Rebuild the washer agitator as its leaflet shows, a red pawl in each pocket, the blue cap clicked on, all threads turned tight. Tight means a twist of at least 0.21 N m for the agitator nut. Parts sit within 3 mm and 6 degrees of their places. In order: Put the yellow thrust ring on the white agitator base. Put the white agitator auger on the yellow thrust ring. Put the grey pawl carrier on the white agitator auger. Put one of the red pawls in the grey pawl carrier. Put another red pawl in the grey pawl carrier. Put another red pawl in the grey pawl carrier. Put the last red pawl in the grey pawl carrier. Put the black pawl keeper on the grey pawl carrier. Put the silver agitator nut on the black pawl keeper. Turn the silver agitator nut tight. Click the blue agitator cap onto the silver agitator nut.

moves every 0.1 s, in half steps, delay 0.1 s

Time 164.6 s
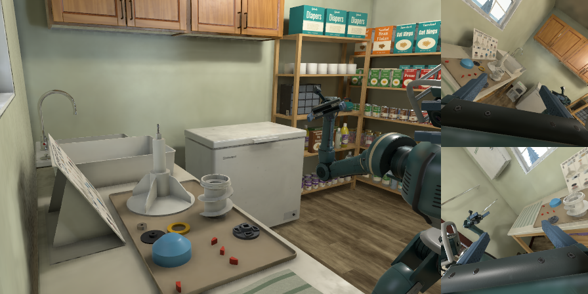C514 R594539544461507408418542538110e619610593 L606525422419507558550456575110e661583348

hold
R500496500 L500496500
R500488500e500488500 L500488500e500488500
R500478500e501478498 L500478500e502478501
R500468500e501468498 L500468500e502466499
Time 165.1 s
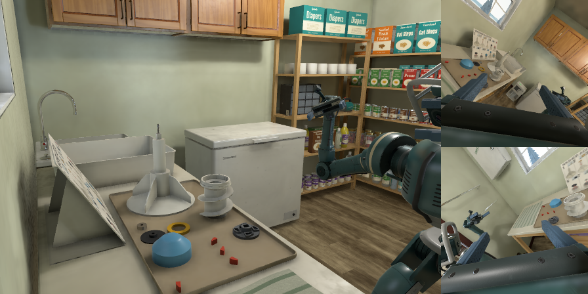C514 R594536544461507408418542538110e619608593 L606523422419507558550456575110e661580348

R500458500e499458502 L500458500e498458499
R500448500e500448506 L500448500e493450502
R500448500e501448504 L500448500e493450502
R500454500e500454500 L500454500e500454500
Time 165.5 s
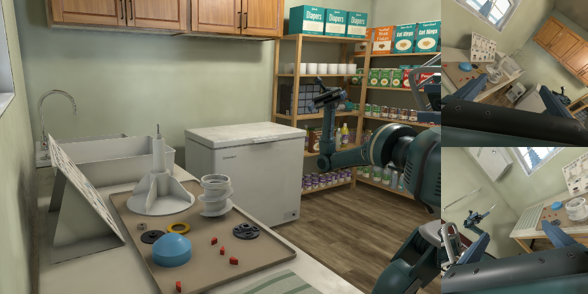C514 R594527544461507408418542538110e619600594 L606514422419507558550456575110e660573348

R500456500e500456500 L500454500e500454500
R500456500e500456500 L500454500e500456500
R500454500e500456500 L500456500e500456500
R500502500 L500500500500500500500
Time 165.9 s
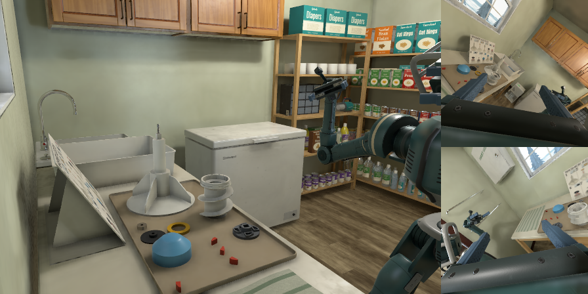C514 R594520544461507408418542538110e619591594 L606506422419507558550457575110e660564348

hold
R500498500
hold
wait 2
B505497503
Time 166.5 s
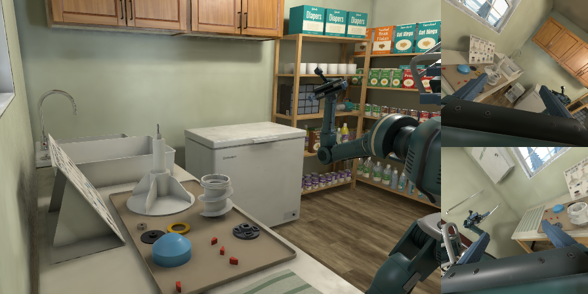C514 R594520544461507408418542538110e619591594 L606507423419508559550457575110e660564348

B515492509
B527486516
B539480522
B548476527
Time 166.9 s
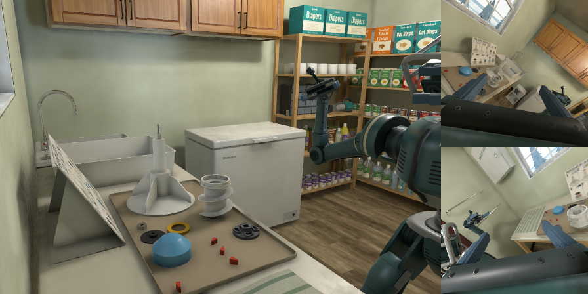C514 R581520542465507407416542535110e603591593 L598506421417508555547457577110e654564350

B554473530
B557471533
B557471533
B553474530
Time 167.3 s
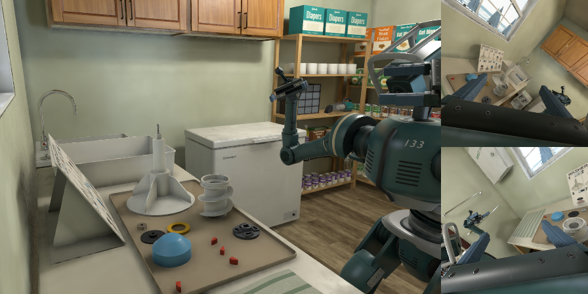C514 R553520537472507404414542528110e577591591 L580507418413508548541457580110e644564351

B546477526
B536482521
B524488515
B512494507
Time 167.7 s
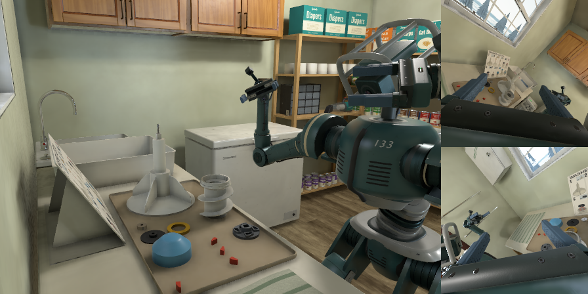C514 R529520531479507402412542521110e546591585 L564507414410508542535456583110e632564352

hold
R504498501
hold
hold
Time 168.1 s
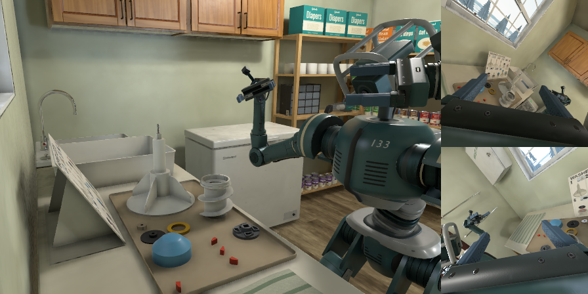C514 R528520531480507402412542521110e542591584 L564506414409508541534457583110e630564352

hold
hold
L480504519
L459508540
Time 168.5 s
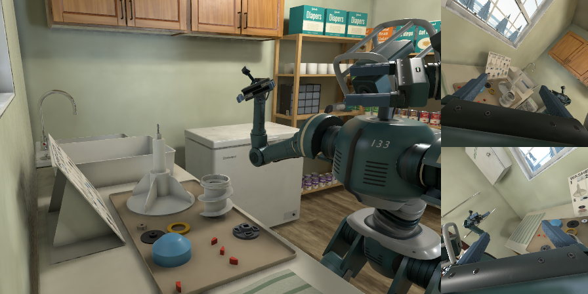C514 R528520531480507402412542521110e542591584 L563507414409508541534457583110e630564352

L441512557
L434514564
L431514567
L433514563
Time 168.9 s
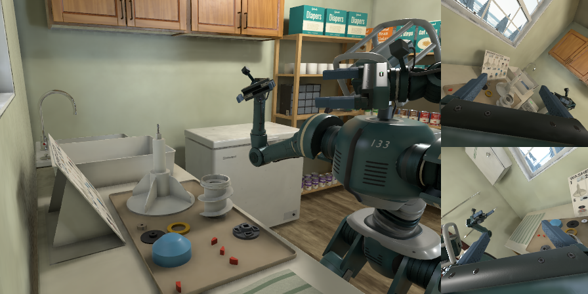C514 R528520530480507402412542521110e542591584 L548510428409508541534457583110e614559356

L444512552
L461508538
L479504521
hold
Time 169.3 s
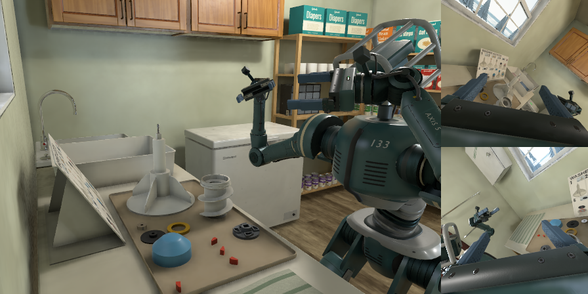C514 R528520531480507402412542521110e542591584 L540512436409508541534457583110e605558360

hold
hold
hold
L500498500
R500492500e500492500 L500492500e498496501
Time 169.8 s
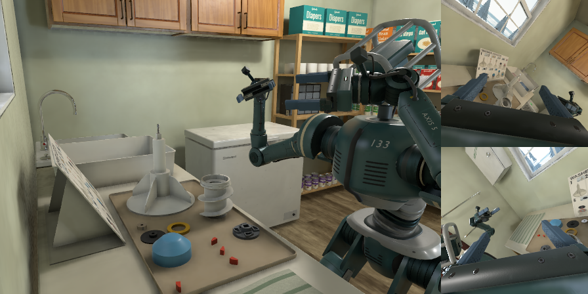C514 R528520531480507402412542521110e542591584 L539512436409508541534457583110e604558361

R500478500e500478500 L500478500e498484501
R500464500e500464500 L500464500e500466500
R500452500e499452502 L500452500e500454500
R500446500e499446504 L500446500e498448501
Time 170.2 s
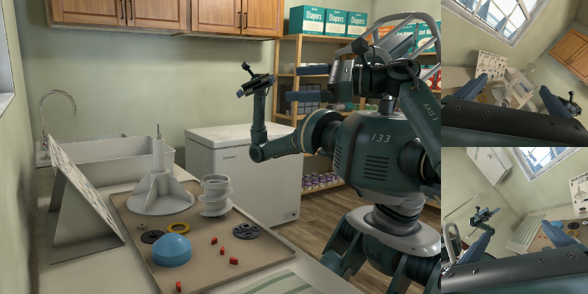C514 R527513531480507402412542521110e542584585 L539504436409508541534457583110e603551361

R500448500e499448504 L500446500e498450501
R500454500e499454502 L500454500e500456500
R500458500e500458500 L500460500e502460499
R500460500e501460498 L500462500e502462499
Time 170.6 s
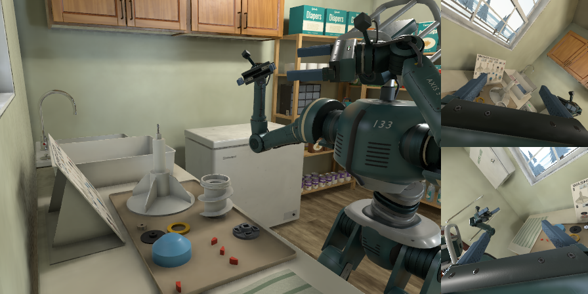C514 R527503530480507402412542521110e542576585 L539495437409508541534457583110e603543361

R500456500e500458500 L500458500e500458500
R500458500e500458500 L500458500e500460500
R500460500e500460500 L502458501e500460500
R500464500e501464498 L500464500e502464499
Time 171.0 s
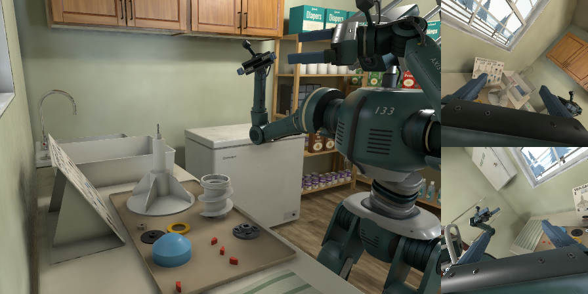C514 R527494530480507402412542521110e542565585 L539486436409508541534457583110e603532361

R500474500e502474492 L500472500e505470497
R500488500
hold
R500500500
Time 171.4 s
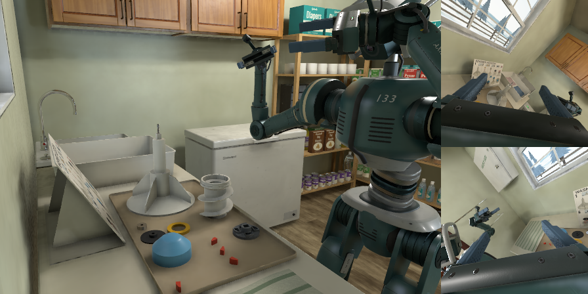C514 R528490530480507402412542521110e542562584 L540482436409508541534456583110e604529361

hold
hold
R478522483504510501478
R454548465508518502500
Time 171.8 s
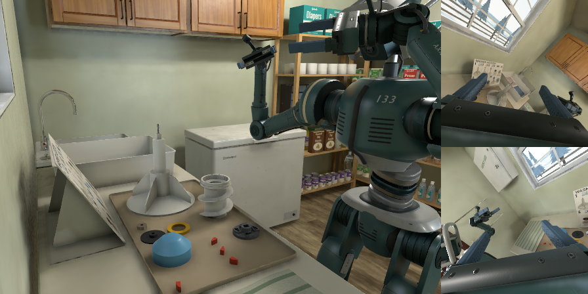C514 R526492529477507403412541524107e542563584 L540482437409508541534457583110e603529361

R439568452511524504500
R434574448513528504500
R433578446514530502500
R433580446515530500500
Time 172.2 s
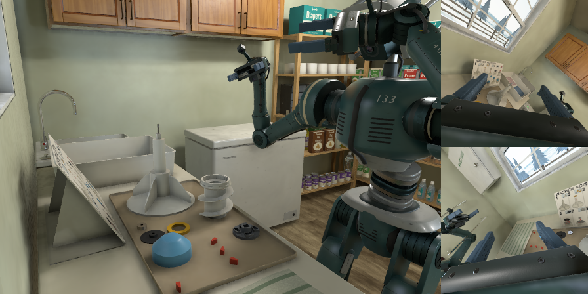C514 R512507519459515410418537543088e546571581 L539482436409508541534457583110e603528361

R436582449515532500500
R439586448516532501500
R441586448517530499500
R442586449516530496500
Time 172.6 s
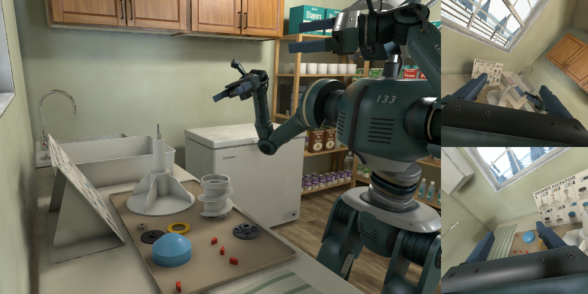C514 R500522509443524422428532562088e550576580 L539482436409508541534457583110e603528361

R444586451516532496500
R446590450516532495500
R448592451517532493500
R450590453515532492500 L500500500
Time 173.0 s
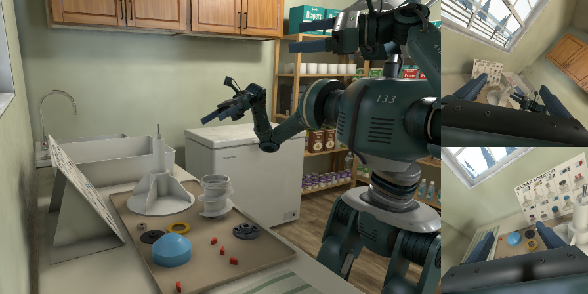C514 R487543497427536442448525582088e548573582 L539482436409508541534457584110e603528361

R451592456516532490500
R453592456516532490500
R463576464513526491500
R476558470511520493500e476524442
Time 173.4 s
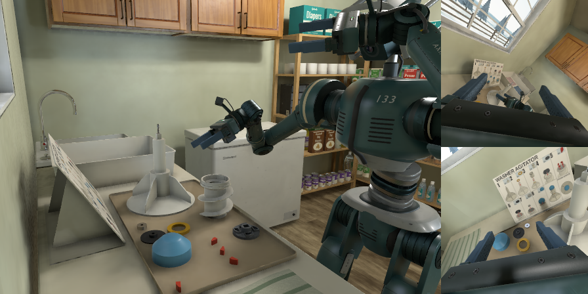C514 R479560489420545461466519592088e541575573 L539482436409508541534457584110e603528361

R483548474508516494500e462472482
R482548476506514494500e440418511
R480550483507516492500e434402511
R479554485507518490500e442418491
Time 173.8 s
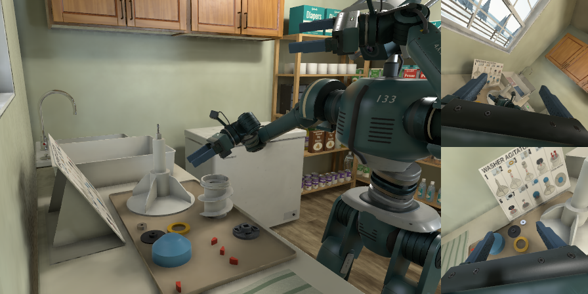C514 R474571483418552475480515597088e529565568 L539482437409508541534457583110e603529361

R480554483507518490500e453444475
R481556481507518490500e462468459
R479574475508522488500e465492437
R476590468511528485500e471514416
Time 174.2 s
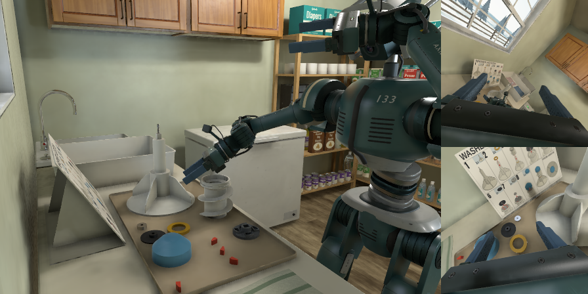C514 R469584479420559490495510599088e520558559 L540482437409508541534457584110e603528361

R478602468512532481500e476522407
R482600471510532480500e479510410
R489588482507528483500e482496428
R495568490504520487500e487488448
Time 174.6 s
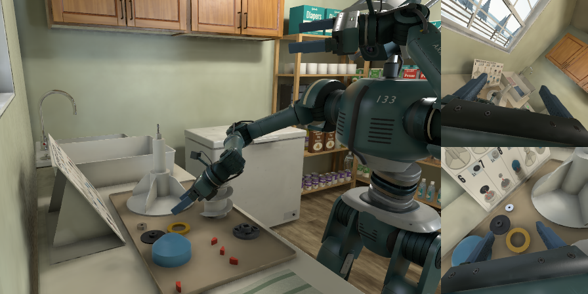C514 R465604473428569512519502598088e515560541 L539482436409508541534457583110e603528361

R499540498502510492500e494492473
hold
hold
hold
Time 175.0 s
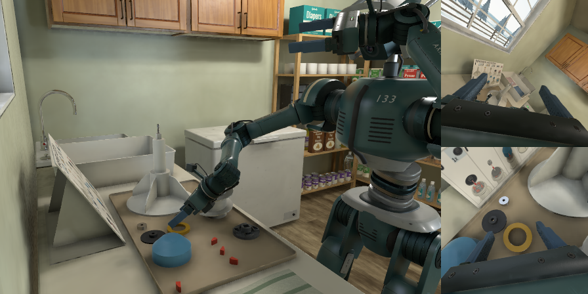C514 R465609473431571516523500597088e514559537 L539482437409508541534457583110e603528361

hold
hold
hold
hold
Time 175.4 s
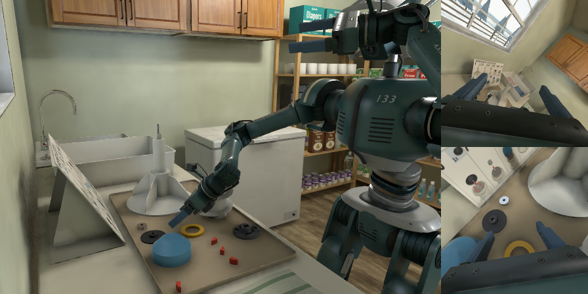C514 R465609473431571516523501597088e514559537 L539482436409508541534457583110e603528361

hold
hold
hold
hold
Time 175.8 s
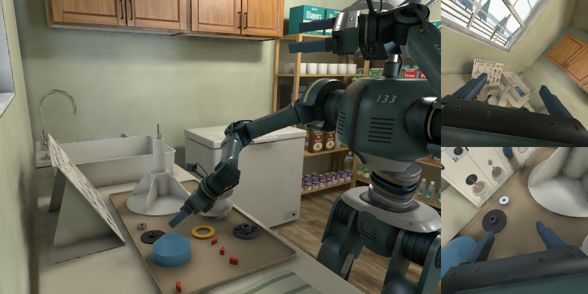C514 R465609473431571516523501597088e514559537 L539482436409508541534457583110e603528361

R505478483e490478486
R515460465500498500500e484464472
R537460449500496500500e483458459
R558476449500496500500e486460456
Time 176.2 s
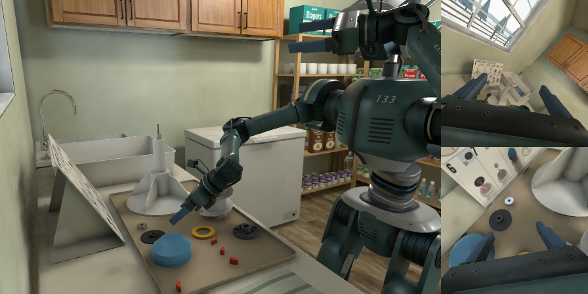C514 R467604468431571515522501598088e513555535 L539482436409508541534457583110e603528361

R572498476500496500500e492474479
R576520513500496500500e496486507
R556536530501496498500e499496516
R532538525
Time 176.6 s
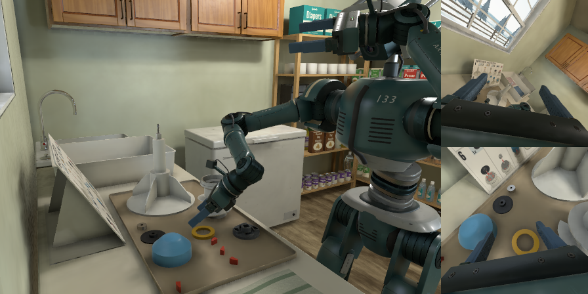C514 R483606466430571512518501598088e511549531 L540482437409508541534457583110e603529361

R513526512
hold
hold
R500500500
R500500500500498500500
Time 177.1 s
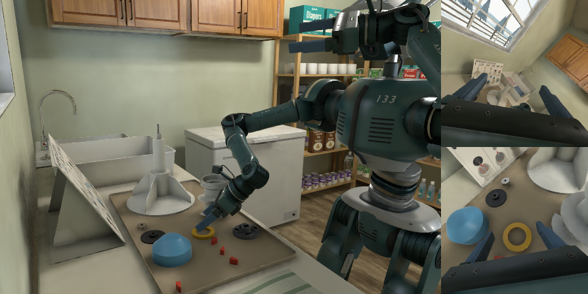C514 R485609467431571512518500598088e511550532 L540482437409508541534457583110e603528361

hold
hold
hold
R498518499
R496536499
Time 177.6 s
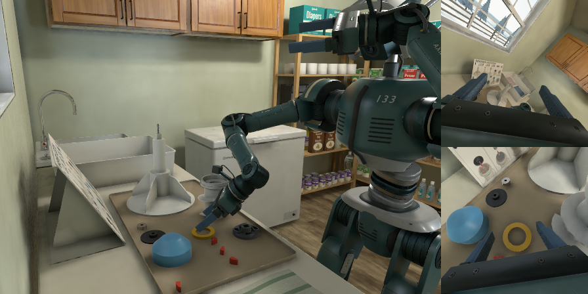C514 R485609467430571512517501599088e511550532 L539482436409508541534457583110e603528361

R498542499
R498534499
R500520500
hold
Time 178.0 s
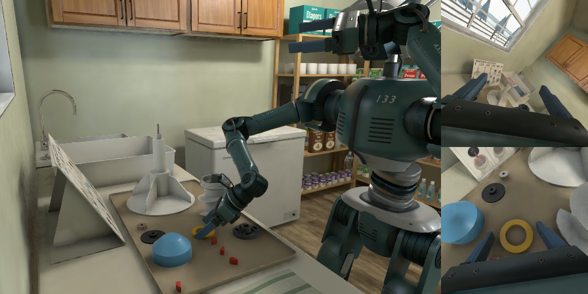C514 R484617467430571512517500598088e512554531 L539482436409508541534457583110e603528361

hold
R500500500500500500465
hold
hold
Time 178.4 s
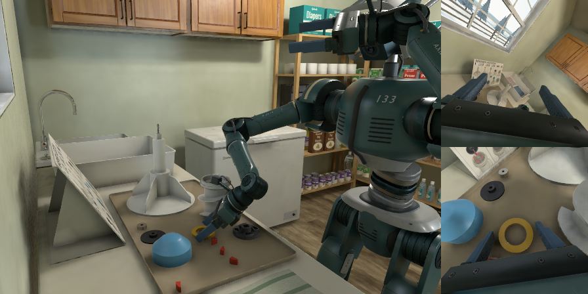C514 R484617467430571512517501598077e512554531 L539482436409508541534457583110e603528361

hold
hold
hold
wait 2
R492466506
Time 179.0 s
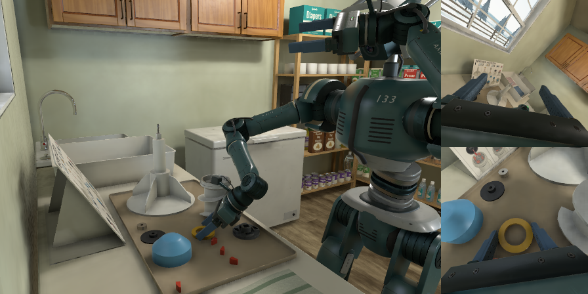C514 R484617467430571512517501598069e512554531 L539482436409508541534457583110e603528361

R480430511500502500500
R465404519500504500500
R457402524500506500500e489444530
R451400529
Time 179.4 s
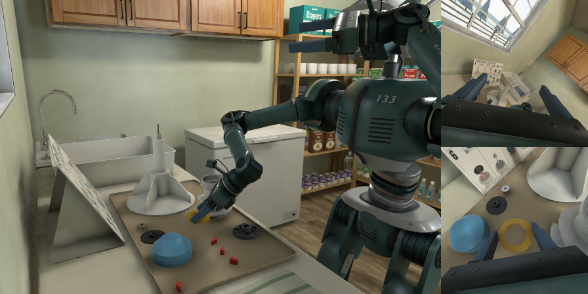C514 R478600471431571513519501598069e510545537 L539482437409508541534457583110e603528361

R450400533500504500500
R450400539500506500500
R450402541
R450404545502504501500
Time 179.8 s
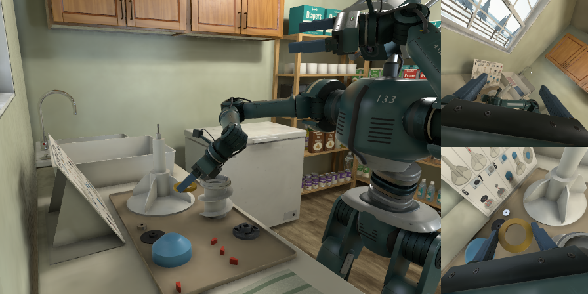C514 R468579478431571515522501597069e510535545 L539482436409508541534457583110e603528361

R449406549501506502500
R450410554499506502500
R451412556500504500500e512460537
R452414561500504500500
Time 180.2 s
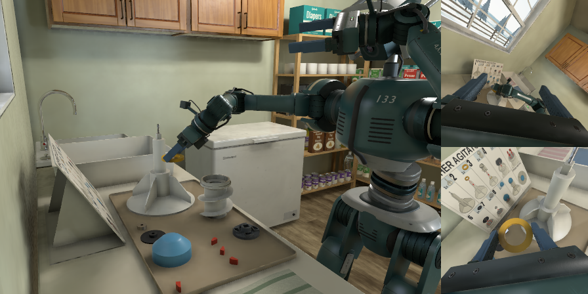C514 R459562488432571517525501597069e511529551 L539482436409508541534457583110e603528361

R452416567500506500500
R454424574500506500500
R454426580501506502500
R458436590
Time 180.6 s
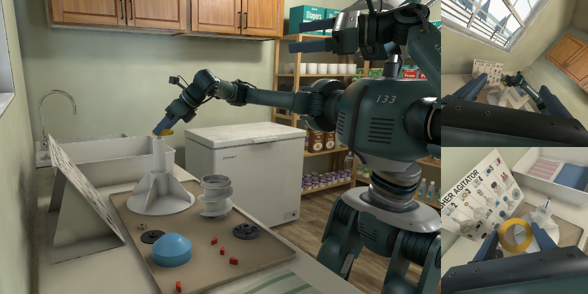C514 R449545503433571519529501596069e514523559 L539482436409508541534457583110e603528361

R463452593500504500500
R471480589500504500500
R480502580500504500500
R489518549
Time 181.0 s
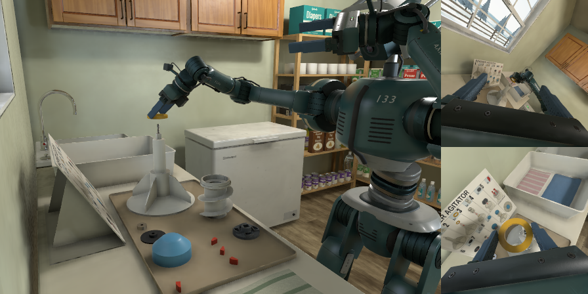C514 R442538521433571521531501595069e519521568 L540482437409508541534457583110e603528361

R497522518
R500518500
R501510498
R500504500
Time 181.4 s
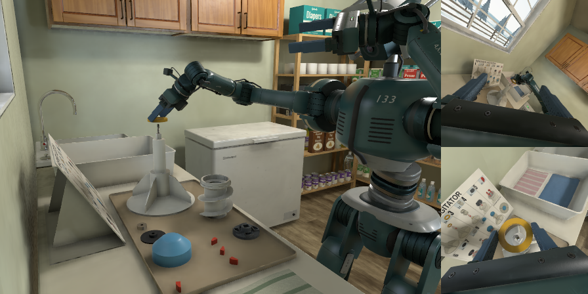C514 R441541526433571522532501595069e521523572 L539482436409508541534456583110e603528361

hold
hold
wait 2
R501512498
R501526498
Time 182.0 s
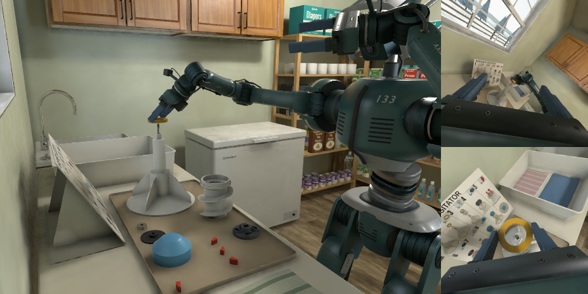C514 R441542526433571522532501595069e521524572 L540482436409508541534457583110e603528361

R500532500
R502532501
R502532501e506502508
R502532501
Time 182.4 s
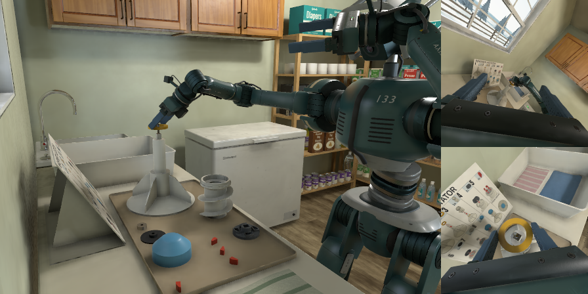C514 R442549526433571522532501595069e522525573 L539482437409508541534457583110e603529361

R500532500
R501534498
R500536500
R502540501
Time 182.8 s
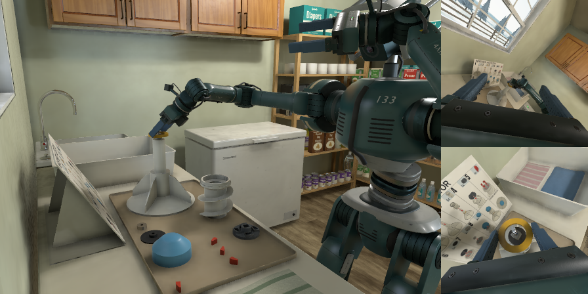C514 R442556525433571522532501595069e522527574 L539482436409508541534457583110e603529361

R500552500
R501568498
R501578498
R503580497498498499500
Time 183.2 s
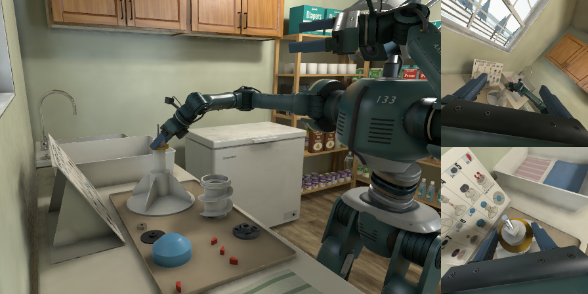C514 R442569526433571522532501595069e523530574 L539482437409508541534457583110e603529361

R503580497
R501578496
R501564496
R501544496e497506495
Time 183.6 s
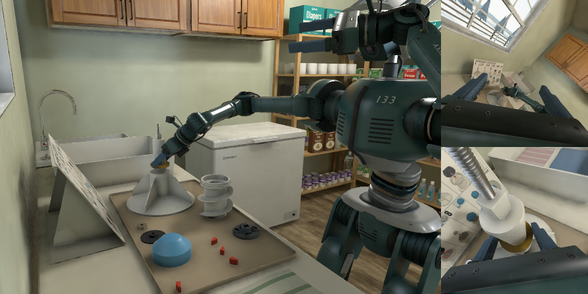C514 R441585526433571522532501595069e522535574 L539482437409508541534457583110e603529361

R501522496
hold
hold
hold
R501504496499500498515
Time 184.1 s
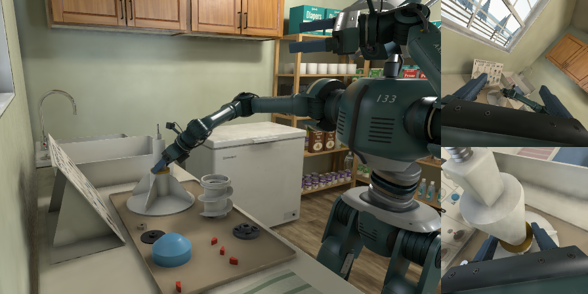C514 R441587526433571522532501595069e522535573 L540482437409508541534457583110e603528361

hold
hold
hold
hold
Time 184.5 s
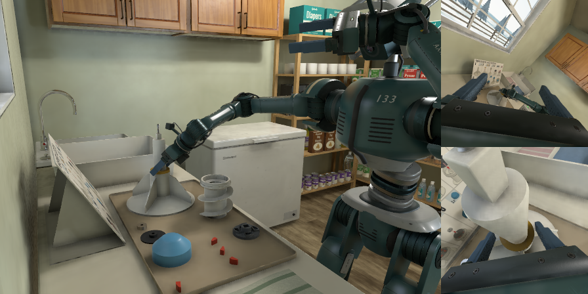C514 R442588525433571522532501595084e522535573 L539482436409508541534456583110e603528361

hold
hold
R524482491501496498500
R550466480499492496526
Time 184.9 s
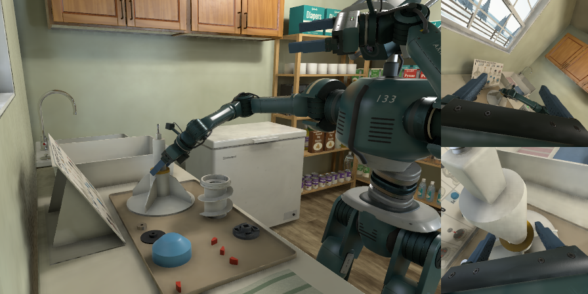C514 R443587524434572521531501595084e522535574 L539482436409508541534457583110e603528361

R575462468497488491500
R587470462496484486500
R595474456496482484500
R595480456497480482500
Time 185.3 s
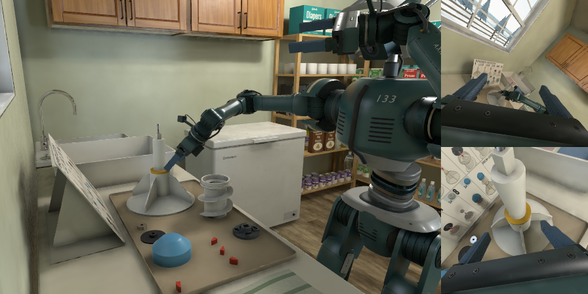C514 R458580518437576513522501598110e525533577 L539482437409508541534457583110e603528361

R598484453499480483500
R598488455499482483500
R598492453498482485500e495490496
R593500455498482485500e492490491
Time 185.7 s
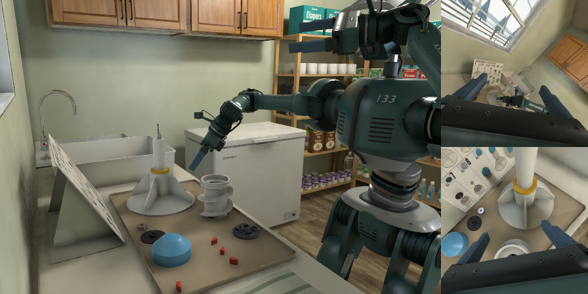C514 R481577507446584503506501600110e526531579 L539482436409508541534457583110e603528361

R576514465500484485500
R554526475500488487500
R527520487500492494500
R509508497
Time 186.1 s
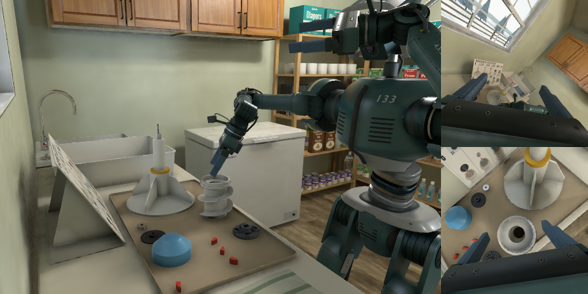C514 R493580501452588498497501600110e525531577 L539482436409508541534457583110e603528361

hold
hold
hold
R500526500
R500550500
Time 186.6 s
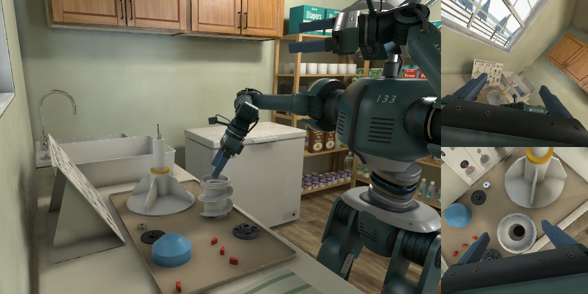C514 R493581501452588498497501600110e525532577 L539482436409508541534457583110e603528361

R500556500
R500546500
R500526500
R500510500
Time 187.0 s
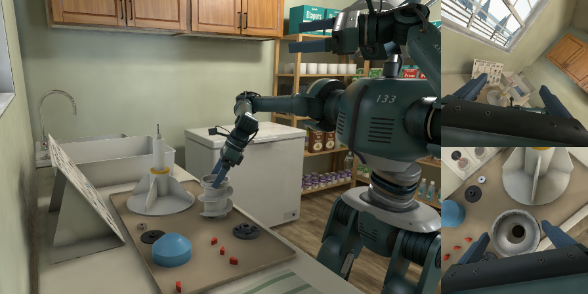C514 R493592501452588498497501600110e525535577 L539482436409508541534457583110e603528361

hold
hold
R500500500500500500477
hold
hold
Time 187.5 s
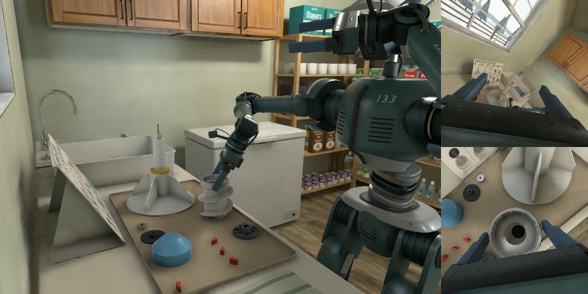C514 R492592501452588498497501600104e525535577 L539482436409508541534457583110e603528361

hold
hold
hold
R498466501
R493430502
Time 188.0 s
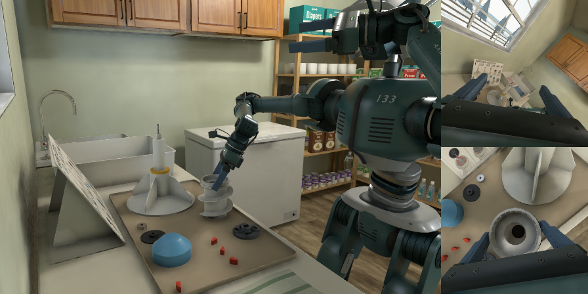C514 R493592501452588498497501600104e525535577 L539482436409508541534457583110e603528361

R484404505
R476398511
R468394515
R464394516
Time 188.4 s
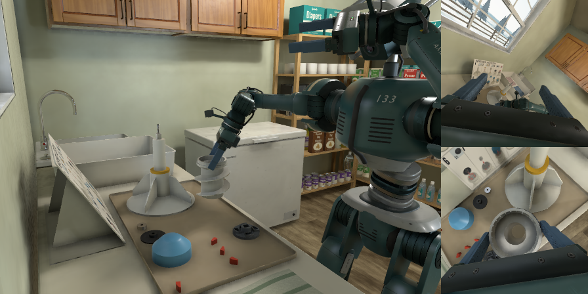C514 R489572503453588498497501600104e526530578 L539482436409508541534457583110e603528361

R462400515e501468498
R459400517
R454400519501502502500
R452404521
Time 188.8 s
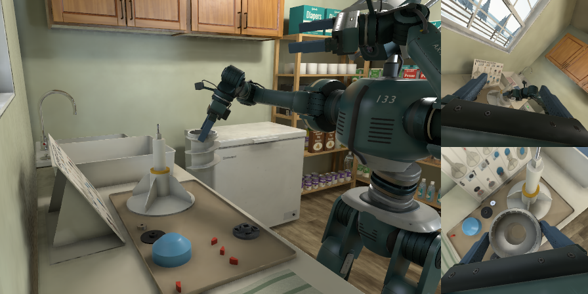C514 R480548507453588498497501600104e525523577 L539482436409508541534457583110e603528361

R449404522
R446406525
R444410527
R439412529
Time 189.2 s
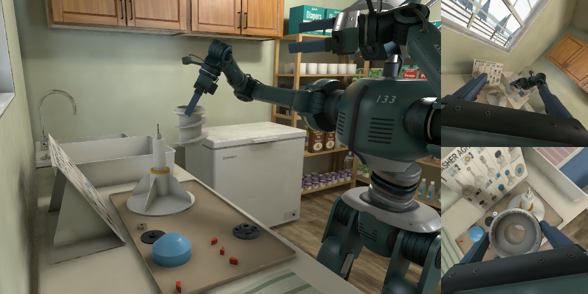C514 R469529513453588498497501600104e523518573 L539482437409508541534457583110e603528361

R432416529
R427424532e488462465
R420436536501502502500e488462463
R417452539e489468461
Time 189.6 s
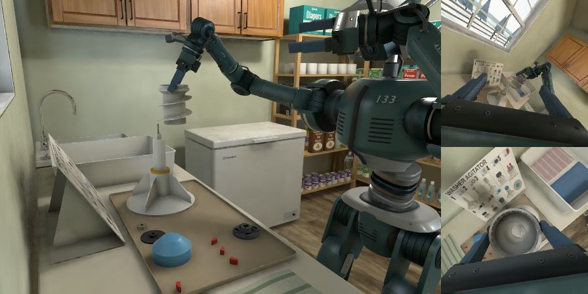C514 R456515518453588498497501600104e520512567 L539482436409508541534457583110e603528361

R427484534e489484469
R442514526e495500488
R466526515e498510501
R488522505
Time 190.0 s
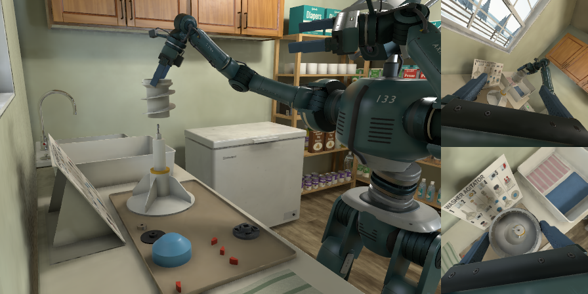C514 R442514525453588498497501600104e518509561 L539482437409508541534457583110e603528361

R500514500
R502508499
hold
hold
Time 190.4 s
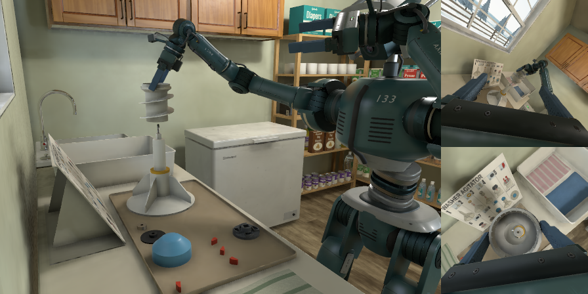C514 R442516525452588498498501600104e518510562 L539482436409508541534457583110e603528361

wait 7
R502512499
R502524499498500499500
R502530499
R502530499
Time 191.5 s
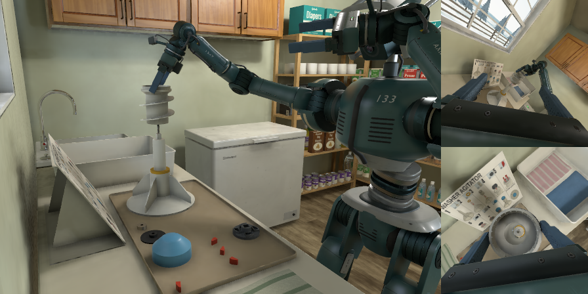C514 R442518525452588498498501600104e518512564 L539482436409508541534457583110e603528361

R502530499
R502530499
R503530497
R502530499499500498500
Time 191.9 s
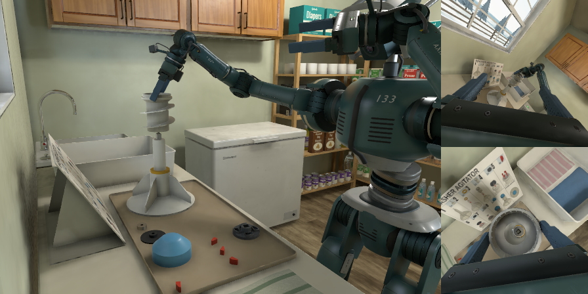C514 R442526525452588498498501600104e519516567 L539482437409508541534457583110e603528361

R502532499
R502536499
R502548499
R502560501
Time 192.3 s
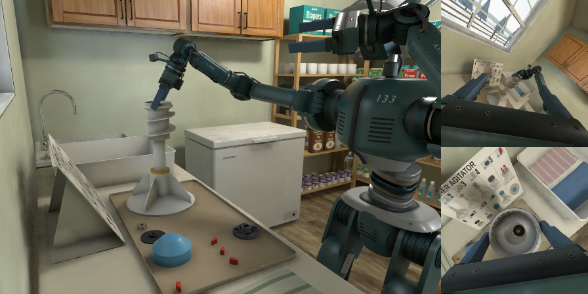C514 R443533524453588497498502600104e520519569 L539482436409508541534457583110e603528361

R501572496
R501578496
R503578497
R504574495
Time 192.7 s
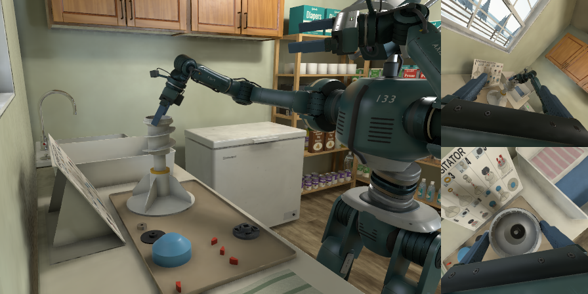C514 R442549525453588498498501600104e522525573 L539482437409508541534457583110e603528361

R504560495498498499500
R504542495
R504520495
hold
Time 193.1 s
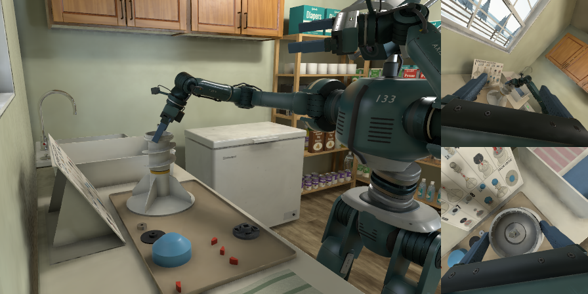C514 R442560525452588498498502600104e523527575 L539482437409508541534457583110e603528361

R506504495
hold
hold
R505506497499500498510
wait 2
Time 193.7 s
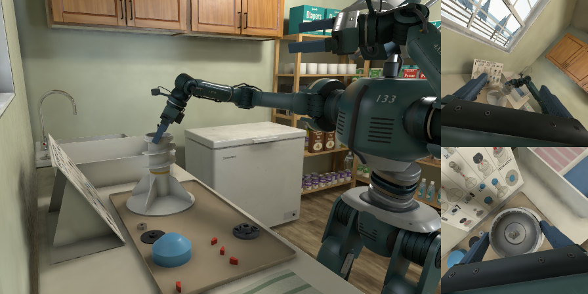C514 R442560524452588497498502600105e523527575 L539482437409508541534457583110e603528361

R500498500
hold
hold
hold
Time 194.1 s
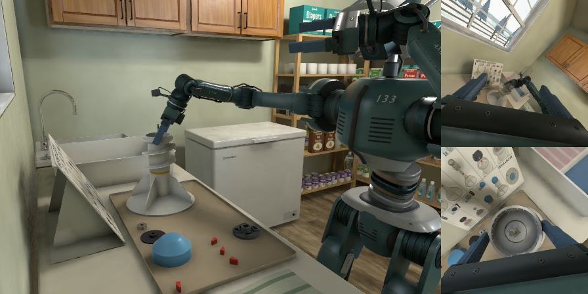C514 R443560524453588497498502600110e523528575 L539482436409508541534457583110e603528361

R506468502500496500500
R516442501500492500460
R550448492502484501460
R586478480502478501460
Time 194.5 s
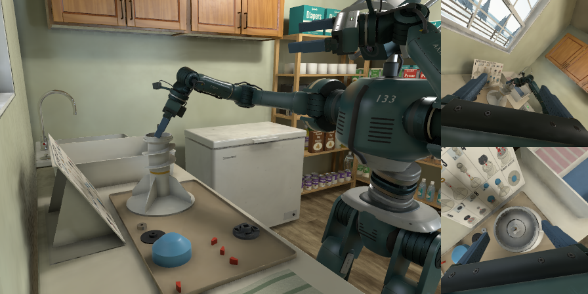C514 R448552523453588494492502600101e525526577 L539482436409508541534457583110e603528361

R600506468501474498460
R597526457501474498460
R593542449501472498463
R588548443499472498500
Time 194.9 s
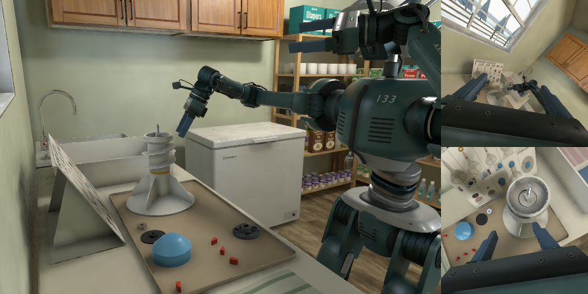C514 R465554517454588488476501597069e530527583 L540482437409508541534457583110e603528361

R585554442499472498500e512502510
R579556441501474498500
R576558437500474500500
R574560437498472499500
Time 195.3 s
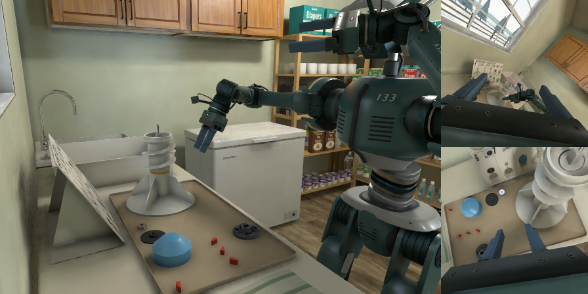C514 R482566504458588480457500590046e532528585 L540482437409508541534457583110e604528361

R572562436499472498500
R570564436501472498500
R568564435500472500500e471514470
R566566436500474500500e468514461
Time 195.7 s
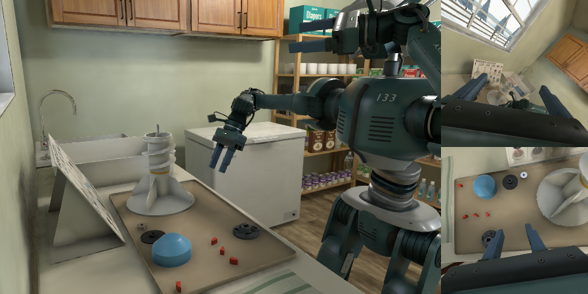C514 R498581489463588471438500579046e527532580 L539482436409508541534457583110e604528361

R563566438498474499500
R561568437498472499500
R559572437500472500500
R554572439500474500500
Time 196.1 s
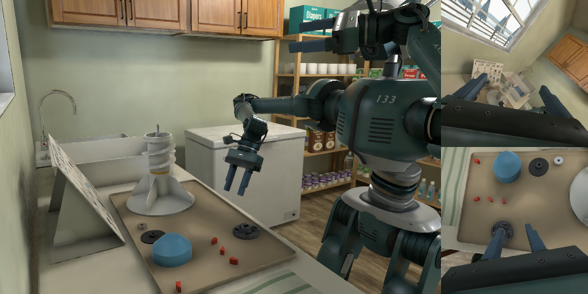C514 R511595475470588464424500565046e520538570 L540482437409508541534457583110e603528361

R542564452500478500500
R531552468500482500500
R516532482
hold
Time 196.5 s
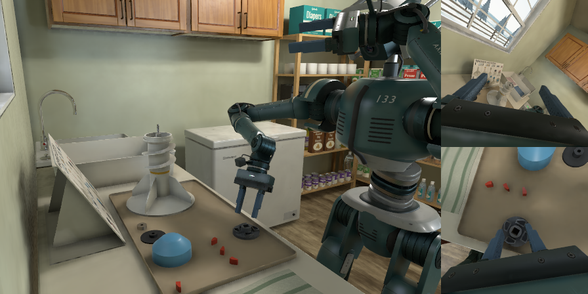C514 R518606468474588461417500555046e517545562 L539482437409508541534457583110e603528361

hold
hold
hold
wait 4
R498518499
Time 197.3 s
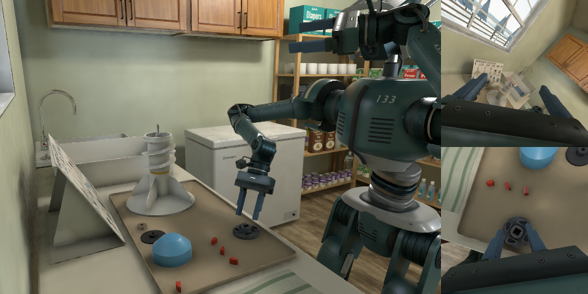C514 R518606468474588461417500555046e517545562 L539482436409508541534457583110e603528361

R496536499e500510494
R498542499e500512494
R499534498
R500520500
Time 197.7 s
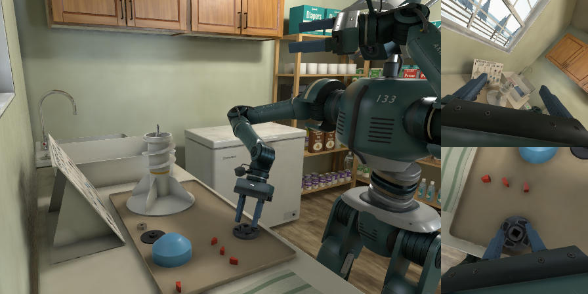C514 R517614467474588461417500555046e517547561 L539482436409508541534457583110e603528361

R500506500
hold
R500500500500500500469
hold
hold
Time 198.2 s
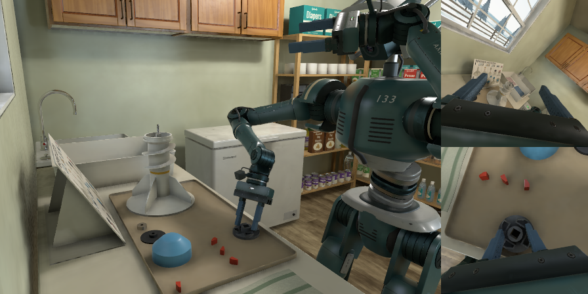C514 R517614467474588461417500555045e517548561 L539482436409508541534457583110e603528361

hold
hold
hold
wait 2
R487470509500508500500
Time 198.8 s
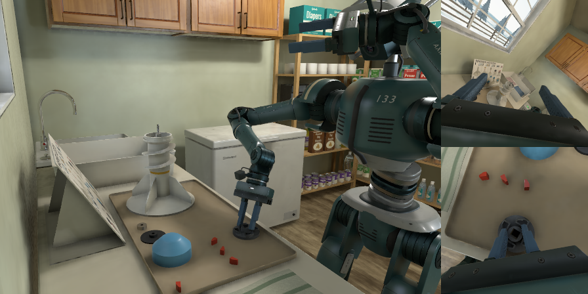C514 R517614467474588461417500555030e517548561 L539482436409508541534457583110e603528361

R471438518500518500500
R455418530500526500500
R442414541500532500500
R436416545500534500500
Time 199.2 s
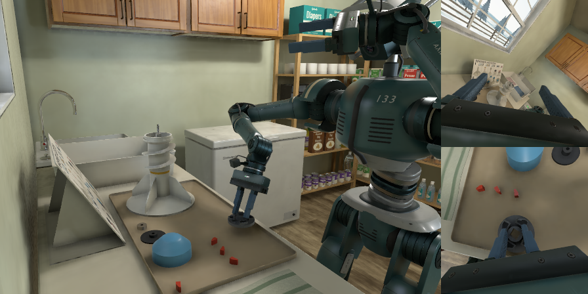C514 R510602472469588465425501567030e519541567 L540482436409508541534457583110e603528361

R433418548500534500500e515458534
R430420550500534500500e515462527
R430420550502534501500e512464522
R430420550502534501500
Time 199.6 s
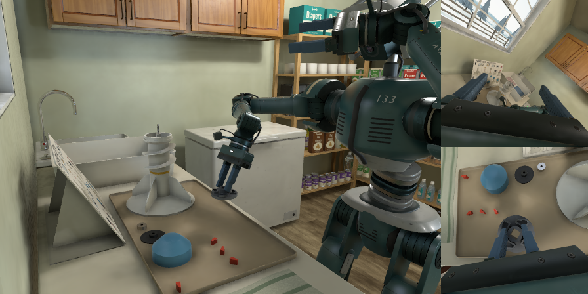C514 R498586481463588472441501581030e521534572 L539482436409508541534457583110e603529361

R430420550500534500500
R430424552500534500500
R427422553501534502500
R429424554501534502500
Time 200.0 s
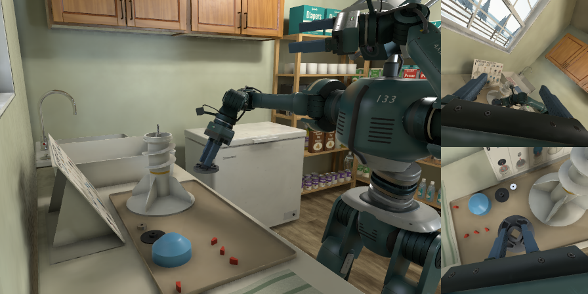C514 R482568494457588483466501594030e523528575 L539482437409508541534457583110e603528361

R429424554500536500500
R429426554500536500500
R427426555502534501500
R424428556501534502500
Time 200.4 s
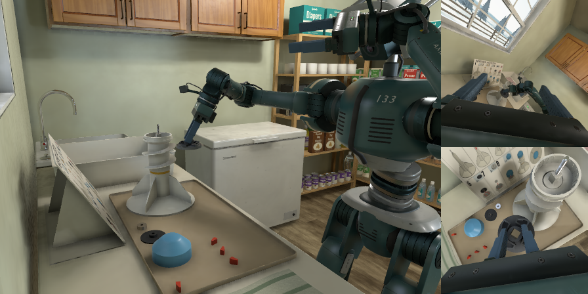C514 R467552505454589494491501600030e522524573 L539482437409508541534457583110e603528361

R426432557499534502500
R424434558499536502500e487470473
R424442558502534501500
R429466555502532501500
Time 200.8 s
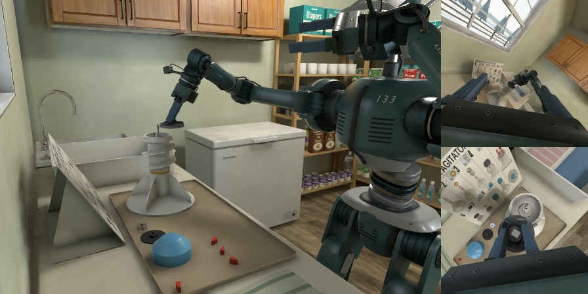C514 R454539516454589504512502599030e520520569 L539482437409508541534457583110e603528361

R442494545501526502500
R465514527501516502500
R487522509
R498518499
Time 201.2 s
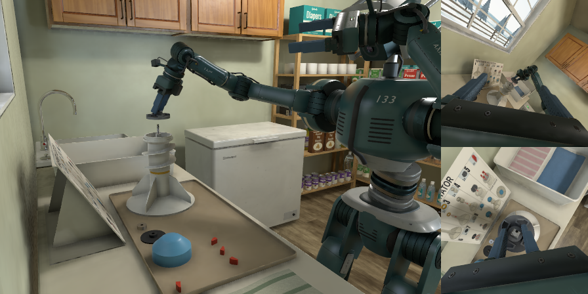C514 R442537525456589513531501595030e517518564 L539482437409508541534457583110e603528361

R500510500
hold
hold
hold
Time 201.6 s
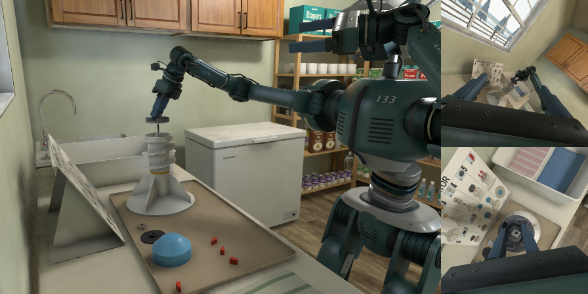C514 R442539525455589513531501595030e518519565 L539482436409508541534457583110e603528361

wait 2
R500518500
R502534499498500499500
R502548501
R500546500
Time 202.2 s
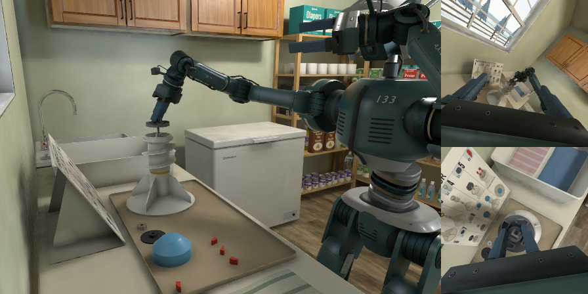C514 R442545525456589513531502595030e518521566 L539482436409508541534457583110e603528361

R500536500
R500522500
R500518500
R500522500
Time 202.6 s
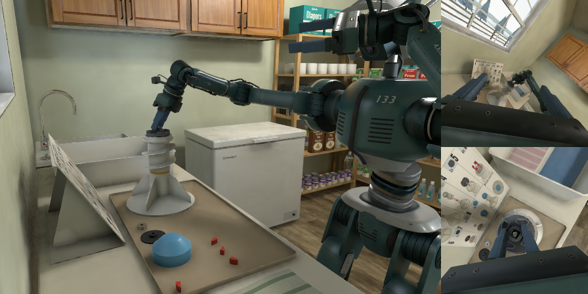C514 R442550525456589513531502595030e519523568 L540482436409508541534457583110e603528361

R500524500
R500520500
hold
hold
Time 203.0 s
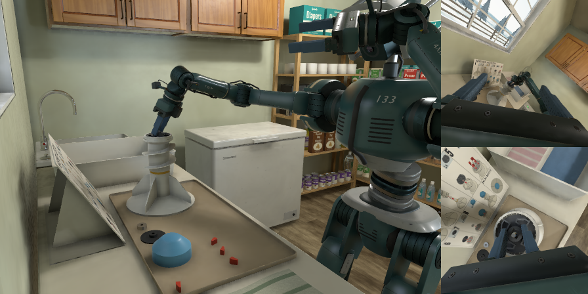C514 R442554525456589513531502595030e519525568 L540482437409508541534457583110e603528361

R500502500
hold
hold
R500502500501500498512
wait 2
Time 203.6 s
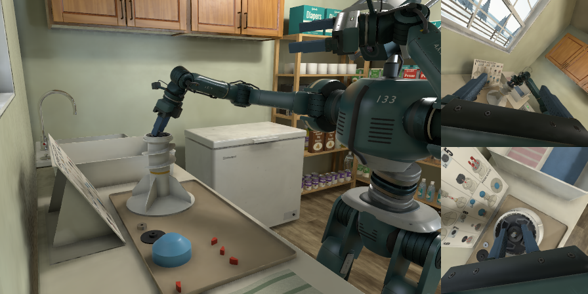C514 R442555525456589513531501595040e519525568 L539482436409508541534457583110e603528361

hold
hold
hold
R515476492499494502500
R536456480499488502490
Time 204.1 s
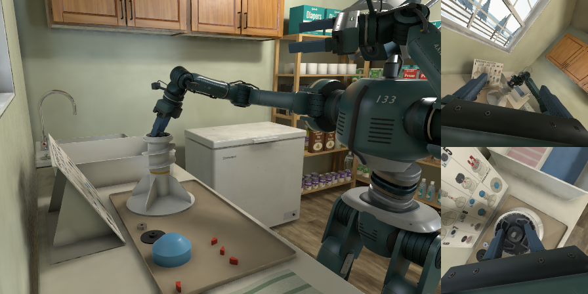C514 R443553524456589512529501596042e519524568 L539482436409508541534457583110e603528361

R561464458499480502500
R578492438502474501500
R584516425502472501500e507498511
R579528420500472500500
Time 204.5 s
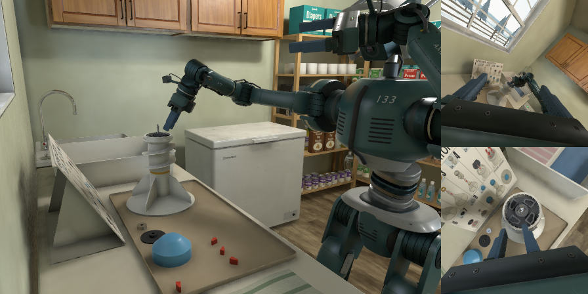C514 R457550513453588505513501599032e521524571 L539482437409508541534457583110e603529361

R572536415500472500500
R569544410500470500500
R567548412500470500500
R562550412498470499500
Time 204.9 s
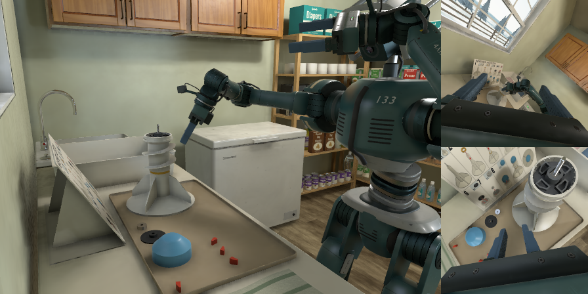C514 R472558495452587496492501600032e519525568 L539482436409508541534457583110e603529361

R559552411498472499500
R556554413499472502500
R554556412499470502500
R552558413499470502500e479516445
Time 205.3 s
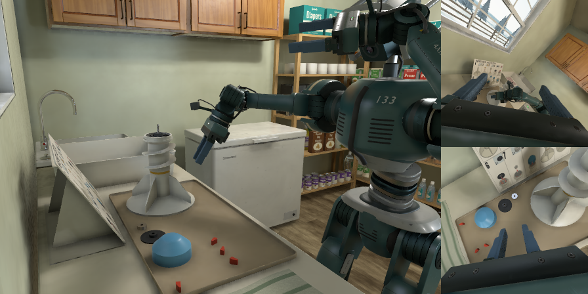C514 R482568479452587487474500597032e515528562 L539482436409508541534457583110e603529361

R550560413499472502500
R550562413498472501500
R547566414498470499500
R545566414500470500500
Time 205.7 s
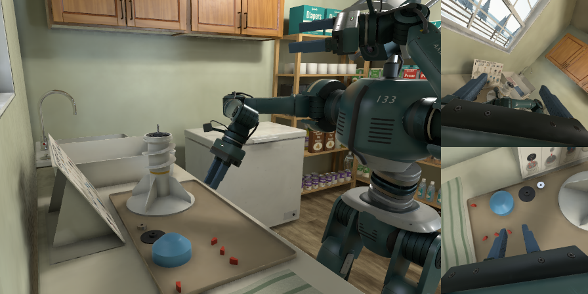C514 R493582458456586475452501588032e510535546 L539482436409508541534457583110e603528361

R543566413499470502500
R543568415498472501500e497534434
R540570418498472501500e501532435
R537570421498472501500e505534437
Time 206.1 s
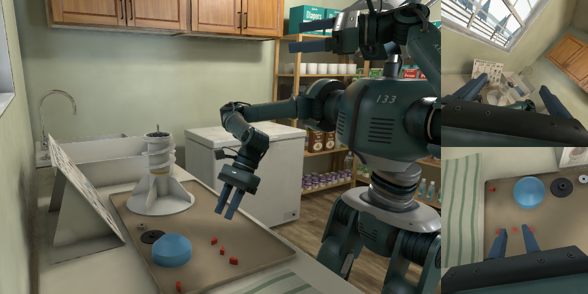C514 R502597440461586467435500576032e509542532 L539482436409508541534457583110e603528361

R531568434498474501500
R521554452499480502500
R510530476
R502512492500496500500
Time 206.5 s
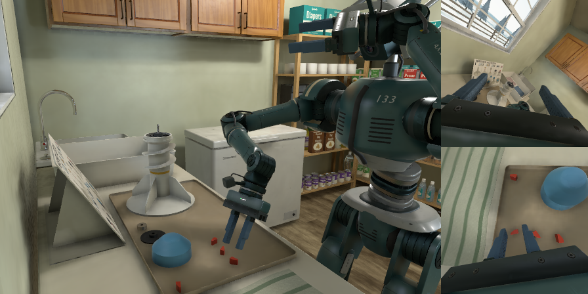C514 R507608429466586461425500566032e511548523 L539482436409508541534457583110e603528361

hold
hold
hold
hold
R500516500
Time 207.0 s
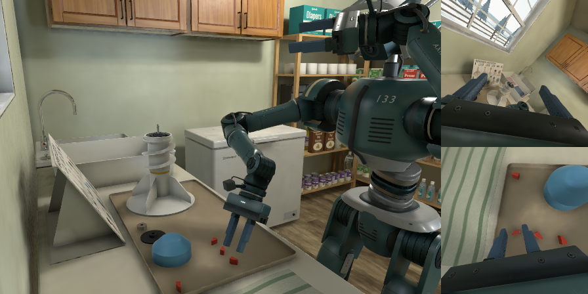C514 R507608429466586461425500566032e511548523 L539482436409508541534457583110e603528361

R500534500
R502540499
R502530499
R500518500
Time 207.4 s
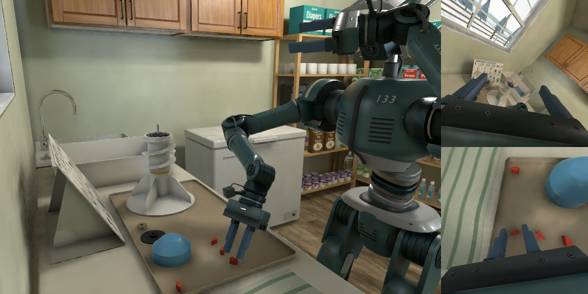C514 R507614429466586461425500566032e511551522 L539482436409508541534457583110e603528361

hold
hold
R500500500500498500475
hold
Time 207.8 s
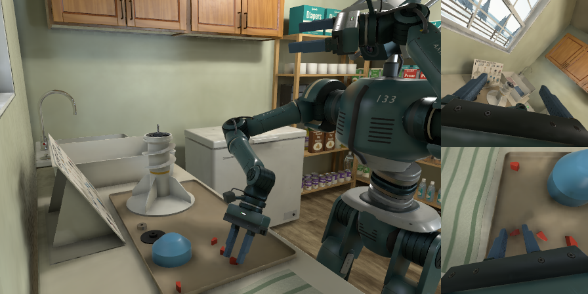C514 R507616429466586461425500566032e512553522 L539482436409508541534457583110e603528361

R500500500500500500500
hold
hold
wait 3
R490470512500502500500
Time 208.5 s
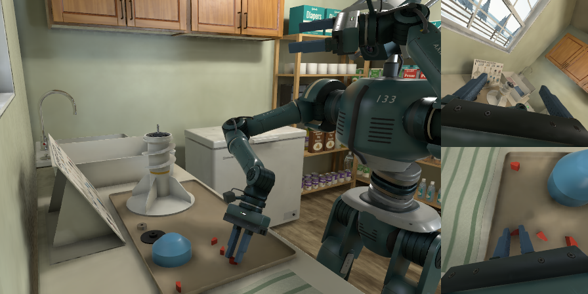C514 R507616429466586461425500566019e512553522 L539482436409508541534457583110e603528361

R479442527500504500500
R464426543500506500500e485452548
R455426557500508500500e489450557
R449428564500508500500e494454567
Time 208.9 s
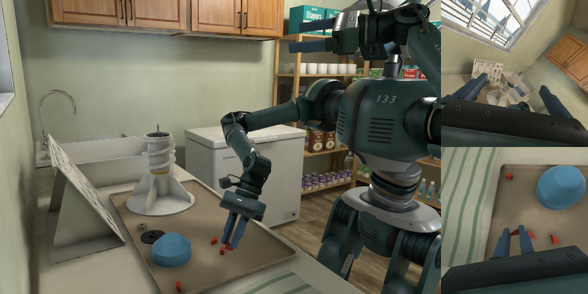C514 R502604435465585462427500568019e509544532 L540482437409508541534457583110e603529361

R447428565500508500500e499458571
R447430565500508500500e504462568
R446432567500508500500e509462567
R445434569500508500500
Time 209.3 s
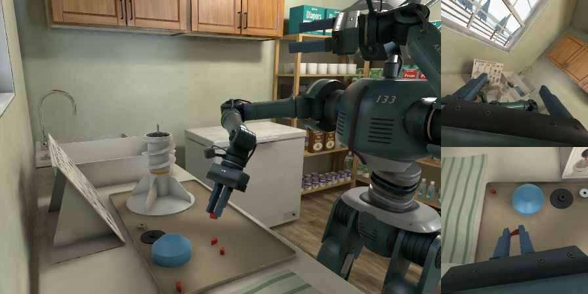C514 R492591448463585463430500571019e510538543 L539482437409508541534457583110e603528361

R445434569501508498500
R443436570502508499500
R441436570502508501500
R443438570500508500500
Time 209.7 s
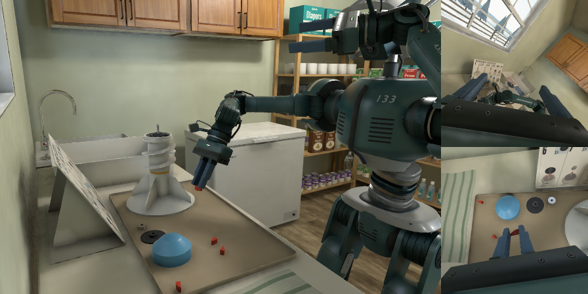C514 R481577462461586465434501575019e513531556 L539482436409508541534457583110e603528361

R443438570500508500500
R442440574500508500500
R442442574500508500500
R439442575500508500500
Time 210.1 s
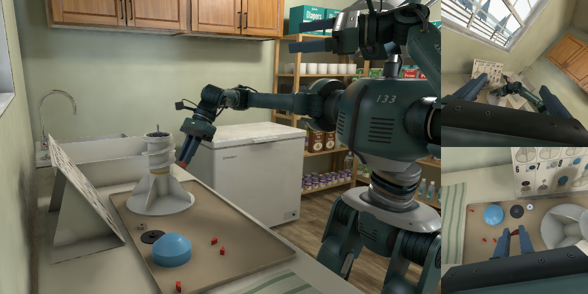C514 R468563480459585468439501579019e518527567 L539482436409508541534457583110e603528361

R439446575502508501500
R439448575501508502500e514482521
R439450577499508502500
R437454581500508500500
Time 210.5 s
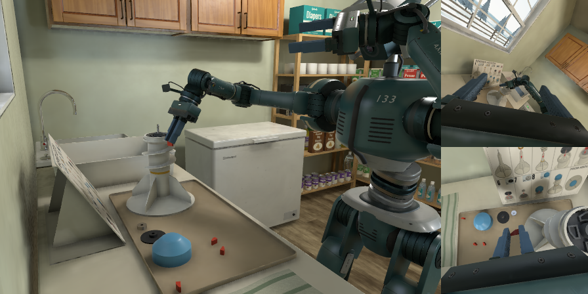C514 R455551496457585470443501582019e521524572 L539482436409508541534457583110e603528361

R435460583500510500500
R432468584500510500500
R436480579502508501500
R452508561502506501500
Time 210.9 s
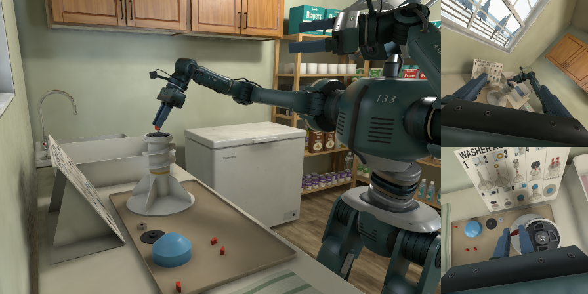C514 R443544511456585472448502585019e522523572 L539482436409508541534457583110e603528361

R469532539
R485536521
R496526507499502502500
R500516500
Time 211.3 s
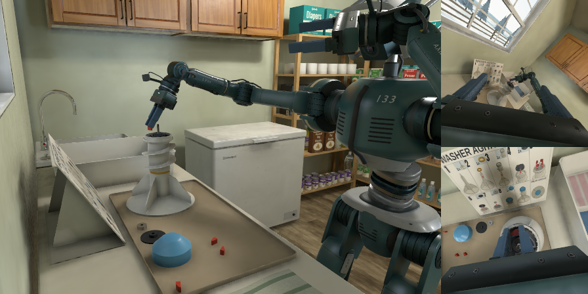C514 R436548520456586473450501587019e522524573 L539482437409508541534457583110e603528361

R501510498
hold
hold
hold
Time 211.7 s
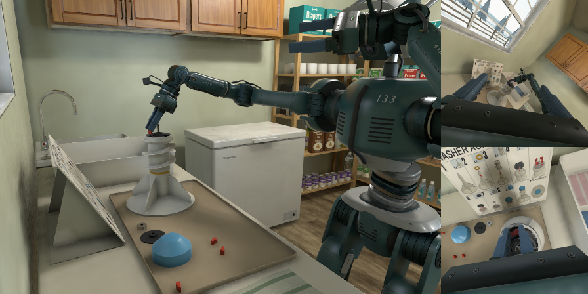C514 R436550520455585474451501587019e522525573 L539482436409508541534457583110e603528361

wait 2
R500508500
R502514501499500498500
R502516501
R500512500
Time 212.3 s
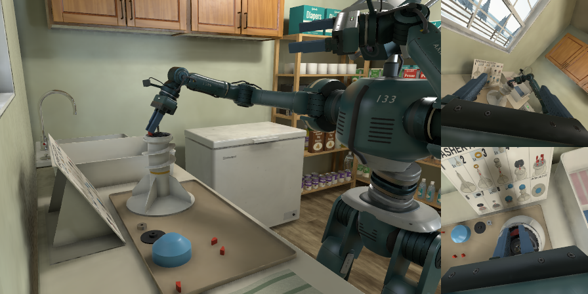C514 R436553520456586473451502587019e522525574 L539482437409508541534457583110e603528361

R500508500
R500506500
R500504500
hold
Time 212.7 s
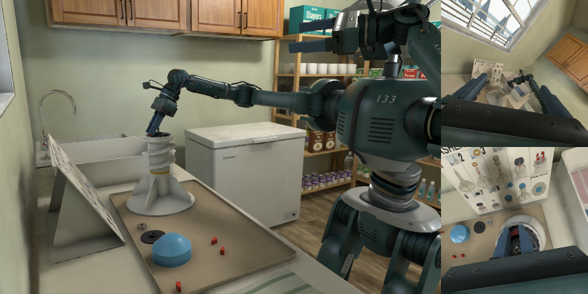C514 R436554520456586473451502587019e522526574 L539482436409508541534457583110e603528361

hold
R500500500500500500510
R500500500500500500508
hold
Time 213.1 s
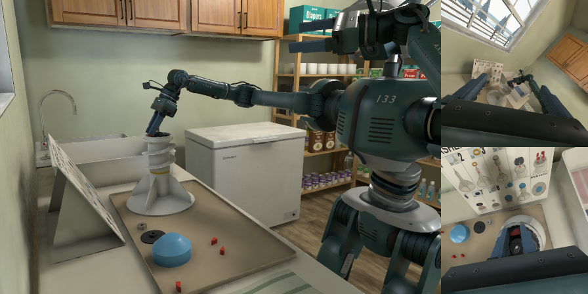C514 R436554520456586473451502587027e522526574 L539482436409508541534457583110e603528361

hold
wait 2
R499478489500492500500
R499458475502484501505
R507464450502474501500
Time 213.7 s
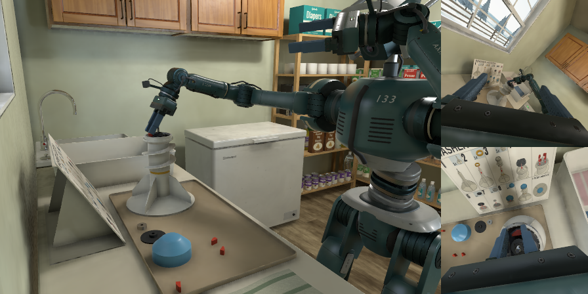C514 R436550518457586471446501584028e521525572 L539482437409508541534457583110e603528361

R517488430502466501500
R526510422500462500500e486498477
R533524426500462500500e490502484
R538532430500462500500e495508490
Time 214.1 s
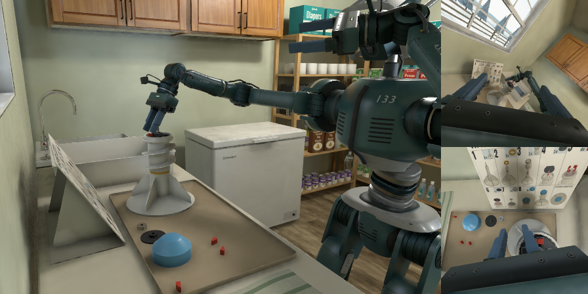C514 R441550503466586462426501567032e518524567 L539482436409508541534457583110e603528361

R543536434500462500500
R545540436500462500500
R546542439500462500500
R549546444500462500500
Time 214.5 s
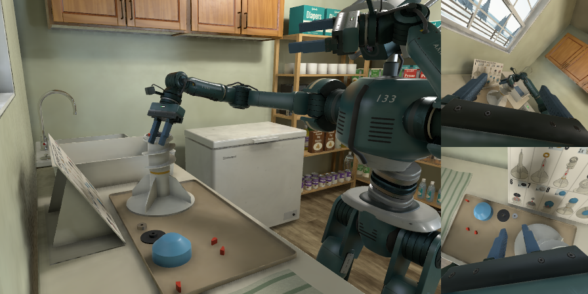C514 R450558490477586454411500545032e517527565 L539482436409508541534457583110e603528361

R549546448500462500500
R549546448501462498500
R549546450500462500500
R550548453500462500500
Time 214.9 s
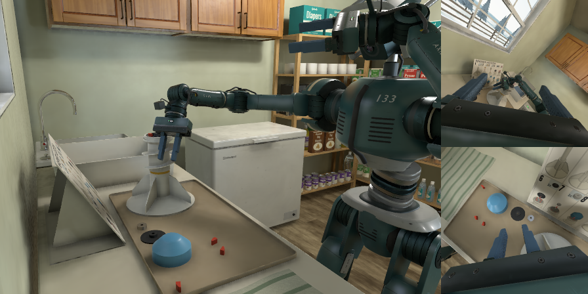C514 R460568478490586450402500518032e515531562 L539482436409508541534457583110e603528361

R551550455500462500500
R551552455501460498500
R551552457501462498500
R550554459500462500500
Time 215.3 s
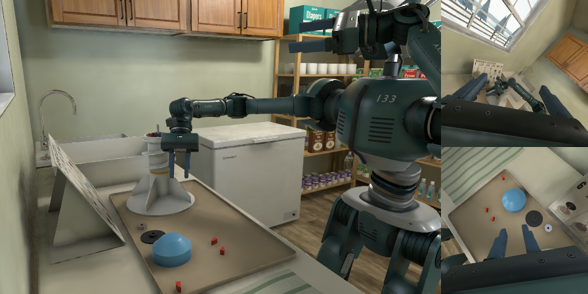C514 R471579469505586449400500490032e513536557 L539482436409508541534457583110e603528361

R552554461500462500500
R552554461500462500500
R551554463500462500500
R550556465500462500500e492516464
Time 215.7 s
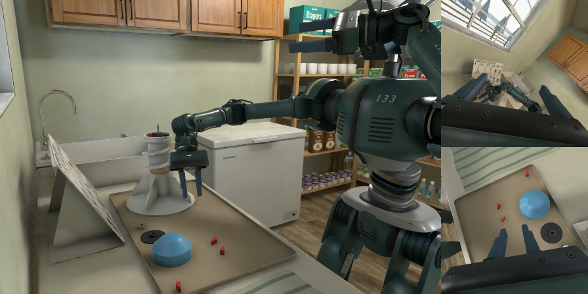C514 R481590461518586453407500463032e512542550 L539482436409508541534457583110e603528361

R552558466500462500500e493520460
R549556469500462500500
R547558470502464501500
R538552478502470501500
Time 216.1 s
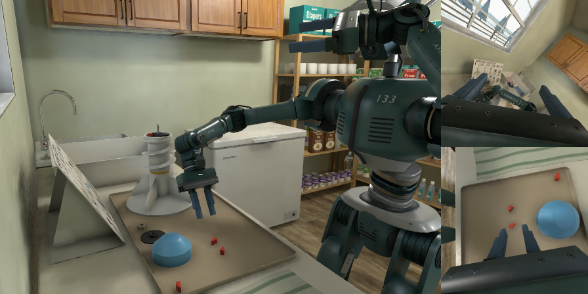C514 R492603454531586460421500439032e511546541 L539482437409508541534457583110e603528361

R526540485500476500500
R512522493
R504508499500496500500
hold
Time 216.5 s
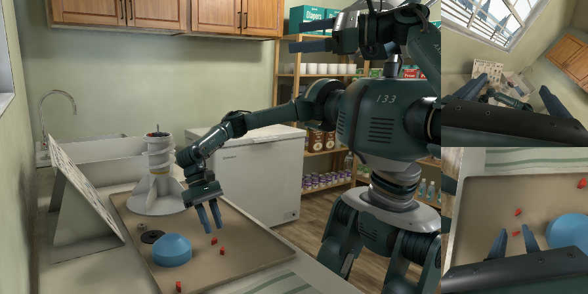C514 R495608452535586463428500431032e511549538 L539482436409508541534457583110e603528361

hold
hold
R501518498500498500500
R502534499
R504540501
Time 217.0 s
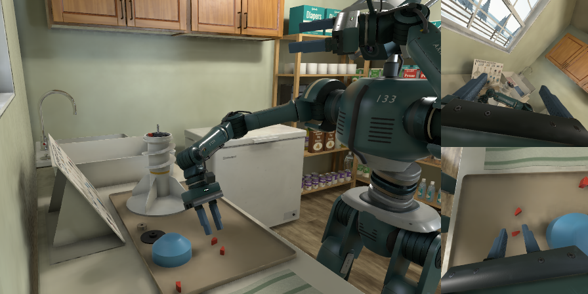C514 R496611452535586464428500430032e511550537 L540482437409508541534457583110e603528361

R502532501
R500520500
hold
hold
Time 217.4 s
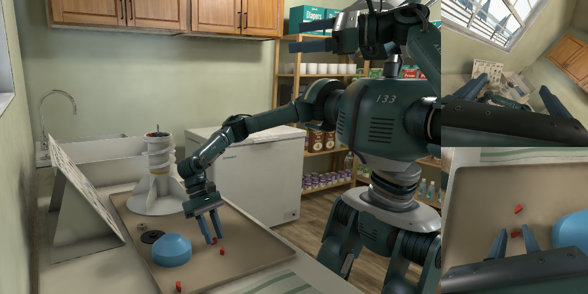C514 R496616452535586464428500430032e512553536 L539482436409508541534457583110e603528361

R500500500498500499475
hold
hold
hold
hold
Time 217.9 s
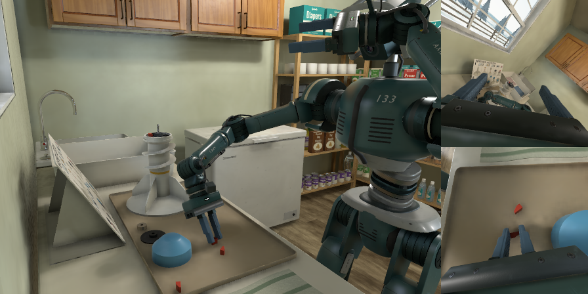C514 R496616452536586463428500430019e512553536 L539482436409508541534457583110e603528361

hold
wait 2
R493474508500508500500
R486450517500518500500
R479434529500530500500
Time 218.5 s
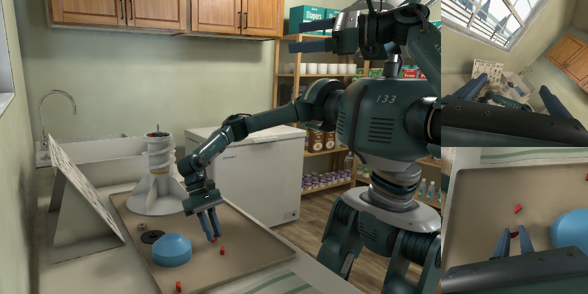C514 R494611453533586461424499435019e512551540 L539482436409508541534457583110e603528361

R474436538501536498500
R468436544501538498500
R467438546500538500500
R467438546500538500500
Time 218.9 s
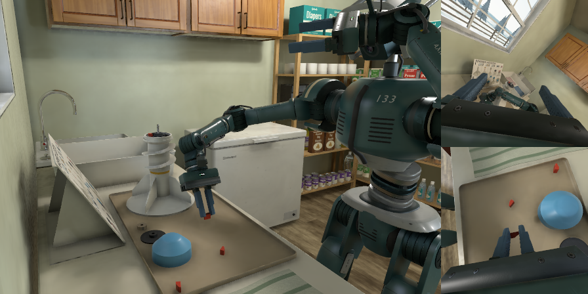C514 R488598462522586454410500457019e513544553 L539482436409508541534457583110e603528361

R467440546498538499500
R466442548498536499500
R466442550500536500500
R466442550501538498500
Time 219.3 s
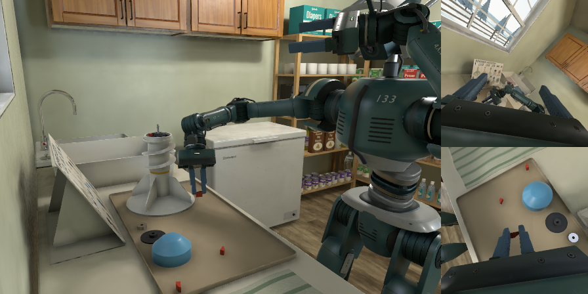C514 R482587471510586449402500480019e516540562 L539482437409508541534457583110e603528361

R465442552501538498500
R465444552500538500500
R463444553500538500500
R463444553500538500500
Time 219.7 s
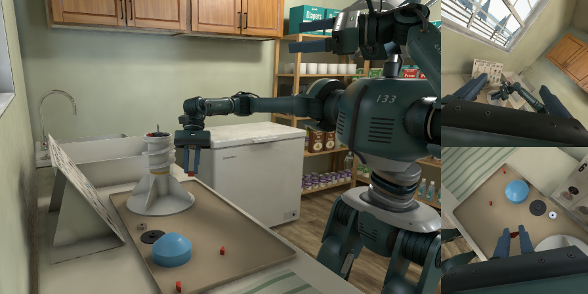C514 R474573484494586449401500511019e521534572 L539482437409508541534457583110e603528361

R462444555500538500500
R464446556502538501500e517476526
R462446557500538500500
R463448558500538500500
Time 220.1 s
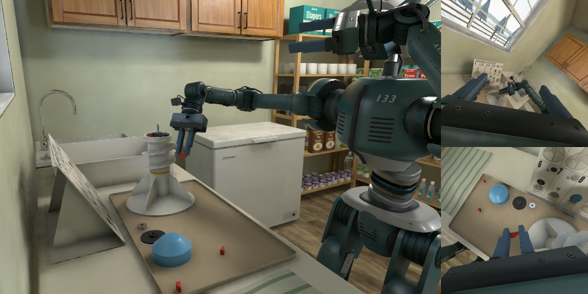C514 R466561496481586452408501538019e525529578 L540482437409508541534457583110e604528361

R463450560500538500500
R461450559500538500500
R460452561500538500500
R460452563502538501500
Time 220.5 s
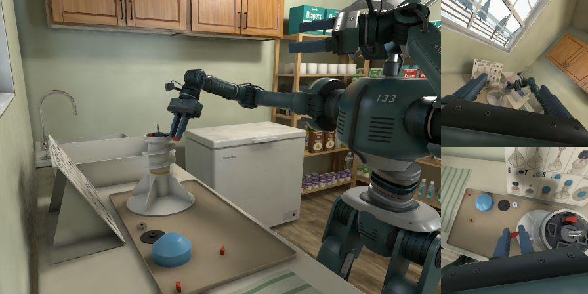C514 R459551508469586459422501562019e528527581 L539482436409508541534457583110e604528361

R461456565502538501500
R458464569500538500500
R458476569500538500500
R469504553500532500500
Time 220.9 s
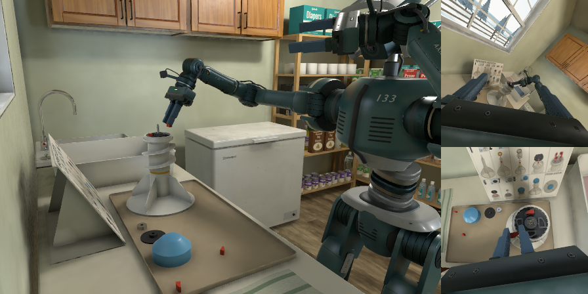C514 R450543523459586469442501581019e528525581 L540482436409508541534457583110e604528361

R482530530500522500500
R491536514500512500500
R499526504
R500516500
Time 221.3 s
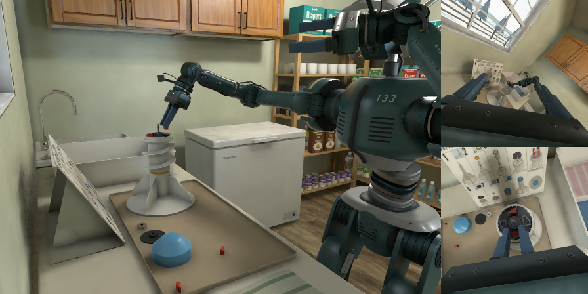C514 R448548527456586474451501587019e530526583 L539482437409508541534457583110e604528361

R500510500
hold
hold
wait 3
R500508500
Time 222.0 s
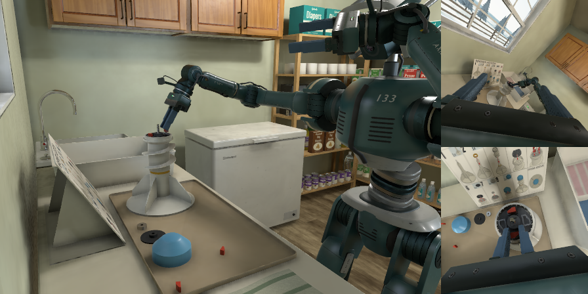C514 R448550527456586474451501587019e530527583 L539482436409508541534457583110e604528361

R500516500
R499516502
R499512502
R500510500
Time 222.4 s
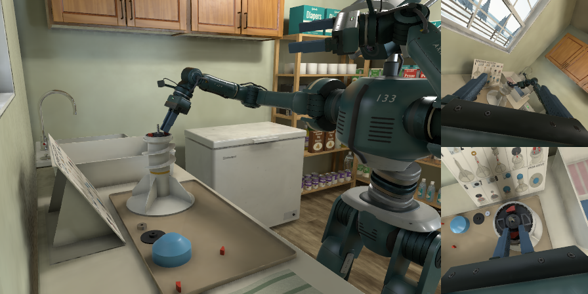C514 R448553527456586474451501587019e531527584 L539482437409508541534457583110e604528361

R501510498
hold
hold
hold
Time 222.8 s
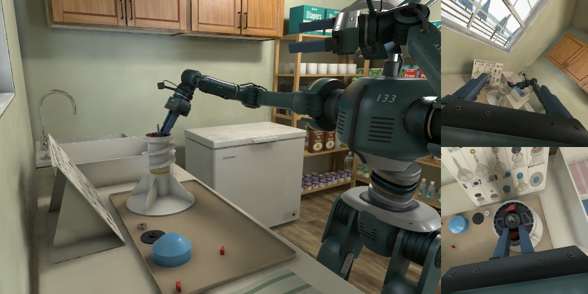C514 R448554527456586474451501587019e531528584 L539482436409508541534457583110e604528361

hold
R500500500500500500510
R500500500500500500508
hold
hold
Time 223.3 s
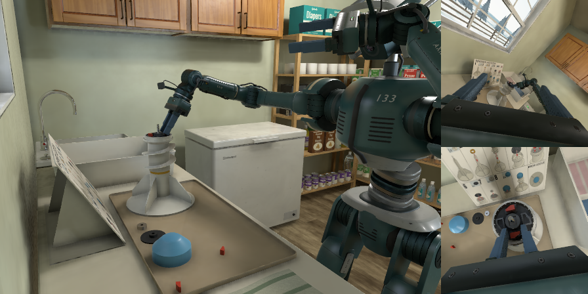C514 R448554527456586474451501587027e531528584 L539482436409508541534457583110e604528361

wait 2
R513476485500502500500
R525456466499504502500
R540464437499504502500
R549488415499506502500e483490480
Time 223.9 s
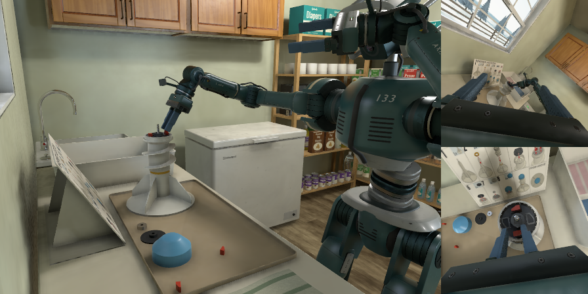C514 R450550524455586474452501588027e530527583 L539482437409508541534457583110e604528361

R549510400500508500500e477488472
R544520396499508502500e468494461
R539528395499506502500
R534534395499506502500
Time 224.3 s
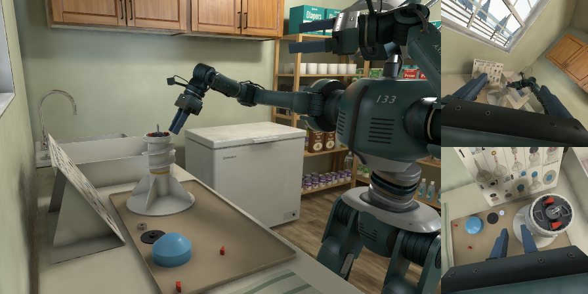C514 R461551502452585477457500590027e523526575 L539482436409508541534457583110e603528361

R531540399498506499500
R529542398498506499500
R525544399499508502500
R521546398499508502500
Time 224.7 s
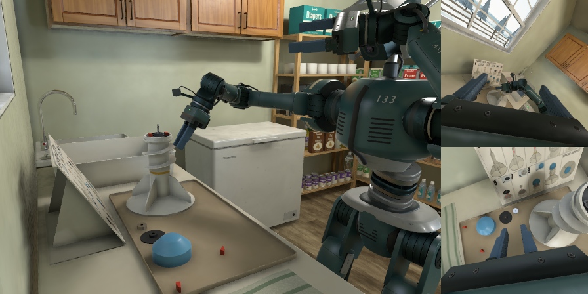C514 R467559480451585479461501592027e514527560 L539482437409508541534457583110e603528361

R520550400499506502500e470510413
R520550401499506502500e475510411
R517552403499506502500
R515554402499506502500
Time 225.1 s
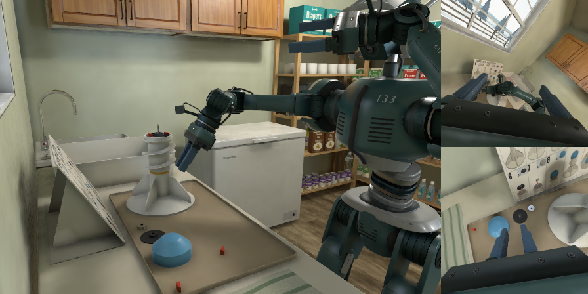C514 R470568461449584481466501594027e510529546 L539482437409508541534457583110e603528361

R512556401498508501500
R511558403498508501500
R511560403499506504500
R508558404499506504500
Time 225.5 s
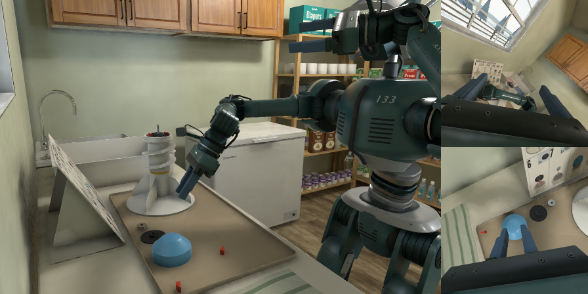C514 R473582438447583484472501596027e509536519 L539482436409508541534457583110e603528361

R508562406499506502500
R505564408499506502500
R503566409499506504500
R502566413499506504500
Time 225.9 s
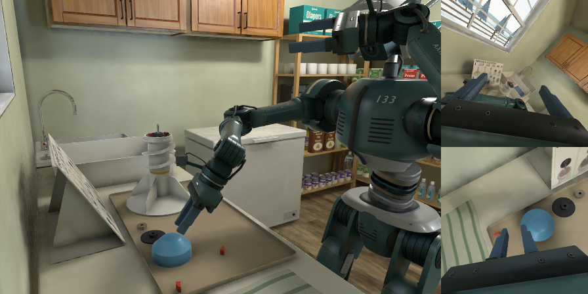C514 R475595418446583487477500597027e516543497 L539482437409508541534457584110e603528361

R501562427499506504500
R499552448498504501500
R498530472
hold
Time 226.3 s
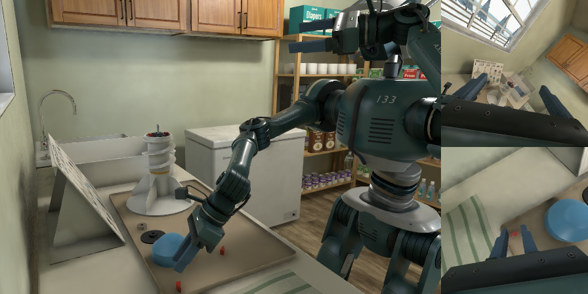C514 R475607405444582489481500598027e526548483 L540482436409508541534457583110e603528361

hold
hold
hold
hold
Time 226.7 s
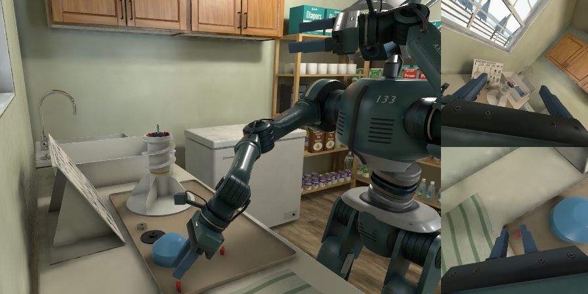C514 R475608404444582488481501598027e527549482 L539482436409508541534457583110e603528361

R501518502500504500500
R501536502500506500500
R503542503500506500500
R502530501
R500518500
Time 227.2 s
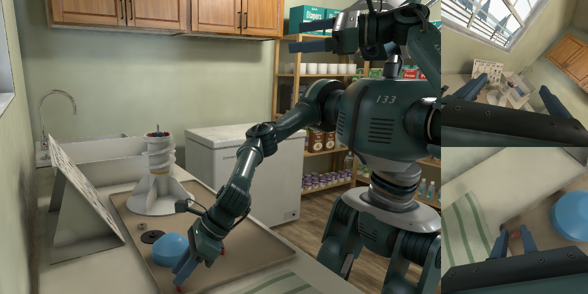C514 R475614405444582490484501599027e530552479 L539482436409508541534456583110e603528361

hold
hold
hold
R500500500500500500480
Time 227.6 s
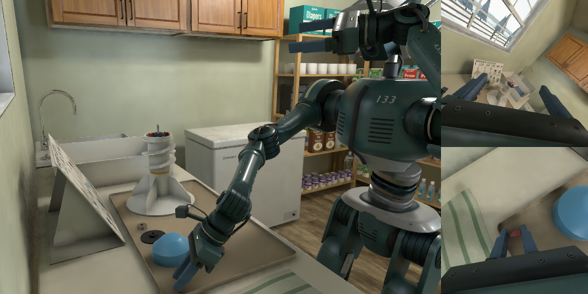C514 R475616405444582490484501599027e531552479 L539482436409508541534457583110e603528361

hold
hold
hold
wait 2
R494474519500506500500
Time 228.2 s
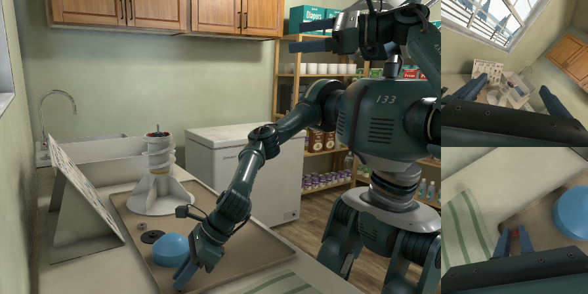C514 R475616405444582490484501599019e531552479 L539482436409508541534457583110e603528361

R487448544500512500500
R476432570500520500500
R473436588501524498500
R469436595501526498500
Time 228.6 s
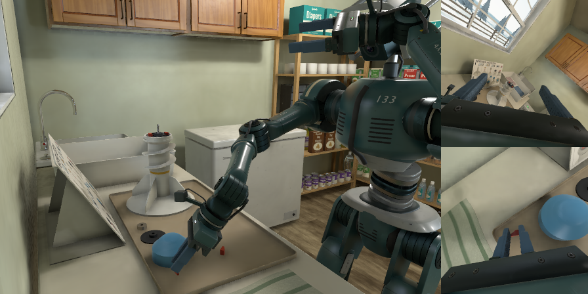C514 R472605415442582495494501600019e520547491 L539482437409508541534457583110e603529361

R468438597500526500500
R470438598500526500500
R469438599502526499500e470464570
R469438599502526499500e475462568
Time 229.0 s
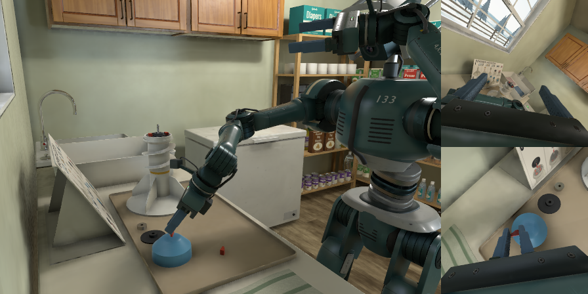C514 R467594432443582504510502600019e513542503 L539482436409508541534457583110e603529361

R469438599500528500500
R472438598500528500500
R470434598501526498500
R473438596501526498500
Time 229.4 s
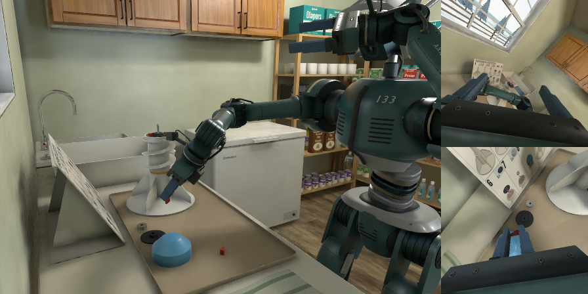C514 R460579455445582516530502595019e509534521 L539482436409508541534457583110e603529361

R470436598502526501500
R473438596502526501500
R473436596500526500500
R474436592500526500500
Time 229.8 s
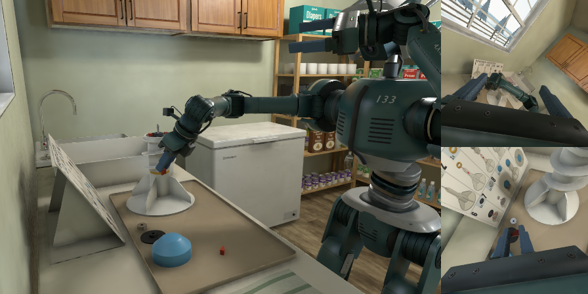C514 R455566475449582526547501588019e508528533 L539482436409508541534457583110e603529361

R473436594500526500500
R471436594500526500500
R473438594502526501500
R473438596502526501500
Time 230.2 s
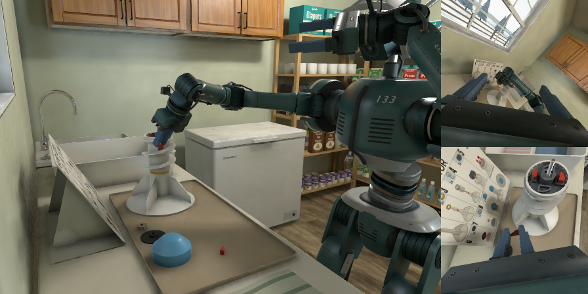C514 R449553495455582535563502578019e509523541 L539482436409508541534457583110e603529361

R473438596500526500500
R472440598500526500500
R472448598502524501500
R472472598502524501500
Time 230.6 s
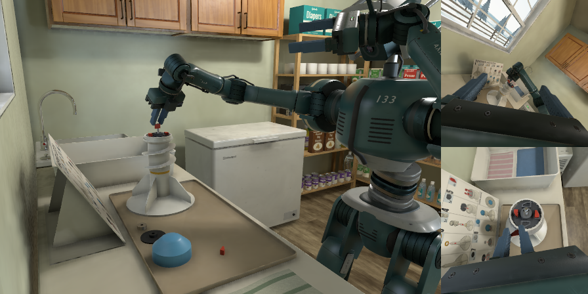C514 R444540515463582542576501565019e511517547 L540482437409508541534457583110e603528361

R474502592500524500500
R483540564500522500500
R491564529500516500500
R498556506502508501500
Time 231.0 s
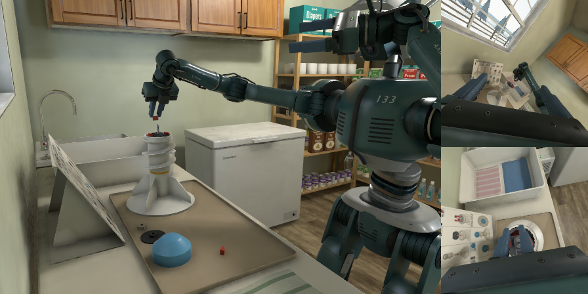C514 R440541531470583547585501553019e512518550 L540482437409508541534457583110e603528361

R500536500
R501518498
R500510500
R500504500
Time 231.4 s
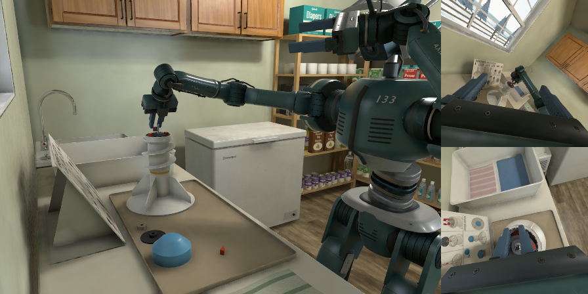C514 R439550532471582549587501550019e512522551 L540482437409508541534457583110e603528361

hold
hold
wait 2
R502506501500504500500
R502510501500508500500
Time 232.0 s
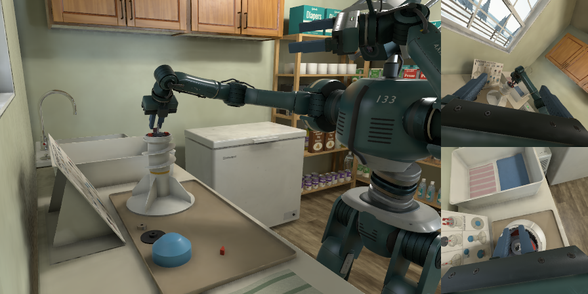C514 R439550532471582549587501550019e512523551 L539482436409508541534457583110e603528361

R502512501
R500510500
R500510500
R500508500
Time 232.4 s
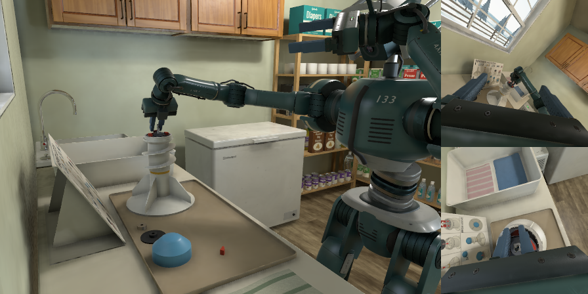C514 R440553532473582550588501547019e511524551 L539482437409508541534457583110e603528361

R500506500
hold
hold
hold
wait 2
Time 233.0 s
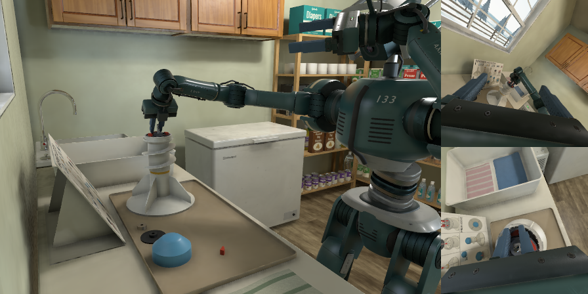C514 R440554532473582550588501547019e511524551 L540482436409508541534457583110e603528361

R502502501
hold
R500502500500502500500
hold
hold
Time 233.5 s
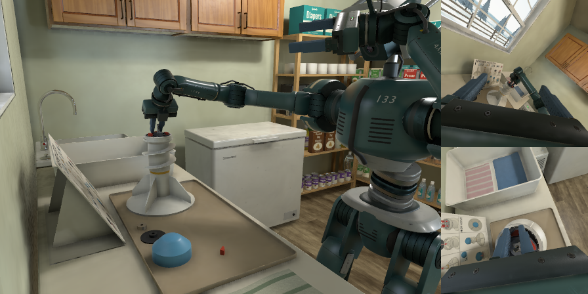C514 R440554532473582551589501546019e511524551 L540482436409508541534457583110e603528361

R500502500500500500510
R500502500500500500508
hold
hold
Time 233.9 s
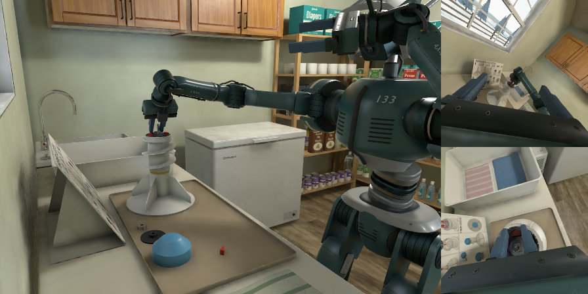C514 R440554532473582551589501546027e511524551 L539482436409508541534457583110e603528361

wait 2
R502464494500496500500
R509434486500492500505
R530436457498486499500e504466499
R549462429498482499500e506466502
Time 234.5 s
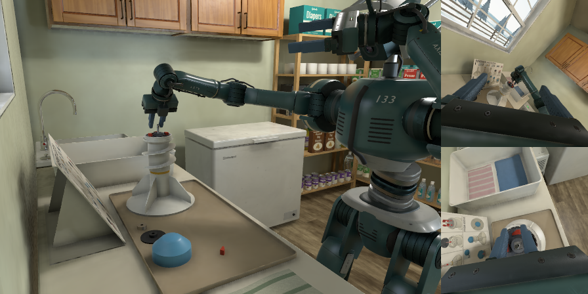C514 R441545530471582549587501549032e512519551 L539482437409508541534457583110e603528361

R560496414498482499500e503468497
R562524408499484498500e504472493
R561544410499484498500e502474486
R561552412499482498500e500474479
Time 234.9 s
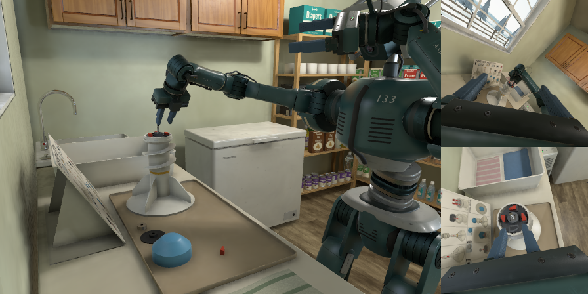C514 R452544514466583545581501559032e512515550 L540482437409508541534457583110e603528361

R559556416497482497500e499474475
R557558417497482497500e495488467
R556562419497482497500e491506462
R556566419499482498500
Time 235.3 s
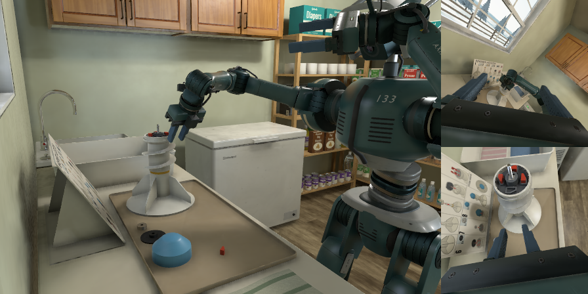C514 R464555496461583539572501569032e512510545 L540482437409508541534457583110e603528361

R554566418499482498500
R554568420499482498500
R551568422497482497500
R551570423499482498500
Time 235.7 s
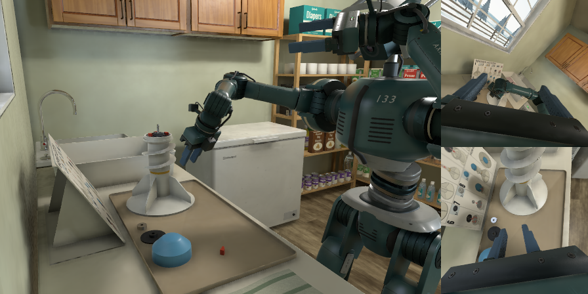C514 R476571477457584533562500579032e509516531 L539482436409508541534457583110e603528361

R550570425498482499500
R552574426498482499500e501530435
R550574425499482498500
R549576427499482498500
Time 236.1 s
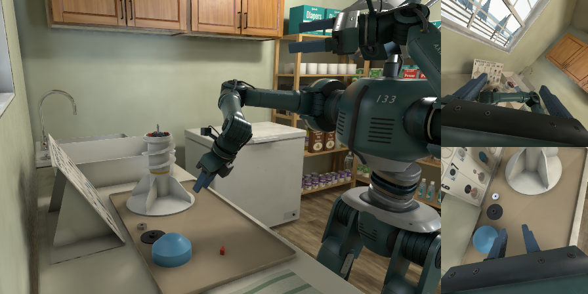C514 R487586461454585526551501586032e509523518 L539482437409508541534457583110e603529361

R547576429499482498500
R546578432499482498500
R538572445498484499500
R527558460498488499500
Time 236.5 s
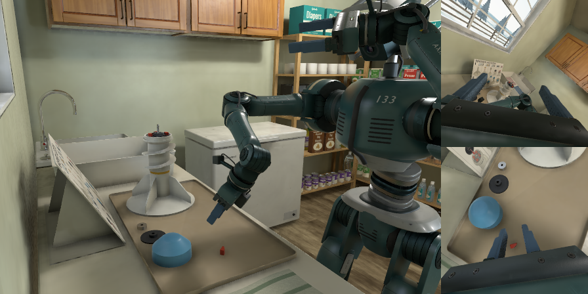C514 R496601448453586521541500591032e511530507 L539482437409508541534457583110e603528361

R513534479498492499500
R504512493
hold
hold
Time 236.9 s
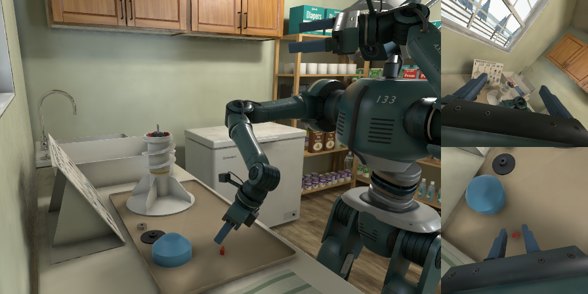C514 R499609442452586517535501593032e513535502 L539482437409508541534457583110e603528361

hold
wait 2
R501518498
R501534496500502500500
R501540498
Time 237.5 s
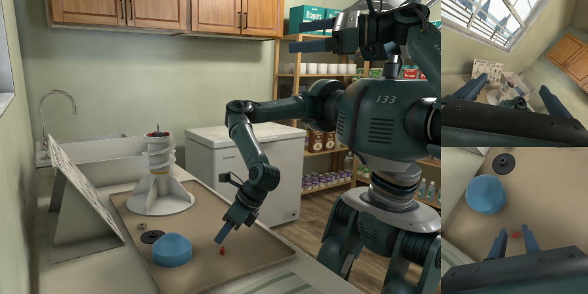C514 R499611442452586518536501593032e513537501 L540482437409508541534457583110e603528361

R499530498
R502518501
hold
R500500500
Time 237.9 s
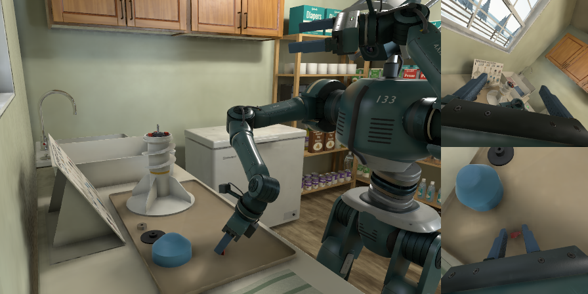C514 R499616442452586518536501593032e514540501 L539482436409508541534457583110e603528361

hold
R500500500500500500475
R500500500
hold
hold
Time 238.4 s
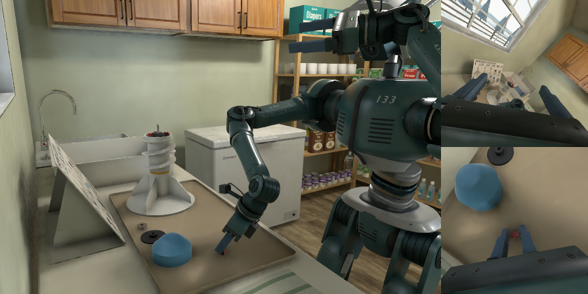C514 R499616442452586518536501593020e514540500 L539482436409508541534457583110e603528361

hold
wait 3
R490470512500504500500
R481438528500510500500e485458529
R467420546500516500500e480446544
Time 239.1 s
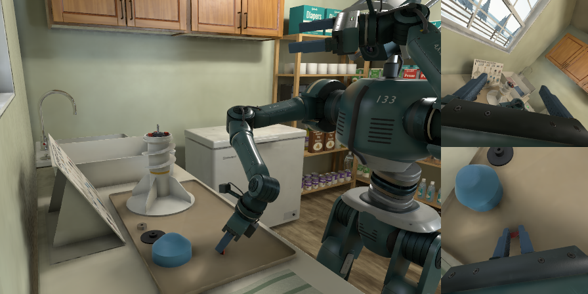C514 R499614443452586518537501593019e514539501 L539482436409508541534456583110e603529361

R459420559500518500500
R452420567500520500500
R452420569501520498500
R454424569501520498500
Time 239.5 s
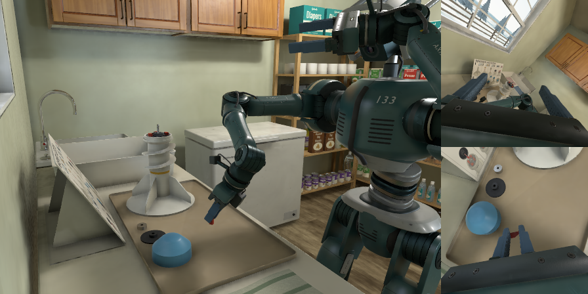C514 R490595456455586524550502587019e509526516 L539482437409508541534457583110e603529361

R451422571502520501500
R451424571502520501500
R451426571500520500500
R451426573500520500500
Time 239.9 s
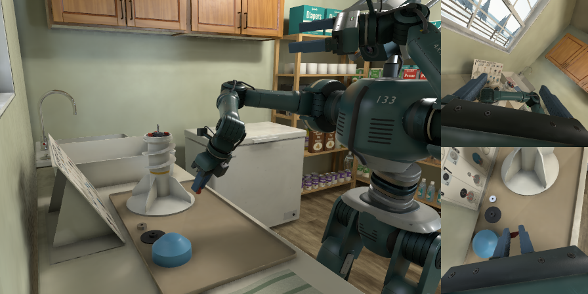C514 R481581469459586530560501580019e509520526 L539482437409508541534457583110e603529361

R449428572502520501500
R448428574502520501500
R448430574500520500500e510470543
R447432576500520500500e511470539
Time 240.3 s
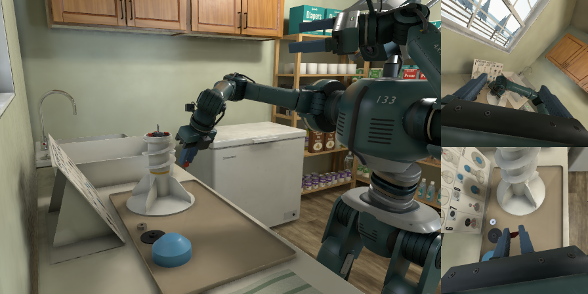C514 R470566484464586535571501571019e510515537 L539482436409508541534457583110e603529361

R447434578500520500500
R444438579502520501500
R442440580502520501500
R441448582501518502500
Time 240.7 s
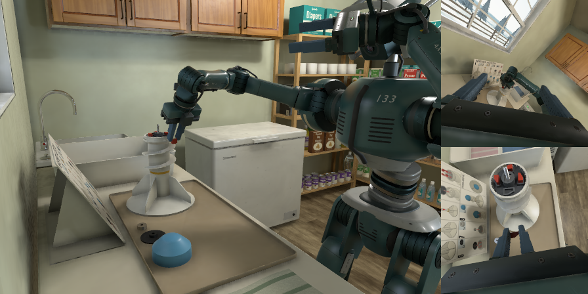C514 R458550503470586541581501558019e513509545 L539482437409508541534457583110e603528361

R444460581501518502500
R454494568500516500500
R467524546500512500500
R482534524
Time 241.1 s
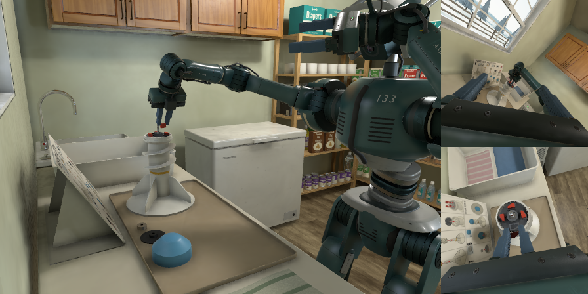C514 R448545517475587543587501548019e513508547 L540482437409508541534457583110e603528361

R494526506
R501516498
R501510498
R500506500
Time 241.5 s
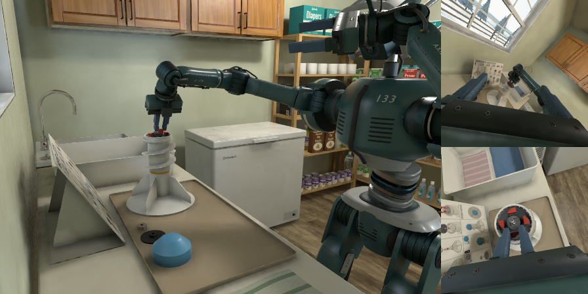C514 R446550520476586544589501546019e513511548 L540482436409508541534457583110e603528361

hold
R500500500
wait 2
R501506498
R501512498
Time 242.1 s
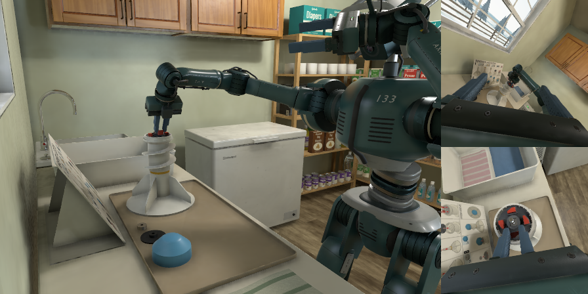C514 R446551520476586544589501546019e513511548 L539482436409508541534457583110e603528361

R500514500
R500510500
R500510500
R500508500
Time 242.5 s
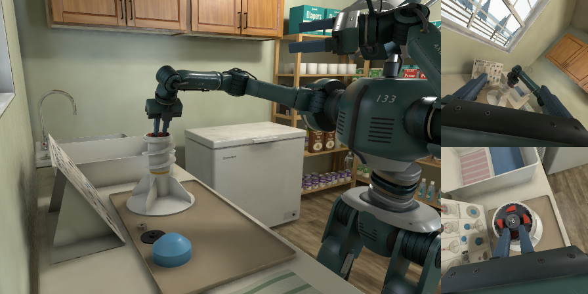C514 R446553520476586544589501546019e512512548 L539482437409508541534457583110e603528361

hold
R500502500
hold
hold
R500500500500502500510
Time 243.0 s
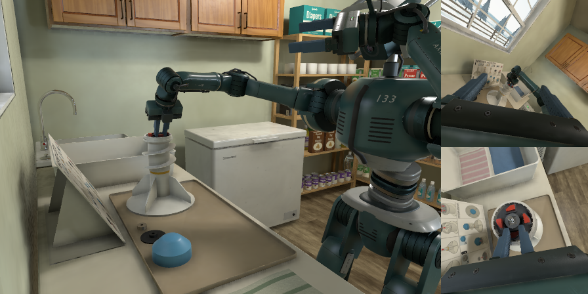C514 R446554520476586544589501546019e512513548 L540482436409508541534457583110e603528361

R500500500500502500508
R500500500500500500500
hold
hold
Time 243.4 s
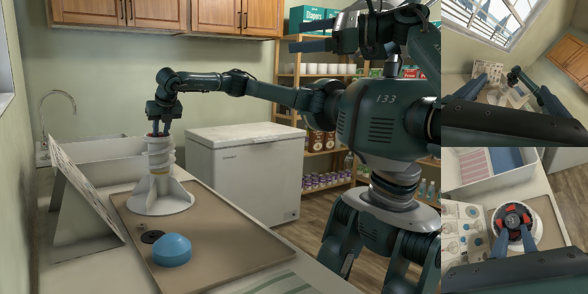C514 R446554520476586545589501546027e512513548 L539482436409508541534457583110e603528361

hold
R499478489500492500500
R499458477500484500511
R501464454502474501500
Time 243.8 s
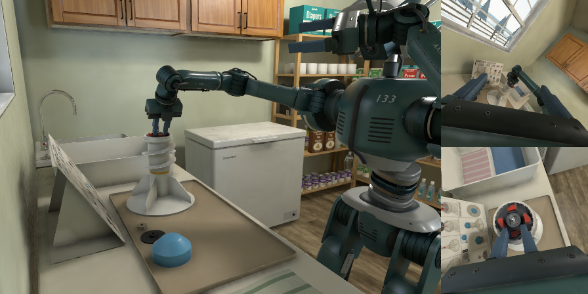C514 R446550518474586543586501551033e512511548 L539482437409508541534457583110e603528361

R501488435502466501500
R500514425502460501500
R501530427500462500500e497500482
R503540430500462500500e496504484
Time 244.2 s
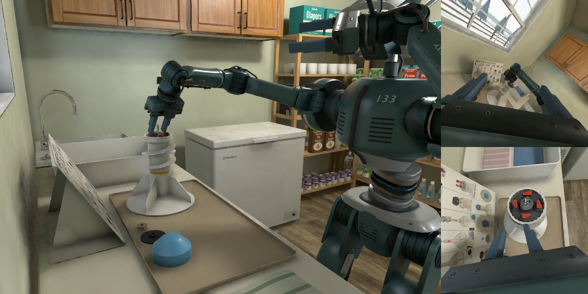C514 R446552503463586536570501572038e512510543 L539482436409508541534457583110e603528361

R501542435499462502500e495514490
R502550438499462502500
R501554442499462502500
R502558444502460501500
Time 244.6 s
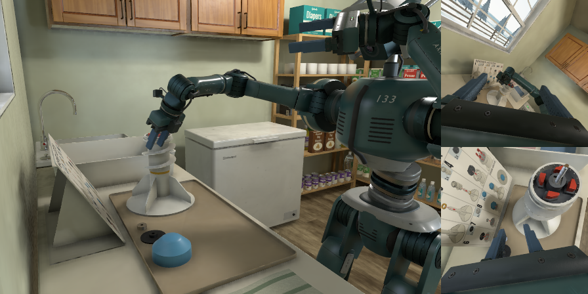C514 R446561490453585524548501588038e511514541 L539482437409508541534457583110e603528361

R502560446502460501500
R503562449500462500500
R503562451499462502500
R504564453499462502500
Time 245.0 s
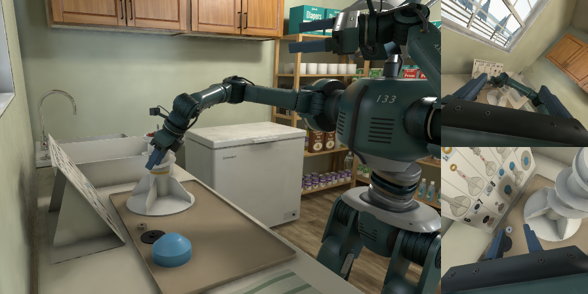C514 R446573481449585513525500597038e510518540 L539482436409508541534457583110e603528361

R503564455499460502500
R503566457499462502500
R505568458498462499500
R504568459498462499500e499526496
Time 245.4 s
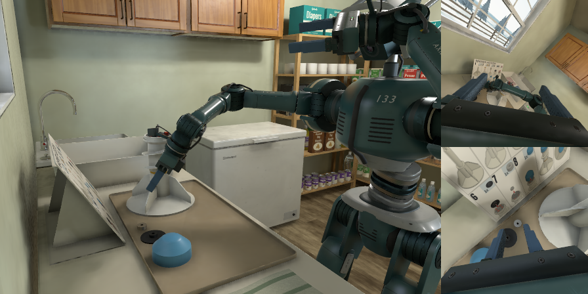C514 R447588470446584496494501600038e509526538 L539482436409508541534457583110e603528361

R503568461499460502500e499526491
R505570464499460502500
R506570468499462502500
R503558476498470501500
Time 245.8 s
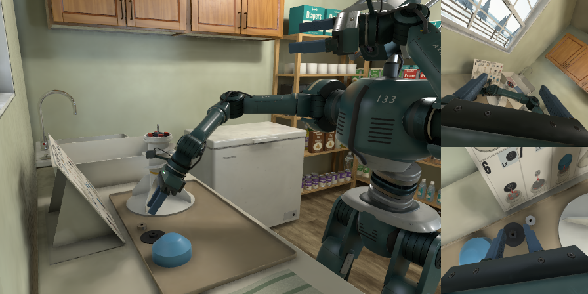C514 R448601463448584483469501595038e508531537 L539482436409508541534457583110e603529361

R503544484498476501500
R502524492
R501508498500496500500
hold
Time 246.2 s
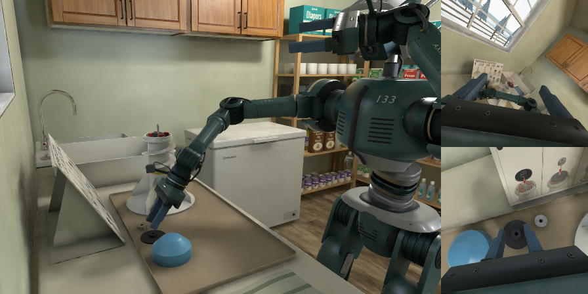C514 R448609460450583475456501590038e509536536 L539482437409508541534457583110e603528361

hold
hold
R500518500
R499534498
R501540498
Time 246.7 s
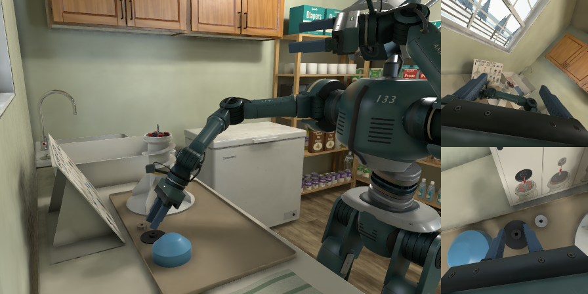C514 R448610460450583475456501590038e509536536 L540482437409508541534457583110e603528361

R498532499
R500520500
hold
hold
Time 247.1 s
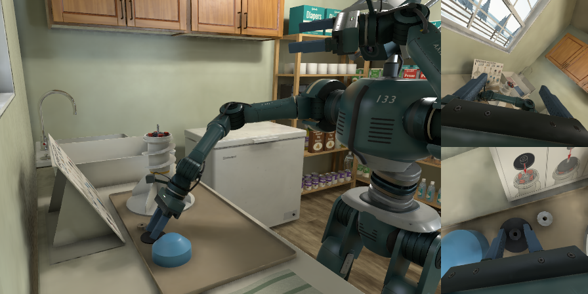C514 R448617460450583475456501590038e509540533 L539482436409508541534457583110e603528361

R500500500500500500471
hold
hold
hold
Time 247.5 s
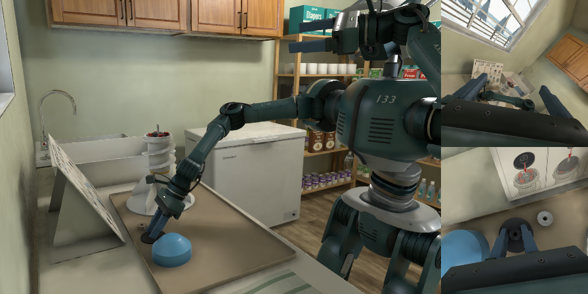C514 R448617460450583475456501590024e509540533 L539482436409508541534457583110e603528361

hold
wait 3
R500466506500502500500
R499432516500506500500e497458524
R495408530500510500500
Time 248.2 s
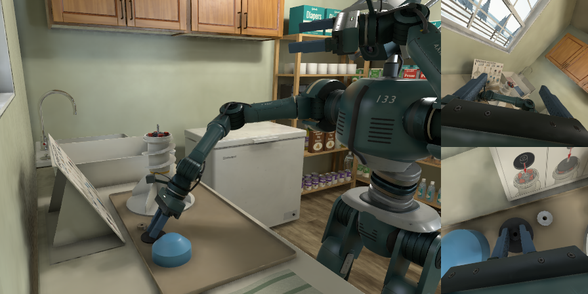C514 R448612461450583475457501590023e509536536 L539482436409508541534456583110e603528361

R496404541500512500500
R494400546500512500500
R494402548501514498500
R492404552501514498500
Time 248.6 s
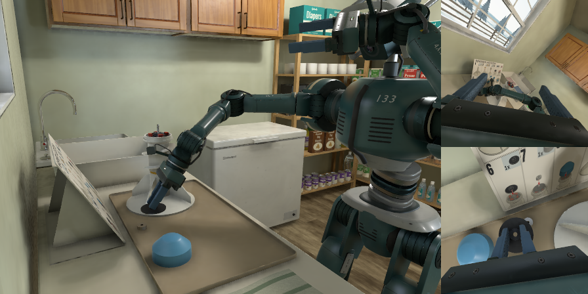C514 R447594468448583479464501593023e509529544 L539482436409508541534457583110e604528361

R494402555500514500500
R493404558500512500500e518458545
R492406560500512500500
R491410562500514500500
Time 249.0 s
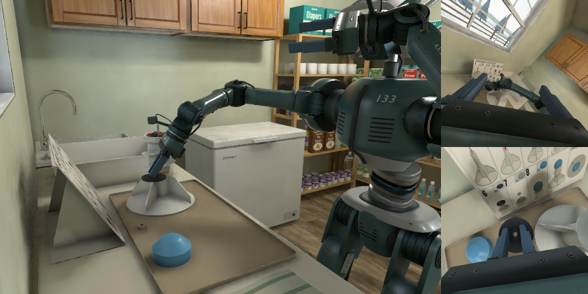C514 R446572481446583484474502596023e513519556 L539482437409508541534457583110e603528361

R492412567500514500500
R492414569501512498500
R492418573502512499500
R491420577502514501500
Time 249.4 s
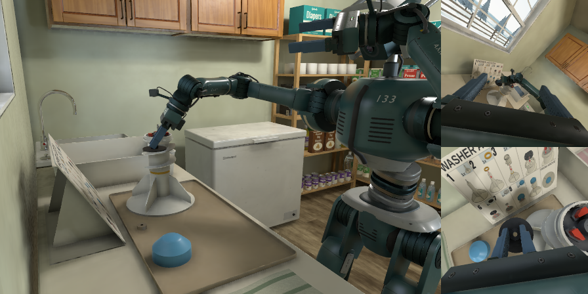C514 R444553495446583489482502598023e518514564 L539482437409508541534457583110e603528361

R492428581500514500500
R489434589500514500500
R490448593500512500500
R491478583500512500500e523500534
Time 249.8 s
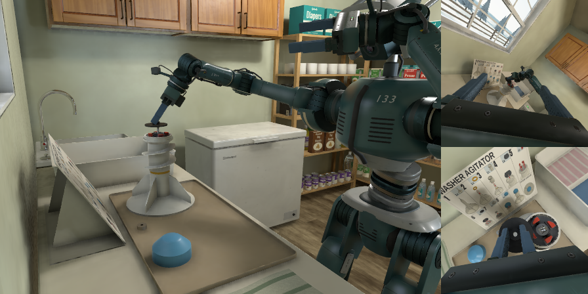C514 R443538513445583494492502600023e522513571 L539482436409508541534457583110e603528361

R494506567500510500500
R497520537
R498520512
R500516500
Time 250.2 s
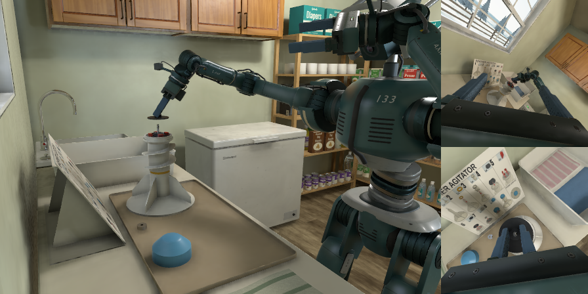C514 R442539525445583497497502600023e525514576 L539482437409508541534457583110e603528361

hold
R500504500
hold
hold
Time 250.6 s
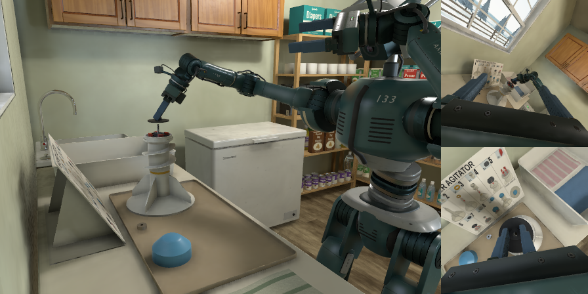C514 R442541525445583497497502600023e525515576 L539482437409508541534457583110e603528361

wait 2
R498508499
R498518499
R498522501
R500520500
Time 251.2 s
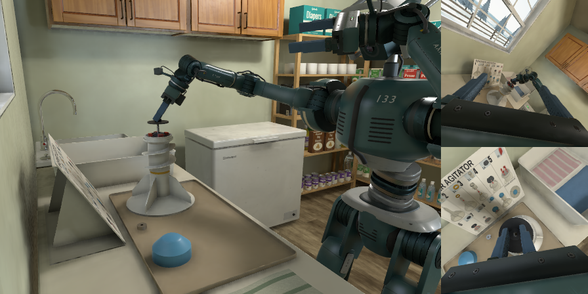C514 R442543525445583497497502600023e525516576 L539482436409508541534457583110e603528361

R500526500
R500534500
R499532502
R500522500
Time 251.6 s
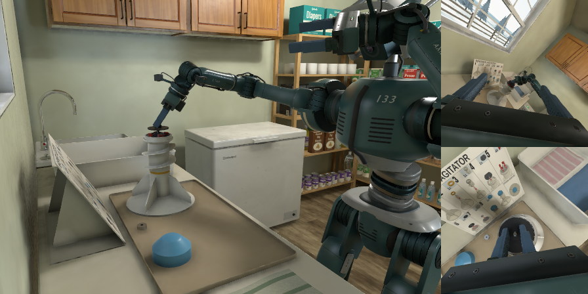C514 R442548524445583497497502600023e526517577 L540482436409508541534457583110e603528361

hold
hold
hold
R500502500500500500513
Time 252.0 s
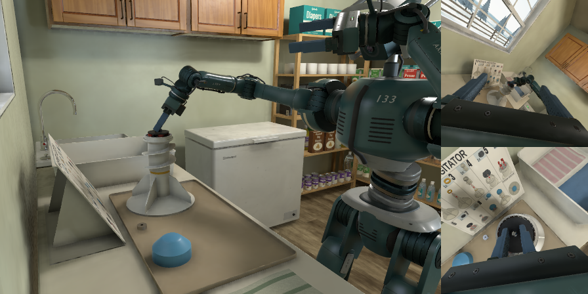C514 R442551525444583497497502600023e526518577 L540482436409508541534457583110e603528361

hold
hold
hold
hold
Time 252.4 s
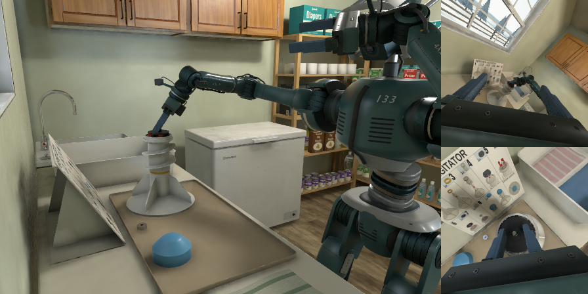C514 R442551524444583497497502600036e526518577 L540482436409508541534457583110e603528361

hold
R492470493501498498500
R482446482500496500508
R467460450500492500500
R456502426502490501500e462482434
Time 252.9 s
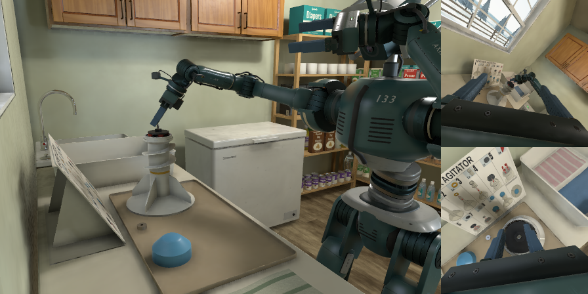C514 R438544520445583495494502600044e523515572 L540482437409508541534457583110e603528361

R456540411502488501500e464490433
R467560410499488502500
R482572415499488502500
R492578418499488502500
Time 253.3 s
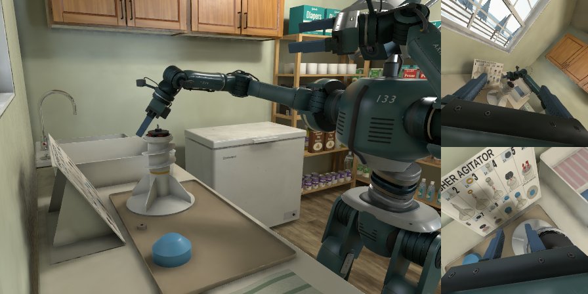C514 R431555502445583491486501599044e515515558 L539482436409508541534457583110e603528361

R499584420499488502500
R504586426499490502500
R510590432500490500500
R516594436500488500500
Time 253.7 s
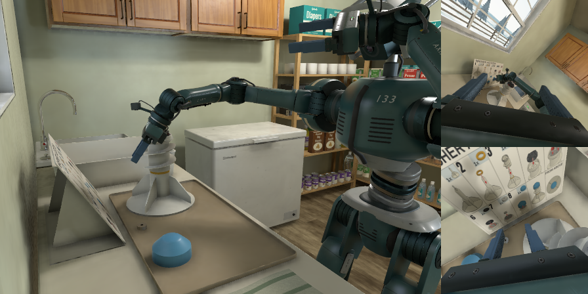C514 R431573486446583487479501598044e511521549 L539482436409508541534457583110e603528361

R520596443500488500500
R520600450498488501500e491534468
R519602460498488501500
R518604470500488500500
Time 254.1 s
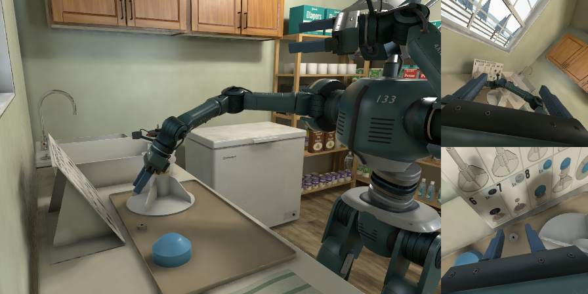C514 R435594475446583482470501595044e509529542 L539482436409508541534457583110e603529361

R512590481500490500500
R505568489500494500500
R503538497500496500500
R502512499
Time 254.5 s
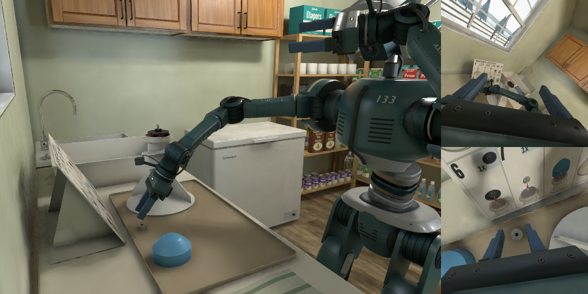C514 R436608472448583480466501594044e509536539 L539482436409508541534457583110e603528361

hold
R500500500
hold
hold
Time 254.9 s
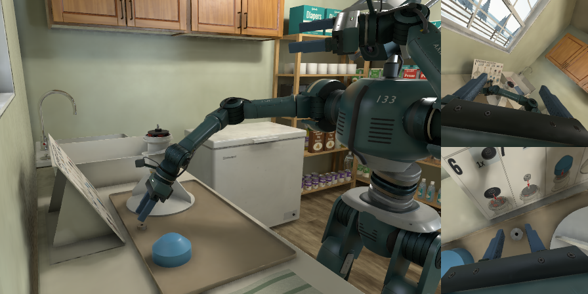C514 R436609472448583480465501594044e509536539 L539482436409508541534457583110e603528361

hold
R500518500
R498536499
R500544500
R499534502
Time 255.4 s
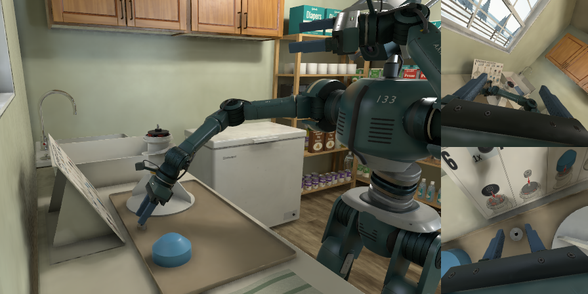C514 R436613472448583480465501594044e509539537 L539482436409508541534457583110e603528361

R500520500
hold
hold
hold
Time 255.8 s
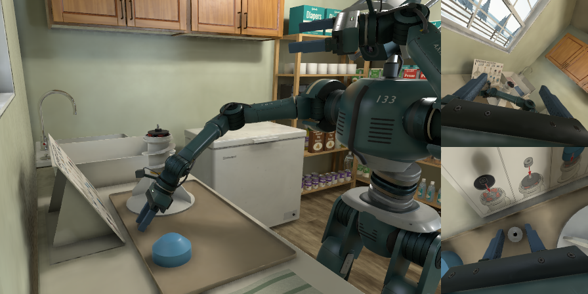C514 R436617472448583480465501594044e509541536 L539482436409508541534457583110e603528361

R499500502500500500469
hold
hold
hold
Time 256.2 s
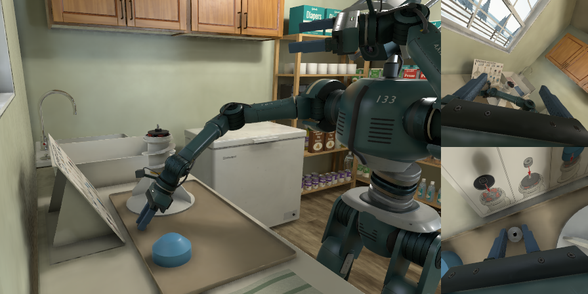C514 R436617472448583480465501594029e509541536 L539482436409508541534457583110e603528361

hold
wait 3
R502466507500502500500
R502430515500506500500
R501400525500508500500e500444540
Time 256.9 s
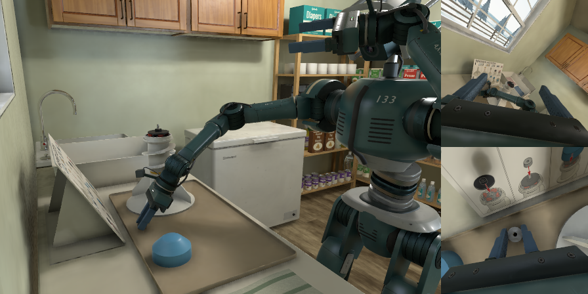C514 R436615473448583480466501594028e509540537 L539482436409508541534456583110e603528361

R503396532500510500500e504442543
R502394540500512500500
R504396543500512500500
R504396547501512498500
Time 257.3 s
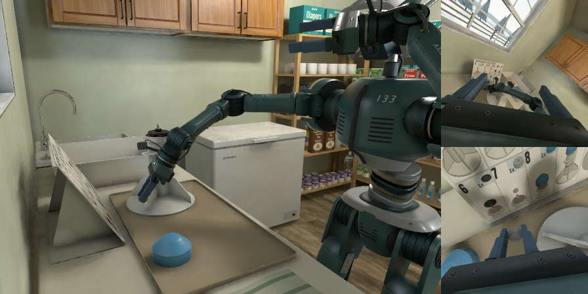C514 R437591481446582484473501596028e511526549 L539482436409508541534457583110e603528361

R504394549501512498500
R503396551500510500500
R504398554500510500500
R505400558500512500500e522462538
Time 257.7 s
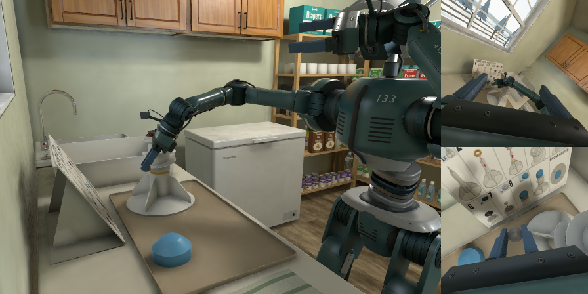C514 R438572490445583488480501598028e513521556 L539482436409508541534457583110e603528361

R505404560500512500500
R505406566500512500500
R505412571500510500500
R508418578500510500500
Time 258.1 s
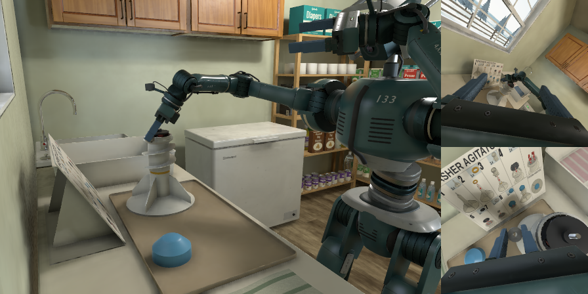C514 R440549504444583492489501599028e519514566 L539482436409508541534457583110e603528361

R508428582500512500500
R509460580501512498500
R505492571500510500500
R504514543
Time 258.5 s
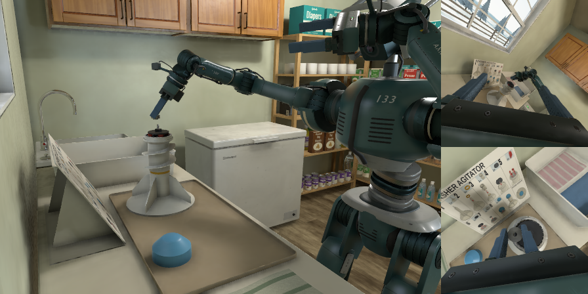C514 R442538521444583497497502600028e525514574 L540482436409508541534457583110e603528361

R502520515
R500516500
R499510498
R500504500
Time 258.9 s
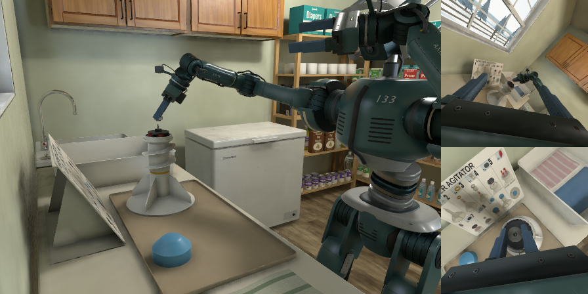C514 R442541524444583497498502600028e525515576 L539482436409508541534456583110e603528361

hold
hold
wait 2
R498508499
R498516499
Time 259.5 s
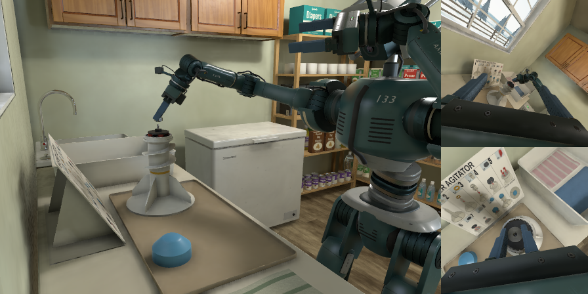C514 R442541525444583497498502600028e526515576 L539482436409508541534457583110e603528361

R498516501
R499510502
R500508500
R500510500
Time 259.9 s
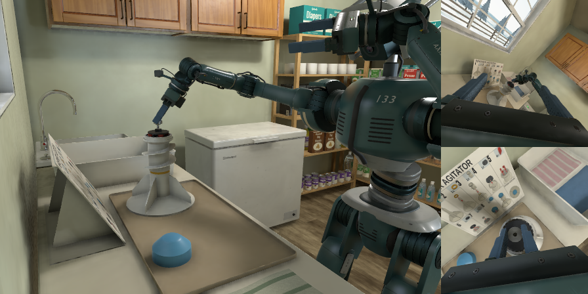C514 R442544525444583497498502600028e526516576 L539482437409508541534457583110e603528361

R500510500
R500508500
R500508500
R500508500
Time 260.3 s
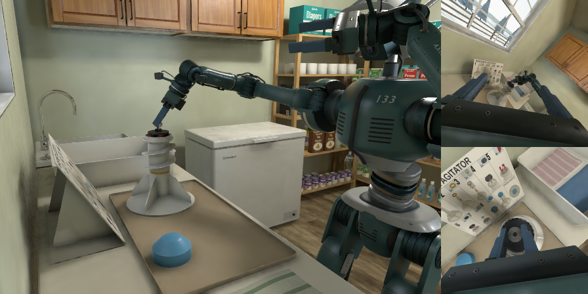C514 R441546525444583497498502600028e526517577 L539482437409508541534457583110e603528361

hold
hold
hold
R500504500500500500516
hold
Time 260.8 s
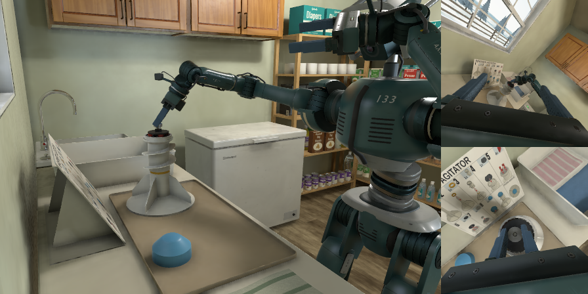C514 R441546525443582498498501600028e526517577 L540482436409508541534457583110e603528361

hold
hold
R502500501500500494500
R502502501501500484500
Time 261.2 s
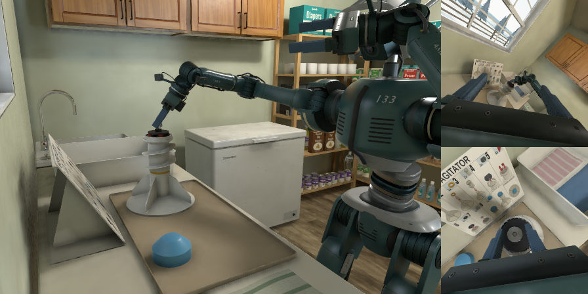C514 R442547525445583498498501600044e525517576 L540482436409508541534457583110e603528361

R500502500501500471500
R500502500502500465500e474474454
R502500501503502463500
R502500501502502461500
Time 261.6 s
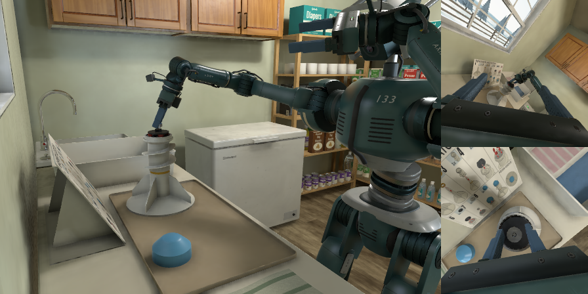C514 R442547525465594498498501600044e521513568 L539482436409508541534457583110e603528361

R504504499502500461500
R506504500501500463500
R508502500502500467500
R506500500502500473500
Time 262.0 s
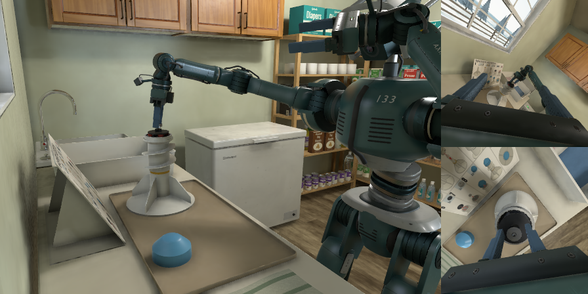C514 R443548525492600498498501600044e515510554 L539482436409508541534457583110e603528361

R504500501503478482500
R501502502502438492500
R499500502501408498500
R499500502500396500500
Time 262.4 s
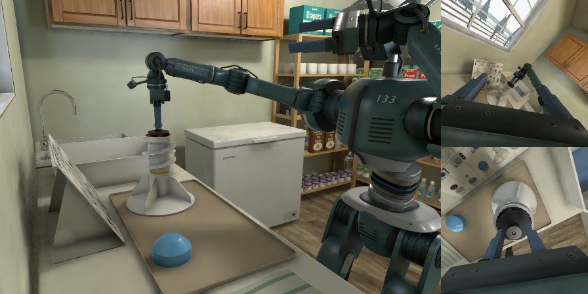C514 R444548525500600499470501595044e513510549 L539482436409508541534457583110e603528361

R500500500500394500500
R500500500502394501500
R500500500502396501500
R500500500500396500500
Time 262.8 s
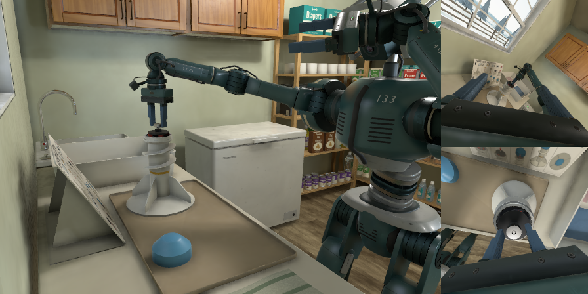C514 R444548525500600499409500541044e513511549 L539482436409508541534457583110e603528361

R500500500500394500500
R500500500500396500500
R500500500500396500500
R500500500501398498500
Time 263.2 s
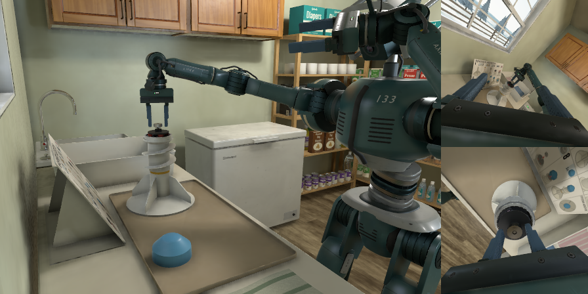C514 R444548525500600499403500476044e513511549 L539482437409508541534457583110e603528361

R498500499500396500500
R498500499500394500500
R500500500500394500500
R500500500500396500500
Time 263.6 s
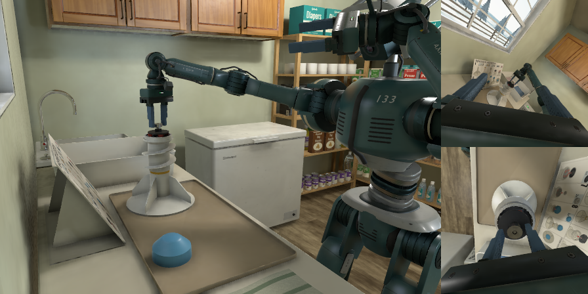C514 R443548525500600499446499416044e513512549 L539482436409508541534457583110e603528361

R500500500500416500500e502494501
R500500500502450501500
R500500500502478501500
hold
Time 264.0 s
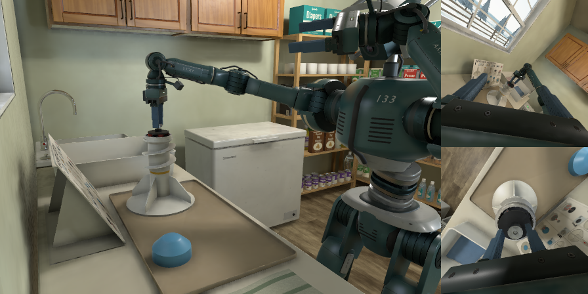C514 R444548525500600499495499400044e513511549 L540482436409508541534457583110e603528361

hold
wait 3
R501500498
R501502496499500498470
hold
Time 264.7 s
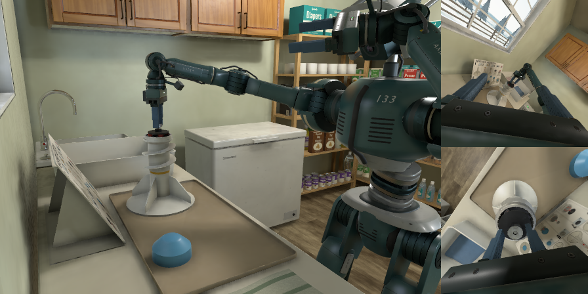C514 R444548525500600499495499400044e513511549 L539482436409508541534457583110e603528361

hold
hold
hold
hold
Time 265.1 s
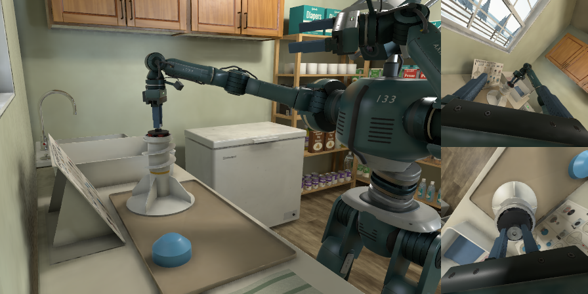C514 R444549524501600499495499400029e513511548 L539482436409508541534457583110e603528361

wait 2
R500500500500544500500
R500500500500588500500
R500500500500610500500
R500500500500610500500
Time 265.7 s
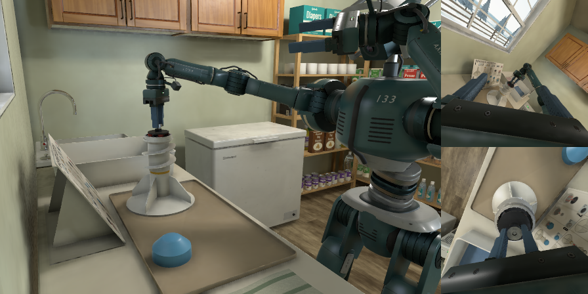C514 R444549524501600499456499410029e513511548 L539482436409508541534457583110e603528361

R500500500502610501500
R500500500502610501500
R500500500500612500500
R500500500500612500500
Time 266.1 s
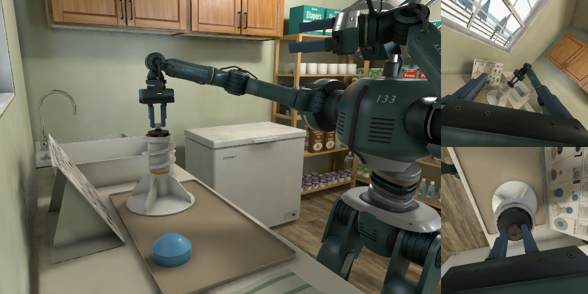C514 R444549524501600499405500468029e513511548 L539482437409508541534457583110e603528361

R500500500500612500500
R500500500500610500500
R500500500500612500500
R500500500500612500500e502492501
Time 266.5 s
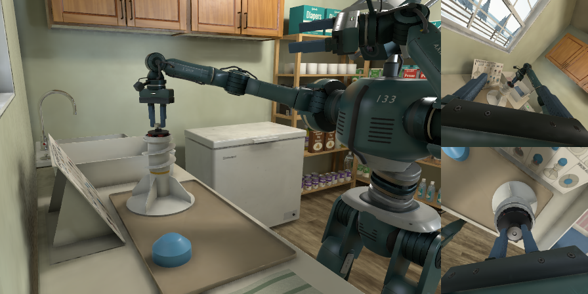C514 R444549524501600499411501546029e513511548 L539482437409508541534457583110e603528361

R500500500500612500500
R500500500500610500500
R500500500500610500500
R500500500500610500500
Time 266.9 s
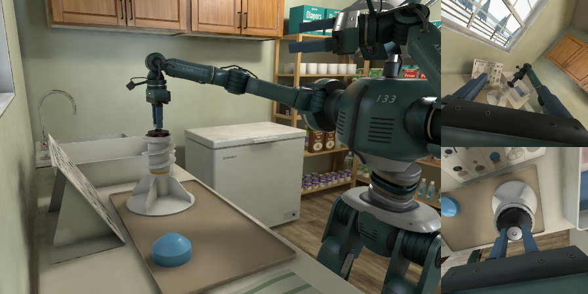C514 R444549524500600499463501593029e513510548 L539482437409508541534457583110e603528361

R500500500500612500500
R500500500500610500500
R500500500500610500500
R500500500500612500500
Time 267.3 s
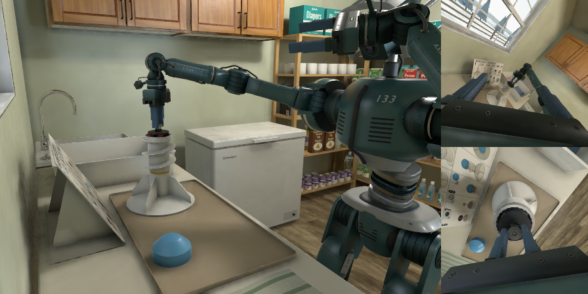C514 R444549524500600499549501587029e513510548 L539482437409508541534457583110e603528361

R500500500500610500500
R500500500500612500500
R500500500500612500500
R500500500500610500500e502492499
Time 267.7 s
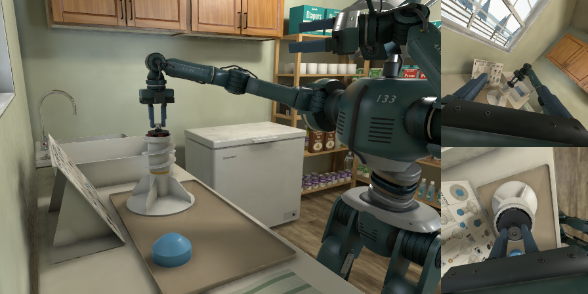C514 R444549524500600499594500535029e513510548 L539482436409508541534457583110e603528361

R500500500500610500500
R500500500500610500500
R500500500500610500500
R500500500500604500510
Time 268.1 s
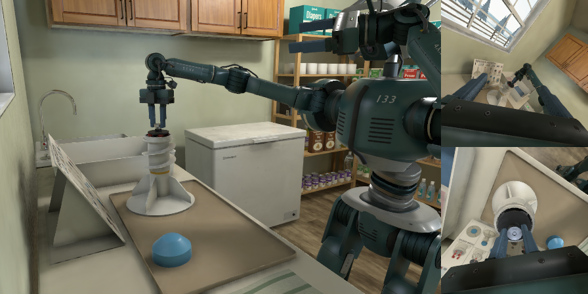C514 R444549524500600499586499448029e513509548 L539482436409508541534457583110e603528361

R500500500500564500509
hold
hold
hold
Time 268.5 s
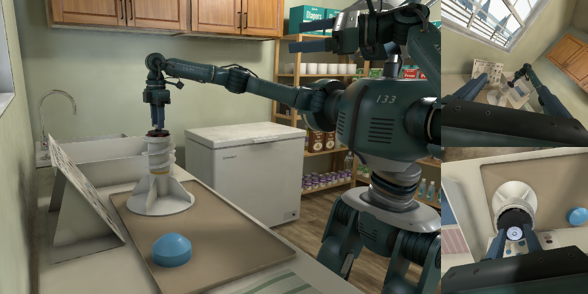C514 R444549524500600499560499420038e513509548 L539482437409508541534457583110e603528361

hold
hold
R500500500500454500500
R500500500500408500500
R500500500500386500500
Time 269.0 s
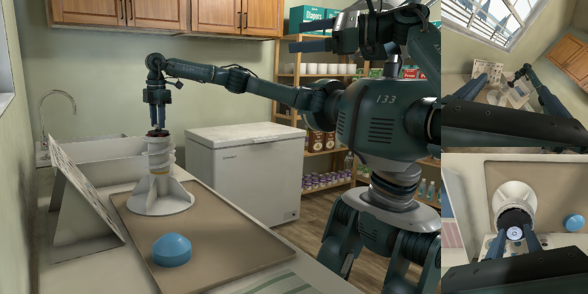C514 R444549524500600499582499443038e513510548 L539482436409508541534457583110e603528361

R500500500500388500500
R500500500500388500500
R500500500500386500500
R500500500500386500500
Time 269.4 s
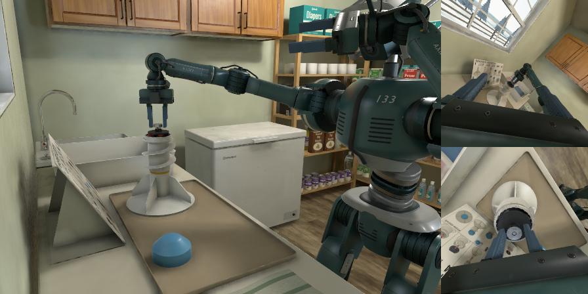C514 R444549524500600499598500521038e513510548 L539482436409508541534457583110e603528361

R499500502500386500500
R499500502500386500500
R500500500500388500500
R501500498500386500500
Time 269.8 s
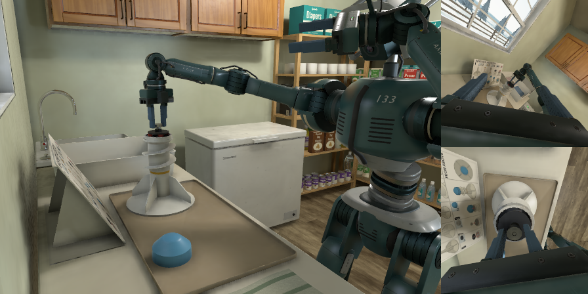C514 R444549524500600499551501586038e513511548 L539482437409508541534457583110e603528361

R500500500500386500500
R500500500500386500500e502494501
R500500500500386500500
R500500500500386500500
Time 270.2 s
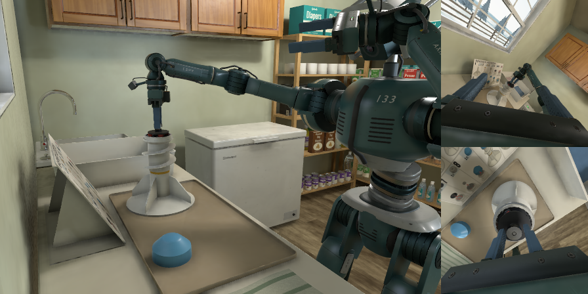C514 R444549524501600499472501596038e513510548 L539482437409508541534457583110e603528361

R500500500500386500500
R500500500500386500500
R500500500500388500500
R500500500500388500500
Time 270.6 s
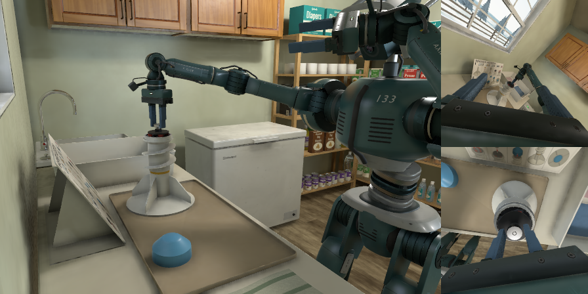C514 R444549524500600499415501553038e513511548 L539482436409508541534457583110e603528361

R500500500500388500500
R500500500500386500500
R500500500500386500500
R500500500500386500500
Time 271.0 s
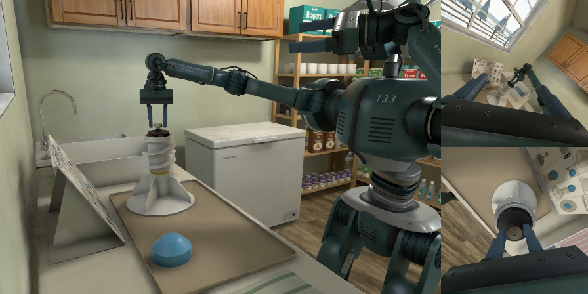C514 R444549524500600499403500475038e513511549 L539482436409508541534457583110e603528361

R500500500500386500500
R500500500500386500500
R500500500500386500500
R500500500500386500500
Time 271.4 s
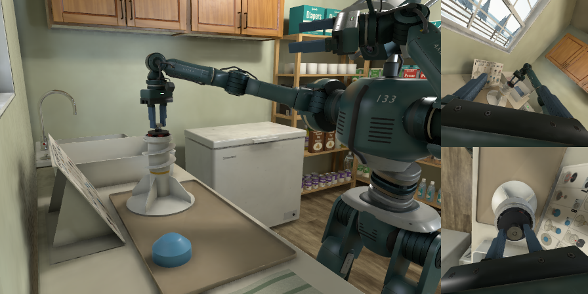C514 R444549524500600499453499412038e513512549 L539482436409508541534457583110e603528361

R500500500500394500477
R500500500501434498500
R500500500500484500500
R500500500500544500500
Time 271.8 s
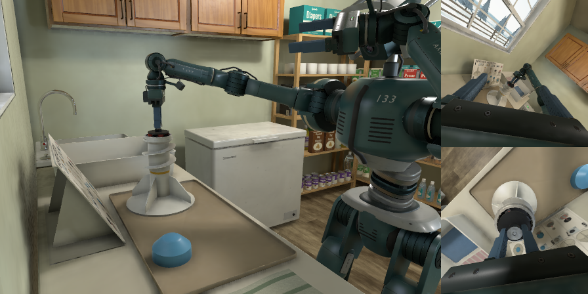C514 R444549524501600499509499400029e512512548 L539482436409508541534457583110e603528361

R500500500500588500500e504492501
R500500500500610500500
R500500500500612500500
R500500500500612500500
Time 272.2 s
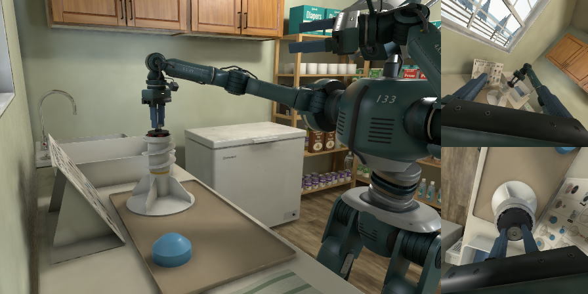C514 R444549524500600499450499413029e513511549 L539482436409508541534457583110e603528361

R500500500500614500500
R500500500500614500500
R500500500500614500500
R500500500500614500500
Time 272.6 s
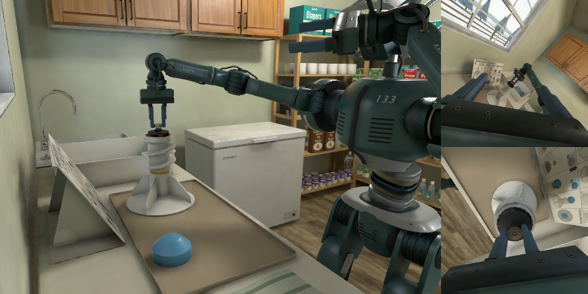C514 R444549524500600499401500487029e513511549 L539482436409508541534457583110e603528361

R500500500500614500500
R500500500500614500500
R500500500500614500500
R500500500500614500500
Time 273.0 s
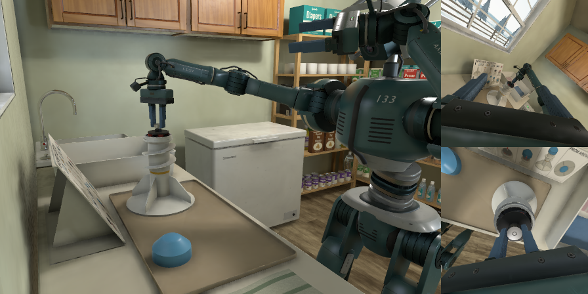C514 R444549524500600499417501555029e513511548 L539482437409508541534457583110e603528361

R500500500500614500500
R502500501500612500500e500492500
R502500501500614500500
R502500501500614500500
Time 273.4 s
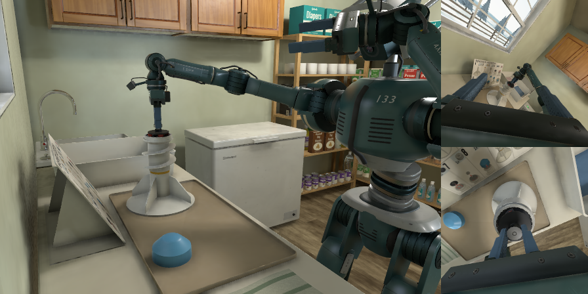C514 R444549524500600499483501599029e513511548 L539482436409508541534457583110e603528361

R500500500500614500500
R500500500500614500500
R500500500500614500500
R500500500500614500500
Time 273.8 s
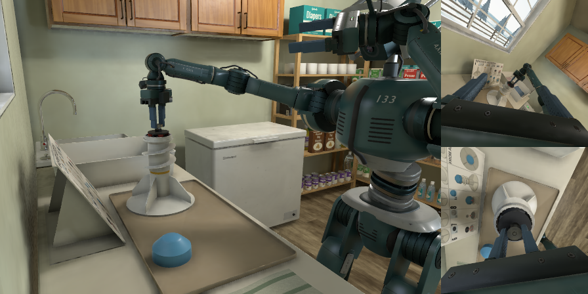C514 R444549524501600499569500572029e513510548 L539482436409508541534457583110e603528361

R500500500500612500500
R500500500500614500500
R500500500500614500500
R500500500500612500500
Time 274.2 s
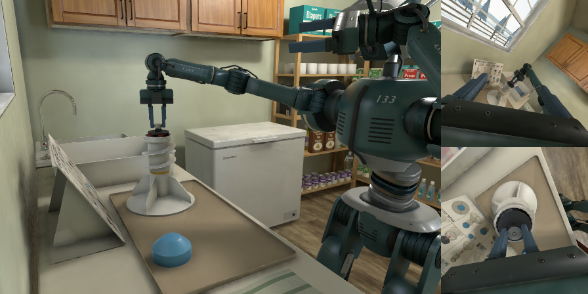C514 R444549524501600499600499509029e513510548 L539482437409508541534457583110e603528361

R500500500500614500500
R500500500500614500500e502492501
R500500500500606500510
R500500500500566500508
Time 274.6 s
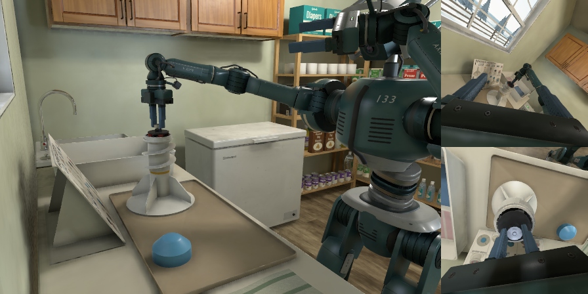C514 R444549524500600499569499427034e513509548 L540482436409508541534457583110e603528361

hold
hold
hold
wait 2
R500500500500454500500
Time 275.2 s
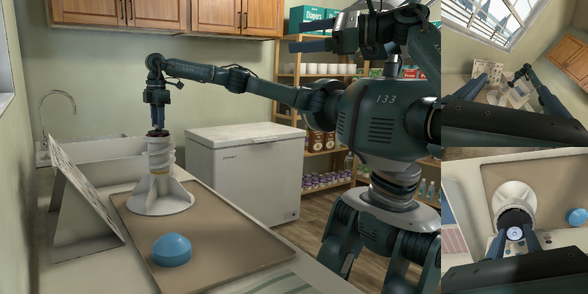C514 R444549524501600499561499421037e513509548 L539482436409508541534457583110e603528361

R500500500500408500500
R500502500500388500500
R500500500500386500500
R500500500500386500500
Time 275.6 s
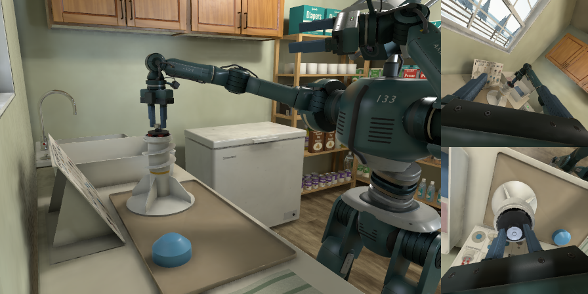C514 R444549524501600499596499471037e513510548 L539482436409508541534457583110e603528361

R500500500500386500500
R500500500500388500500
R500500500500388500500
R500500500500388500500
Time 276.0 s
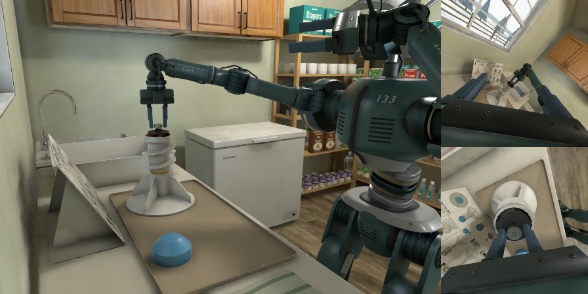C514 R444549524501600499586500551037e513511548 L539482436409508541534457583110e603528361

R500500500500388500500
R500500500500386500500
R500500500500386500500
R500500500498388499500
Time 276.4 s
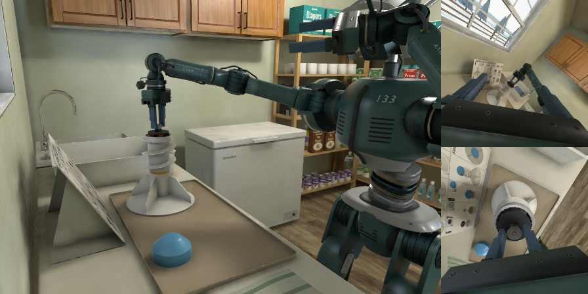C514 R444549524501600499522501598037e513511548 L539482436409508541534457583110e603528361

R500500500498388499500
R500500500499386502500e501494504
R500500500499384502500
R500498500500386500500
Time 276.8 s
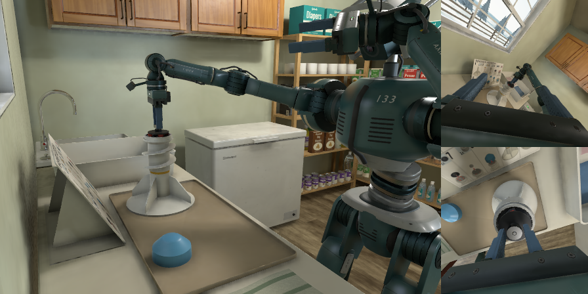C514 R444549524500600499444501583037e513511549 L539482436409508541534457583110e603528361

R500500500500388500500
R498500499500388500500
R499500502500388500500
R500500500500386500500
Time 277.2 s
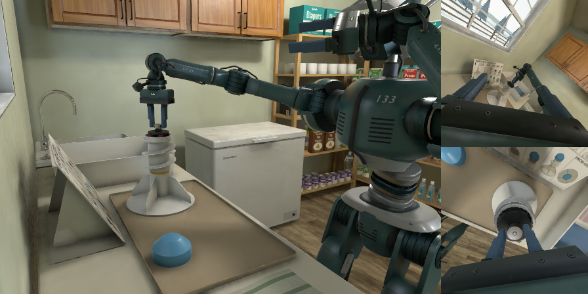C514 R444549524500600499403501525037e513511549 L539482436409508541534457583110e603528361

R500500500500386500500
R500500500500386500500
R500500500500386500500
R500500500500388500500
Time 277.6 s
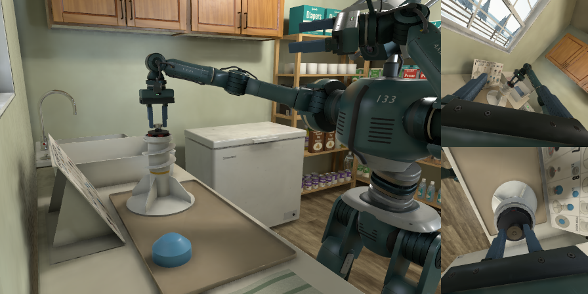C514 R444549524500600499416500446037e513512549 L539482436409508541534457583110e603528361

R500500500500388500500
R500500500500386500500
R500500500500394500477
R500502500500434500500
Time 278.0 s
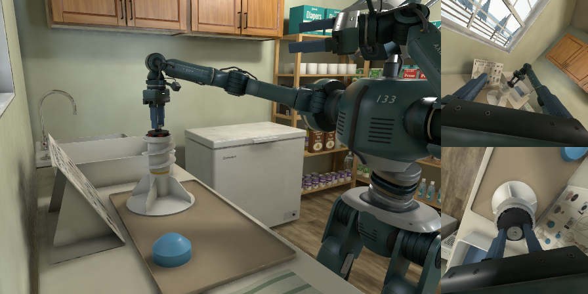C514 R444549524500600499491499400037e512512549 L539482436409508541534457583110e603528361

R500502500500484500500
R500500500500544500500
R500502500500588500500
R500502500500610500500e500492500
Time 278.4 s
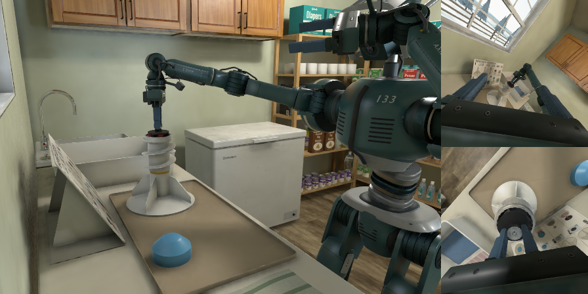C514 R444549524500600498498498400029e512512549 L539482436409508541534457583110e603528361

R500502500501614498500
R500502500501614498500
R500502500500612500500
R500502500500614500500
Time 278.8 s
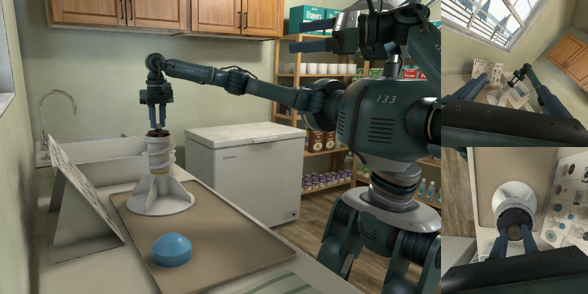C514 R444549524501600498420499440028e513511548 L540482436409508541534457583110e603528361

R500502500500614500500
R500502500500614500500
R500502500501614498500
R500502500501612498500
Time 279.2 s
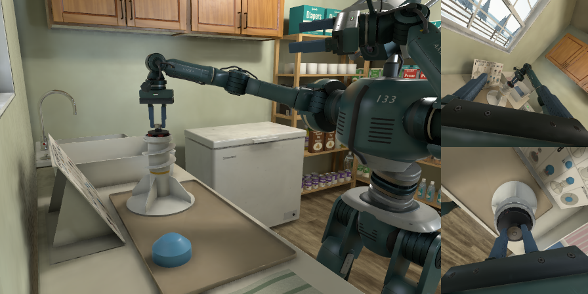C514 R444549524500600498402501518028e513511548 L540482436409508541534457583110e603528361

R500502500500612500500
R500502500500614500500
R500502500500614500500
R500502500500614500500
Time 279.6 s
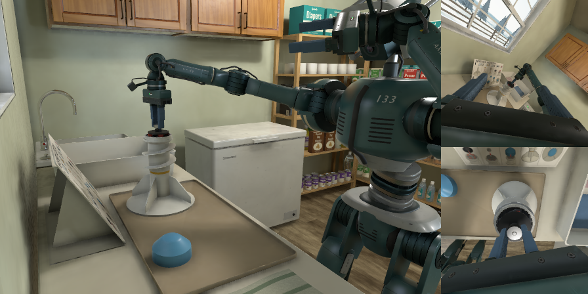C514 R444549524500600499446501584028e513511549 L540482436409508541534457583110e603528361

R500502500500614500500e502494501
R500502500500614500500
R500502500500612500500
R500502500500614500500
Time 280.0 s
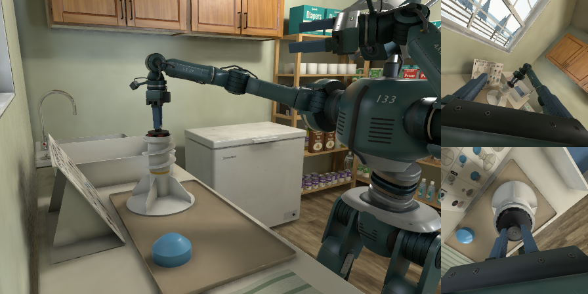C514 R444549524500600499525501597028e513511549 L540482436409508541534457583110e603528361

R500502500500614500500
R500502500500616500500
R500502500500614500500
R500502500500614500500
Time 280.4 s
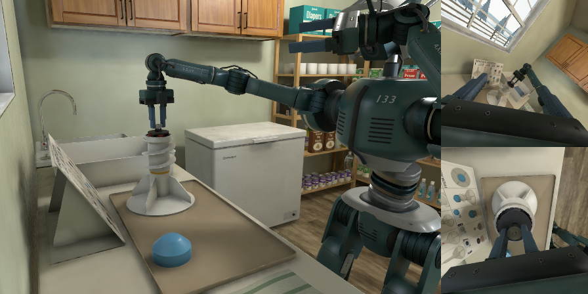C514 R444549524500600499582500557028e513511548 L539482436409508541534457583110e603528361

R500502500500614500500
R500502500500614500500
R500502500500614500500e502492501
R500502500500612500500
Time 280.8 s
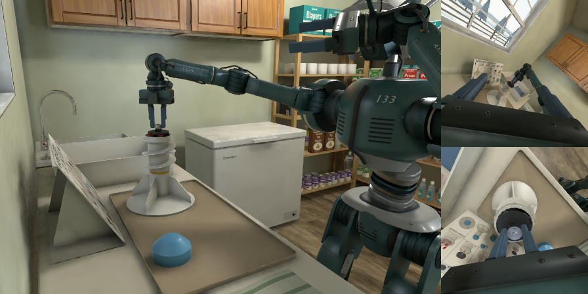C514 R444549524501600499595499468028e513510548 L540482436409508541534457583110e603528361

R500502500500606500510
R500502500500566500509
hold
hold
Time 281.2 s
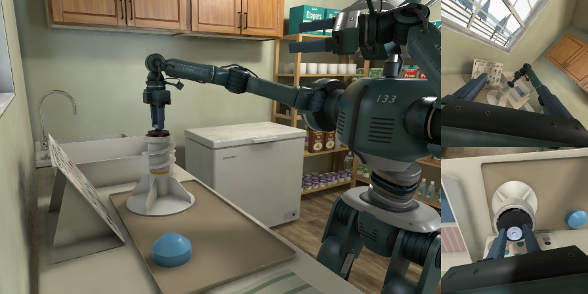C514 R444550524501600499561499421037e513510548 L539482436409508541534457583110e603528361

hold
hold
hold
R500498500500454500500
R500498500500408500500
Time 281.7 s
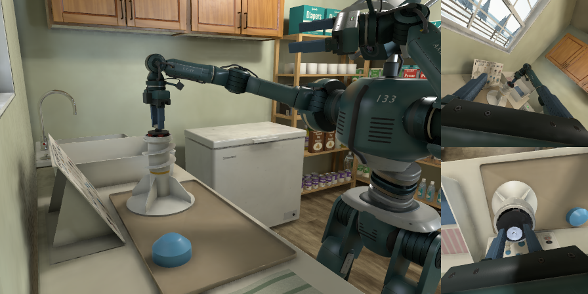C514 R444549524501600499569499428037e513510548 L539482436409508541534457583110e603528361

R500500500500388500500
R500500500500386500500
R500500500500386500500
R500500500500388500500
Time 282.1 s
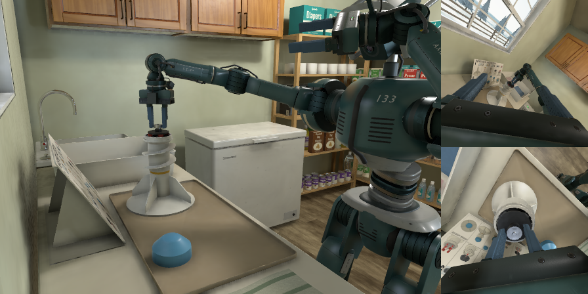C514 R444549524501600499600499491037e513510548 L539482436409508541534457583110e603528361

R500500500500386500500
R500500500500386500500
R499502502500386500500
R500502500500386500500
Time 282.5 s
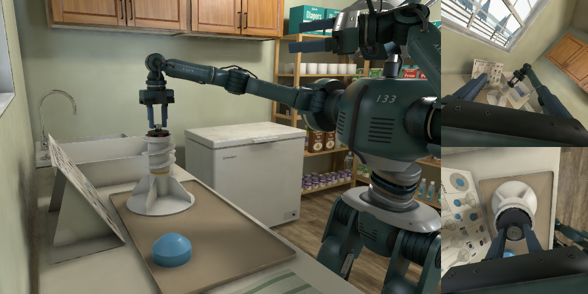C514 R444549524501600499575500567037e513511549 L539482436409508541534457583110e603528361

R500500500500386500500
R500498500500388500500
R500500500500386500500
R500500500500386500500
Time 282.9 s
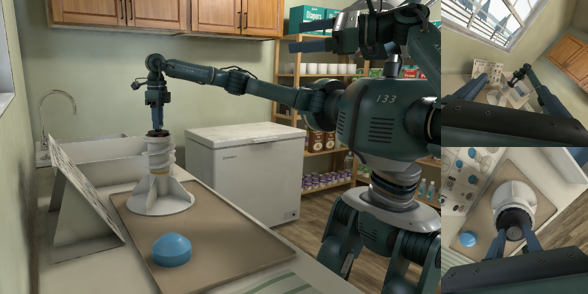C514 R444549524501600499503501600037e513511549 L539482436409508541534457583110e603528361

R500500500500386500500
R500500500500386500500e502496501
R500500500500386500500
R501498498498388499500
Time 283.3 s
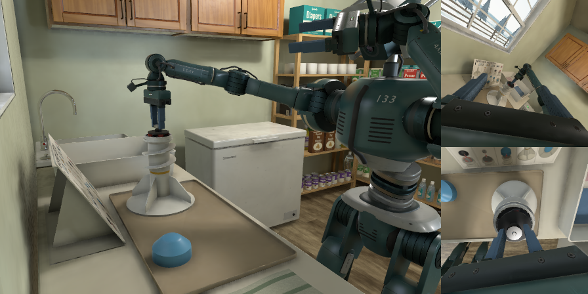C514 R444549524500600499421501561037e513511549 L539482436409508541534457583110e603528361

R500500500498388499500
R500502500500386500500
R500500500500386500500
R500500500500386500500
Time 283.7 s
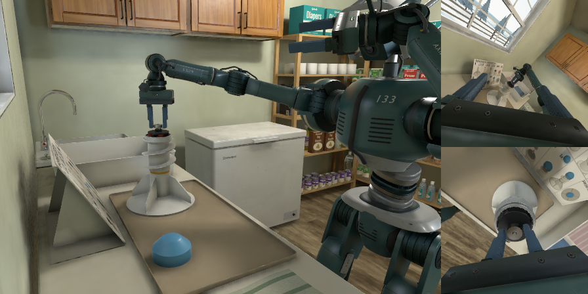C514 R444549524501600499401500485037e513512549 L539482437409508541534457583110e603528361

R500500500500386500500
R500500500500386500500
R500500500500386500500
R500500500500386500500
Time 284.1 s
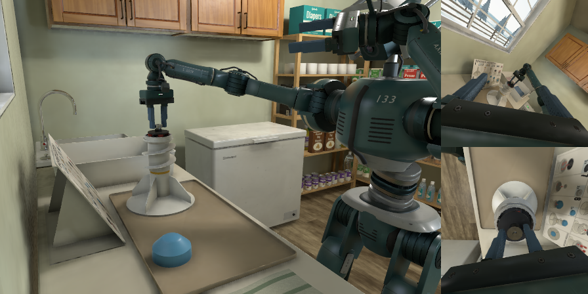C514 R444549524501600499444499417037e513512549 L539482437409508541534457583110e603528361

R500500500500386500500
R500500500500396500477
R500500500500434500500
R500500500500482500500
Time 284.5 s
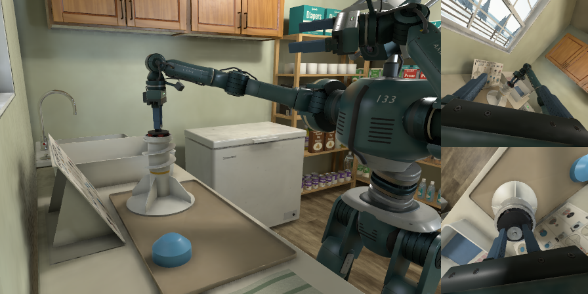C514 R444549524501600499509499400030e512512549 L539482436409508541534457583110e603528361

R500500500500542500500
R500500500500588500500e502492501
R500500500500610500500
R500500500500614500500
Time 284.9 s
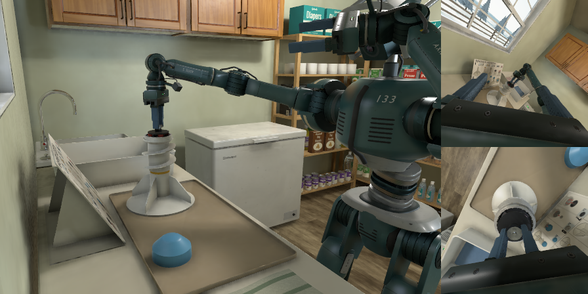C514 R444549524501600499460499408029e513511549 L540482436409508541534457583110e603528361

R500500500500614500500
R499500502500614500500
R499500502500614500500
R499500502500614500500
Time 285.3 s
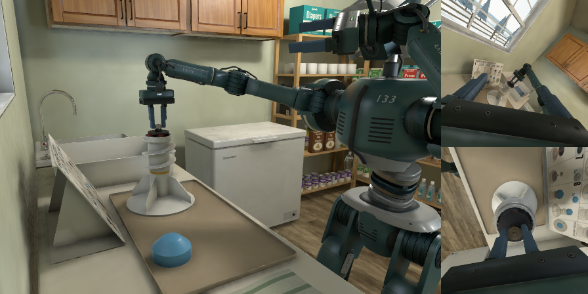C514 R444549524500600499406500467029e513512549 L539482436409508541534457583110e603528361

R499500502500614500500
R499500502500614500500
R500500500500614500500
R500500500500614500500
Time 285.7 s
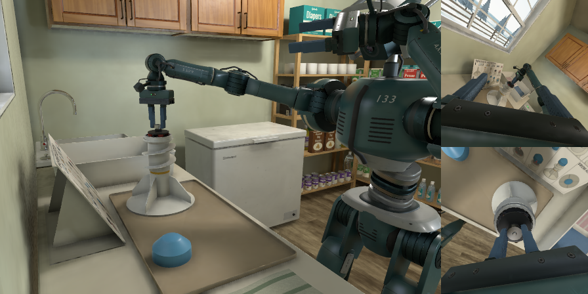C514 R444549524500600499411501546029e513512549 L539482436409508541534457583110e603528361

R502500501500614500500
R502500501500614500500e500492500
R502500501501614498500
R502500501500614500500
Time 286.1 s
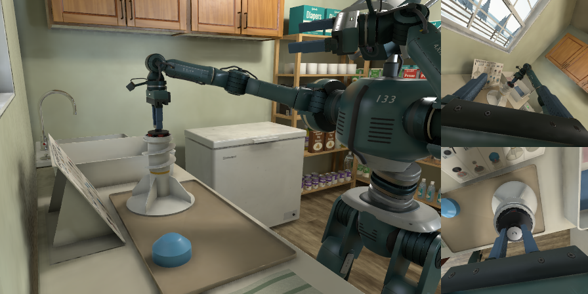C514 R444549524500600499464501593029e513511549 L539482436409508541534457583110e603528361

R502500501500614500500
R502500501500614500500
R502500501500612500500
R502500501500614500500
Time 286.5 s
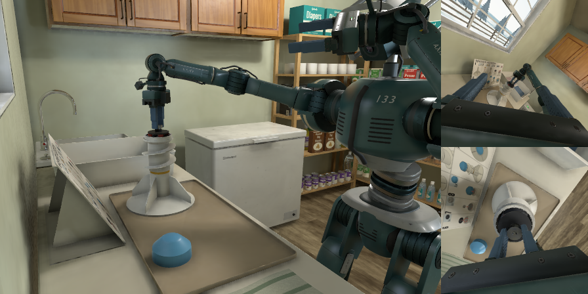C514 R444549524500600499544501590029e513511549 L539482436409508541534457583110e603528361

R502500501500614500500
R500500500500614500500
R500500500500612500500
R500500500500614500500
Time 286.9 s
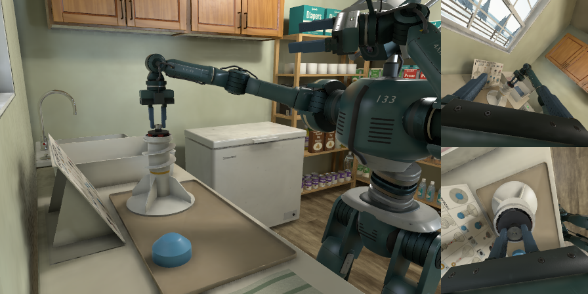C514 R444550524500600499598500520029e513511548 L540482437409508541534457583110e603528361

R500500500500614500500e501492498
R500500500500614500500
R500500500500612500500
R500500500500604500510
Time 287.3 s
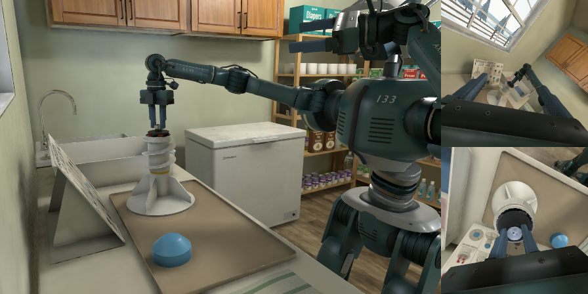C514 R444550524501600499581499442029e513510548 L540482437409508541534457583110e603528361

R500500500500566500508
hold
hold
hold
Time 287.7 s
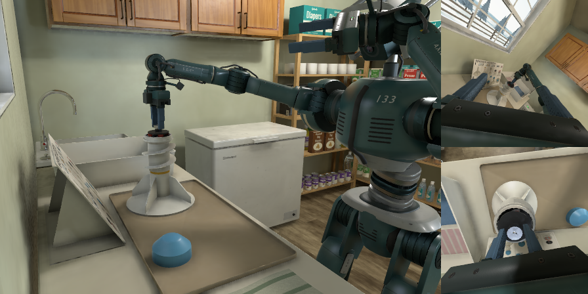C514 R444550524501600499561499421037e513510548 L539482436409508541534457583110e603528361

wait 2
R500500500500454500500
R500500500500410500500
R500502500500392500500
R500500500500392500500
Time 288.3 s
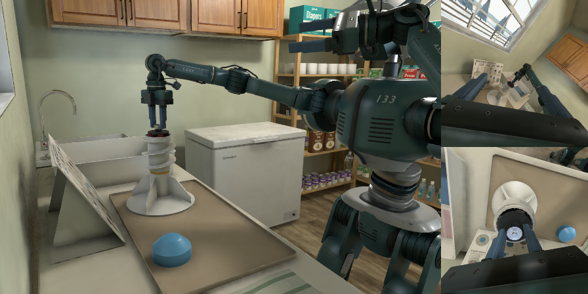C514 R444550524501600499592499460037e513510549 L539482436409508541534457583110e603528361

R500500500500390500500
R500500500500390500500
R500500500500390500500
R500500500500392500500
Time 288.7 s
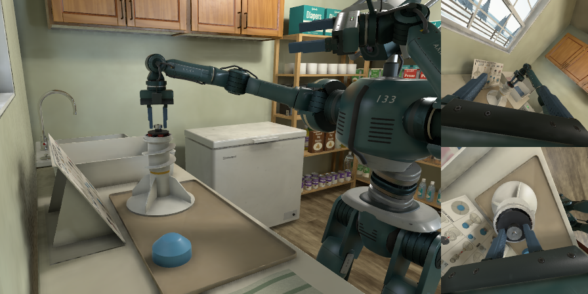C514 R444550524501600499593500537037e513511549 L539482436409508541534457583110e603528361

R500500500500390500500
R500500500500390500500
R500500500500390500500
R500500500500390500500
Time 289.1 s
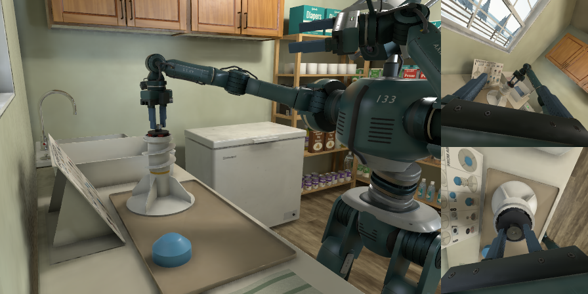C514 R444550524500600499538501593037e513511549 L539482436409508541534457583110e603528361

R500500500500392500500e502494501
R500500500500390500500
R498500499500390500500
R498500499500390500500
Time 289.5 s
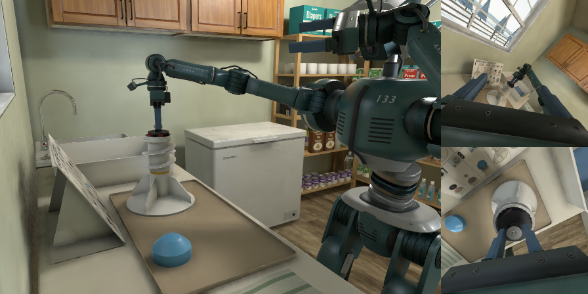C514 R444550524500600499470501595037e513511549 L540482436409508541534457583110e603528361

R500500500500390500500
R500500500500390500500
R500500500500392500500
R500500500500390500500
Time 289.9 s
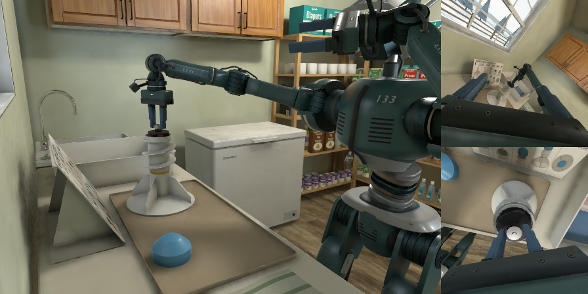C514 R444550524500600499407501537037e513511549 L540482437409508541534457583110e603528361

R500500500500388500500
R500500500500390500500
R500500500500390500500
R500500500501398498477
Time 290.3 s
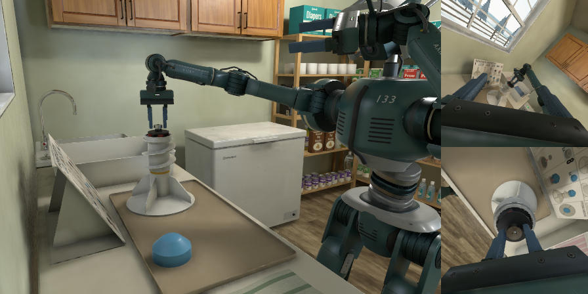C514 R444550524500600499409499459037e513512549 L539482436409508541534457583110e603528361

R500500500501436498500
R501500498500486500500
R500500500500544500500
R500500500500590500500
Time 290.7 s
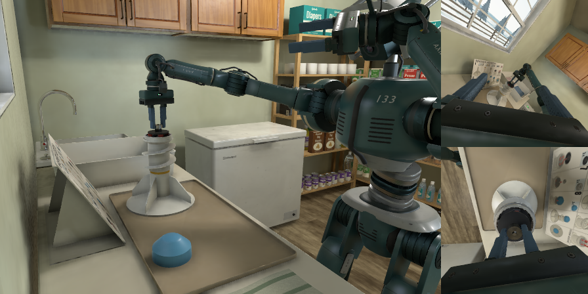C514 R444550524501600499416500446029e512512548 L539482437409508541534457583110e603528361

R500500500500610500500
R500500500500614500500e502492501
R500500500500614500500
R500500500500616500500
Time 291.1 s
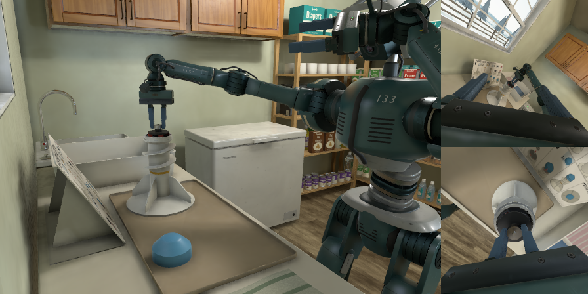C514 R444550524501600499403501523029e513511548 L540482437409508541534457583110e603528361

R500500500500614500500
R500500500500614500500
R500500500500616500500
R500500500500616500500
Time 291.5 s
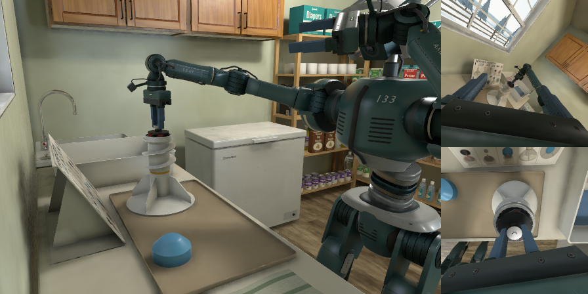C514 R444550524501600498451502587029e513511549 L539482436409508541534457583110e603528361

R500500500500614500500
R500500500500614500500
R500500500500614500500
R500500500500616500500
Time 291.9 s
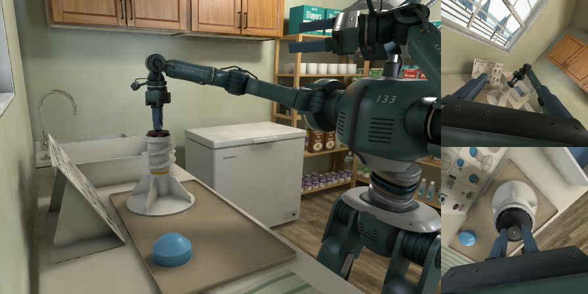C514 R444550524500600499531501595029e513511549 L539482436409508541534457583110e603528361

R500500500501614498500
R500500500501608498500e502492494
R500500500500570500500
hold
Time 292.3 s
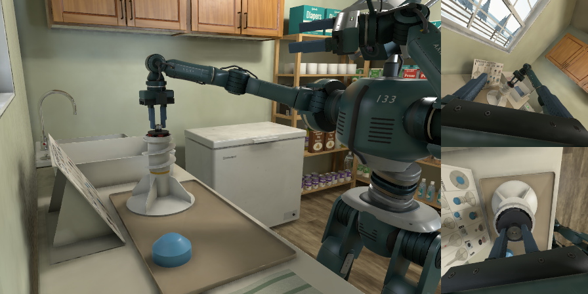C514 R444550524500600499584501554029e513510549 L539482436409508541534457583110e603528361

hold
hold
R499500502500538500500
R499500502500570500500
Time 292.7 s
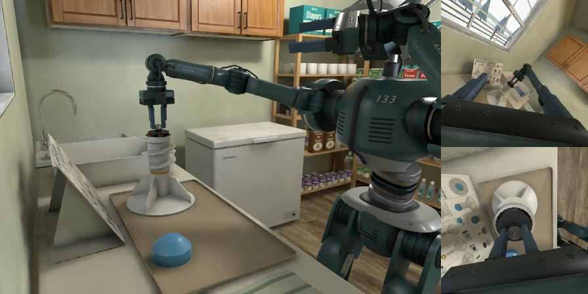C514 R444550524500600499590500544029e513510549 L539482436409508541534457583110e603528361

R500500500500556500500
R500500500501524498500
hold
R500500500500502500500
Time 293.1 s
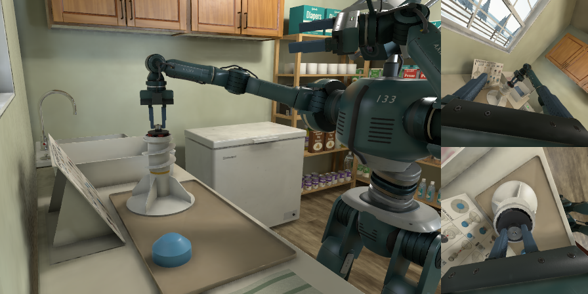C514 R444550524501600499598500521028e513510548 L539482436409508541534457583110e603528361

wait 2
R500500500500500500516
R500500500500490500500
R500500500500452500500
R500500500500418500500
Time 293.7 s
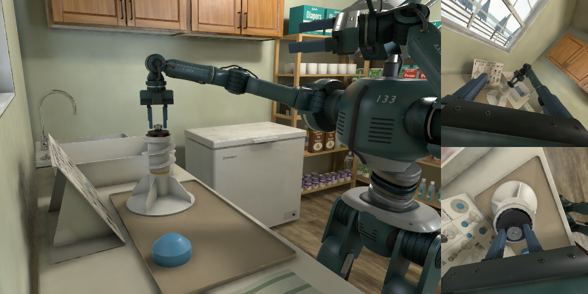C514 R444550524501600499596500527044e513510548 L539482436409508541534457583110e603528361

R500500500500436500500
R500500500500474500500
hold
hold
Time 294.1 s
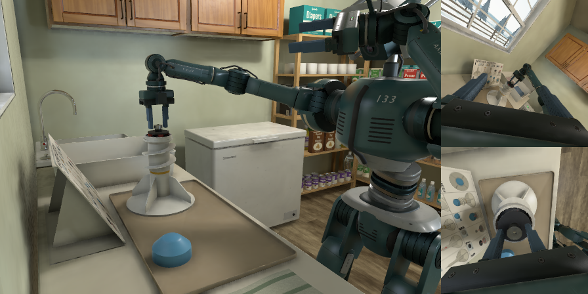C514 R444550524501600499580500560044e513510548 L539482436409508541534457583110e603528361

R504488487501494502500
R509476469505484504540
R515486446506474506540
R519508431508470509540
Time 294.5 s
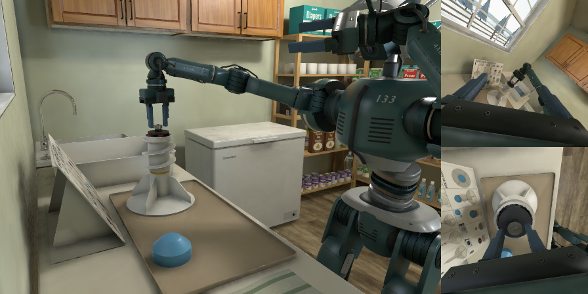C514 R445547520499600501575500566049e513509548 L539482437409508541534457583110e603528361

R522526423508466509540
R522530423507464511540
R520530422507462511539
R520530422507464512500
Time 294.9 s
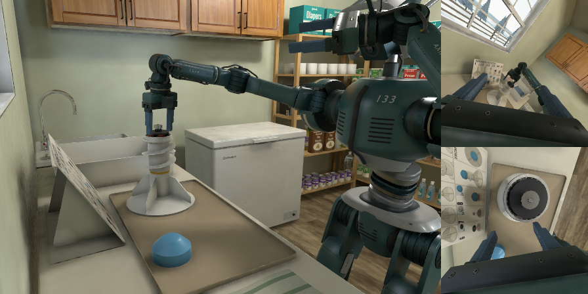C514 R449552504490599506556501583085e512510546 L539482437409508541534457583110e603528361

R519534424505464512500
R519538424505464512500e496502480
R519536424505464512500
R519536424503464511500
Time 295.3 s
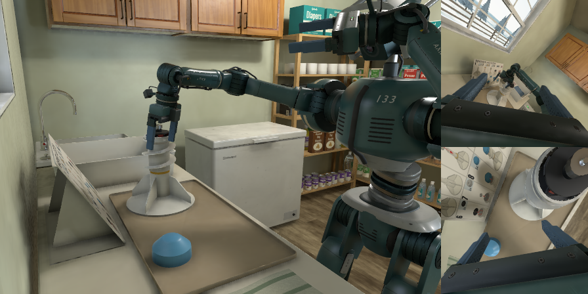C514 R453559488480598506533501594110e511511542 L539482437409508541534457583110e603528361

R518540426502464513500
R518542426502464513500
R520542427500464513500
R520544429498466512500
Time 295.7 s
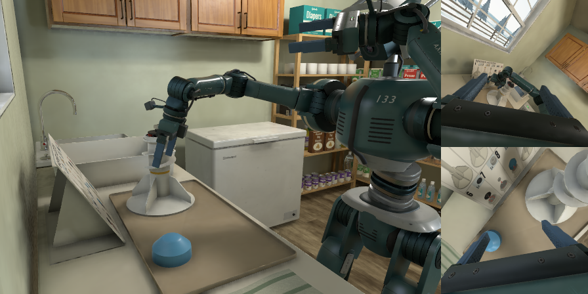C514 R457567473470595502507500600110e510514536 L539482437409508541534457583110e603528361

R518548428498464514500
R517548430498464514500
R520550429498464514500
R519554432496464513500
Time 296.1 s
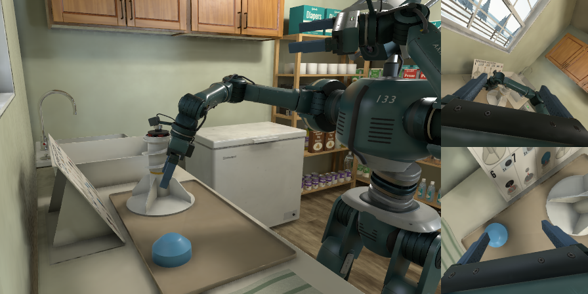C514 R460577458461592492482501598110e509518531 L539482437409508541534457583110e603528361

R518556434494464513500
R517558438494464513500e498526479
R516564440494464513500e499530477
R514564448495466511500e500534481
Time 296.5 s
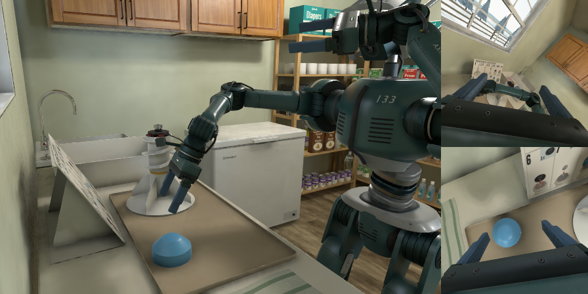C514 R464589444456587478457501590110e508524525 L539482437409508541534457583110e603528361

R511558464493470508500e499536491
R506548479494476506500e501528498
R502528492496488505500
R501510496
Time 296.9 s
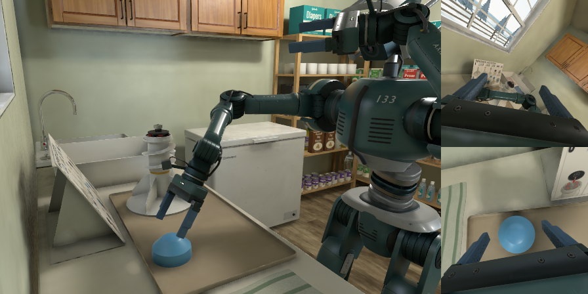C514 R466601437457584467440501580110e508530524 L539482437409508541534457583110e603528361

hold
hold
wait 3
R498498499
hold
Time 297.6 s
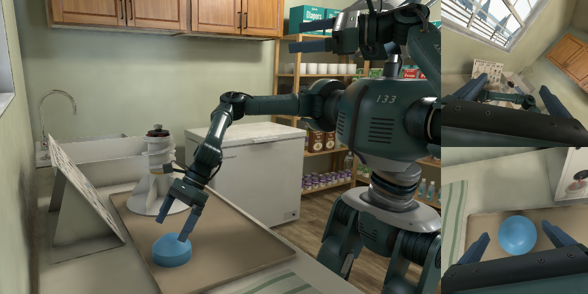C514 R466601437456583466440501580110e508530524 L539482436409508541534457583110e603528361

hold
hold
R500524500
R500548500
R500558500
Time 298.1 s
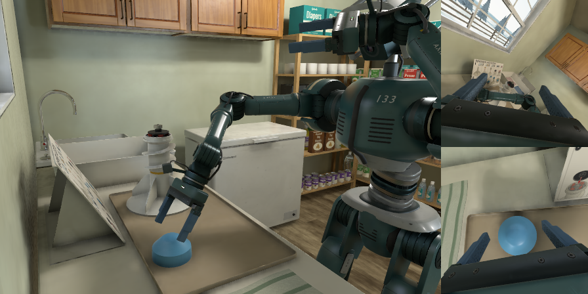C514 R465602437456583466440501580110e508531523 L540482437409508541534457583110e603528361

R498546499
R500540500
R502536501
R500522500
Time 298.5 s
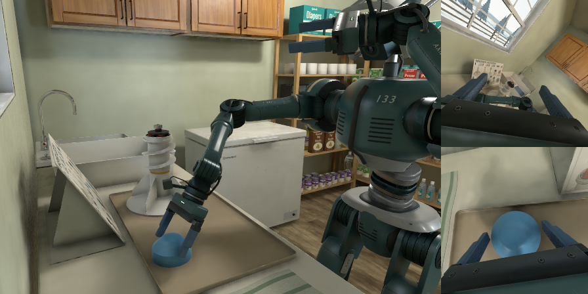C514 R465614436456583466440501580110e509538521 L540482436409508541534457583110e603528361

R500510500
hold
hold
R500498500500500500478
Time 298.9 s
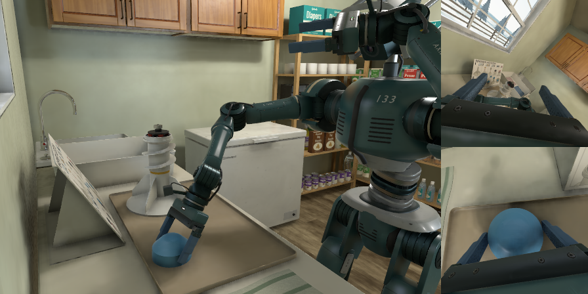C514 R465616436456583466440501580110e509539521 L539482436409508541534457583110e603528361

hold
hold
hold
hold
hold
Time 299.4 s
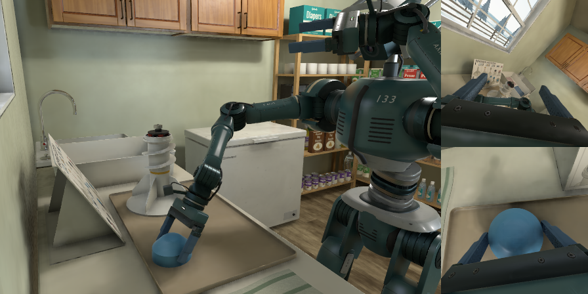C514 R465615436456583466440501580102e509539521 L539482436409508541534457583110e603528361

hold
hold
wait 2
R497468510500504500500
R494434521500508500500e494458527
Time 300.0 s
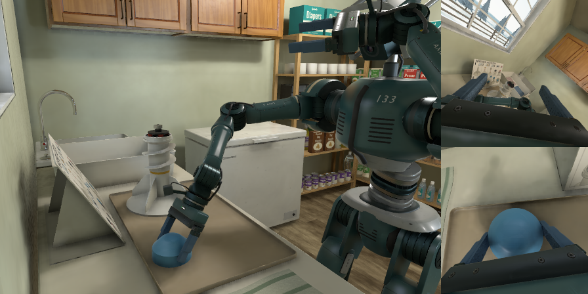C514 R465614437456583467441500581102e509538522 L539482436409508541534456583110e603528361

R487410536500512500500e494442540
R484408552500514500500
R481408563500516500500
R481416569501516498500
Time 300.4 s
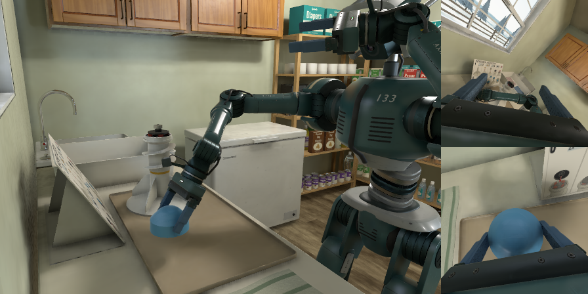C514 R462594447452583471449501586102e508527532 L540482436409508541534457583110e604528361

R478416573501518498500
R477418575500518500500
R477418576500516500500
R478422579500516500500e519464560
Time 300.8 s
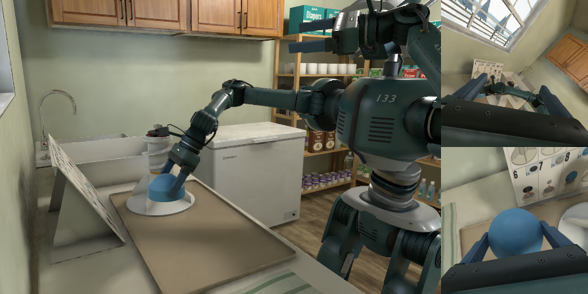C514 R459579461450583476458501591102e510521542 L539482436409508541534457583110e604528361

R477422581500516500500
R477424583501518498500
R475426582501516498500
R474428584502516501500
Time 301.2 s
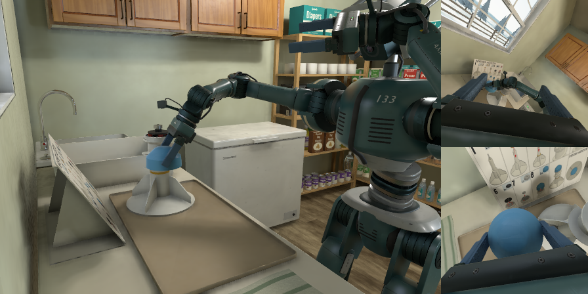C514 R453561480448583482471502596102e515514557 L540482436409508541534457583110e603528361

R476428587502516501500
R475430589500518500500
R474434590500518500500
R474438590500516500500e523488534
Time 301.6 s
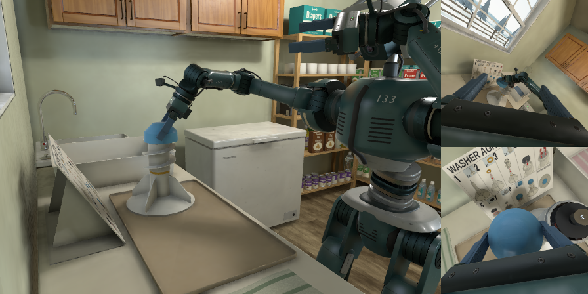C514 R449548496446583488481502598102e519512565 L540482437409508541534457583110e603528361

R473442594500516500500e522490532
R473452596500518500500e520496529
R474480592500516500500e516506528
R478510577500514500500
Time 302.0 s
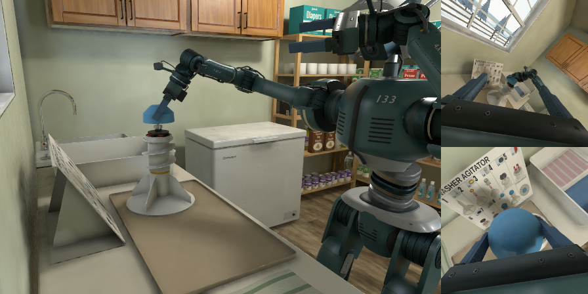C514 R443537518445584495494502600102e524511573 L540482436409508541534457583110e603528361

R488534546
R495546517502504501500
R500540500
R501530498
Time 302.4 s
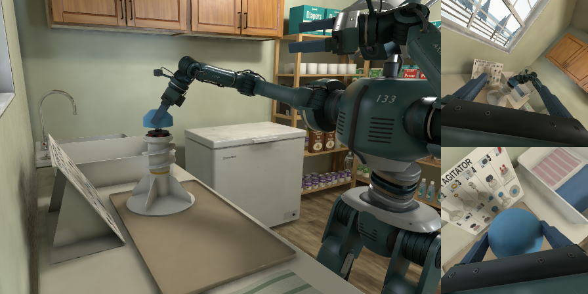C514 R442544525445583498498501600102e526514576 L539482437409508541534457583110e603528361

R501518498
R500510500
hold
hold
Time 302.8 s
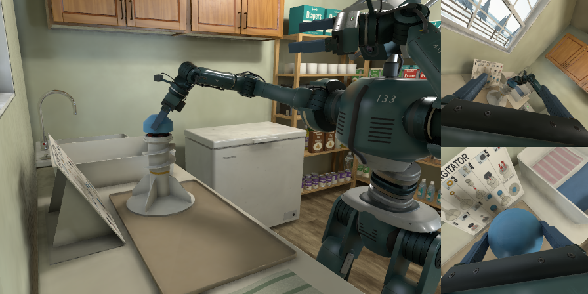C514 R442548524445583498498501600102e526516576 L539482436409508541534457583110e603528361

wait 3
R498512499
R498522499
R498526499
R498518499
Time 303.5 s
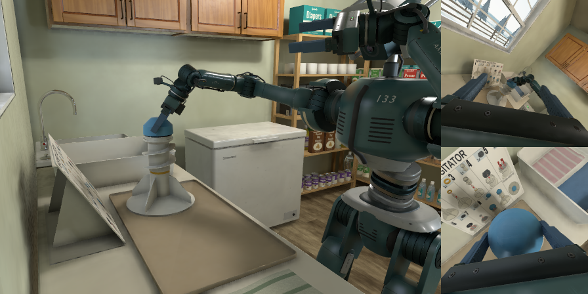C514 R441551524445584498498501600102e526516576 L539482436409508541534457583110e603528361

R500516500
R502516501
R500516500
R500516500
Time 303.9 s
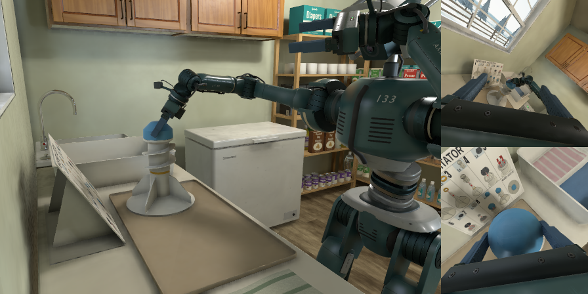C514 R441554524444583498498501600102e526517577 L540482436409508541534457583110e603528361

R500522500
R500526500
R500526500
R500524500
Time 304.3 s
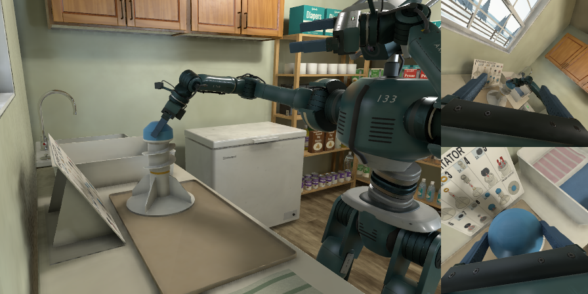C514 R441554524443582498498501600102e526518577 L540482436409508541534457583110e603528361

R500518500
R500510500
R500504500
R500496500
hold
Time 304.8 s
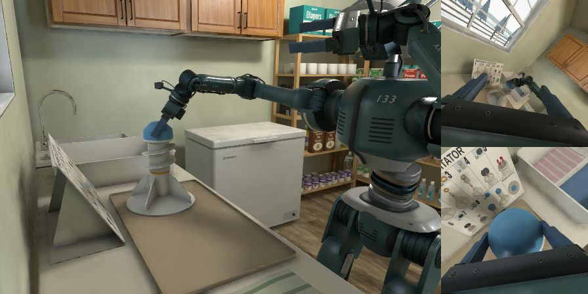C514 R441554524444583498498501600102e526518577 L540482436409508541534457583110e603528361

hold
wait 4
R500498500500500500510
hold
hold
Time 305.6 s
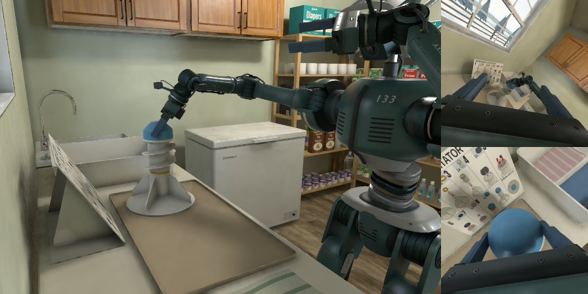C514 R441554524445583498498501600102e526518577 L539482437409508541534457583110e603528361

hold
hold
hold
hold
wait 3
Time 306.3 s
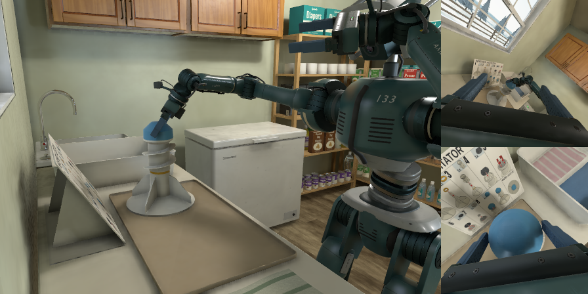C514 R441554524445583498498501600110e526518577 L539482436409508541534457583110e603528361

R502502499
hold
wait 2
R500470500
R505442497
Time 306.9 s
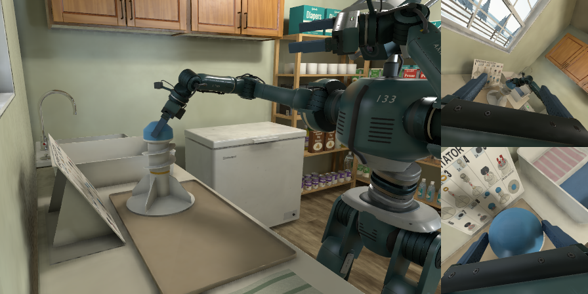C514 R441554524445584498498501600110e526517577 L539482436409508541534457583110e603528361

R535434488500494500500e509478505
R566444476501490498500
R587458470499490496500
R594470466499490496500
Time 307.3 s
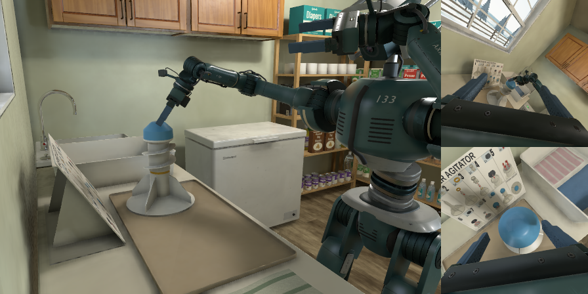C514 R450541521445584495493501600110e528514579 L540482436409508541534457583110e603528361

R597482463500490494500
R597486463502490494500
R600492462502488494500
R595502464499488496500
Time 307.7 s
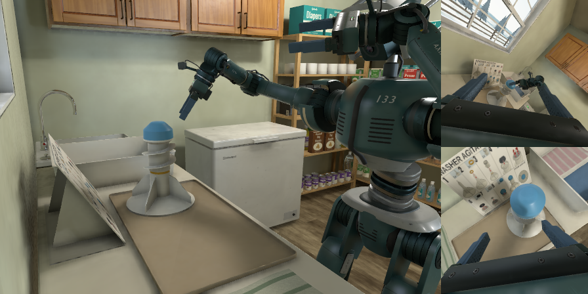C514 R468537514448585492487501599110e530514581 L539482437409508541534457583110e603528361

R576516471499490496500
R554526481499494496500
R528522490
hold
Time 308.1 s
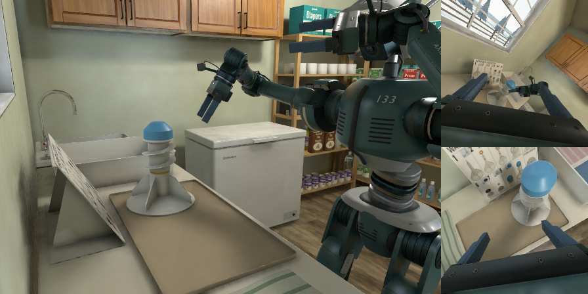C514 R484539508451586489480501598110e532515583 L540482437409508541534457583110e603528361

hold
hold
hold
hold
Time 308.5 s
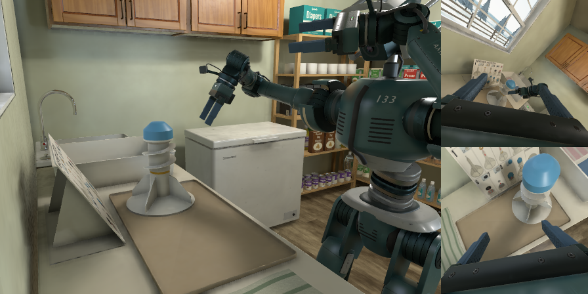C514 R485540508451587489480502598110e532516583 L539482436409508541534457583110e603528361

hold
hold
hold
hold
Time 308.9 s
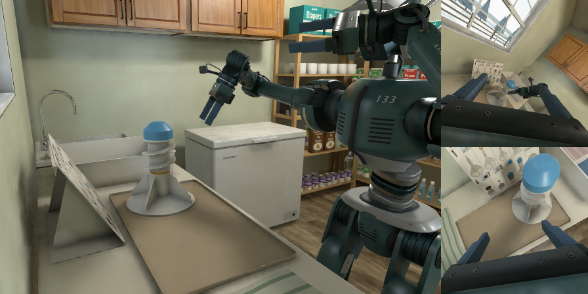C514 R485540508451587489480502598110e532516583 L539482436409508541534457583110e603528361

hold
hold
hold
hold
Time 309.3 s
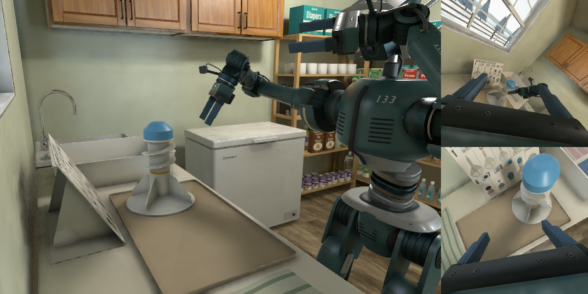C514 R485540508451587489480502598110e532516583 L539482436409508541534457583110e603528361

done
